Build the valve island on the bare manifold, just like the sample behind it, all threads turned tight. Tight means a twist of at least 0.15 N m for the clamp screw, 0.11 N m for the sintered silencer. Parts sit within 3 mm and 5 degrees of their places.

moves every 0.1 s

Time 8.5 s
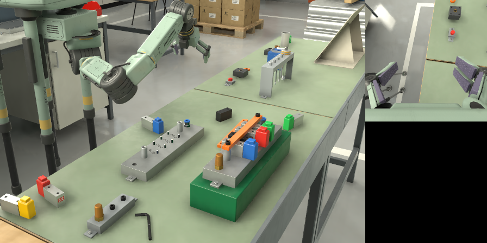C525 R505620665516582554592506462120e445618575

R500500500500500500460
R501501493500501499460
R503502482501503498460
R505504467502506497460
R507505454502509496460
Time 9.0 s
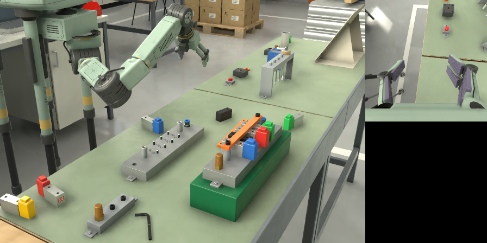C525 R507621656522581555590504457092e440621572

R508507446503510495460
R508508444503510495460
R509509443503510495466
R509509444503510495500
R509510442504510495500
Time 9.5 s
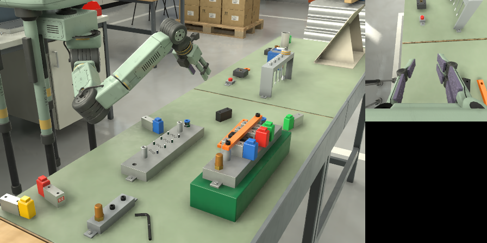C525 R512625630537575554583500444051e423633567

R508511443505510495500
R508512444505510495500
R508513445505509495500
R509515445504509495500
R508518449504508495500
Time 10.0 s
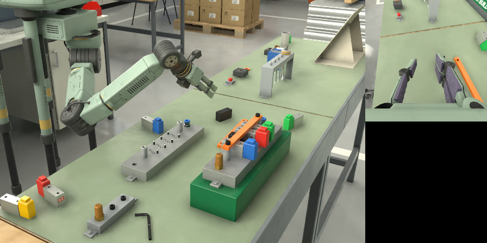C525 R517632599554565554571499430044e412644567

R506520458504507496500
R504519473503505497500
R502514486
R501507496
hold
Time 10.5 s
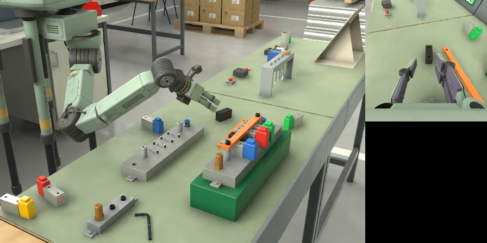C525 R519639589559561553567500426044e408651569

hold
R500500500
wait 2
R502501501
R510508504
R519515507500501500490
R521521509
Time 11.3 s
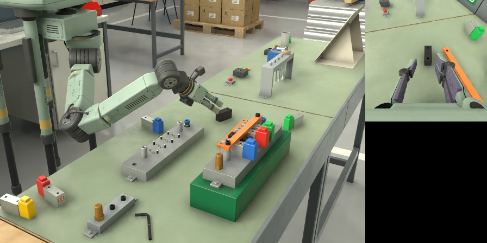C525 R523642591559562553567500426044e411652569

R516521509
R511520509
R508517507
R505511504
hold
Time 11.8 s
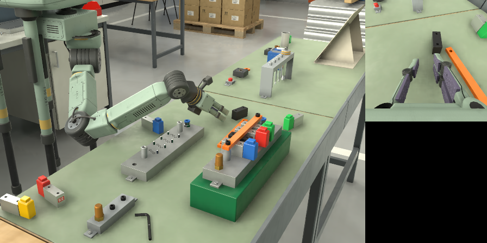C525 R528651595559561552567500425034e413656572

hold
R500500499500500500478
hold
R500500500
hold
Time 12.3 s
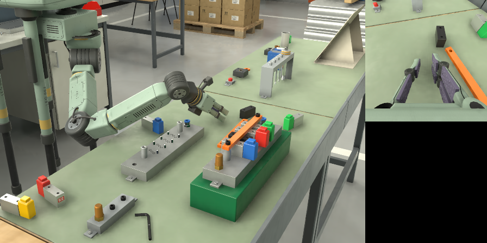C525 R529651594559561552566500425023e413656572

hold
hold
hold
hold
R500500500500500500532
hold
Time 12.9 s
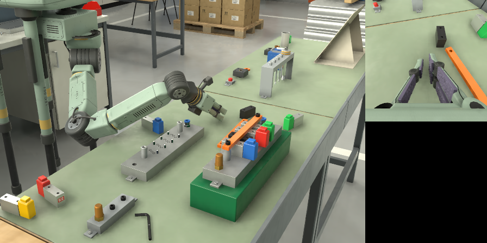C525 R528651594559561552566500425015e413656572

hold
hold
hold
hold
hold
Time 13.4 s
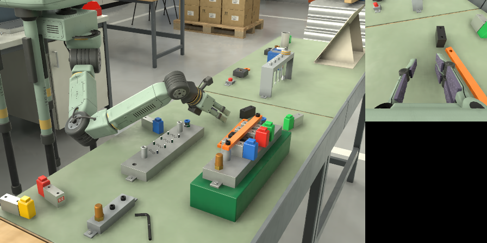C525 R528651594559561552566500425044e413656572

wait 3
R496492497
R493485494
R490478491
R490477492
R491478492
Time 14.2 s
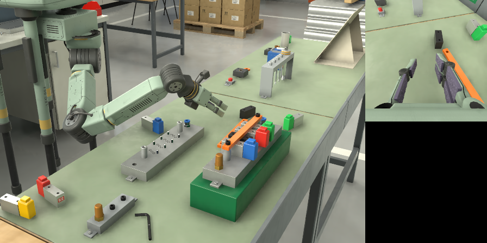C525 R525644591559561552566500425044e412652570

R492482494
R495490496
hold
R500500500
hold
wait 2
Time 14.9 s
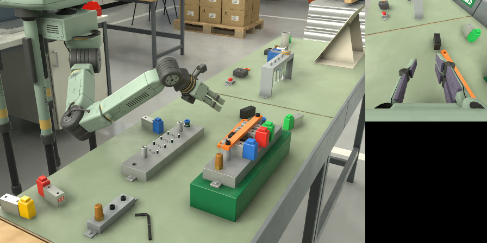C525 R523639589559561552566500425044e411649569

Re492487495
Re486477492
R500499499e483470491
Re486473493
hold
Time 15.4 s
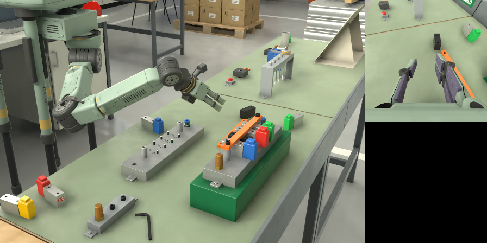C525 R523639590559562552566500425044e405639565

hold
R500500500
hold
hold
R512500502501500500500
R525500505501500499500
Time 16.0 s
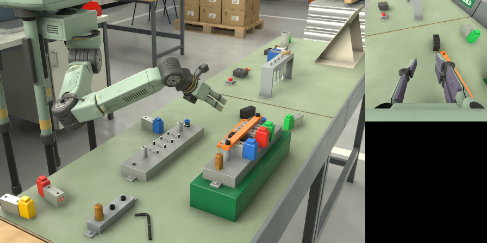C525 R526639590559561553566500425044e406638565

R540501509502501498500
R546500510502501498500
R541500508502501498500
R531500506501501498500
R517500503
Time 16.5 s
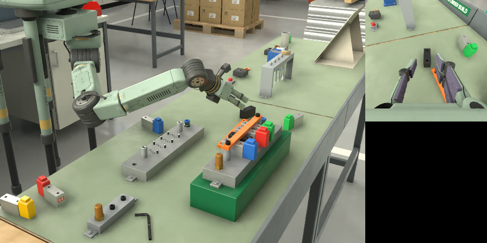C525 R545639595561558554566501425044e422636567

hold
hold
hold
hold
R504510503
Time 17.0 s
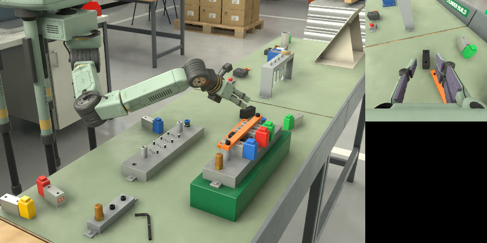C525 R545639595562557554566500424044e423636568

R508520506500500499490
R510524508
R509521508
R508518507
R507516506
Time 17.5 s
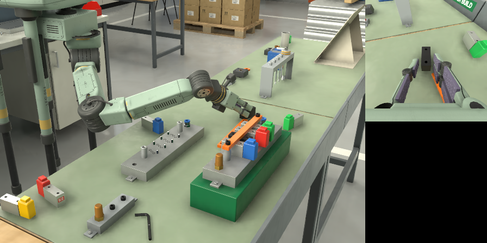C525 R549649598562557554566500425034e425642569

R505510504
hold
R500500500
R500500499500500500478
hold
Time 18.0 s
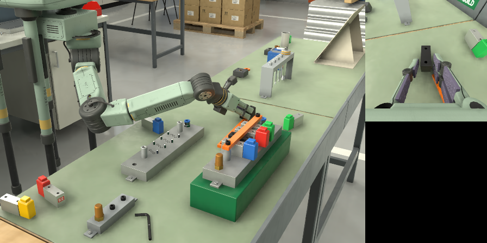C525 R551651599562557554566500425034e426643570

R500500500
hold
hold
hold
hold
hold
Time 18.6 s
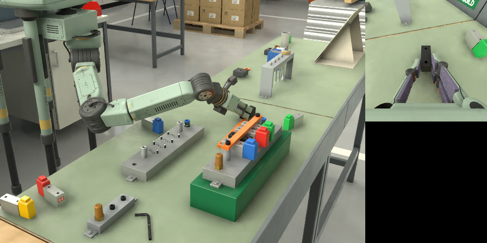C525 R551651599562557554566500425024e426643570

R496490497500501500500
R491479493500504500500
R479471484500510500500
R468472475500515500500
R460476468500518500500
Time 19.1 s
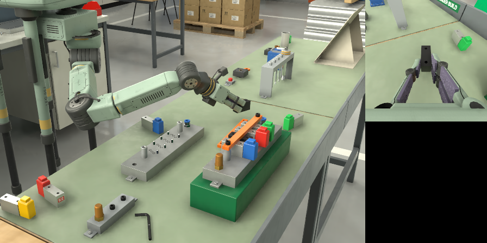C525 R541641591570557543553499415024e416638566

R456480466501519500500
R455485465501520500500
R455488465500521500500
R454490464500521500500
R454491464500521501500
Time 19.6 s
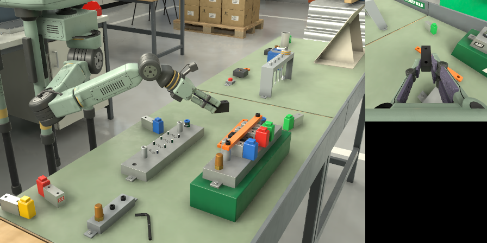C525 R518634573581557515518500402024e388635565

R453493463500521501500
R453494463500521500500
R453496463500521500500
R452497463500522500500
R453499463500522500500
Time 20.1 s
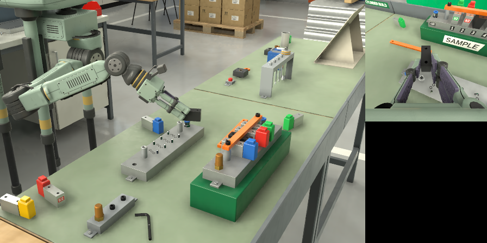C525 R494631553581557483480500402024e364632572

R453501463500521500500
R455505465500520501500
R457508468500519501500
R469511476500515500500
R481512485500509500500
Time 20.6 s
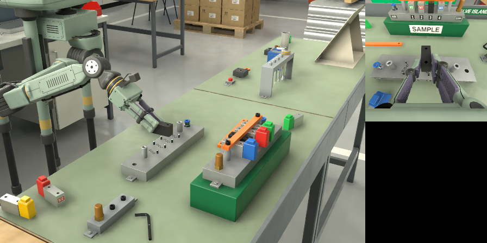C525 R476634538572557461453500412024e350634580

R492509493
hold
R500501500500501500500
hold
hold
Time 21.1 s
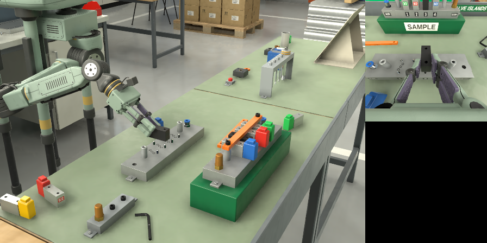C525 R473636536571557458449500414024e349635581

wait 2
R500507501
R500514502500501500500e498505503
R500514502
R500510502
R500507501
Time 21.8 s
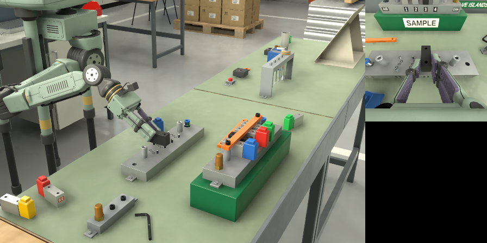C525 R474641537570557457448500415024e348637582

R500508500
R500507500
R500505500
hold
hold
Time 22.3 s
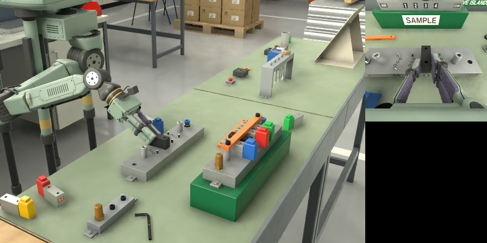C525 R474644537570557457448500415024e348639583

R500501500501500500510
R500501500501500500505
hold
hold
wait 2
R495491503
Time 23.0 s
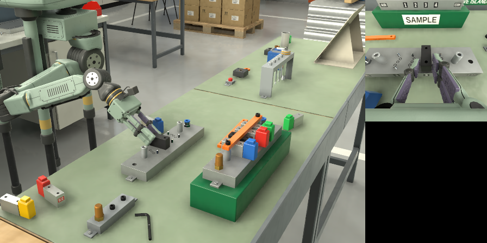C525 R474644537570557458448500415029e348639583

R490481507500501501500
R486471513502501503500
R487470521506501506500
R491474536514503515500
R496482551523506523515
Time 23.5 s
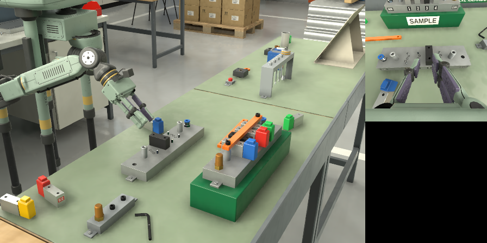C525 R468633543566564460446502416029e346625582

R501493561528509530500
R504503562529510534500
R506512557526510533500
R507518549522509529500
R505522535515506521500
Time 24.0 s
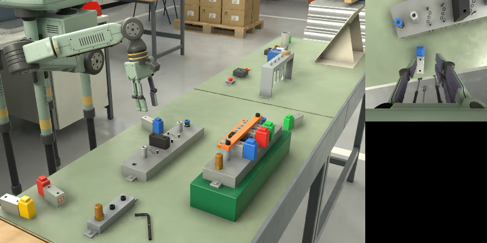C525 R468633572517598490431504427044e373594572

R503521520509504513500
R501514508
R500506502
hold
hold
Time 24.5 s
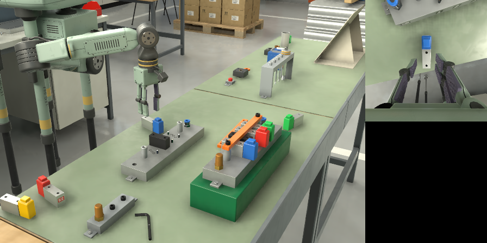C525 R469640580500600500427500431044e380593570

hold
R499511500500500500490
R499522499
R499527499
R500522499
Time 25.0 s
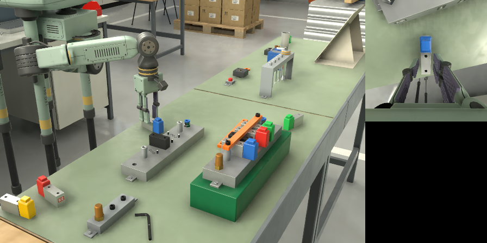C525 R469648579500600500428500431034e379596569

R500513501
hold
R500500500
R500500500500500500478
hold
R500500500
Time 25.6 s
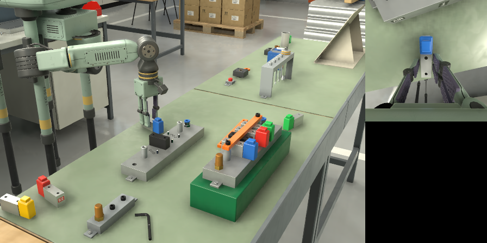C525 R469650580500600500428500431029e379598569

hold
hold
hold
hold
hold
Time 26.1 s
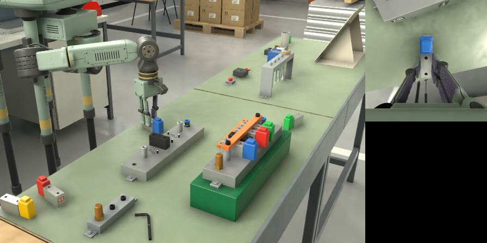C525 R469650580500600500428500431024e379598569

R500489497500499500500
R500477493
R501465483500498500500
R502461473500496500500
R504460463500494500500
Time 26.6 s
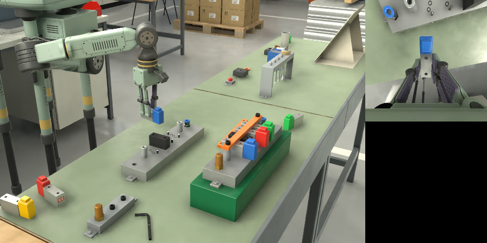C525 R470636571500600500431501428024e380593570

R504464457500494500500
R505470452500494500500
R505475450499493500500
R505481447499492500500
R505487445499492500500
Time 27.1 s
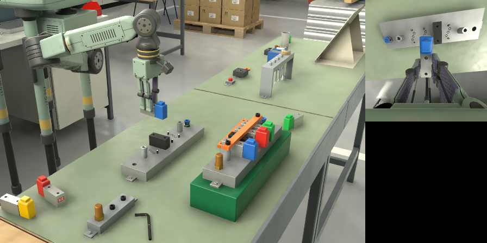C525 R473623546500600502440501420024e389589570

R504498445499492500500
R504510448498493500500
R504526457498494500500
R503537468498496500500
R502536483
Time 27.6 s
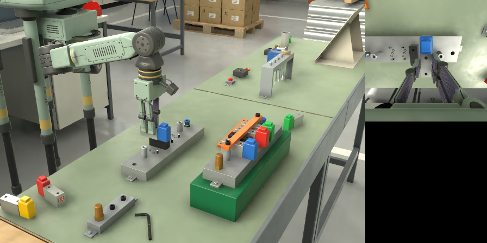C525 R475633525500600501449501414024e399594567

R501527493499499500500
R500516499
hold
hold
R500499500
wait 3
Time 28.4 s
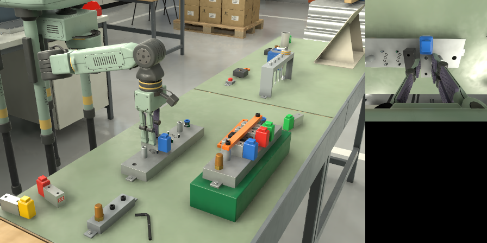C525 R475638524500600500449500414024e398598566

R501500500499500498500
R501501500498501497500
R500503500
R500505500
R501507500
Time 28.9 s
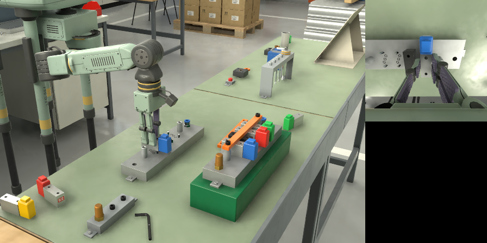C525 R475639524502600498448500414024e396599566

R500507500
R500508500
R500509500
R500509500
hold
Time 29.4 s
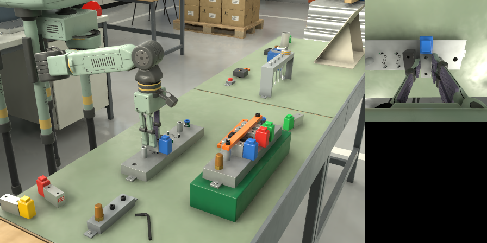C525 R475640524503600498448500414024e396599566

hold
R500500500
R500492500501500500500
R500491500
hold
hold
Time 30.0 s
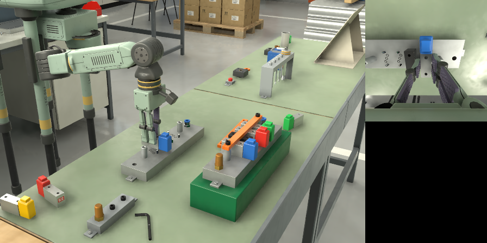C525 R475638524503600499448500414024e396598566

R500499500
hold
hold
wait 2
R500501500499500499500
R499503501498499497500
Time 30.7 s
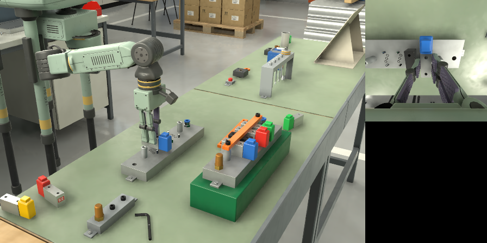C525 R475638524503600498448500414024e396598566

R499505501
R499506500500500499500
R500507500
R500507500
R500506500
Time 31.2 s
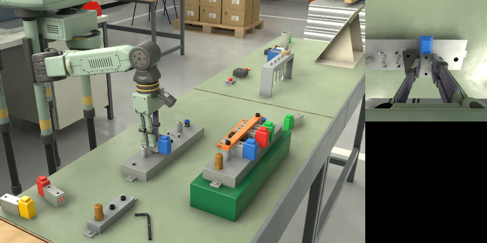C525 R475640524505600498449500414024e394600566

R501505499
hold
R501500500
hold
hold
R501500500500500500510
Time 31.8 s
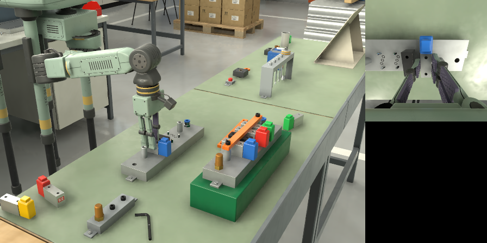C525 R475642524505600498449500414024e393601566

R501500500500500500504
hold
hold
hold
hold
R500491500
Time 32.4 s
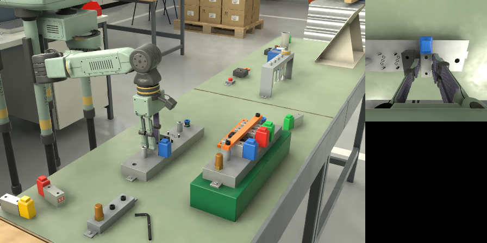C525 R475642524505600498449500414028e394601566

R500480500
R500467500
R500462500
R500465500
R500476500
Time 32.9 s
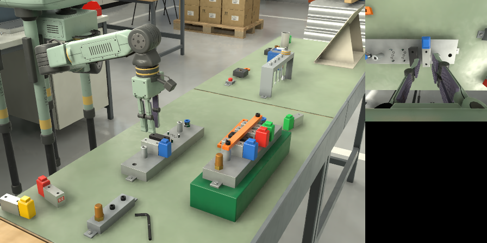C525 R475629524505600498449500414028e397593567

R500488500
hold
hold
hold
B503498500
B510493500
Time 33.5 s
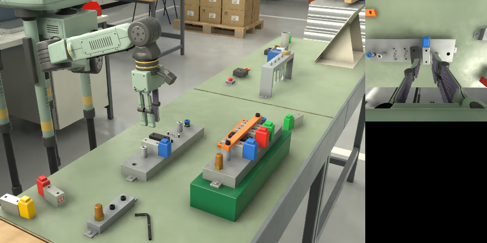C525 R475624524505600498449500414028e398592568

B522486500
R501502498500500500500 B533478500
R501502498 B543471500
B550466500
B554464500
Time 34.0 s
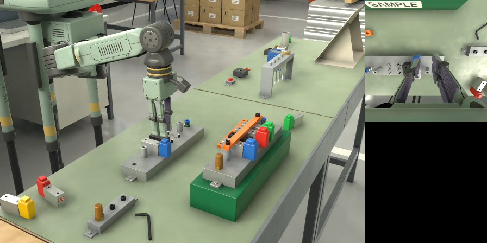C525 R484624509505600497449500414028e408592550

B555463500
B553464500
B548467500
B542472500
B532479500
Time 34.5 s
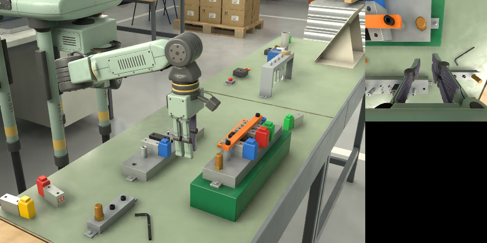C525 R501624481505600498449500414028e425592523

B520487500
hold
hold
hold
R491500496500496500506 B501499500
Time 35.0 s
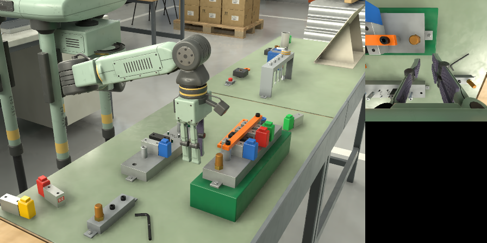C525 R505624475505600497449500414028e428592518

R481501491500490501500
R468501485500484501500
R460501482500479501500
R452502479500476501500
R449504477500475502500
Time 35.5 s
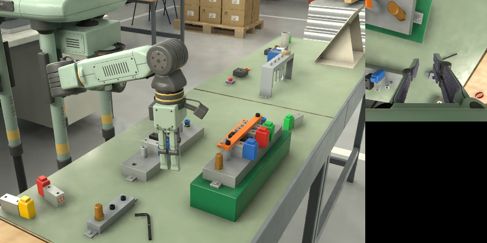C525 R489625466504600499476500403034e418593518

R449505477500475502500e476500505
R450506478500474502500e478495507
R449507477500474502500
R449509477500474502500
R454513479500476501500
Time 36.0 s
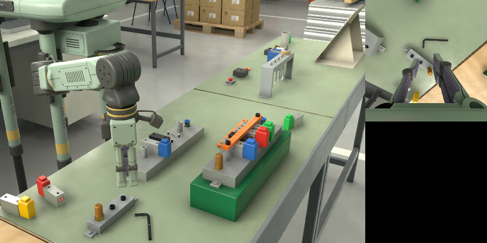C525 R466627455502600500516500401034e408594520

R459516482500479501500
R471517488500485501500
R484516493500491501500
R494511497
hold
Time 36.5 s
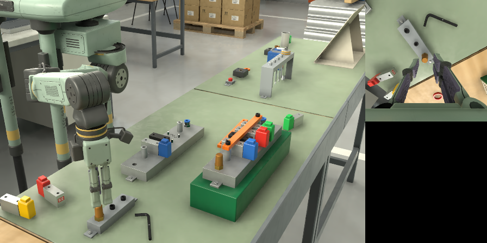C525 R450636448500600501543500410034e403598521

R500499500
R500499500
hold
hold
R498507502500500500492
R496515504
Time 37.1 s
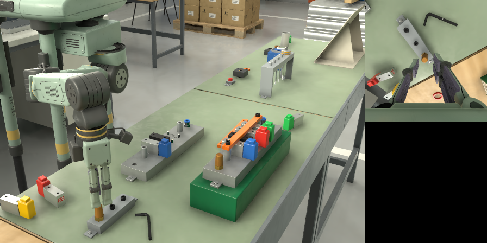C525 R450636448500600500543500410033e402598521

R496519503
R499517501
R500510500
R500504500
hold
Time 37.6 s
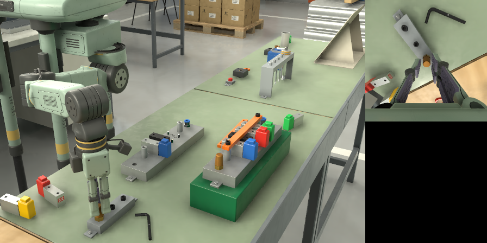C525 R449643449500600500543500410026e399602521

R500500500499500500482
hold
R500500500500500500500
hold
hold
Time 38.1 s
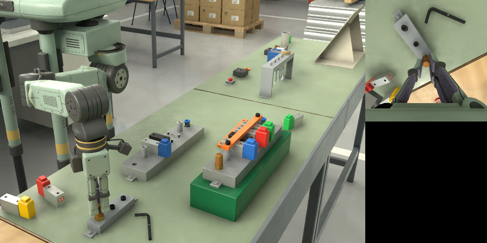C525 R449643449500600500543500410016e399602521

hold
hold
hold
R500490501500499500500
R501479504500496500500
R504471513500486500500
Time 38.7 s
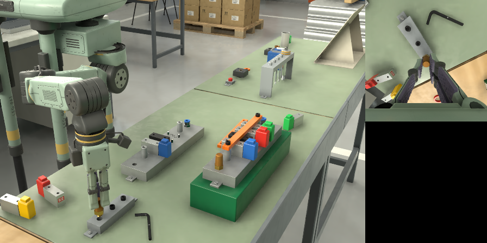C525 R449639449500600500545500411016e399600521

R507472524500474500500e491478510
R510477536500461500500e483480514
R512482545500452500500
R514488551501445500500
R513493552501444500500e480492514
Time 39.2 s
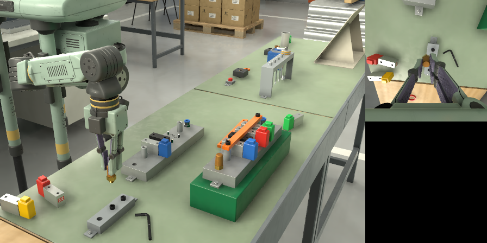C525 R455628471500600499595500470016e391593527

R514498553501443500500e481493514
R514501552501444500500e484501510
R514505552501443500500e486500510
R514509551502445500500e488501508
R512511545502452500500e492507503
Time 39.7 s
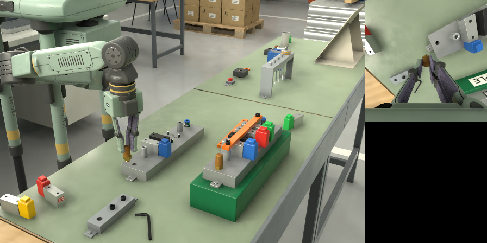C525 R461630497500600500579500562016e382591533

R510515537501459500500
R507517525501472500500
R505516515501483500500
R502510506
R501504502500498500500
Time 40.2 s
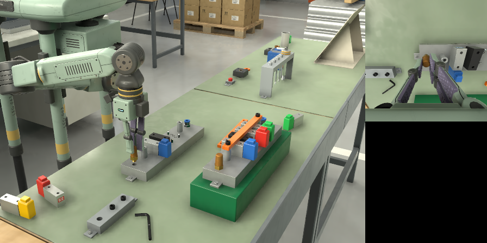C525 R463637506500600500552500585016e380598532

hold
hold
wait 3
R500503500
R500506500
R500507500
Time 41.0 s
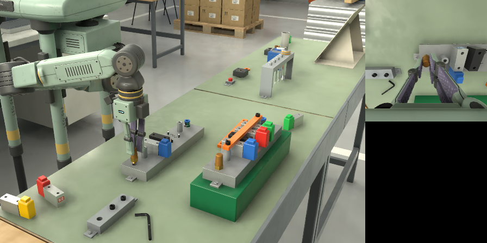C525 R463638506500600500552500585016e380598532

R500506500
R500505500
R500505500
hold
hold
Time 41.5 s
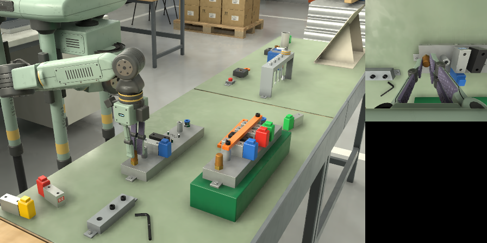C525 R463640506500600500552500585016e380599532

R500501500500524500500
R500502500500549500500
R500502500500563500500e497476511
R499502500500564500500
R499502500500565500500
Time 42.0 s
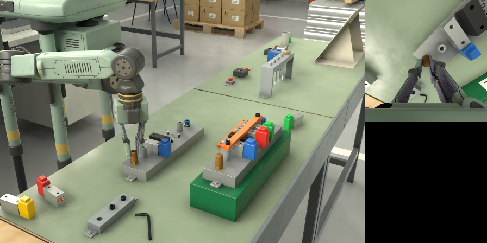C525 R463640506500600500599500515016e379591536

R499502500500563500500e499489506
R499502501500564500500e501491504
R500502501500565500500e500500500
R499502501500563500500e500499501
R499502501500563500500e500503499
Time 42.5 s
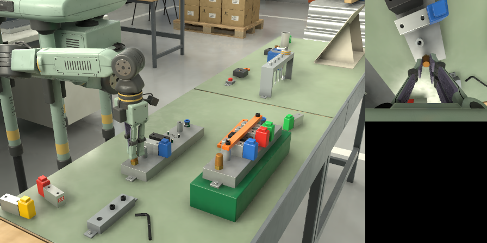C525 R463640506500600500566500425016e379587538

R499502501500565500500e500502499
R500502501500563500500e500501499
R500502501500563500500e500500500
R500502501500564500500e500499501
R500502501501564500500e500503499
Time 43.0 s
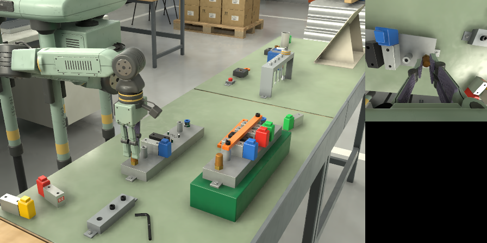C525 R464640506500600499450500413016e379587537

R500502501501563500500e501498500
R500502501501563500500e501500499
R500502501500564500500e500498501
R500502501500563500500e500504498
R500502500501563500500e500502499
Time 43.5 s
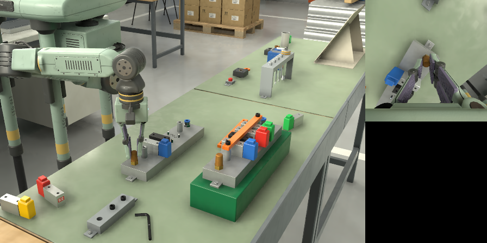C525 R464640506500600499400500494016e379587537

R500502500501565500500e499503499
R500502500500564500500e500499501
R500502500500565500500e499501500
R500502500500564500500e499503499
R500502500500565500500e499501500
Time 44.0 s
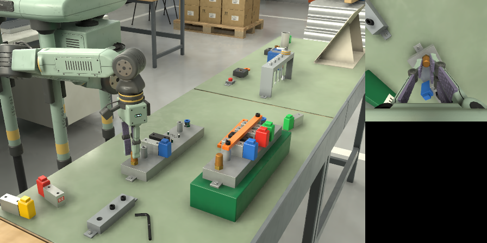C525 R464640506500600500461500592016e379587537

R500502500500560500500e499497502
R500502500500539499500
R500501500500517500500e499501500
hold
R500501500500500500500
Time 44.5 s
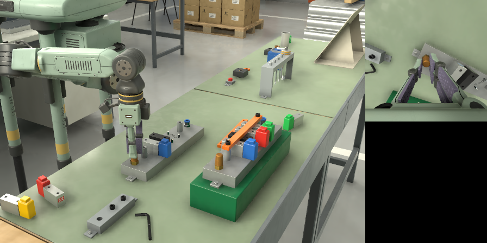C525 R464640506500600500507500600016e379587537

R500502500500495500510
R500501500500475500508
R500501501500452500500
R500500501500439500500
R500500500500435500500
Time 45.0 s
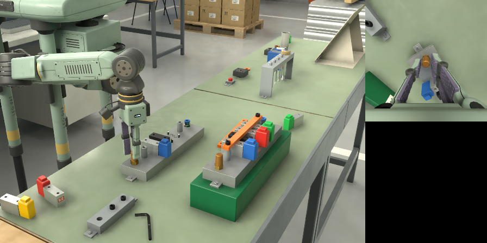C525 R463641506500600500453500589024e379593535

R500500500500436500500e501514494
R500500500500436500500e502508496
R500500500500436500500e501498500
R500500500500436500500e500500500
R500500500500436500500e501496501
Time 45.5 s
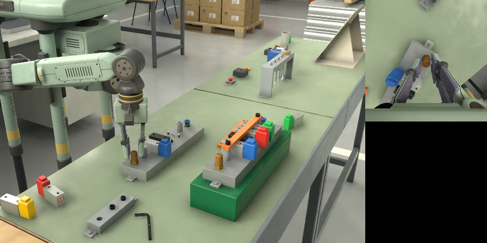C525 R463641506500600500401500486024e379596534

R500500500500435500500e500500500
R500500500500435500500e500497501
R500500500500436500500e500502499
R499500501500436500500e500498501
R500500500500436500500e499502500
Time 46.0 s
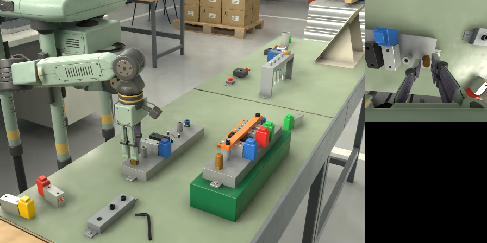C525 R464641507500600500459500409024e379596534

R500500500500436500500e499497502
R500500500500436500500e499501500
R499500500500436500500e499502500
R500500500500436500500e499503499
R500500500500436500500e500500500
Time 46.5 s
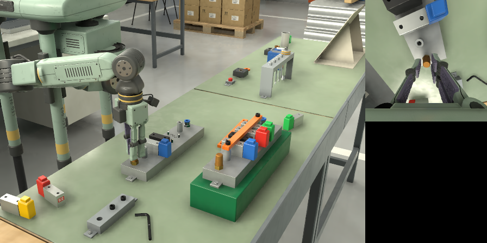C525 R463640507500600500573500432024e379597534

R500499500500435500500e500499500
R500500500500437500500e500501500
R500500499500436500500e500500500
R500500499500437500500e499499501
R500500500500436500500e500498501
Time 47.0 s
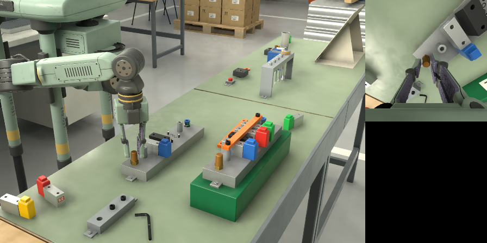C525 R463640506500600500593500536024e379596534

R500500500500436500500
R500500500500440500476
R500500500500461500500
R500500500500485500500
hold
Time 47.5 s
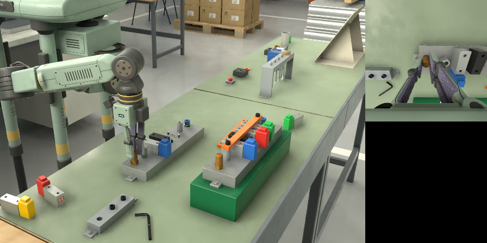C525 R463640506500600500550500587017e379601532

hold
hold
hold
hold
R500500500500524500500e499488504
R500500500500549500500
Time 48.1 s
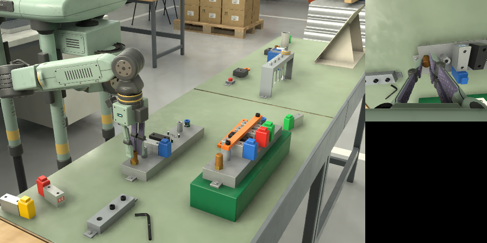C525 R463640506500600500567500574016e379600532

R500500500500562500500
R500500500500563500500
R500500500500564500500e500473512
R500500500500563500500e501477510
R500500500500563500500e501490504
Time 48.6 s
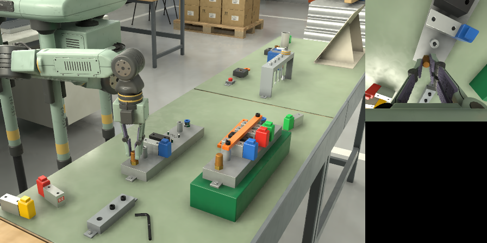C525 R463640507500600500596500473016e379588537

R500500500500564500500e500500500
R500500500500565500500e500500500
R500500500500565500500e501499500
R500500500500564500500e501497501
R500500500500564500500e500502499
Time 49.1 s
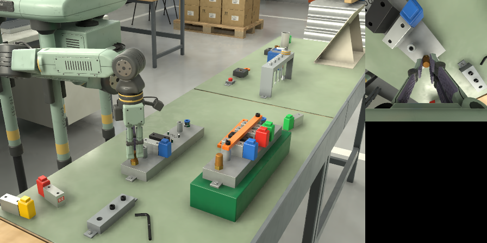C525 R464641506500600500529500404016e379587538

R499500500500565500500e500500500
R499500500500564500500e500503498
R499500500500563500500e500497501
R500500501501564500500e500499500
R500500501501563500500e500500500
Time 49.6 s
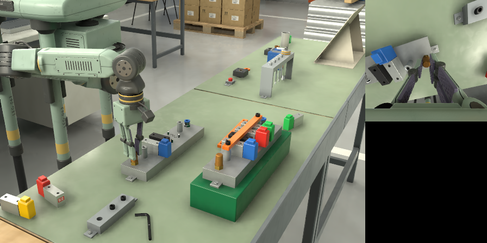C525 R464641506500600500418500443016e379587537

R500500501500563500500e500501500
R499500501500563500500e500503499
R500500501500564500500e499499501
R500500501501563500500e500501499
R500500501501563500500e500498501
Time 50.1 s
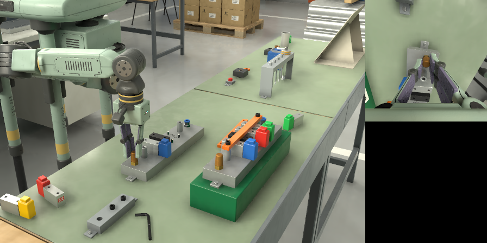C525 R464641506500600500412500547016e379587537

R500500501500564500500e499503499
R500500501500565500500e499497502
R500500501500565500500e499501500
R500500501500560499500
R500500500500539500500e500496502
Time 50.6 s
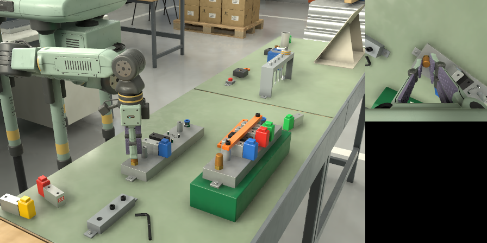C525 R463641506500600500500500600016e379586538

R500500500500515500500
hold
hold
R500500501500475500510
R501500500500450500508
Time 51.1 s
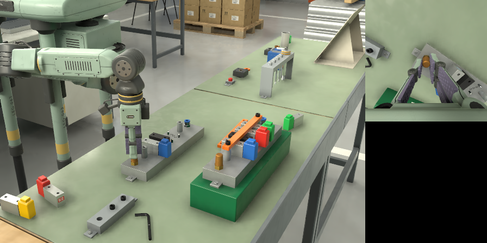C525 R463641506500600500484500599019e379587538

R501500500500437500500
R500500500500437500500
R500500501500437500500e501517493
R500500501500437500500e502508496
R500500500500436500500e501501499
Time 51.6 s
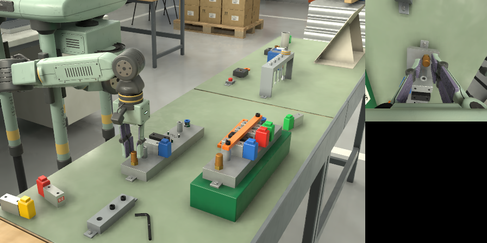C525 R464641507500600500404500528024e379596534

R500500500500437501500e501500499
R500501500500437500500e501504498
R500500500500436500500e500500500
R500500500500437500500e500500500
R500500500500437500500e500497501
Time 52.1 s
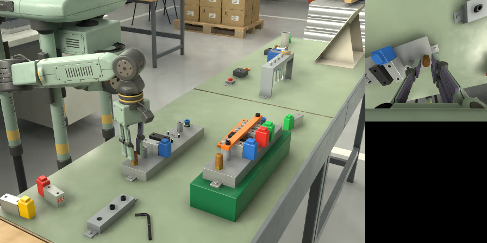C525 R464641507500600500432500427024e379596533

R500500500500435500500e499502500
R499500500500436500500e499497502
R499500501500435500500e499502500
R500500500500436500500e500497501
R500500500500436500500e500503499
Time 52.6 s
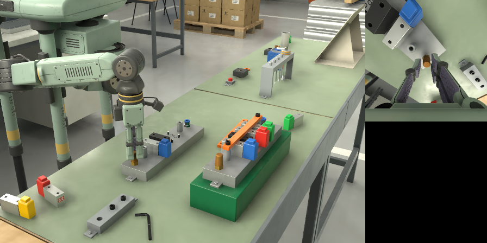C525 R464641507500600500536500407024e379596534

R500500500500437500500e500497501
R500500500500436500500
R499500500500436500500e500498501
R500500500500435500500e500501500
R500500499500435500500e500495502
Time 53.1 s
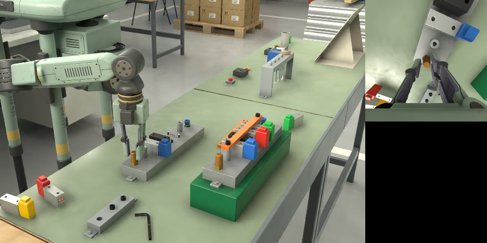C525 R463641507500600500600500493024e379596534

R500500499500437500500e501504498
R500500499500437500500e500497501
R500500500500436500500e500502499
R500500500500440500476
R500500500500461500500
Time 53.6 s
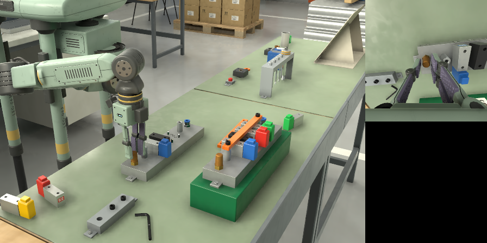C525 R463641506500600500560500580024e379598533

R500500500500485500500
hold
hold
R500500500500500500500
hold
hold
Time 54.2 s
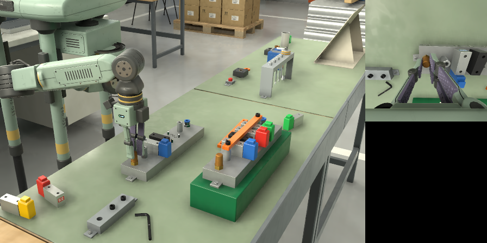C525 R463641506500600500549500587016e379600532

R500500500500525500500
R500500500500550500500e498480508
R500500500500563500500
R500500500500562500500
R500500500500564500500
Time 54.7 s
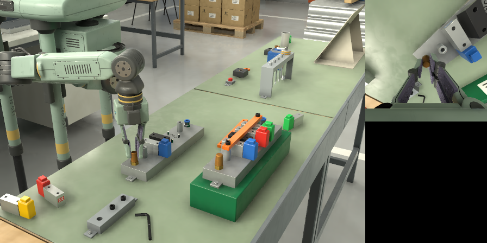C525 R463641506500600500598499517016e379592536

R500500500500565500500e501486506
R500500500500564500500e501492504
R500500500500564500500e500500500
R500500500500563500500e501497501
R500500500500563500500e501500499
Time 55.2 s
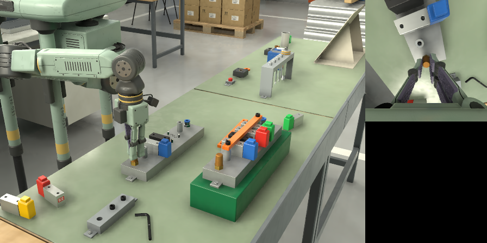C525 R464641506500600500558500419016e379588537

R500500500500563500500e501501499
R500500500500564500500e501501499
R500500500500564500500e500498501
R500500500500564500500e501497501
R499500500500564500500e500502499
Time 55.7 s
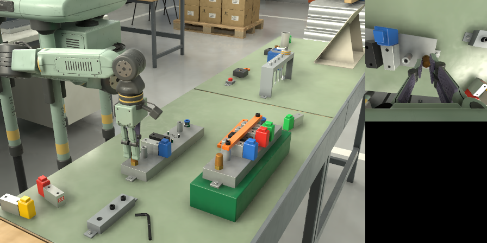C525 R464641506500600500452500412016e379587537

R499500500500563500500e500500500
R500500501500564500500e500503498
R500500501501564500500e501497501
R500500501501564500500e499501500
R500500501500563500500e500500500
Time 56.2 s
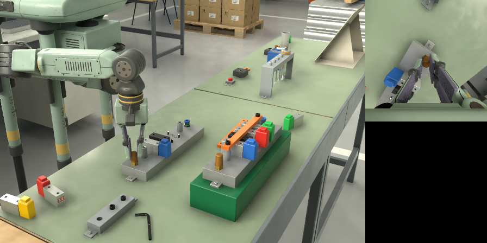C525 R464641506500600500400500504016e379587537

R500500501500564500500e500502499
R500500501500565500500e500498501
R500500501501565500500e500499500
R500500501500564500500e499502499
R500500501500563500500e499499501
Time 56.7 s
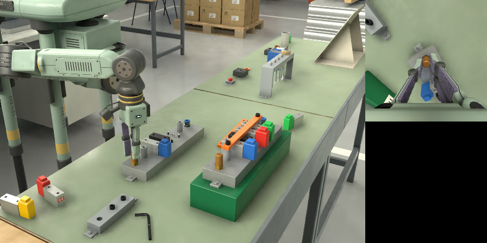C525 R463641506500600500451500587016e379587537

R500500501500559499500e500498502
R500500501500539499500
R500500500500516500500
hold
hold
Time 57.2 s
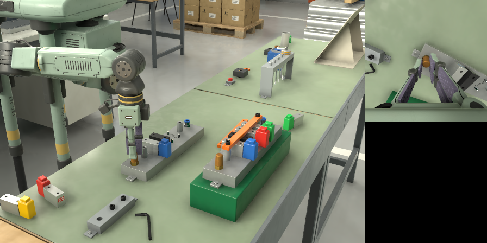C525 R463641506500600500506500600016e379586538

R500500501500475500510e499514494
R500500501500450500508
R501500500501439500500
R501500500500438500500
R501500500500438500500e501511495
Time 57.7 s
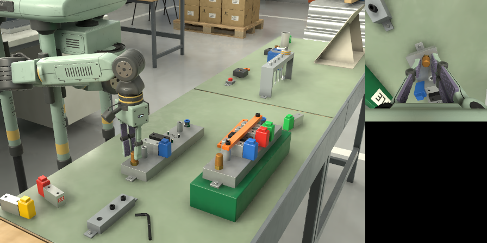C525 R464641507500600500428500569024e379595534

R500500500500438500500e501506497
R500500500500437500500e500502499
R500500500500436500500e499501500
R500500500500436500500e500497501
R499500500500437500500e500498501
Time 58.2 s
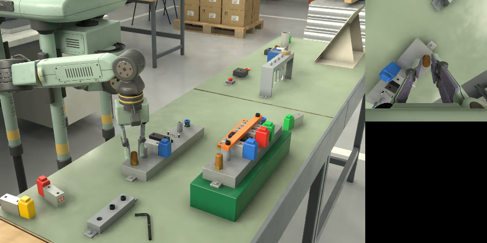C525 R464641506500600500406500467024e379596534

R500500500500438500500e499499501
R500500501499437500500e499500501
R500500501499438500500e500503499
R499500500500438500500e500500500
R500500500501438500500e500502499
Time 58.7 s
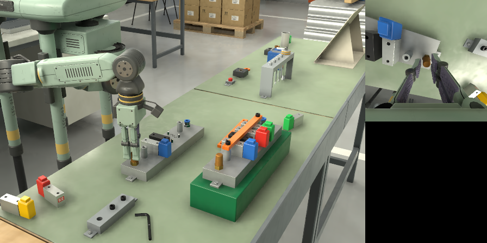C525 R463641507500600500487500401024e379597534

R500500500500437500500e500497501
R500500500500438500500
R499500500500437500500e500498501
R500500500500437500500e500501500
R500500499500441500476e499493503
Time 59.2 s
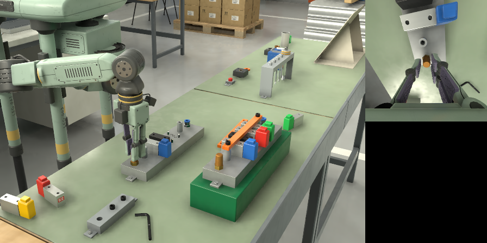C525 R463641507500600500582500443024e379597534

R500500500500462500500e500492503
hold
hold
R500500500500500500500
hold
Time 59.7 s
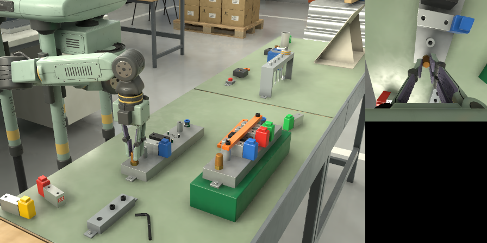C525 R463641506500600500593500464016e379595534

hold
hold
R500500500500523500500
R500500500500546500500
R500500500500558500500
R500500500500560500500e501486506
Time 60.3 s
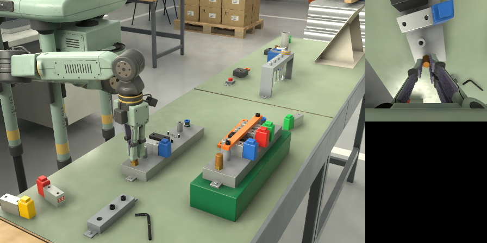C525 R463641506500600500564500423016e379590536

R500500500500560500500e501492503
R500499500500560500500e500499500
R500499500500559500500e501498500
R500499500500558500500e501501499
R500499500500560500500e501498501
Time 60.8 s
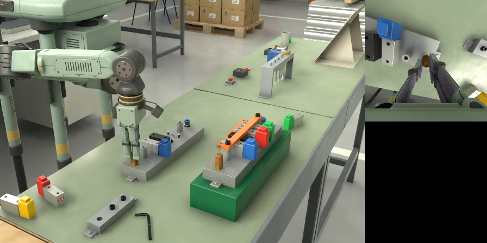C525 R464641506500600500466500406016e379588537

R500499501500559500500e500500500
R500500500500559500500e500498501
R500500500500559500500e500501499
R500500500500559500500e500499500
R500500500500560500500e499501500
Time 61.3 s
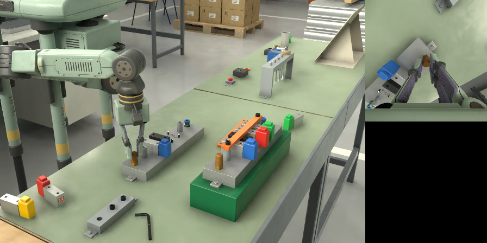C525 R464641506500600500405500470017e379588537

R500500500500560500500e500498501
R500500500501555500500e500498501
R500500500500536500500
R500500500500516500500e500501500
hold
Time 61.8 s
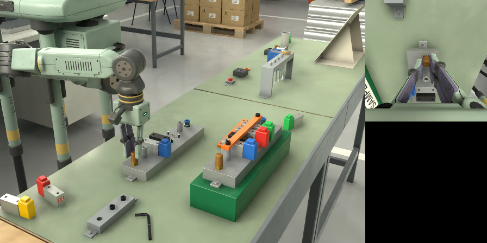C525 R464641506500600500414500551016e379587538

hold
R500500500500500500510
hold
hold
hold
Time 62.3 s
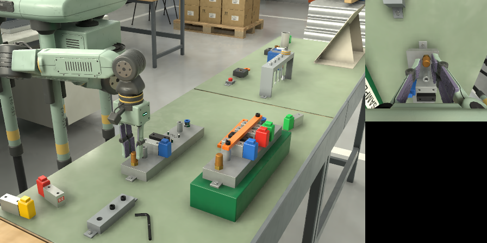C525 R464641506500600500414500552025e379587537

hold
hold
R499490500
R497480499500498500500
R488475493500490500500
R477478485500481500500
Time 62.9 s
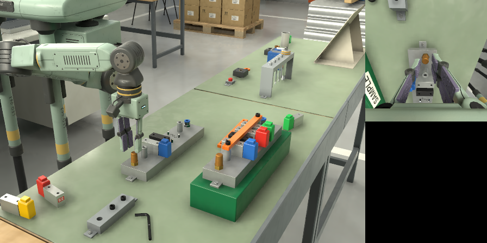C525 R462635505500600500412500547026e379586539

R463484476500470500500
R453490470500463500518
R448496467500458500500e482513511
R448500466500457501500e485508511
R447504466500456501500e487501513
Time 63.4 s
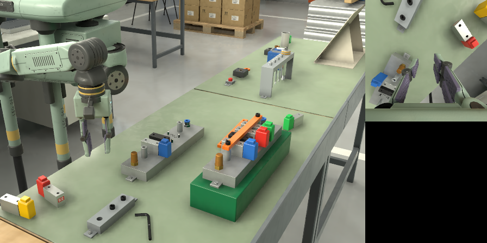C525 R440630490500600500401500486040e370592543

R448508466500457500500e489504510
R451513468499460500500e491503509
R456517472499464501500e493503507
R469519480499474501500
R482518488499484501500
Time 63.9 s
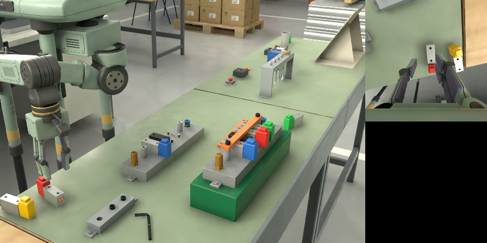C525 R417636475500600501429501430044e366594547

R493513494
hold
R500500500
R500500501500500500500
R500500500
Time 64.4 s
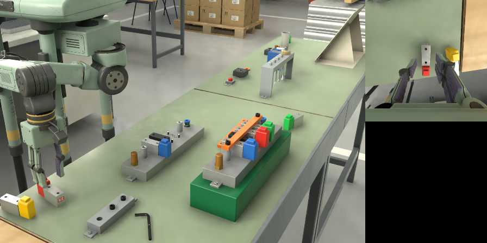C525 R415639474500600500434500425044e365596547

hold
hold
hold
R501511500500500500490e497512499
R501523500e495527496
R501527500e496533494
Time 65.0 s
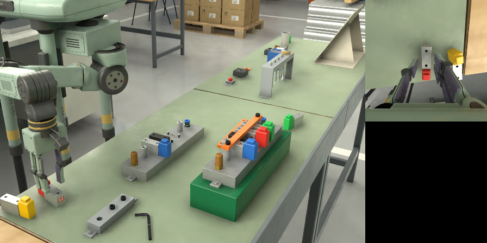C525 R416644474500600500434500425038e364601546

R500522500e497524497
R500513500
hold
hold
R500500500500500500478
hold
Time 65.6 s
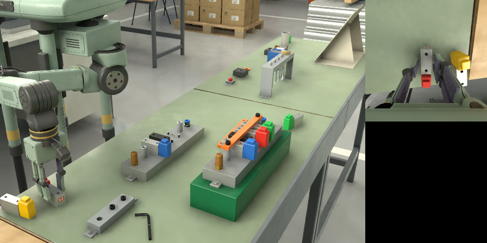C525 R416650474500600500434500425034e364608545

hold
hold
hold
hold
hold
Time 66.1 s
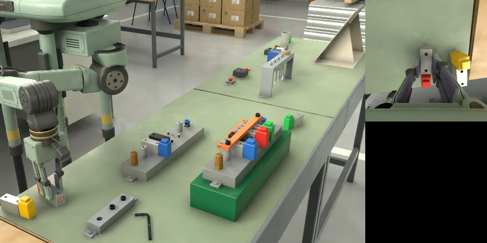C525 R416650474500600500434500425024e364608545

hold
R501489501500497500500
R504477504500494500500e502483502
R512467511500484500500e503474504
R520463519500474500500e504473504
R528464525500463500500e504477504
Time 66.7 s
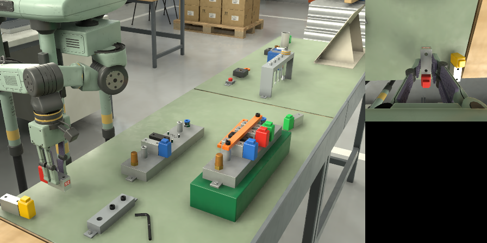C525 R420638478500600500451500413024e365599546

R531470528500459500500e505478503
R533475530501456500500e506481502
R534478531501455500500e507485499
R533482531501456500500e507483501
R534484531501455500500e508486498
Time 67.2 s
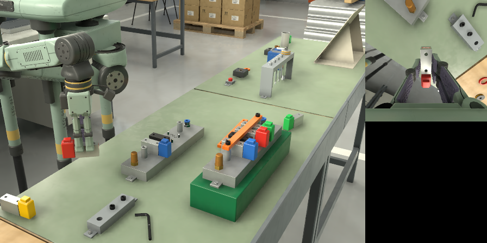C525 R436626493500600499524500403024e368590547

R534487531501455500500e509496492
R534489531501455500500e510504486
R534491531501455500500e511494491
R533492530501456500500e512491492
R533494530500456500500e515497487
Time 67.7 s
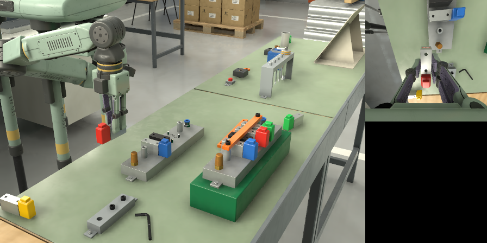C525 R451621508499600500582500443024e373586543

R533496530500456499500e518507480
R533498530501456499500e519504481
R533500531501455500500e521495485
R533503531500456500500e524496484
R533506530500456500500e527506478
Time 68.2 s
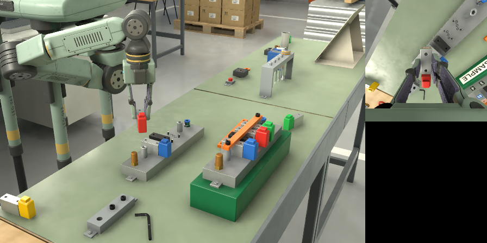C525 R467619524500600500598501518024e384586534

R534512531501455500500e531513474
R533518530501456500500e528503482
R528527526500463499500e522504487
R522532521500470499500e520512486
R514531513500481499500e512517488
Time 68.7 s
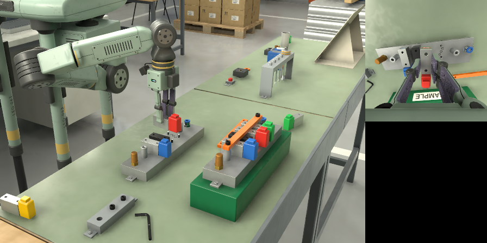C525 R484631540500600500557500582024e398590525

R506525505500491500500
R501514501
hold
hold
R500499500
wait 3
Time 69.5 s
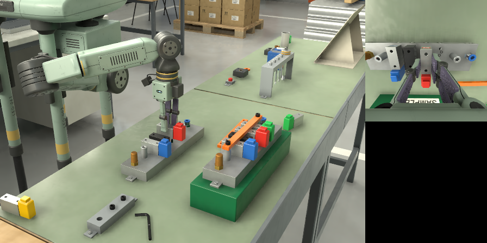C525 R486638541500600500551500586024e399594523

R499501500500500499500
R499503500
R499505500
R500506500
R500507500
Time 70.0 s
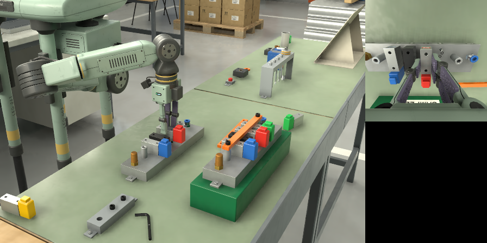C525 R485639541500600500551500586024e398595523

R500507500
R500506500
R500504500
hold
hold
hold
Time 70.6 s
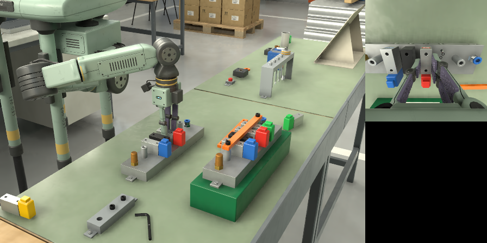C525 R485642541500600500551500586024e398597523

R500500500500501500510
R500500500500501500505
hold
hold
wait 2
R500490500
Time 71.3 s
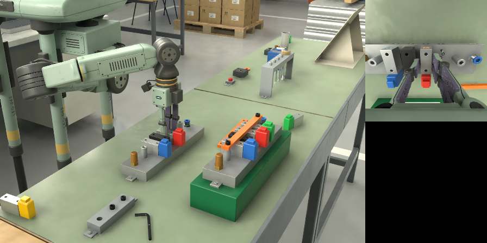C525 R485642541500600500551500586029e398597523

R503479501500501500500
R515473506500507500500
R528474511500513500500e529469500
R542479516500519500500
R551483520500524500515e554472497
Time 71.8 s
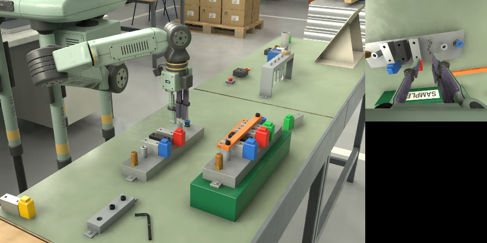C525 R496630545500600500565500576029e409585523

R554489521501526500500e562491492
R556491521500526499500e565502491
R556494521500526499500e563501497
R557496522500526499500e563500502
R556498521500526499500e561501507
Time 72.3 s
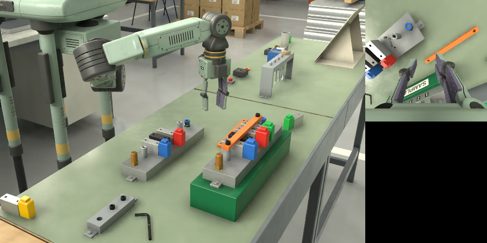C525 R521626556500600500590500543044e442582522

R556499521500526499500e557497513
R556501522500527499500e557500516
R557502522500527499500e557505518
R556504521500527499500e554504522
R557505521500527499500
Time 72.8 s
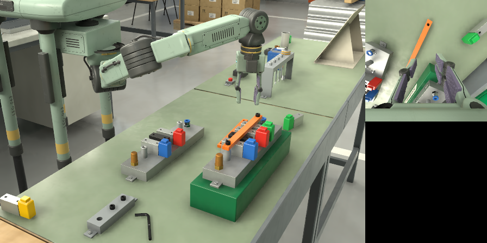C525 R552626569500600500600500493044e471582532

R557506522499527499500
R557507521499527499500
R557510521500527499500
R555513520500526499500
R552517519499524499500
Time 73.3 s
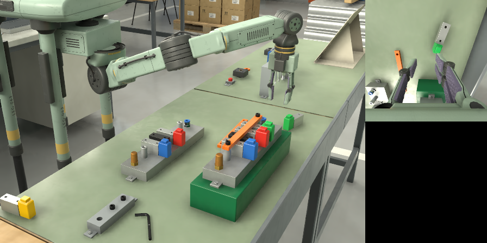C525 R580630581499600500586501449044e496585552

R547521517499521499500
R534523512500516499500
R519522506500509499500
R508514501499504499500
R503506500
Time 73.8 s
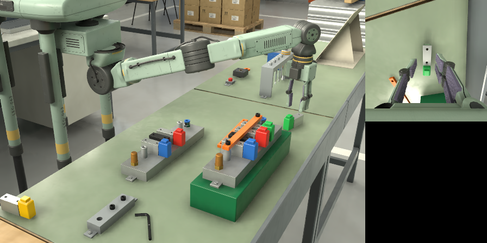C525 R595639587499600500571500430044e508592566

R501501499500500499500
R500500499
hold
hold
R500511499500501500490
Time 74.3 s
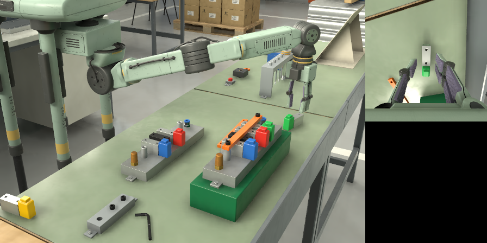C525 R595640587500600500571500430044e508592565

R500523498
R500528498
R500522499
R499512500
hold
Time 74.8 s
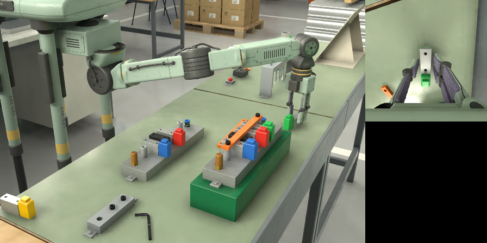C525 R595650586500600500570500429034e508596562

R500501500
R500500500500500500478
hold
hold
hold
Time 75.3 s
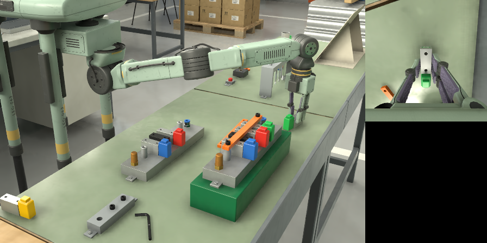C525 R595650586500600500570500429025e508596562

hold
hold
hold
hold
R495491499500497500500
R487481496500494500500
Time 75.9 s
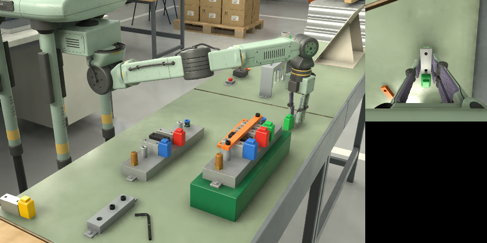C525 R594649586500600500571500430024e507595561

R472473491500487500500
R459471486500480500500
R450472483500475500500
R445474482500473501500
R444478482500472501500
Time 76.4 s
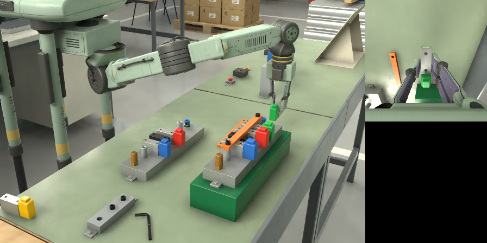C525 R577637580502600499589498454024e491586544

R442480481500471501500
R441481481501471502500
R441482481500471502500
R442485481500470502500
R441487481500470501500
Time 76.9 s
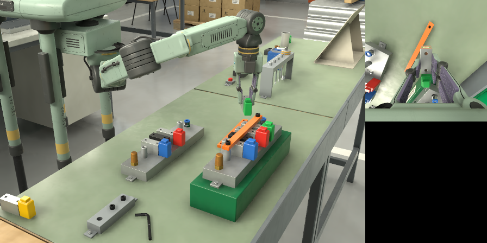C525 R545627569501600500600499508024e466583528

R440489481500470501500
R440491481500470501500
R439494480500470502500
R440497480500470502500e441509490
R442502480500470501500e437505496
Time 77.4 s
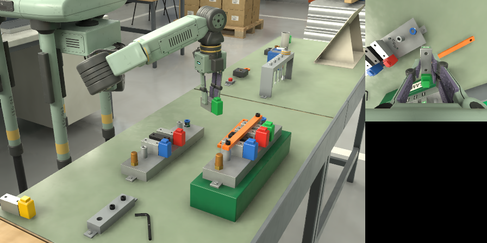C525 R515623558501600500583499556024e438589519

R441509481500470501500e432503502
R446520483501473501500e434508505
R455530485501478501500e441508509
R472531491500486501500e460505508
R486527495500493501500e479504505
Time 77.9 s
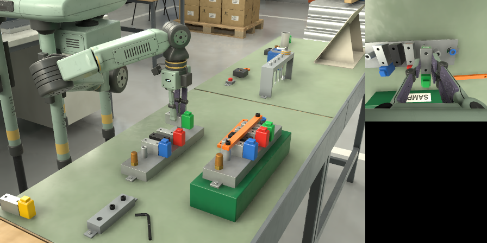C525 R491634550500600500553499585024e408593520

R496516499
hold
hold
hold
hold
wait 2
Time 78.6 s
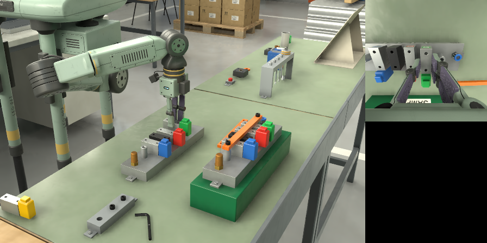C525 R490638550500600501551500586024e406593521

R501501500
R502503500500499500500
R501505500
R500506500
R500506500
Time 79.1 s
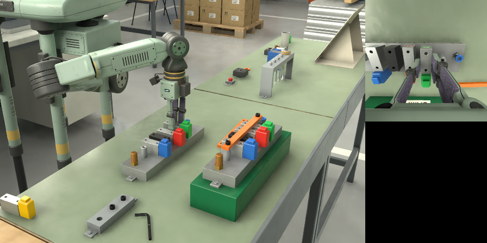C525 R491640550500600501551500586024e407594520

R500506500
R500506500
R500505500
hold
hold
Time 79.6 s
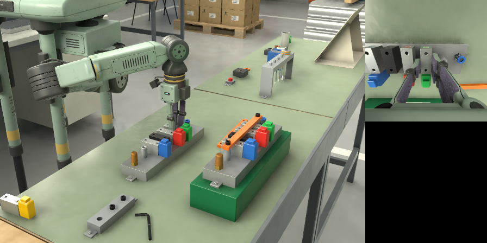C525 R491642550500600500551500586024e407596520

R500500500500500500510
R500500500500500500505
hold
hold
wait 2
R500490500
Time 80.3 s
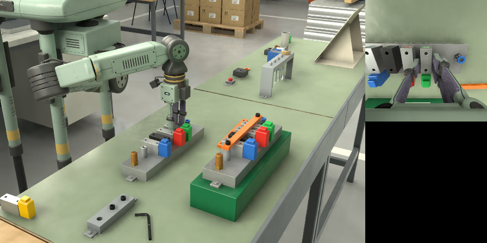C525 R491642550500600500551500586029e407596520

R502480501500502500500
R512475504500511500500
R524477509500521500500
R538480514500533500500
R547485517500542500509e552477500
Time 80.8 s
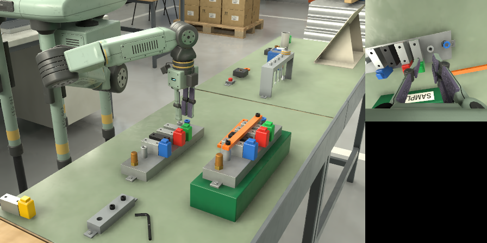C525 R499632553500600500572500569029e416584522

R554491519499548500500e563492496
R557497521500551499500e566501497
R558503522499552499500e567507500
R554508521500550499500e560506505
R549517518500545499500e554510506
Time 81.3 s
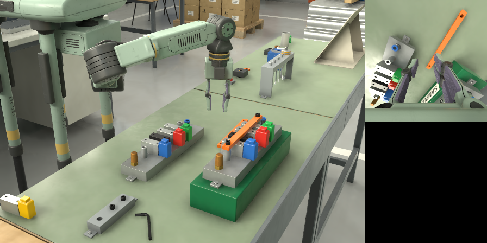C525 R524630563499600500600501499038e448583523

R542523515500538499500e543513505
R526525510500524499500e527514502
R513523505500513499500
R504515501
hold
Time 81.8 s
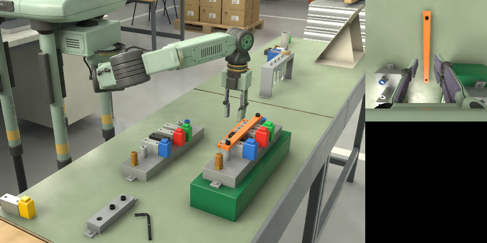C525 R539641569499600500588500452038e462588524

hold
hold
hold
R501509499
R501518499500500500491
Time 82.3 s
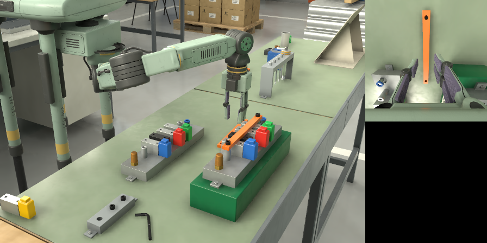C525 R539643569500600500588500453038e461589524

R500527500
R500527500
R500523500
R500517500
R500509500
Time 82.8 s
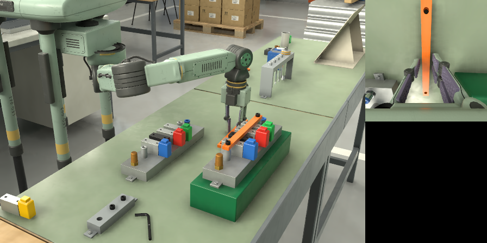C525 R539655569500600500588500453029e462594523

hold
hold
R500500500500500500479
hold
hold
hold
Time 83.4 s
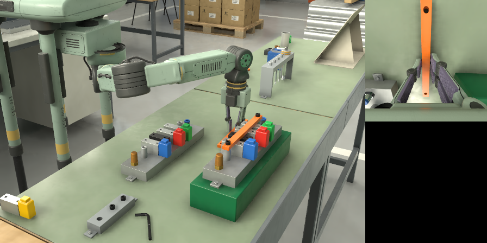C525 R540655569500600500588500453018e462595522

hold
hold
hold
hold
R499488499
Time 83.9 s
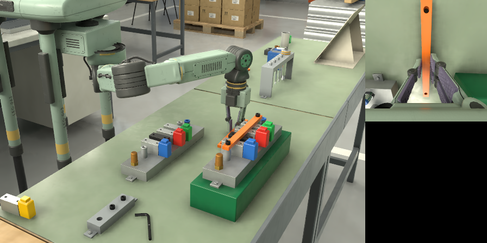C525 R539655569500600500588500453018e462595522

R497474498
R489459494500501500500
R479452490
R468454484
R460460479
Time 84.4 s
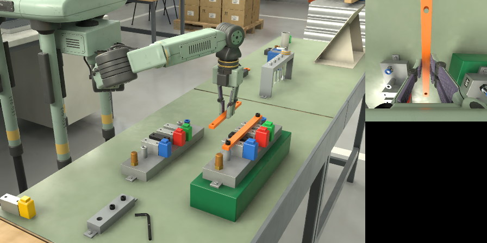C525 R530634564501600500588499452018e453587522

R453470475500501501500
R450479474
R447486473500501501500
R446492472500501501500
R446499472500501501500
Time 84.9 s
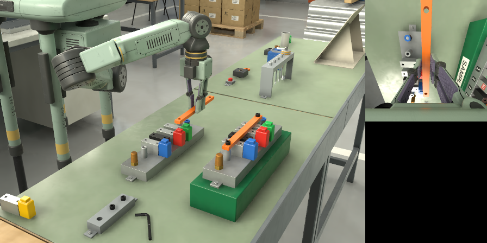C525 R504625549501600500587499451018e425587520

R446505472500501501500e438510508
R449514473500501501500e438507514
R453521476e443511515
R468525484500501501500e460508513
R483524491e476500511
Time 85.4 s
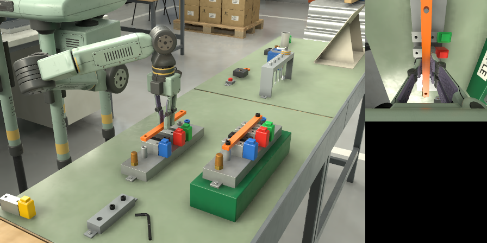C525 R483634538500600500586500449018e397593525

R494515497e489495507
hold
hold
hold
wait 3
R500501500501500499500
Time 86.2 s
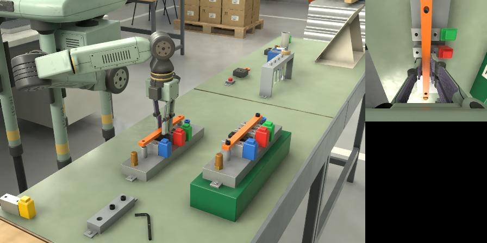C525 R482637537500600500586500449018e394592526

R500503500
R499504500
R500504500
R500503500
R500502500
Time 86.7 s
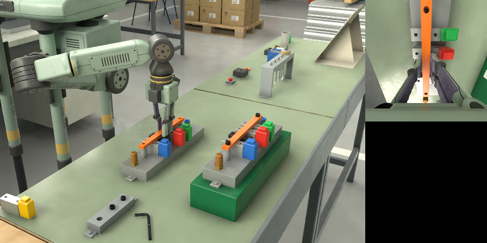C525 R482639537501600501586500449018e393593526

hold
hold
R500500500501500500510
R500500500501500500506
hold
hold
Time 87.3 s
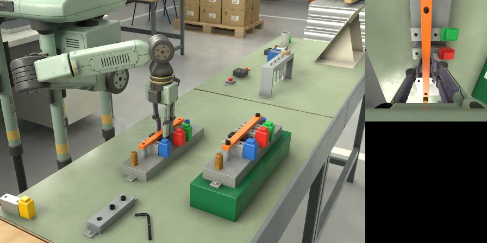C525 R482639537501600501586500449024e393593526

hold
hold
R499489499
R498478494
R493474479499499500500
R488478464500497500500
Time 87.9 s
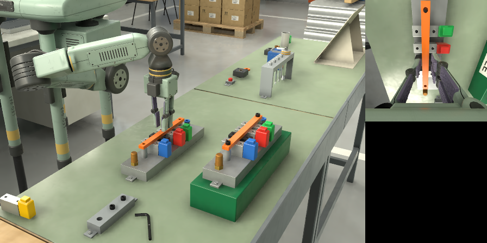C525 R481632534501600501586500449024e393591527

R484485451500496500500e488496508
R482492445500496500500e488492510
R481499443499497500500e492497506
R480504442499496500500
R481508443499496501500e499509497
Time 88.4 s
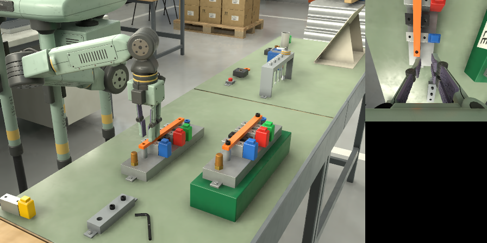C525 R473628507501600502589500455024e388592529

R481510443499496501500e502497500
R482512444498496500500e504496499
R481515444498496500500e505505495
R482520446498496500500e508512491
R484523450499497500500
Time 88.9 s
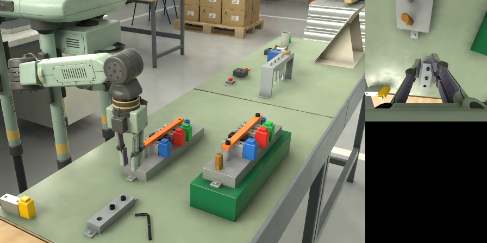C525 R464634481501600501592500461024e391594527

R489523464499498500500
R494520478
R498513490498499501500
hold
hold
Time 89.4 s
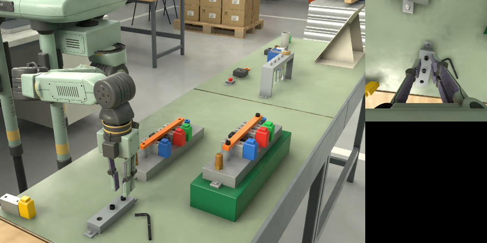C525 R460643467500600500593500464024e393599524

hold
hold
R501508500500500500497
R500514499
R500517499
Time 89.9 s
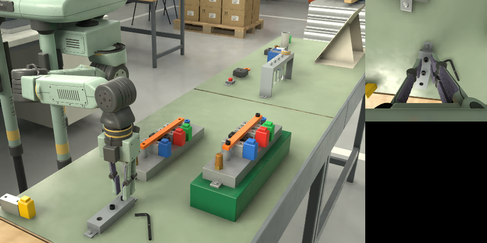C525 R461646467500600500593500464021e393600524

R500514500
R500508500
R500503500
hold
R500500500500500499479
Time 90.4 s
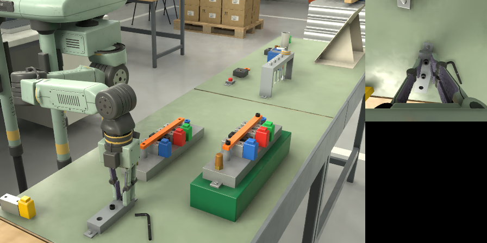C525 R461649467500600500593500464021e392602524

R500500500
R500500500500500500500
hold
hold
hold
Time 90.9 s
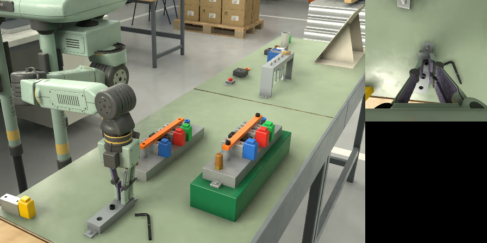C525 R461649467500600500593500464011e392602524

hold
hold
R500490500
R501481500500499500500
R505474501500496500500
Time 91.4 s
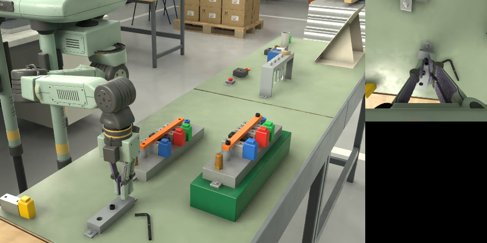C525 R461644467500600500594500465011e392600524

R510474503500492500500
R517474515500482500500
R522473530500471500500
R526476543500464500500
R526480549500461500500
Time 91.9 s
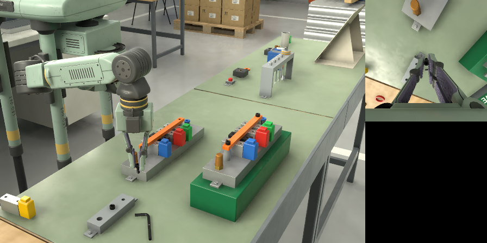C525 R471631480500600499600500508011e395594525

R525485552501461500500e500483506
R524488554501462500500e501482506
R523491555501462500500
R523493556501461500500
R522494556501461500500
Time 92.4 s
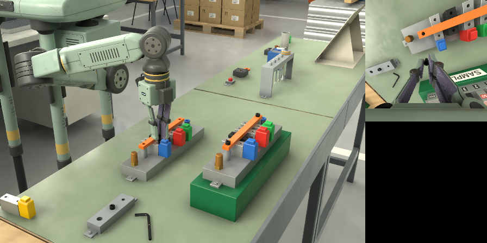C525 R482626508500600499572500569011e396590526

R521495556501463500500
R520497556501463500500e517502492
R521499558501463500500e521502491
R519500557501464500500e524503490
R517503557501465500500e528505489
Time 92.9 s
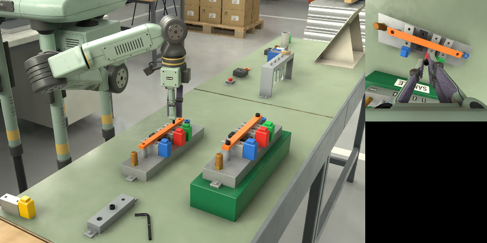C525 R490625535500600500522500598011e405591522

R515506555501469500500e528504490
R512509552501472500500e528503492
R506511540501481500500
R501511526501489500500
R499508513
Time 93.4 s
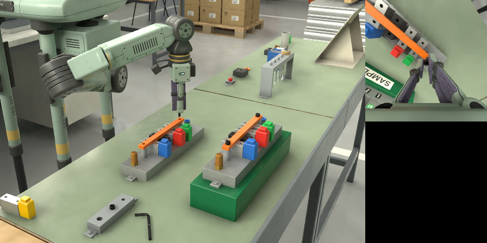C525 R494630558500600500480500598011e416592519

hold
hold
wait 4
R501502500
R502504500
R501506500
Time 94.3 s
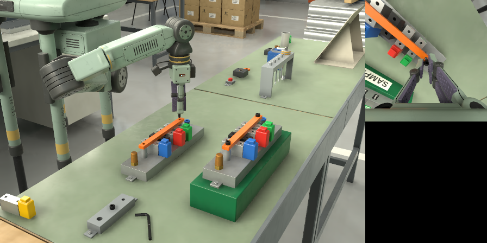C525 R494631558500600500480500598011e417593518

R500507500
R500507500
R500507501
R500506501
R500505500
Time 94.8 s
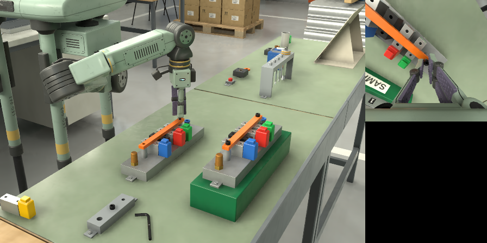C525 R495634558500600500480500598011e417595518

R500504499
hold
hold
R500500500499524500500e493484506
R499500500500549500500
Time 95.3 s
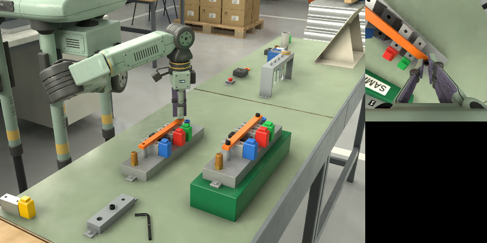C525 R495635558500600500491500600010e416594518

R499500500500562500500
R499500500500562500500e492478511
R500500500500563501500e497489505
R500500500500564500500e501500500
R500500501500563500500e500498501
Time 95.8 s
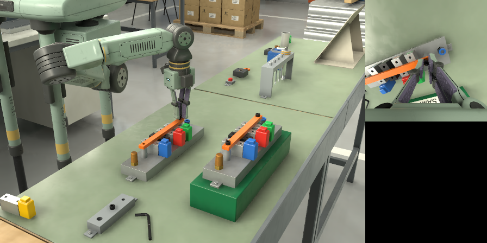C525 R494635558500600500585500553010e412585522

R500501501500563500500e500498501
R500501501500564500500e501500500
R500501501500563500500e501502499
R501501501500563500500e500502498
R501501500500564500500e500498501
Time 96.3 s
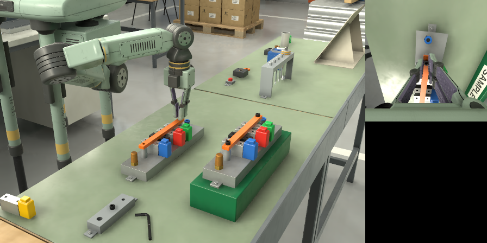C525 R494635559500600500585500447010e412584523

R501501500500563500500e500499500
R501501500500563500500e501503498
R501501500500563499500e500501499
R501501500500563499500e500500500
R501501500500563500500e501501499
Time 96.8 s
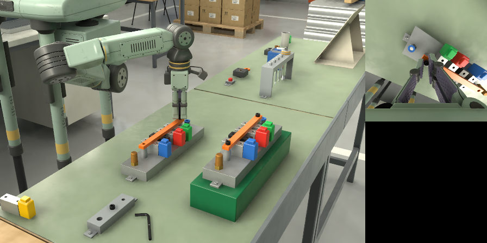C525 R494635559500600500491500400010e412584523

R501501499500563500500e502503499
R501501499500564500500e501502499
R501501499500563500500e501503498
R501501499500563500500e499499500
R501501499500563500500e499498501
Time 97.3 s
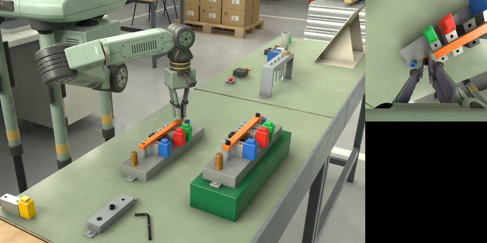C525 R495635559500600500407500463011e413585522

R500501499500564500500e499499501
R500501499500564500500e498497502
R500501499499563500500e497495503
R500501499499560500500e499500500
R500501499500539500500e501505498
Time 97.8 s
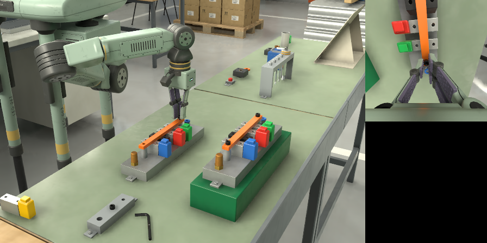C525 R495635558500600500425500566010e412584523

R500501499500516500500
hold
hold
R500501500500475500510
R500501500500450500500e512530485
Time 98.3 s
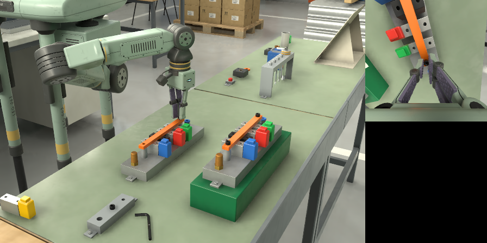C525 R495635558500600500433500575011e413586522

R500501500500437500500e512529486
R500500500500436500500e508518492
R500500501499435500500e503504498
R500500501500437500500e499496502
R500500501500436500500e499496502
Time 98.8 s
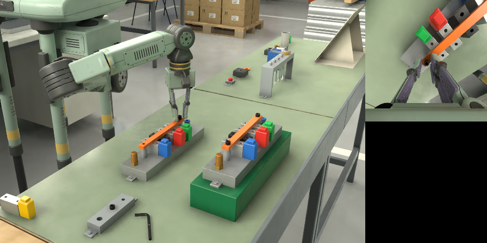C525 R495636559500600500406500465021e416593518

R500500500500436500500e501503499
R500500500500437500500e501502499
R500500500500436500500e499500500
R499500500500437500500e500503499
R499500500500435500500e500502499
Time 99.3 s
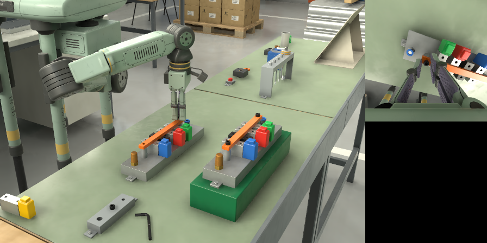C525 R495636559500600500490500400021e416594518

R500500500500435500500e498497501
R500500500500437500500e499496502
R499500500500437500500e500504499
R500500500500437500500e501505498
R500500500500437500500e500500500
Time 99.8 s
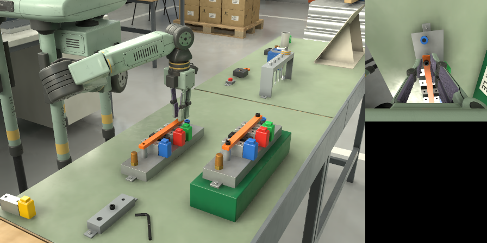C525 R494636559500600500586500448021e416595518

R500500500500436500500e498495502
R499500499500435500500e499501500
R500500499500435500500e500503499
R501500500500436500500e501500500
R500500500500437500500e499495502
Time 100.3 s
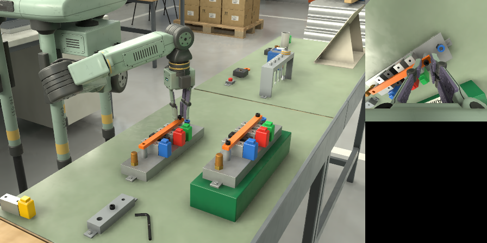C525 R494636558500600500584500554021e416595518

R500500500500435500500e500500500
R500500499500437500500e501502499
R501500500500435500500e507513495
R501500500500440500480
R500500500500460500500
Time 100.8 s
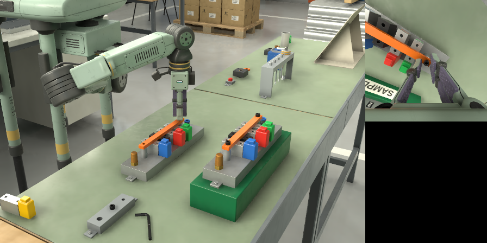C525 R495635558500600501489499599020e418599516

hold
R500500500
hold
hold
hold
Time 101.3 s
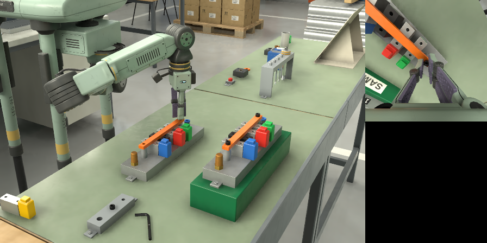C525 R495636558500600501475499597011e420602516

hold
R500500500500524500500
R500500500500549500500e486471510
R500500500500562500500
R500500500500562500500
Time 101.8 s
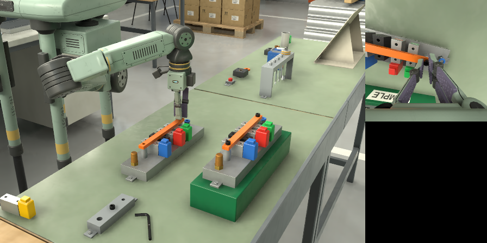C525 R494636558500600501538499592011e415593519

R500500500500564500500
R500500500500565500500e492478511
R500500500499563500500e498492504
R500500500500563500500e503503499
R500500500500562500500e500502499
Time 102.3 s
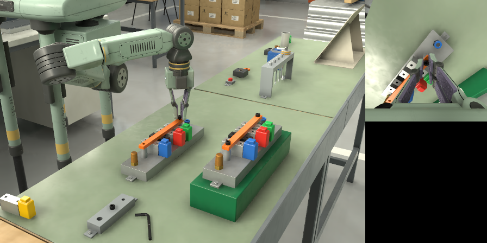C525 R494636559500600500600500505011e412585523

R500500500500563500500e500500500
R500500500500563500500e500498501
R500500500500564500500e501499500
R500500500500564500500e502502499
R501500500500565500500e501499500
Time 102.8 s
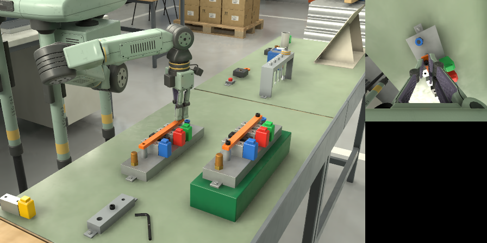C525 R494636559500600500549500413011e412585522

R501500500500563500500e500498501
R501500500500563500500e500499500
R501500500500563500500e501501499
R500500500500563500500e501503498
R500500500500564500500e501504498
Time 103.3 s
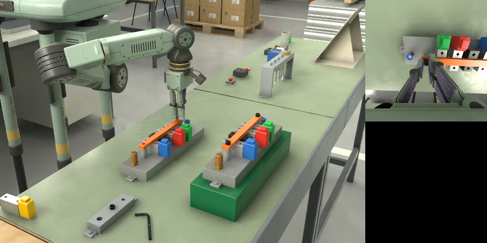C525 R495636559500600500443500418011e413585522

R500500499500563500500e500500500
R500500499500563500500e500499501
R500500499500563500500e500498501
R500500499500563500500e500501500
R500500499500563500500e499496502
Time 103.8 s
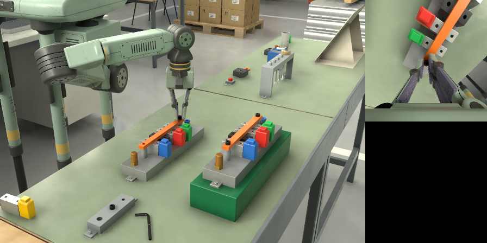C525 R495636558500600500401500514011e413585523

R500500499500564500500e498496502
R500500500500559500500e499497502
R500500500500539500500e500501500
R500500500500517500500
hold
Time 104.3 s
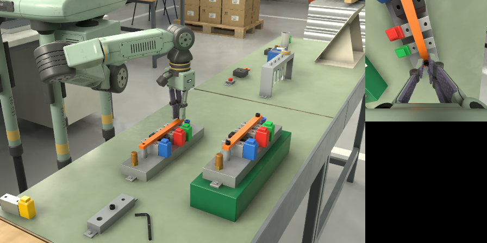C525 R495636558500600500432500573011e412584523

hold
R500500500500475500510
R500500500500450500500
R500500500500437500500
R501500500500436500500e510521490
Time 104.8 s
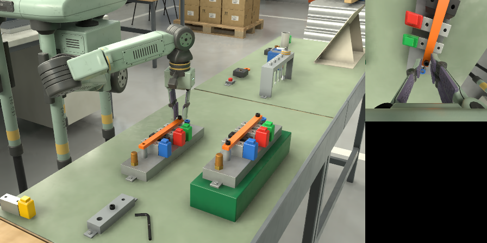C525 R495636558500600500401500517021e415592519

R501500501500435500500e505506497
R500499501500435500500e499496501
R499500501500437500500e500500500
R500500500500436500500e500502499
R500500500500437500500e499500500
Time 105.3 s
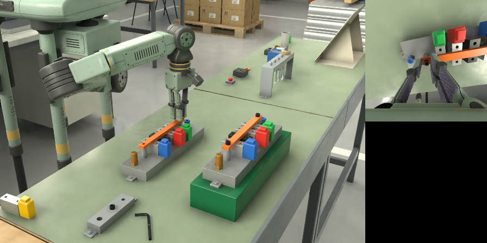C525 R495636559500600500433500425021e416594518

R500500500500436500500e500500500
R499500500500437499500e500504499
R500500500500437500500e499502499
R499500500500436500500e498497502
R499500500500435500500e499499501
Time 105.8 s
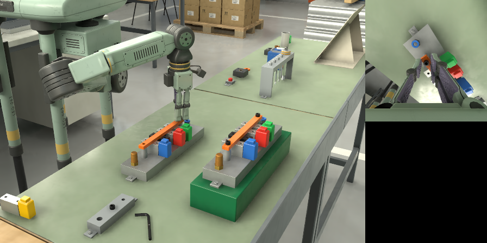C525 R494636559500600500548500412021e416594518

R499499500500436500500e500503499
R500500500500435500500e500502499
R500500500500436500500e500500500
R500500499500437500500e499500500
R500500499500437500500e500500500
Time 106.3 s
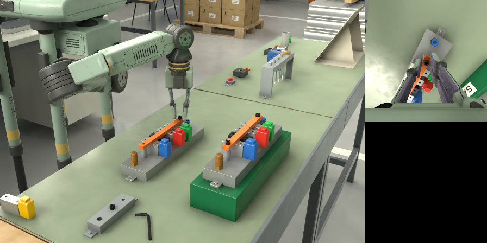C525 R494636558500600500600500506021e416595518

R500500499500437500500e499498501
R500500500500436500500e500500500
R500500500500437500500e500500500
R501500500500437500500e501500500
R501499500500437500500e500497501
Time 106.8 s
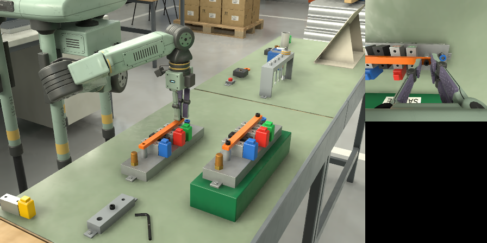C525 R494636558500600500539500592021e416595518

R500499500500435500500e505507497
R500500500500440500479
R500501500500462500500
R501501500500484500500
hold
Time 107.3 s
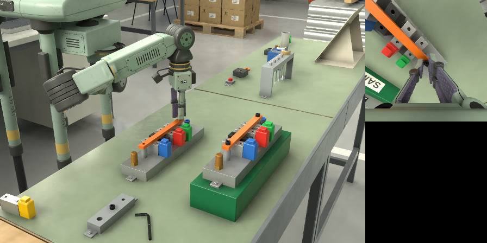C525 R495636558500600501471499596011e419601516

hold
hold
hold
hold
R500499500499525500500e492484505
R500500500500550500500
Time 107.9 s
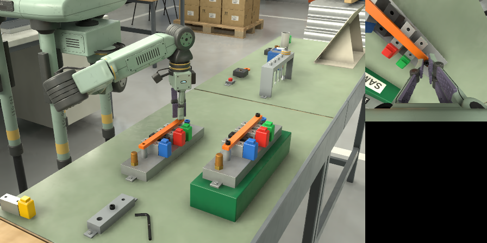C525 R495636558500600500482500598010e418599516

R500500500500562500500e483463515
R500500500500564500500
R500500500500563500500e491474513
R500500500500564500500e494485508
R500500500500564500500e498495503
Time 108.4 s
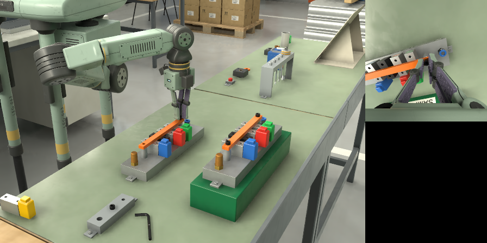C525 R494636558500600500580500559010e412584523

R500500500500563500500e499500500
R500500500500563500500e501502499
R500500500500563500500e502502499
R501500500500563500500e500498501
R501500500500565500500e500497501
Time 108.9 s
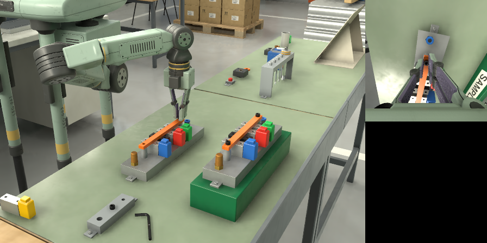C525 R494636559500600500589500455010e412584523

R501500500500565500500e501500500
R501500500500563500500e502501499
R501500500500564500500e502501499
R501500500500564500500e501501499
R501500500500564500500e501500500
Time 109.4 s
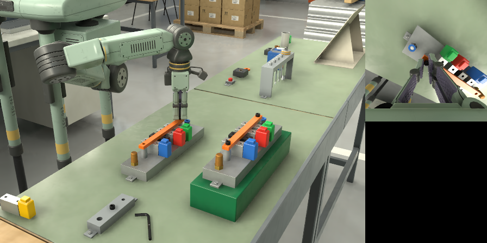C525 R495636559500600500497500400010e412584523

R501500499500564500500e501500500
R501500499500565500500e501503498
R500500499500563500500e500500500
R500500499500564500500e500499501
R500500499500565500500e500499501
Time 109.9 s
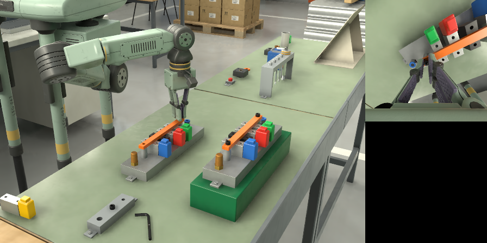C525 R495636559500600500414500449010e412584523

R500500499500563500500e501501500
R500500499500564500500e499497502
R500500499500565500500e498494503
R500500500500560500500e500500500
R500500500500539500500e502504498
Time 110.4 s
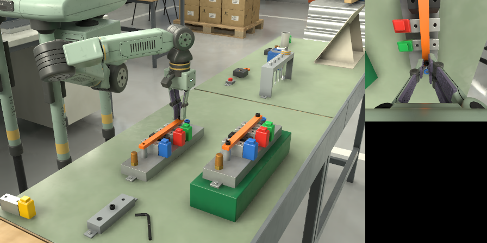C525 R495636558500600500422500563010e412583523

R500500500500516500500
R500500500500503500500
hold
R500500500500496500510
R500500500500475500500
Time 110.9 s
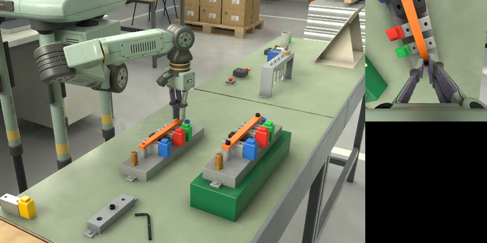C525 R495636558500600500432500573010e412584523

R500500500500452500500e512529486
R500500500500439500500
R501500501500436500500e509518492
R500500501499436500500e502500500
R500500501499437500500e499494502
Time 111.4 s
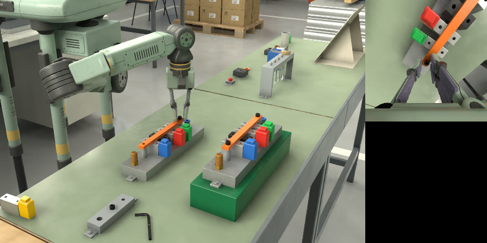C525 R495636558500600500400500494021e416594518

R500500500500436500500e501502499
R500500500500437500500e501503499
R500500500500436500500e499500500
R499499500500435500500e498496502
R499500500500435500500e499500500
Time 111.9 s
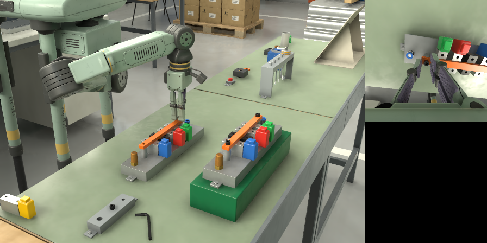C525 R495636559500600500462500407021e416594518

R499500500500437500500e499503499
R500500500500436500500e500500500
R500500500500436500500e501502500
R500500500500436500500e501503499
R499500500500436500500e500501500
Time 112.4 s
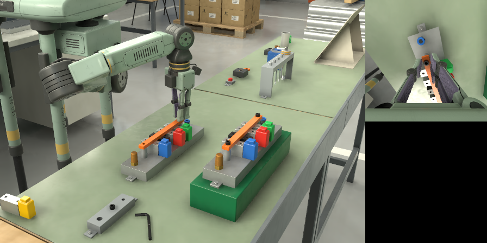C525 R494636559500600500567500426021e416595518

R499499500500437500500e498497501
R500500500500437500500e499499500
R500500499500436500500e501503499
R500500499500437500500e500501500
R500500499500437500500e498496502
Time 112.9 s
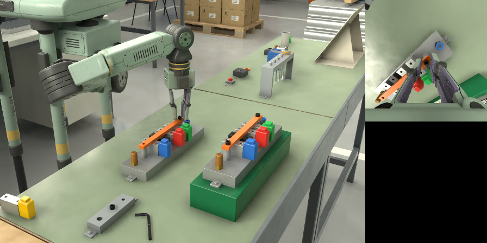C525 R494636558500600500596500528021e416595518

R500500500500437500500e500497501
R501500500500436500500e502501499
R501500500500437500500e502501499
R501500500500435500500e504509496
R500499500500440500480
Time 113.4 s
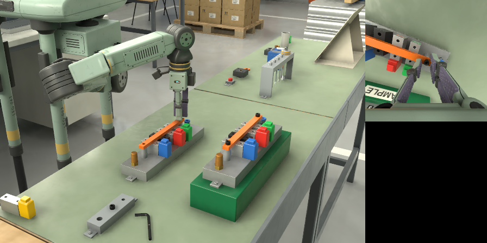C525 R495636558500600500517500599021e417596518

R500500500500461500500
R500500500500484500500
R500500500
hold
hold
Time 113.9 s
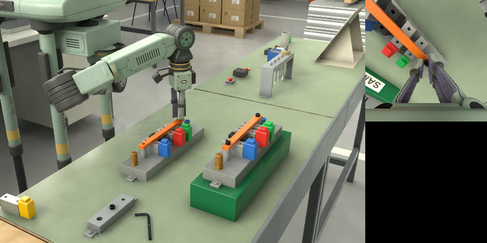C525 R495636558500600501471499596011e419601516

hold
hold
R500500500499525500500e492484505
R500500500500549500500
R499500500500562500500e482465514
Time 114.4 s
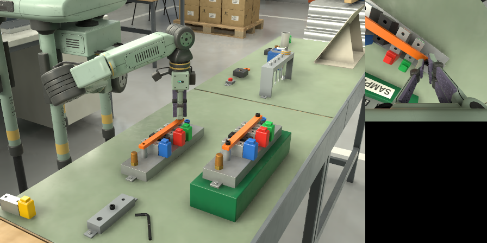C525 R495636558500600500503500600009e417596518

R499500500500564500500
R499500500500564500500e488470515
R500500500500563500500e495485508
R500500501500564500500e498494503
R500500501500564500500e500499500
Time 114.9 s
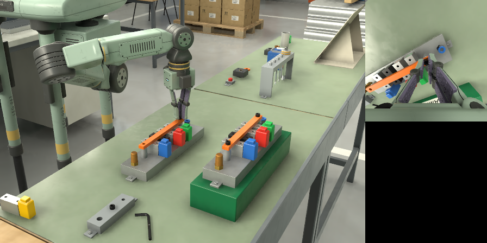C525 R494636558500600500591500540009e412584523

R500500501500564500500e501502499
R500500500500563500500e500500500
R501500500500565500500e500498501
R501500500500564500500e500499500
R501500500500565500500e502503498
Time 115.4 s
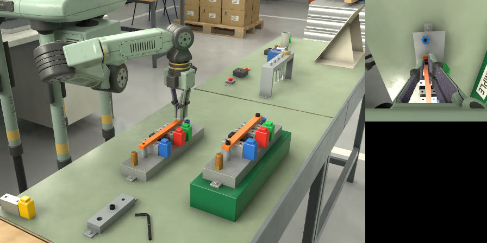C525 R494636559500600500576500436009e412584523

R501500500500564500500e501502498
R501500500500564500500e501502499
R501500500500563500500e499497501
R501500500500565500500e500498501
R501500499499565500500e501501499
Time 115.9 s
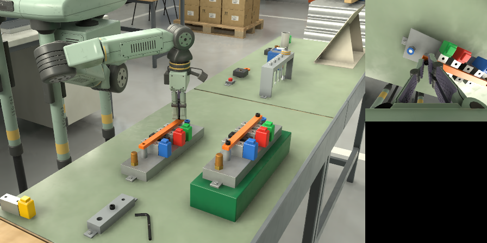C525 R495636559500600500475500403009e412583523

R501500499499564500500e502505497
R500500499500563500500e500501500
R500500499500565500500e499499500
R500500499500563500500e500500500
R500500499500564500500e502501500
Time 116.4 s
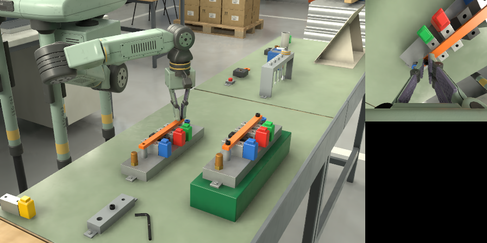C525 R495636559500600500402500481009e412584522

R500500499500563500500e499497502
R500500499500563500500e498495503
R500500499500560500500e500499501
R500500500500539500500e501504498
R500500500
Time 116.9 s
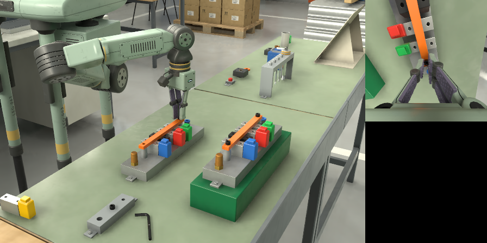C525 R495636558500600500430500572009e412584523

R500500500500503500500
hold
R500500500500500500513
hold
hold
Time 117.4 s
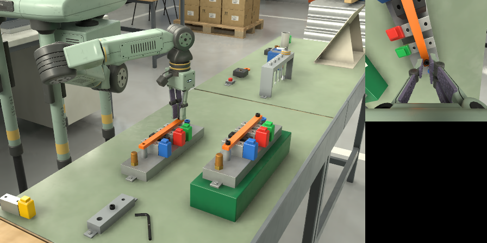C525 R495636558500600500432500573014e412584523

hold
hold
hold
R499489499
R498477495500498500500
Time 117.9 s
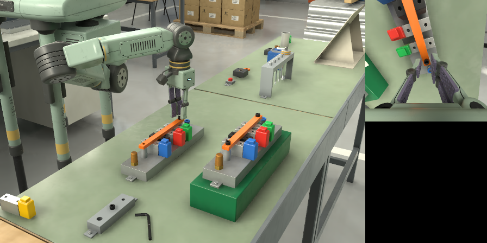C525 R494633558500600500432500573022e412584523

R493470482500492500500
R487471468500485500500e486512499
R481479455500479500500e477515501
R478488449500476500500e474513504
R476495445499474501500e472509507
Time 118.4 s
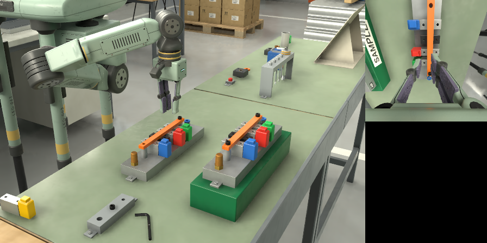C525 R487622538500600501412500548022e403588524

R477500445499474501500e472499512
R477503444499473500500e476500511
R477505444499474500500e481502509
R477507444499474500500e486506505
R477509444499474500500e489502505
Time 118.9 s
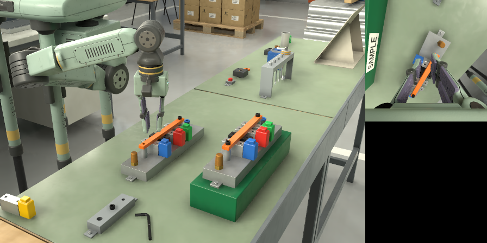C525 R476624510500600501400500504022e392590528

R477511445499474500500e492501504
R477512445499474500500e496506500
R477514444499474500500e499503500
R477515445499474500500e502505497
R477516446498475500500
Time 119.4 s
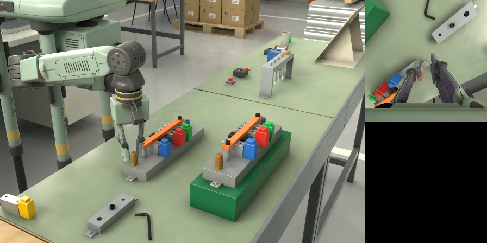C525 R464630482500600501408501460022e390592528

R478519446498474500500
R480522449499476500500
R482523454499478501500
R487522465498484501500
R492519479498490500500
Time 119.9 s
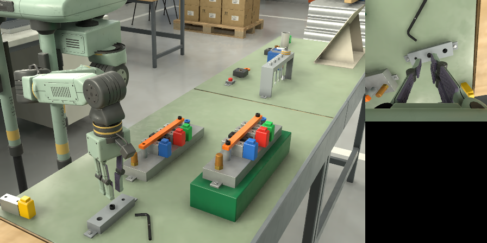C525 R456641460500600501428500430022e395600523

R497512490
hold
hold
hold
R500500500
hold
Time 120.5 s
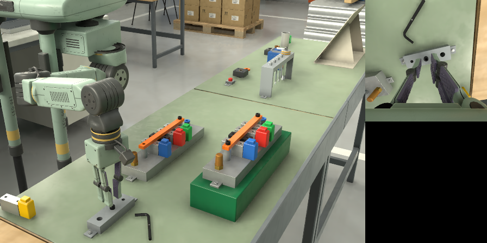C525 R455643458500600500430500429022e395601523

hold
R500506500
R501512501
R500515501
R500513500
R500508500
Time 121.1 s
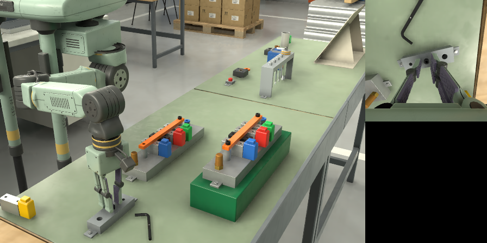C525 R455648458500600500430500429022e394604523

hold
R500500500500500500497
R500500500500500500478
hold
hold
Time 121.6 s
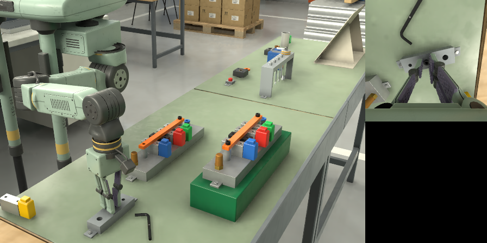C525 R455649458500600500430500429014e394604523

hold
hold
hold
hold
hold
R500489500
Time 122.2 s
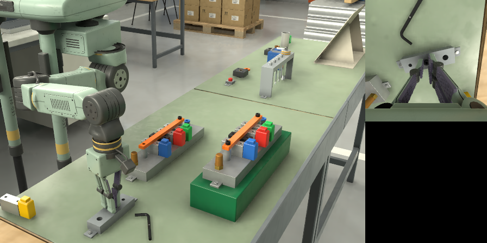C525 R455649458500600500430500429010e394604523

R500477500500498500500
R501463504500493500500e506474503
R502458509500485500500e504468507
R505456518500469500500
R507460527500453500500
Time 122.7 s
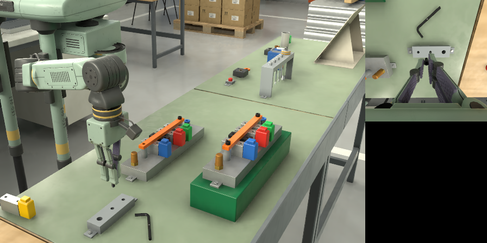C525 R457630463500600499455500411010e395593525

R509470532501444500500
R509477534501440501500e493489508
R509486534501440501500e491490509
R509490534501440500500e491496507
R509494534501439500500e490496508
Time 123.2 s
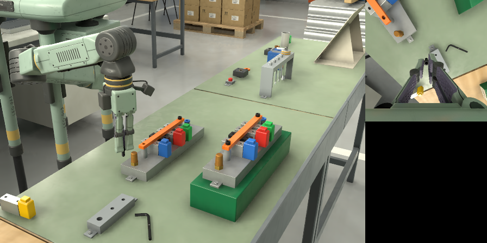C525 R461620481500600499556500417010e391588529

R509497533501441500500e492497506
R509499534501441500500e492502504
R509501534501440500500e492500505
R509504534501439500500e493501504
R509505534500439500500e493498505
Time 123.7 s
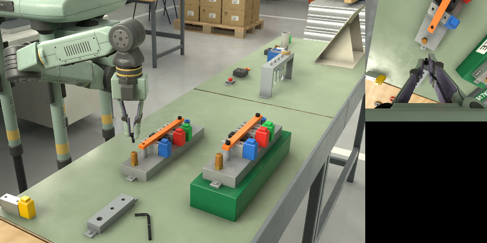C525 R465620497500600500600500497010e387587532

R510508534501439500500e495507500
R509510534501440500500e496504501
R508513531501445500500e497508499
R507515527500451500500e498513496
R506517520500464500500
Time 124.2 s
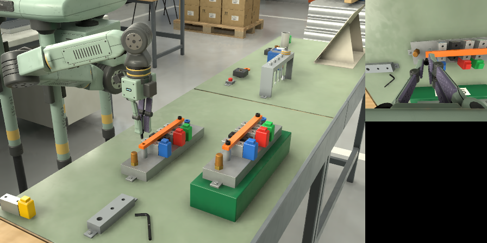C525 R469627514500600499550501586010e384591532

R504516512501478500500
R501510505501490500500
R500504502
hold
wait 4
R500501500
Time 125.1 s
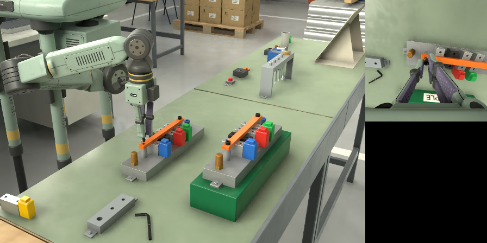C525 R469630516500600500539500592010e384596530

R500503500
R500505500
R500506499
R500507500
R500507500
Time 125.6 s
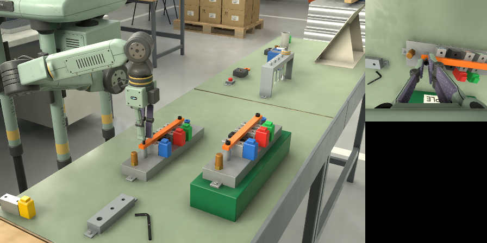C525 R469632516500600500539500592010e384597530

R500506500
R499505500
R499504500
R500502500
R500501500
hold
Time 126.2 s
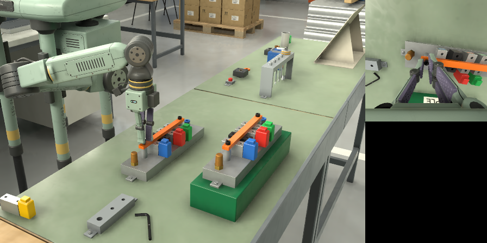C525 R469635516500600500539500592010e384598530

hold
R500501500500525500500
R500501500500549500500e496477511
R500501500500563500500
R500501500500564500500
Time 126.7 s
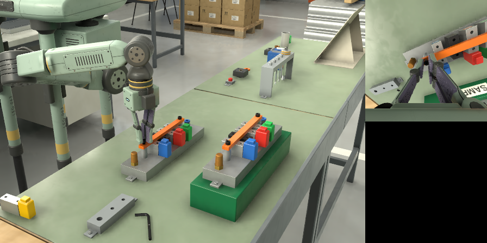C525 R469635516500600500587500548010e382591533

R500501500500564500500e498484509
R500501500500562500500e499489506
R500501500500563500500e500496502
R500501500500563500500e500502499
R500501500500563500500e500500500
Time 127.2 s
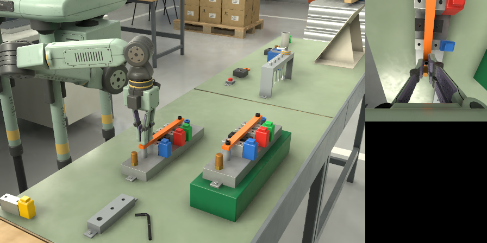C525 R469635517500600500583500444010e382586536

R500501500500565500500e500502499
R500501500500564500500e500502499
R500501500500564500500e501500500
R500501500500563500500e501500500
R500501500500563500500e501501499
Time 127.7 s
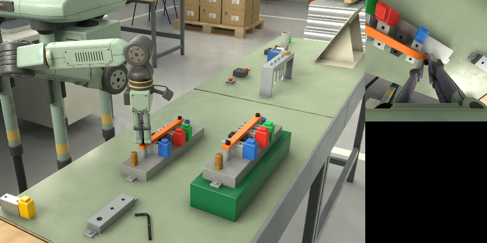C525 R470635517500600500486500401010e382586536

R500501500500564500500e501501499
R500501500500564500500e501500499
R500501500500564500500e501499500
R500501500500564500500e501501499
R500501500501563500500e501500500
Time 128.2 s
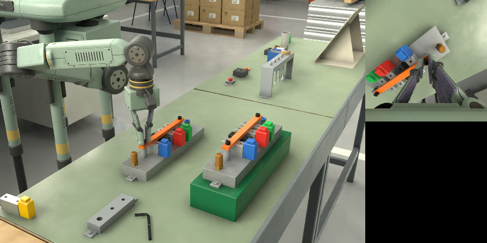C525 R470635516500600499408500460010e382586536

R500501500501563500500e500499500
R500501500500563500500e500502499
R500501500500564500500e500500500
R500501500500564500500e500500500
R500501500501564500500e500503498
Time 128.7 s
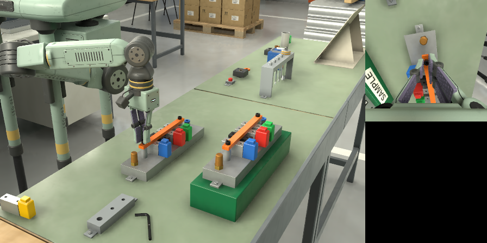C525 R470635516500600500431500572010e382586536

R499501500500564500500e500499501
R499501500500560500500e499500501
R500501500500538500500e500502499
R500501500501517500500
hold
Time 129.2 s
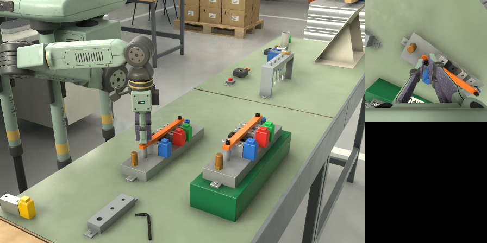C525 R469635516500600500493500600010e382586536

hold
R500501500500475500510
R500501500500450500500
R501501500500436500500e502522489
R501500500500435500500e502513493
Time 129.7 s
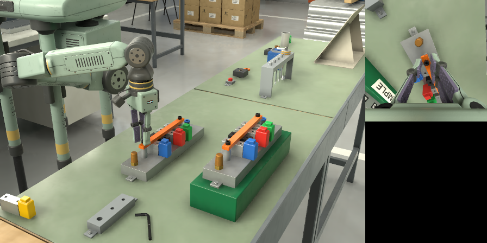C525 R470635516500600500432500574020e383592533

R500500501500436500500e500502499
R500500501500437500500e500502499
R500500501500436500500e500500500
R501500500500436500500e501501499
R500500500500436500500e500499500
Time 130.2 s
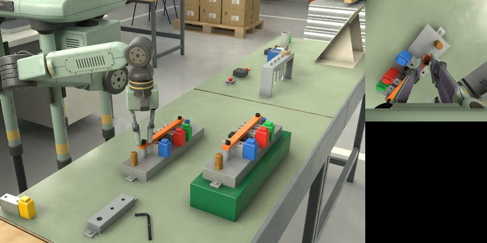C525 R470635517500600500404500472020e383593532

R500500500500436500500e499499501
R499500500500436500500e500503499
R499500500500435500500e499500501
R500500500500436500500e499496502
R500500501500437500500e499498501
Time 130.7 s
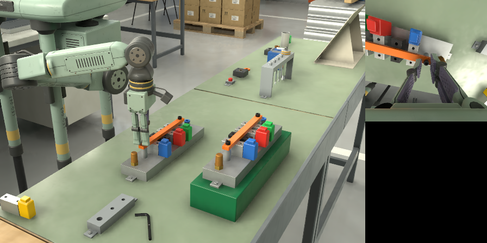C525 R469635517500600500484500401020e383593532

R500500500500437500500e499499501
R500500500500435500500e499503499
R499500500500435500500e499499501
R500500500500435500500e499501500
R499500499500436500500e500501500
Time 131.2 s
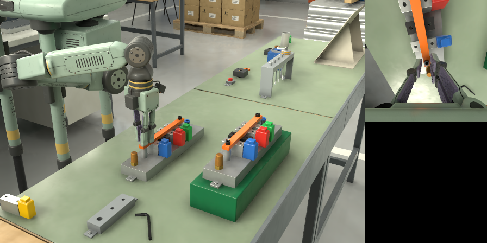C525 R469635517500600500582500443020e382593532

R500500499500436500500e500500500
R500500499500436500500e500502499
R500500500500436500500e500498501
R500500500500437500500e501502499
R500500500500436500500e500500500
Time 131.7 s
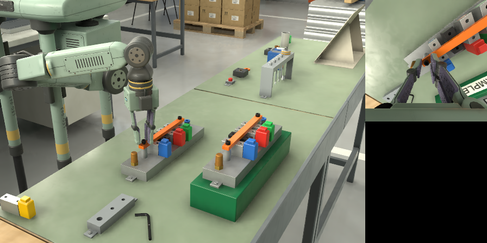C525 R469635516500600500588500548020e382594532

R500500500500436500500e503509495
R500500499500439500480
R501500500500460500500
hold
R500500500
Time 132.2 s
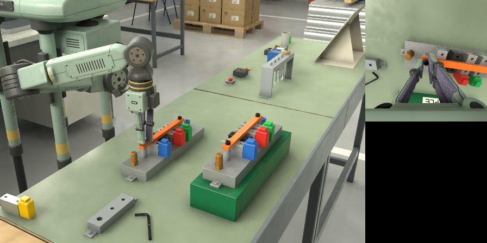C525 R469635516500600500537500593011e384599529

R500500500500500500500
hold
hold
hold
R499500501500525500500e498487506
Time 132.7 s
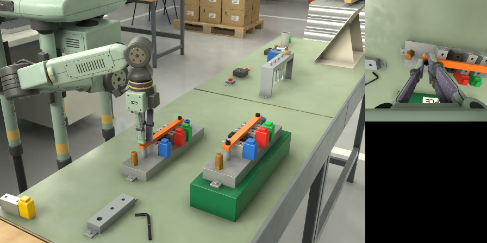C525 R469635516500600500539500592010e384599529

R499500501500550500500
R499500501500562500500
R500500501500563500500e498470514
R500500501500563500500e499475512
R500500501500564500500e500485508
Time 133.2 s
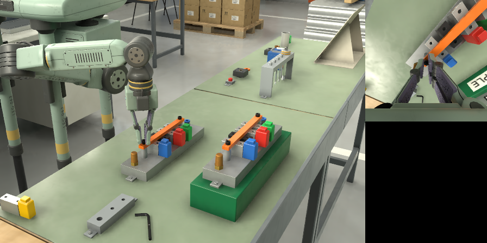C525 R469635516500600500600500508009e382587535

R500500501500563500500e500497502
R500500501500564500500e500500500
R500501500500564500500e500501499
R500501500500564500500e500504498
R500501500500564500500e500500500
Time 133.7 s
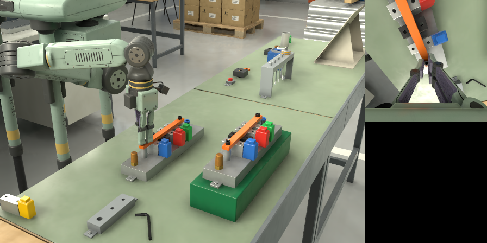C525 R469635517500600500552500414009e382586536

R501501500500565500500e500500500
R500501500500565500500e500503498
R500501500500565500500e500499500
R500501500500564500500e500499500
R500501500500565500500e500502499
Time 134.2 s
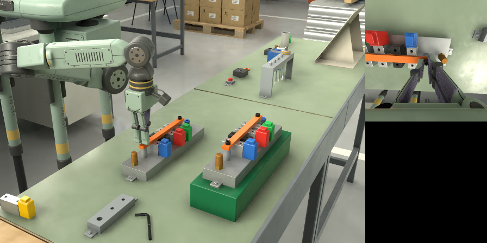C525 R470635517500600500445500417009e382586536

R500501499500563500500e500500500
R500501499500563500500e500501500
R500501499500564500500e500502499
R500501499500563500500e500500500
R500501500500563500500e500500500
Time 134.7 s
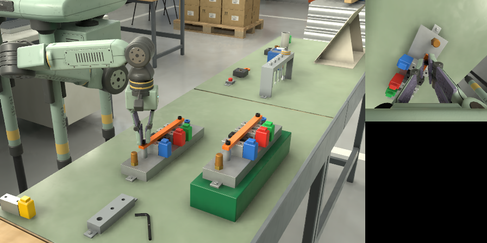C525 R470635516500600500400500503009e382586536

R499501500500563500500e500501500
R499501500500565500500e499501500
R499501500500564500500e499501500
R499501500500564500500e500497502
R499501500501558500500e499495503
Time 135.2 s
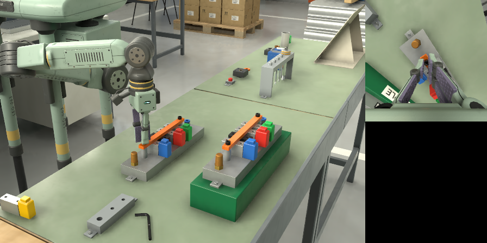C525 R470635516500600500469500595009e382586536

R499501500500539500500
R500501500500516500500
hold
hold
R500501500500475500511e500516492
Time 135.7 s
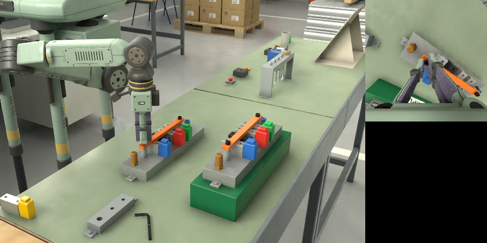C525 R470635516500600500491500600009e382584537

R500501500500450500500
R500501500500436500500
R500501500500436500500e501515493
R500500501500436500500e501508496
R501499501500435500500e501500499
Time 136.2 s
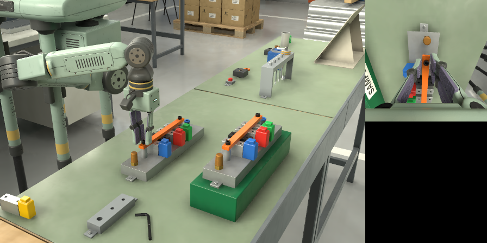C525 R470636516500600500407500536020e383593532

R501500500500436500500e501499500
R500500500500437500500e501500500
R500500500500436500500e500500500
R500499501500437500500e500502499
R499500501500436500500e500498501
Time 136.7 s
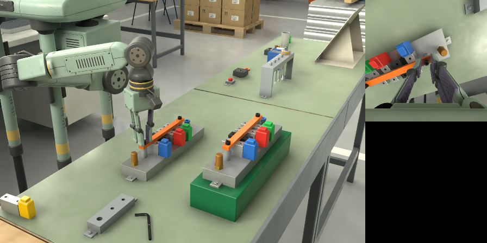C525 R470635517500600500426500433020e383594532

R499500500500435500500e500501500
R499500500500436500500e500500500
R500500500500437500500e500500500
R500500500500436500500e500499500
R500500500500437500500e499497502
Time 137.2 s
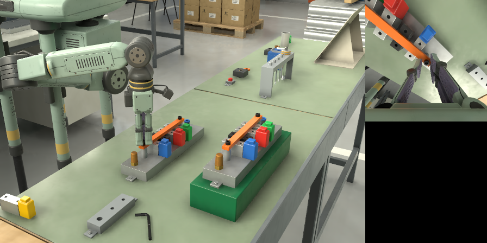C525 R469635517500600500529500404020e383594532

R500500500500437500500e499498501
R499500500500436500500e499501500
R500500500500437500500e500500500
R500500499500436500500e500503499
R500500499500436500500e500499501
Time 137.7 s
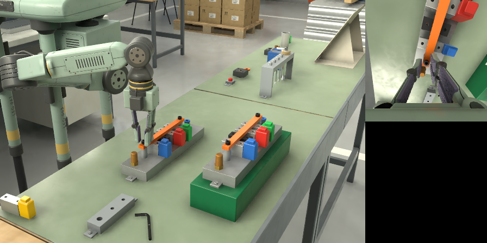C525 R469635517500600500596500472020e382594532

R500500499500435500500e500500500
R500500500500436500500e500500500
R500499500500437500500e500500500
R500500500500437500500e501503498
R500500499500440500480
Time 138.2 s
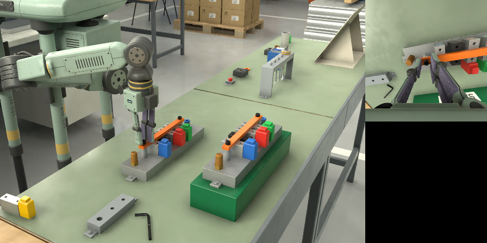C525 R469635516500600500558500582020e382594532

R500500500500461500500
hold
R500500500
R500500500500500500500
hold
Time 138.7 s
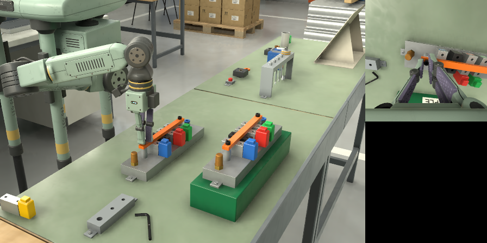C525 R469635516500600500536500593010e383598530

hold
hold
R500500500500525500500e498487506
R500500500500550500500
R500500500500564500500e497469515
R500500500500564500500
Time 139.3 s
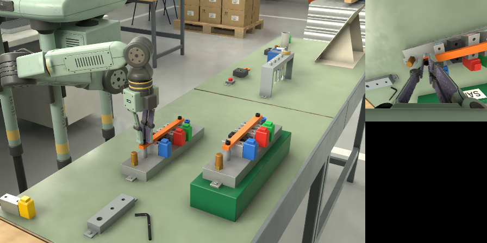C525 R469635516500600500579500561010e382590534

R500500500500564500500e499484508
R500500500500563500500e500498501
R500500500500563500500e500499501
R500500500500564500500e500500500
R500500500500565500500e500502499
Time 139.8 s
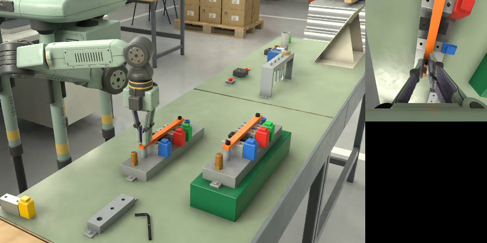C525 R469635517500600500589500455010e382586536

R500500500500565500500e500499500
R500500500500564500500e501499500
R500500500500564500500e501499500
R500500500500564500500e501500500
R500500500500564500500e501500500
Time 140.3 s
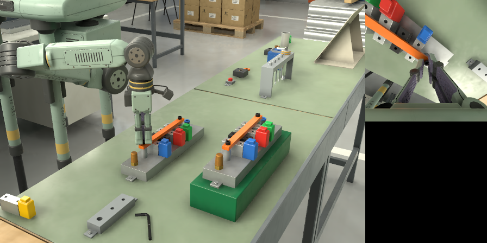C525 R470635517500600500498500400010e382586536

R500500500500565500500e501499500
R500500500500564500500e501501499
R500500500500563500500e501499500
R500500500500564500500e501498501
R500500500501564500500e501501499
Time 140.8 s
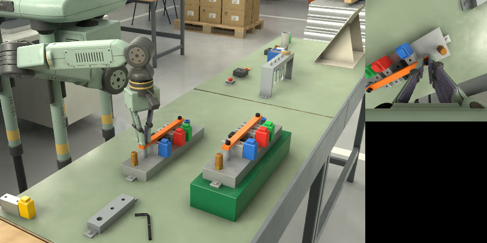C525 R470635516500600500414500449010e382586536

R500500500501563500500e500500500
R500500500500563500500e500499500
R499500500500563500500e500502499
R499500500500563500500e500500500
R500500500501564500500e500499500
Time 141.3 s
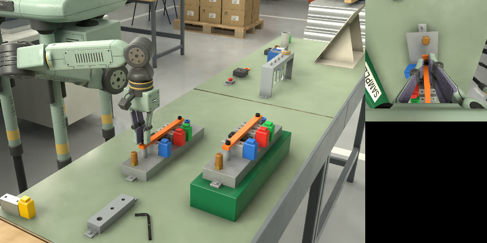C525 R470635516500600500423500563010e382586536

R500500500500565500500e500499500
R500500500500560500500e500499501
R500500500500539500500
hold
hold
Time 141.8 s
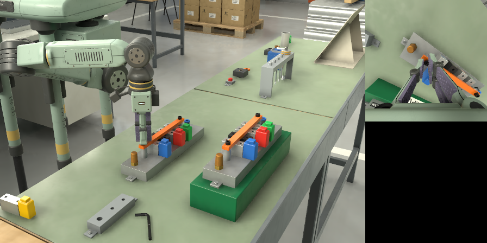C525 R469636516500600500492500600010e382585536

hold
R500500500500475500510
R501500500500450500500
R500500501501438500500e503531484
R500500500500437500500e502517491
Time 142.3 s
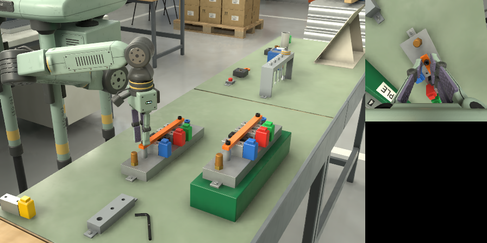C525 R470635516500600500440500580020e383592533

R500500500500437500500e502507496
R500500501499436500500e501497501
R500500501500436500500e501500500
R500500500500435500500e501501499
R500500500500436500500e500499500
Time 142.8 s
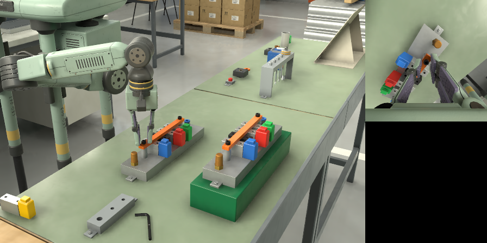C525 R470635516500600500402500481020e383594532

R500500500500437500500e501501499
R499500501500436500500e500499501
R500500500500436500500e499496502
R500500500500437500500e498499501
R500500500500436500500e499498501
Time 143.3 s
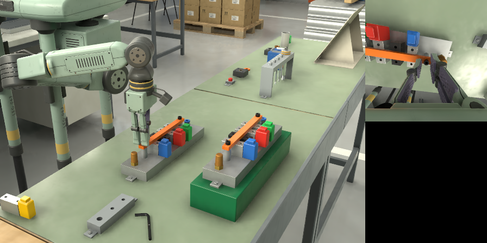C525 R470635517500600500474500403020e383593532

R500500500500437500500e500503499
R499499500500436500500e499499501
R499500500500436500500e499501500
R499500500500436500500e499501500
R500500500500435500500e500500500
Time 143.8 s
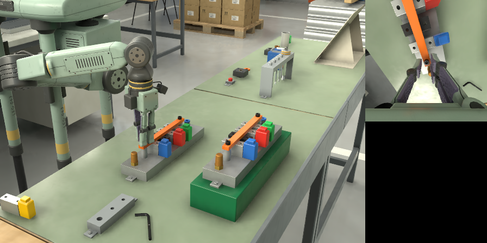C525 R469635517500600500575500434020e382594532

R500500499500436500500e500503499
R500500499500436500500e500498501
R500500500500437500500e500501500
R500500500500436500500e500500500
R500500500500437500500e500500500
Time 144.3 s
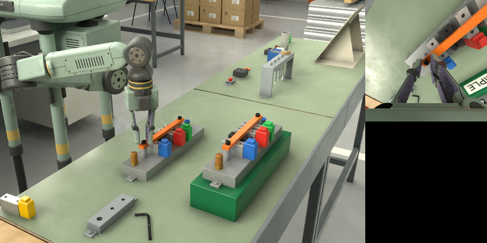C525 R469635516500600500592500538020e382594532

R501500499500435500500e501500499
R500500500500440500480
R500500500500461500500
R500500500500484500500
hold
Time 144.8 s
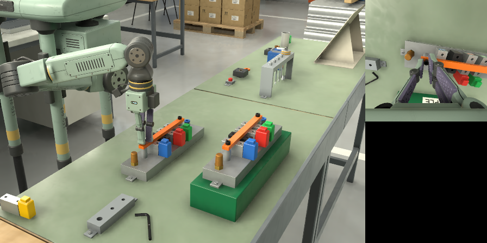C525 R469635516500600500537500593011e383598530

hold
hold
hold
hold
R500500500500525500500
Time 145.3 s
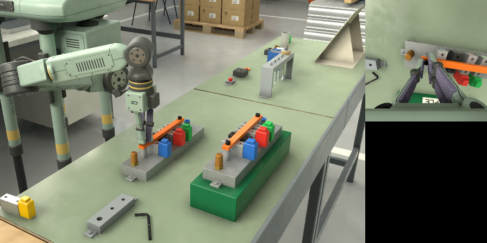C525 R469635516500600500539500592009e383597530

R500500500500550500500e496477511
R500500500500563500500
R500500501500563500500
R500500501500562500500e499485508
R500500501500563500500e500492504
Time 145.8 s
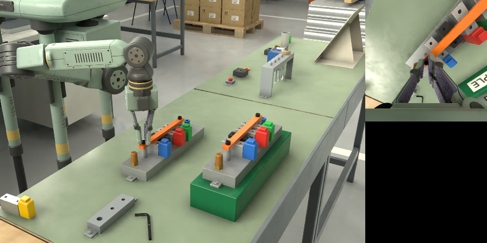C525 R469635516500600500600500509009e382586536

R500500500500564500500e500496502
R500500500500564500500e500502499
R500500500500564500500e500504498
R500500500500563500500e500501499
R500500500500564500500e500500500
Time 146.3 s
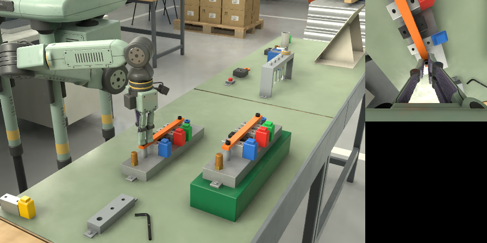C525 R469635517500600500561500420009e382586536

R500500500500564500500e500500500
R500500500500565500500e501500500
R500500500500564500500e501500499
R500500500500563500500e501499500
R500500500500563500500e500501499
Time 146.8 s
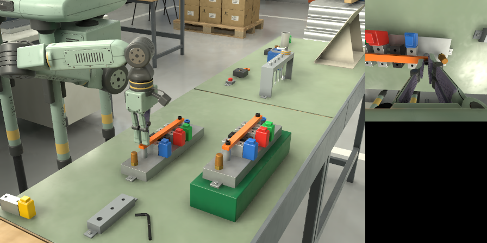C525 R470636517500600500446500416009e382586536

R500500500500564500500e501500500
R500500500500565500500e500499501
R500500500500563500500e500502499
R500500500500564500500e500499500
R500500500500564500500e500499500
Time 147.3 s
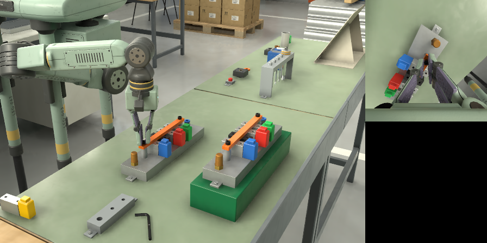C525 R470636516500600500401500514009e382586535

R500500500500564500500e500502499
R499500500500563500500e500499501
R499500500500564500500e500499501
R499500500500564500500e499499501
R499500500500560500500e500500500
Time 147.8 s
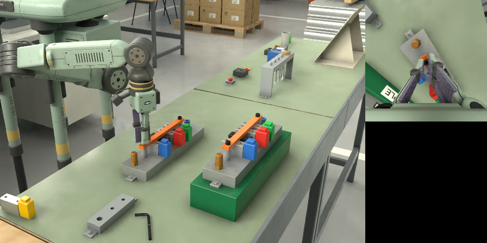C525 R470636516500600500469500595009e382586536

R500500500500540500500
R500500500500516500500
hold
hold
R500500500500476500511
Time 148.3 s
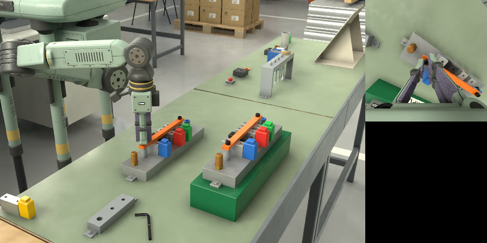C525 R470636516500600500493500600009e382585536

R500500500500453500500
R500500500500442500500
R500500500500441500500e501515493
R501500501500440500500e503511494
R500500501500441500500e501501499
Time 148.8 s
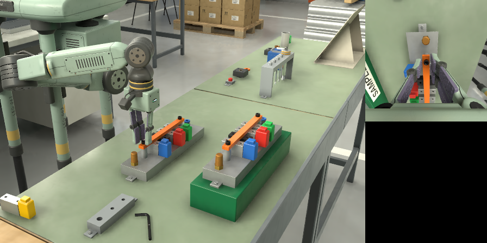C525 R470635516500600500415500553020e383594532

R500500500500440500500e501501499
R500500500500441500500e500497501
R500500500500440500500e501502499
R500500500500441500500e500500500
R500500500500440500500e500498501
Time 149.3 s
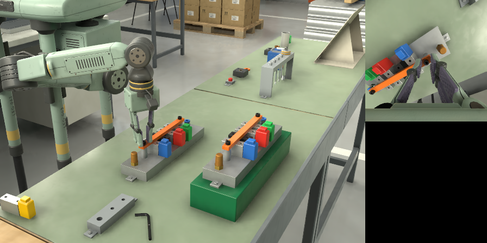C525 R470636516500600500416500445020e383594532

R500500501500440500500e500500500
R499500501500439500500e500501500
R500500500500439500500e499503499
R500500500500441500500e499496502
R500500500500441500500e499499501
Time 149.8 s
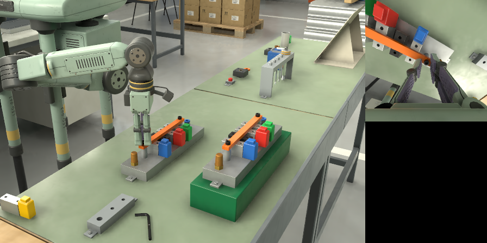C525 R470636517500600500506500400020e383594532

R499500500500440500500e499497502
R499500500500441500500e500503499
R499500499500439500500e500500500
R500500500500440500500e501499500
R500500499500441500500e500500500
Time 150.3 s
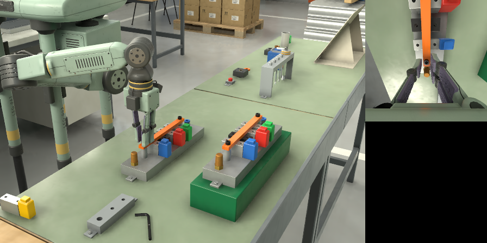C525 R469635517500600500589500455020e382593532

R500500500500441500500e500500500
R500500499500440500500e500503499
R500500500500444500480e499496502
R500500500500464500500e499494503
R500500500500485500500
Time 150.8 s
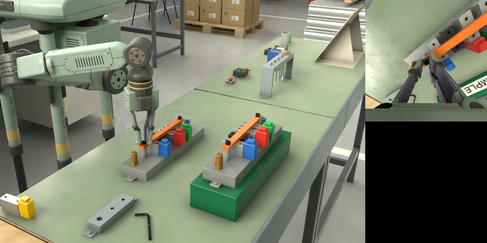C525 R469635516500600500593500537012e382592533

hold
hold
hold
hold
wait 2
R500500500500524500500
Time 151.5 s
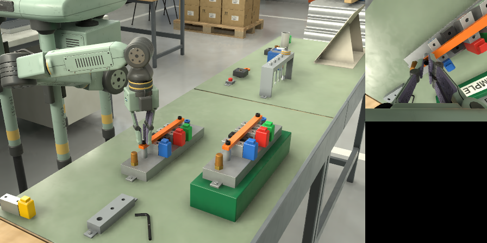C525 R469635516500600500593500537010e382592533

R500500500500548500500e498477512
R500500500500562500500e499482509
R500500500500563500500e500488506
R500500500500561500500e500498501
R500500500500563500500e500502499
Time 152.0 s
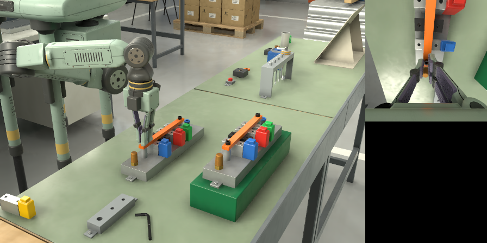C525 R469636517500600500583500444010e382586536

R500500500500562500500e500500500
R500500500500563500500e501501499
R500500500500563500500e501503498
R500500500500561500500e501501499
R500500500500562500500e501501499
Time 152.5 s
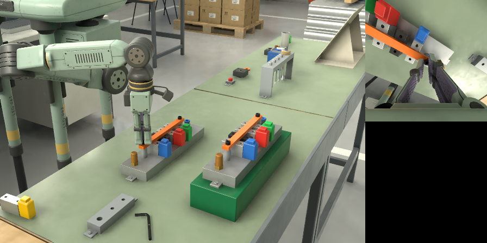C525 R470636517500600500499500400010e382587536

R500500500500562500500e501495502
R500500499500562500500e501499500
R500500499500562500500e501503498
R500501499500562500500e501500500
R500501499500563500500e501499500
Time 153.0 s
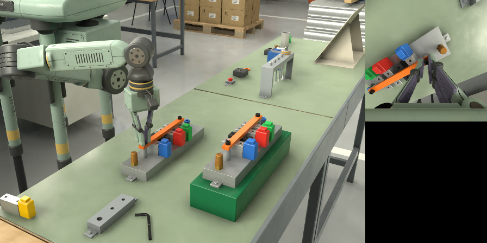C525 R470636517500600500412500453010e382587535

R499501500500564500500e501496502
R499500500500559500500e500502499
R500500501501539500500
hold
hold
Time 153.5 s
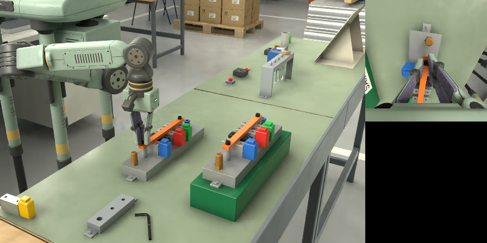C525 R469636516500600500408500540011e382587536

hold
R501500501500514500500e501497501
R501500501500529500500e501503498
R501500501500537500500
R501500500500535500500e500493503
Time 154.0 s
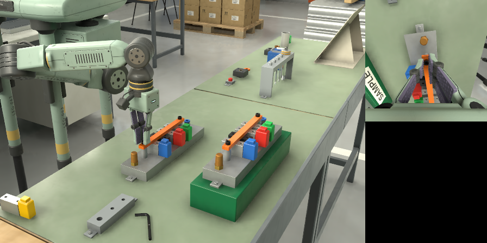C525 R470636516500600500425500567010e382586536

R500500500500523500500
hold
hold
hold
R500500500500515500500e500509496
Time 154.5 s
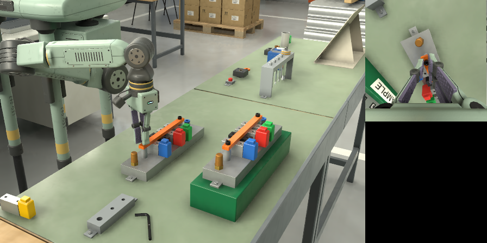C525 R470636516500600500440500580010e382584536

R500500500500529500500
R500500500500537500500e500501500
R501500501500535500500
R501500500500524500500e500497501
hold
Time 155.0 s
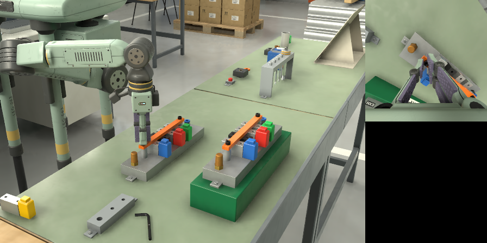C525 R469636516500600500487500599011e382584537

R501500500500502499500
hold
hold
R502500500500500500511
hold
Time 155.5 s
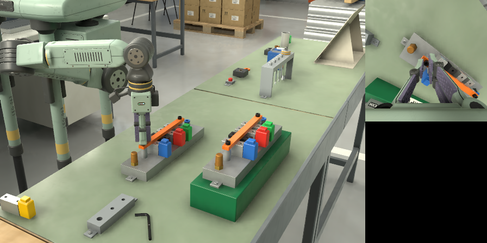C525 R469636516500600500489500599012e382585537

hold
hold
hold
hold
R500492500500498500500e501505497
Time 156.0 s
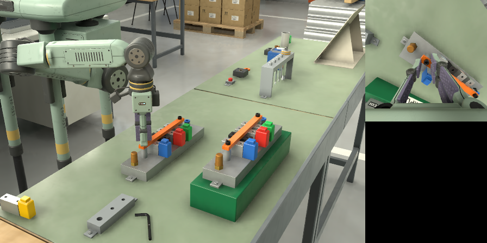C525 R470636516500600500489500599022e382584537

R500485501500495500500e502505496
R503483504500484500500e504504495
R505486507500472500500e506505493
R507488511500459500500e508513488
R508490513500450500500
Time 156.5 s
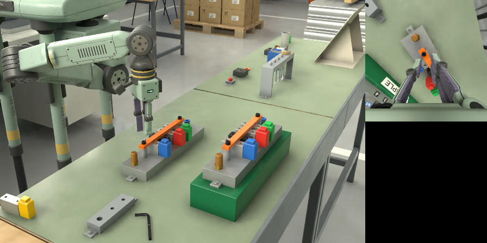C525 R471628519500600500453500588022e384588533

R509493515500445500500e511511488
R509494515500443500500e510498495
R509495515500444500500e507494498
R509495515500443500500e508494498
R509496515500443500500e510500494
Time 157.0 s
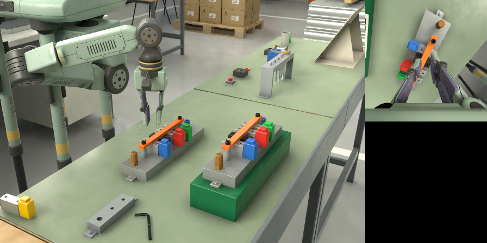C525 R475625527500600500401500510022e389589530

R510497514500443500500e510500494
R509498514500443500500e509498496
R509499515500443500500e510499495
R509498516500442500500e509497496
R509499515500443500500e511499495
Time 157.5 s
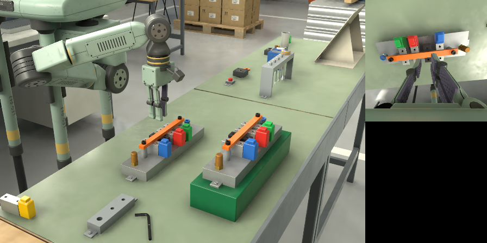C525 R481624535500600500447500415022e394589527

R509499514500443500500e511500495
R509500514501443500500e513505492
R509500515500442500500e513503493
R509501515500442500500e512500495
R509501515500443500500e513501494
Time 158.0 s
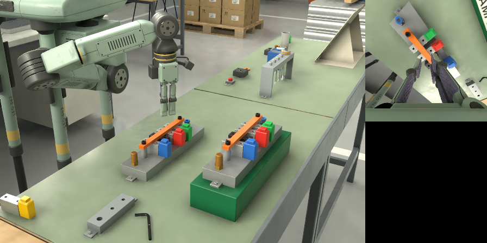C525 R485624543500600500543500410022e400589525

R509501515500444500500e513499495
R510502515500443500500e514501494
R509502515500443500500e514501495
R509503514500443500500e514502495
R509504514500442500500e515503494
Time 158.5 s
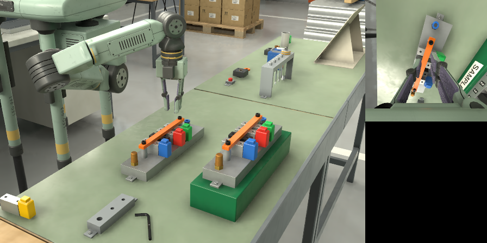C525 R489625550500600499599500488022e407590522

R510505515500442500500e515500496
R509506515500444500500e515503495
R508508514500448500500e512502496
R508510512500452500500e514507494
R506512509500465500500e509503497
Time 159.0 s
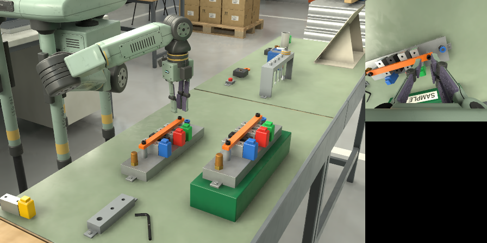C525 R494629558500600500570500572022e414591520

R504511506501477500500e503499500
R501507502500489500500e499495502
hold
R500500500500500500500
hold
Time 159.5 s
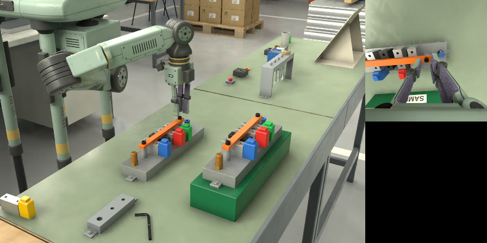C525 R494632558500600500559500581022e415590520

hold
R500504500
R500509500
R500511500
R500510500
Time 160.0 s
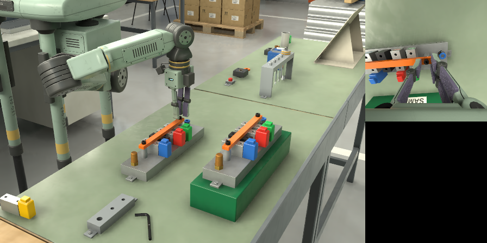C525 R494635559500600500559500581022e415592519

hold
hold
hold
R500500500500500500478
hold
hold
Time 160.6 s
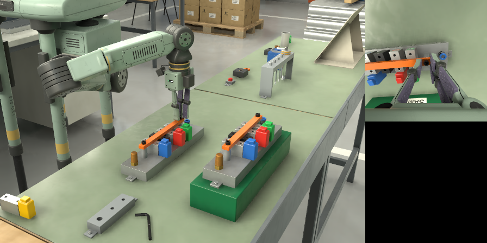C525 R494636559500600500559500581016e415592519

hold
R500500500
hold
hold
hold
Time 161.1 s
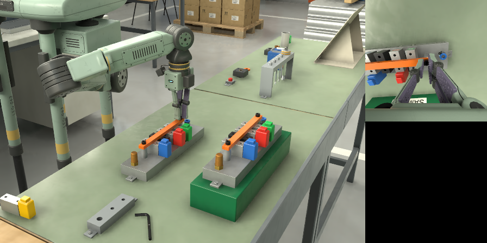C525 R494636558500600500559500581010e415593519

R500500500500523500500
R500500500500546500500
R500500500500559500500e492478511
R500500500500559500500e494485508
R500500500500559500500e497493504
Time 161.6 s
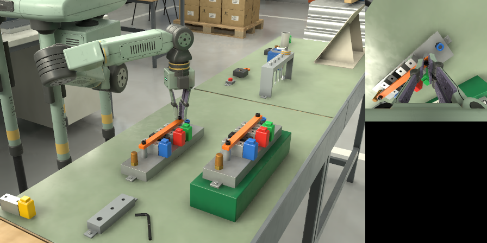C525 R494636559500600500597500523010e412585522

R500500500500560500500e500499500
R500500500500560500500e501503498
R500500500500559500500e499501499
R500500500500559500500e499500500
R500500500500559500500e501502499
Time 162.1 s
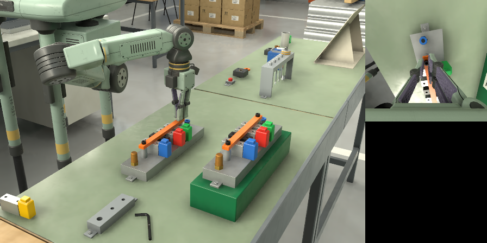C525 R494636559500600500568500427010e412585523

R500500500500559500500e502503498
R500500499500559500500e500500500
R499500499500560500500e499498501
R499500500500560500500e499498501
R500500500500559500500e500497501
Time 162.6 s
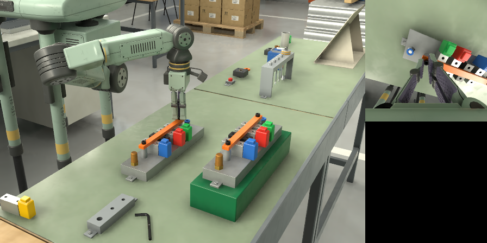C525 R495636559500600500473500404010e412585522

R500500499500561501500e500497501
R499500500500561500500e500500500
R498500500500557500500e500501500
R498501501500536500500
Re501501500
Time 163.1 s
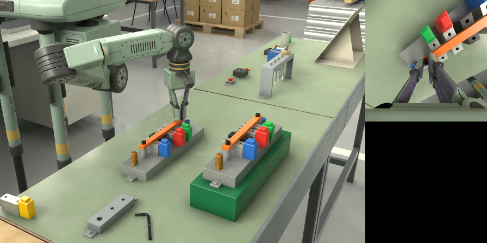C525 R495636558500600500408500461011e412584523

hold
hold
R500500500500515500500e501501499
R500500500501529500500e500501499
R499500500501536500500e498495503
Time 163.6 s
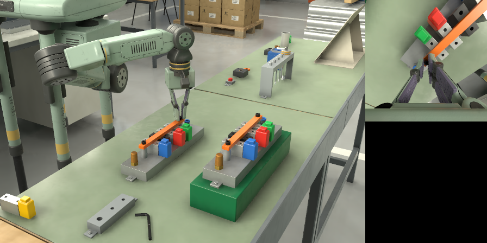C525 R495636559500600500402500479010e413585522

R499500500500535501500e500499500
R499501500500523501500e502504498
R499501501500510501500
hold
hold
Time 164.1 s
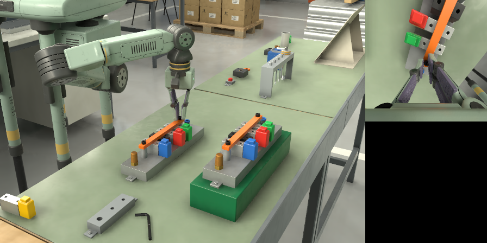C525 R495636558500600500402500518011e413585522

R500500501501500500511
hold
hold
hold
hold
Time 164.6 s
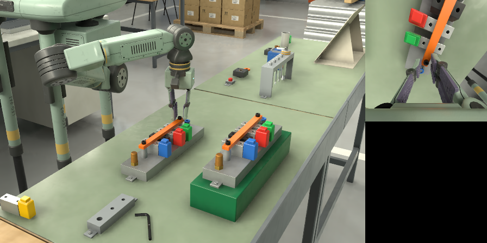C525 R495636558500600500402500518022e413586522

hold
R500489500499500499500
R500477500497500497500
R501462500493500491500
R501452499488500485500e486497505
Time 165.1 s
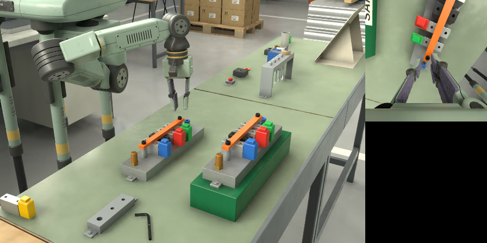C525 R495625558508599494402509518022e410582524

R501444499484500478500e485506502
R502442498482500475540e482504504
R502448498481500475540e479499508
R502457499483500478540
R502474499487500483540
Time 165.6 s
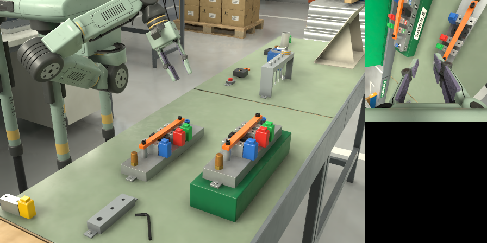C525 R496599558546582467415552509041e401583527

R502488499492500489540
R501497499496500494535
hold
hold
hold
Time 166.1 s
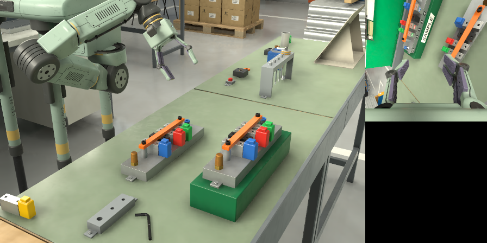C525 R496598557552577463419558506080e398584528

hold
hold
hold
hold
hold
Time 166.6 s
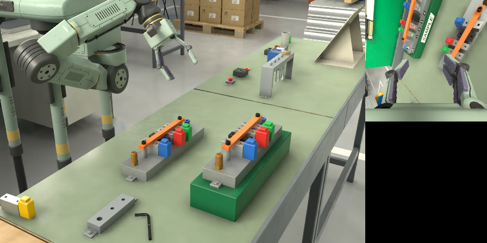C525 R496598557552577463419558506080e398584528

hold
hold
hold
hold
hold
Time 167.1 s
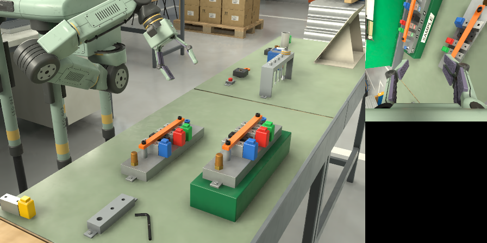C525 R496598557552577463419558506080e398584528

done
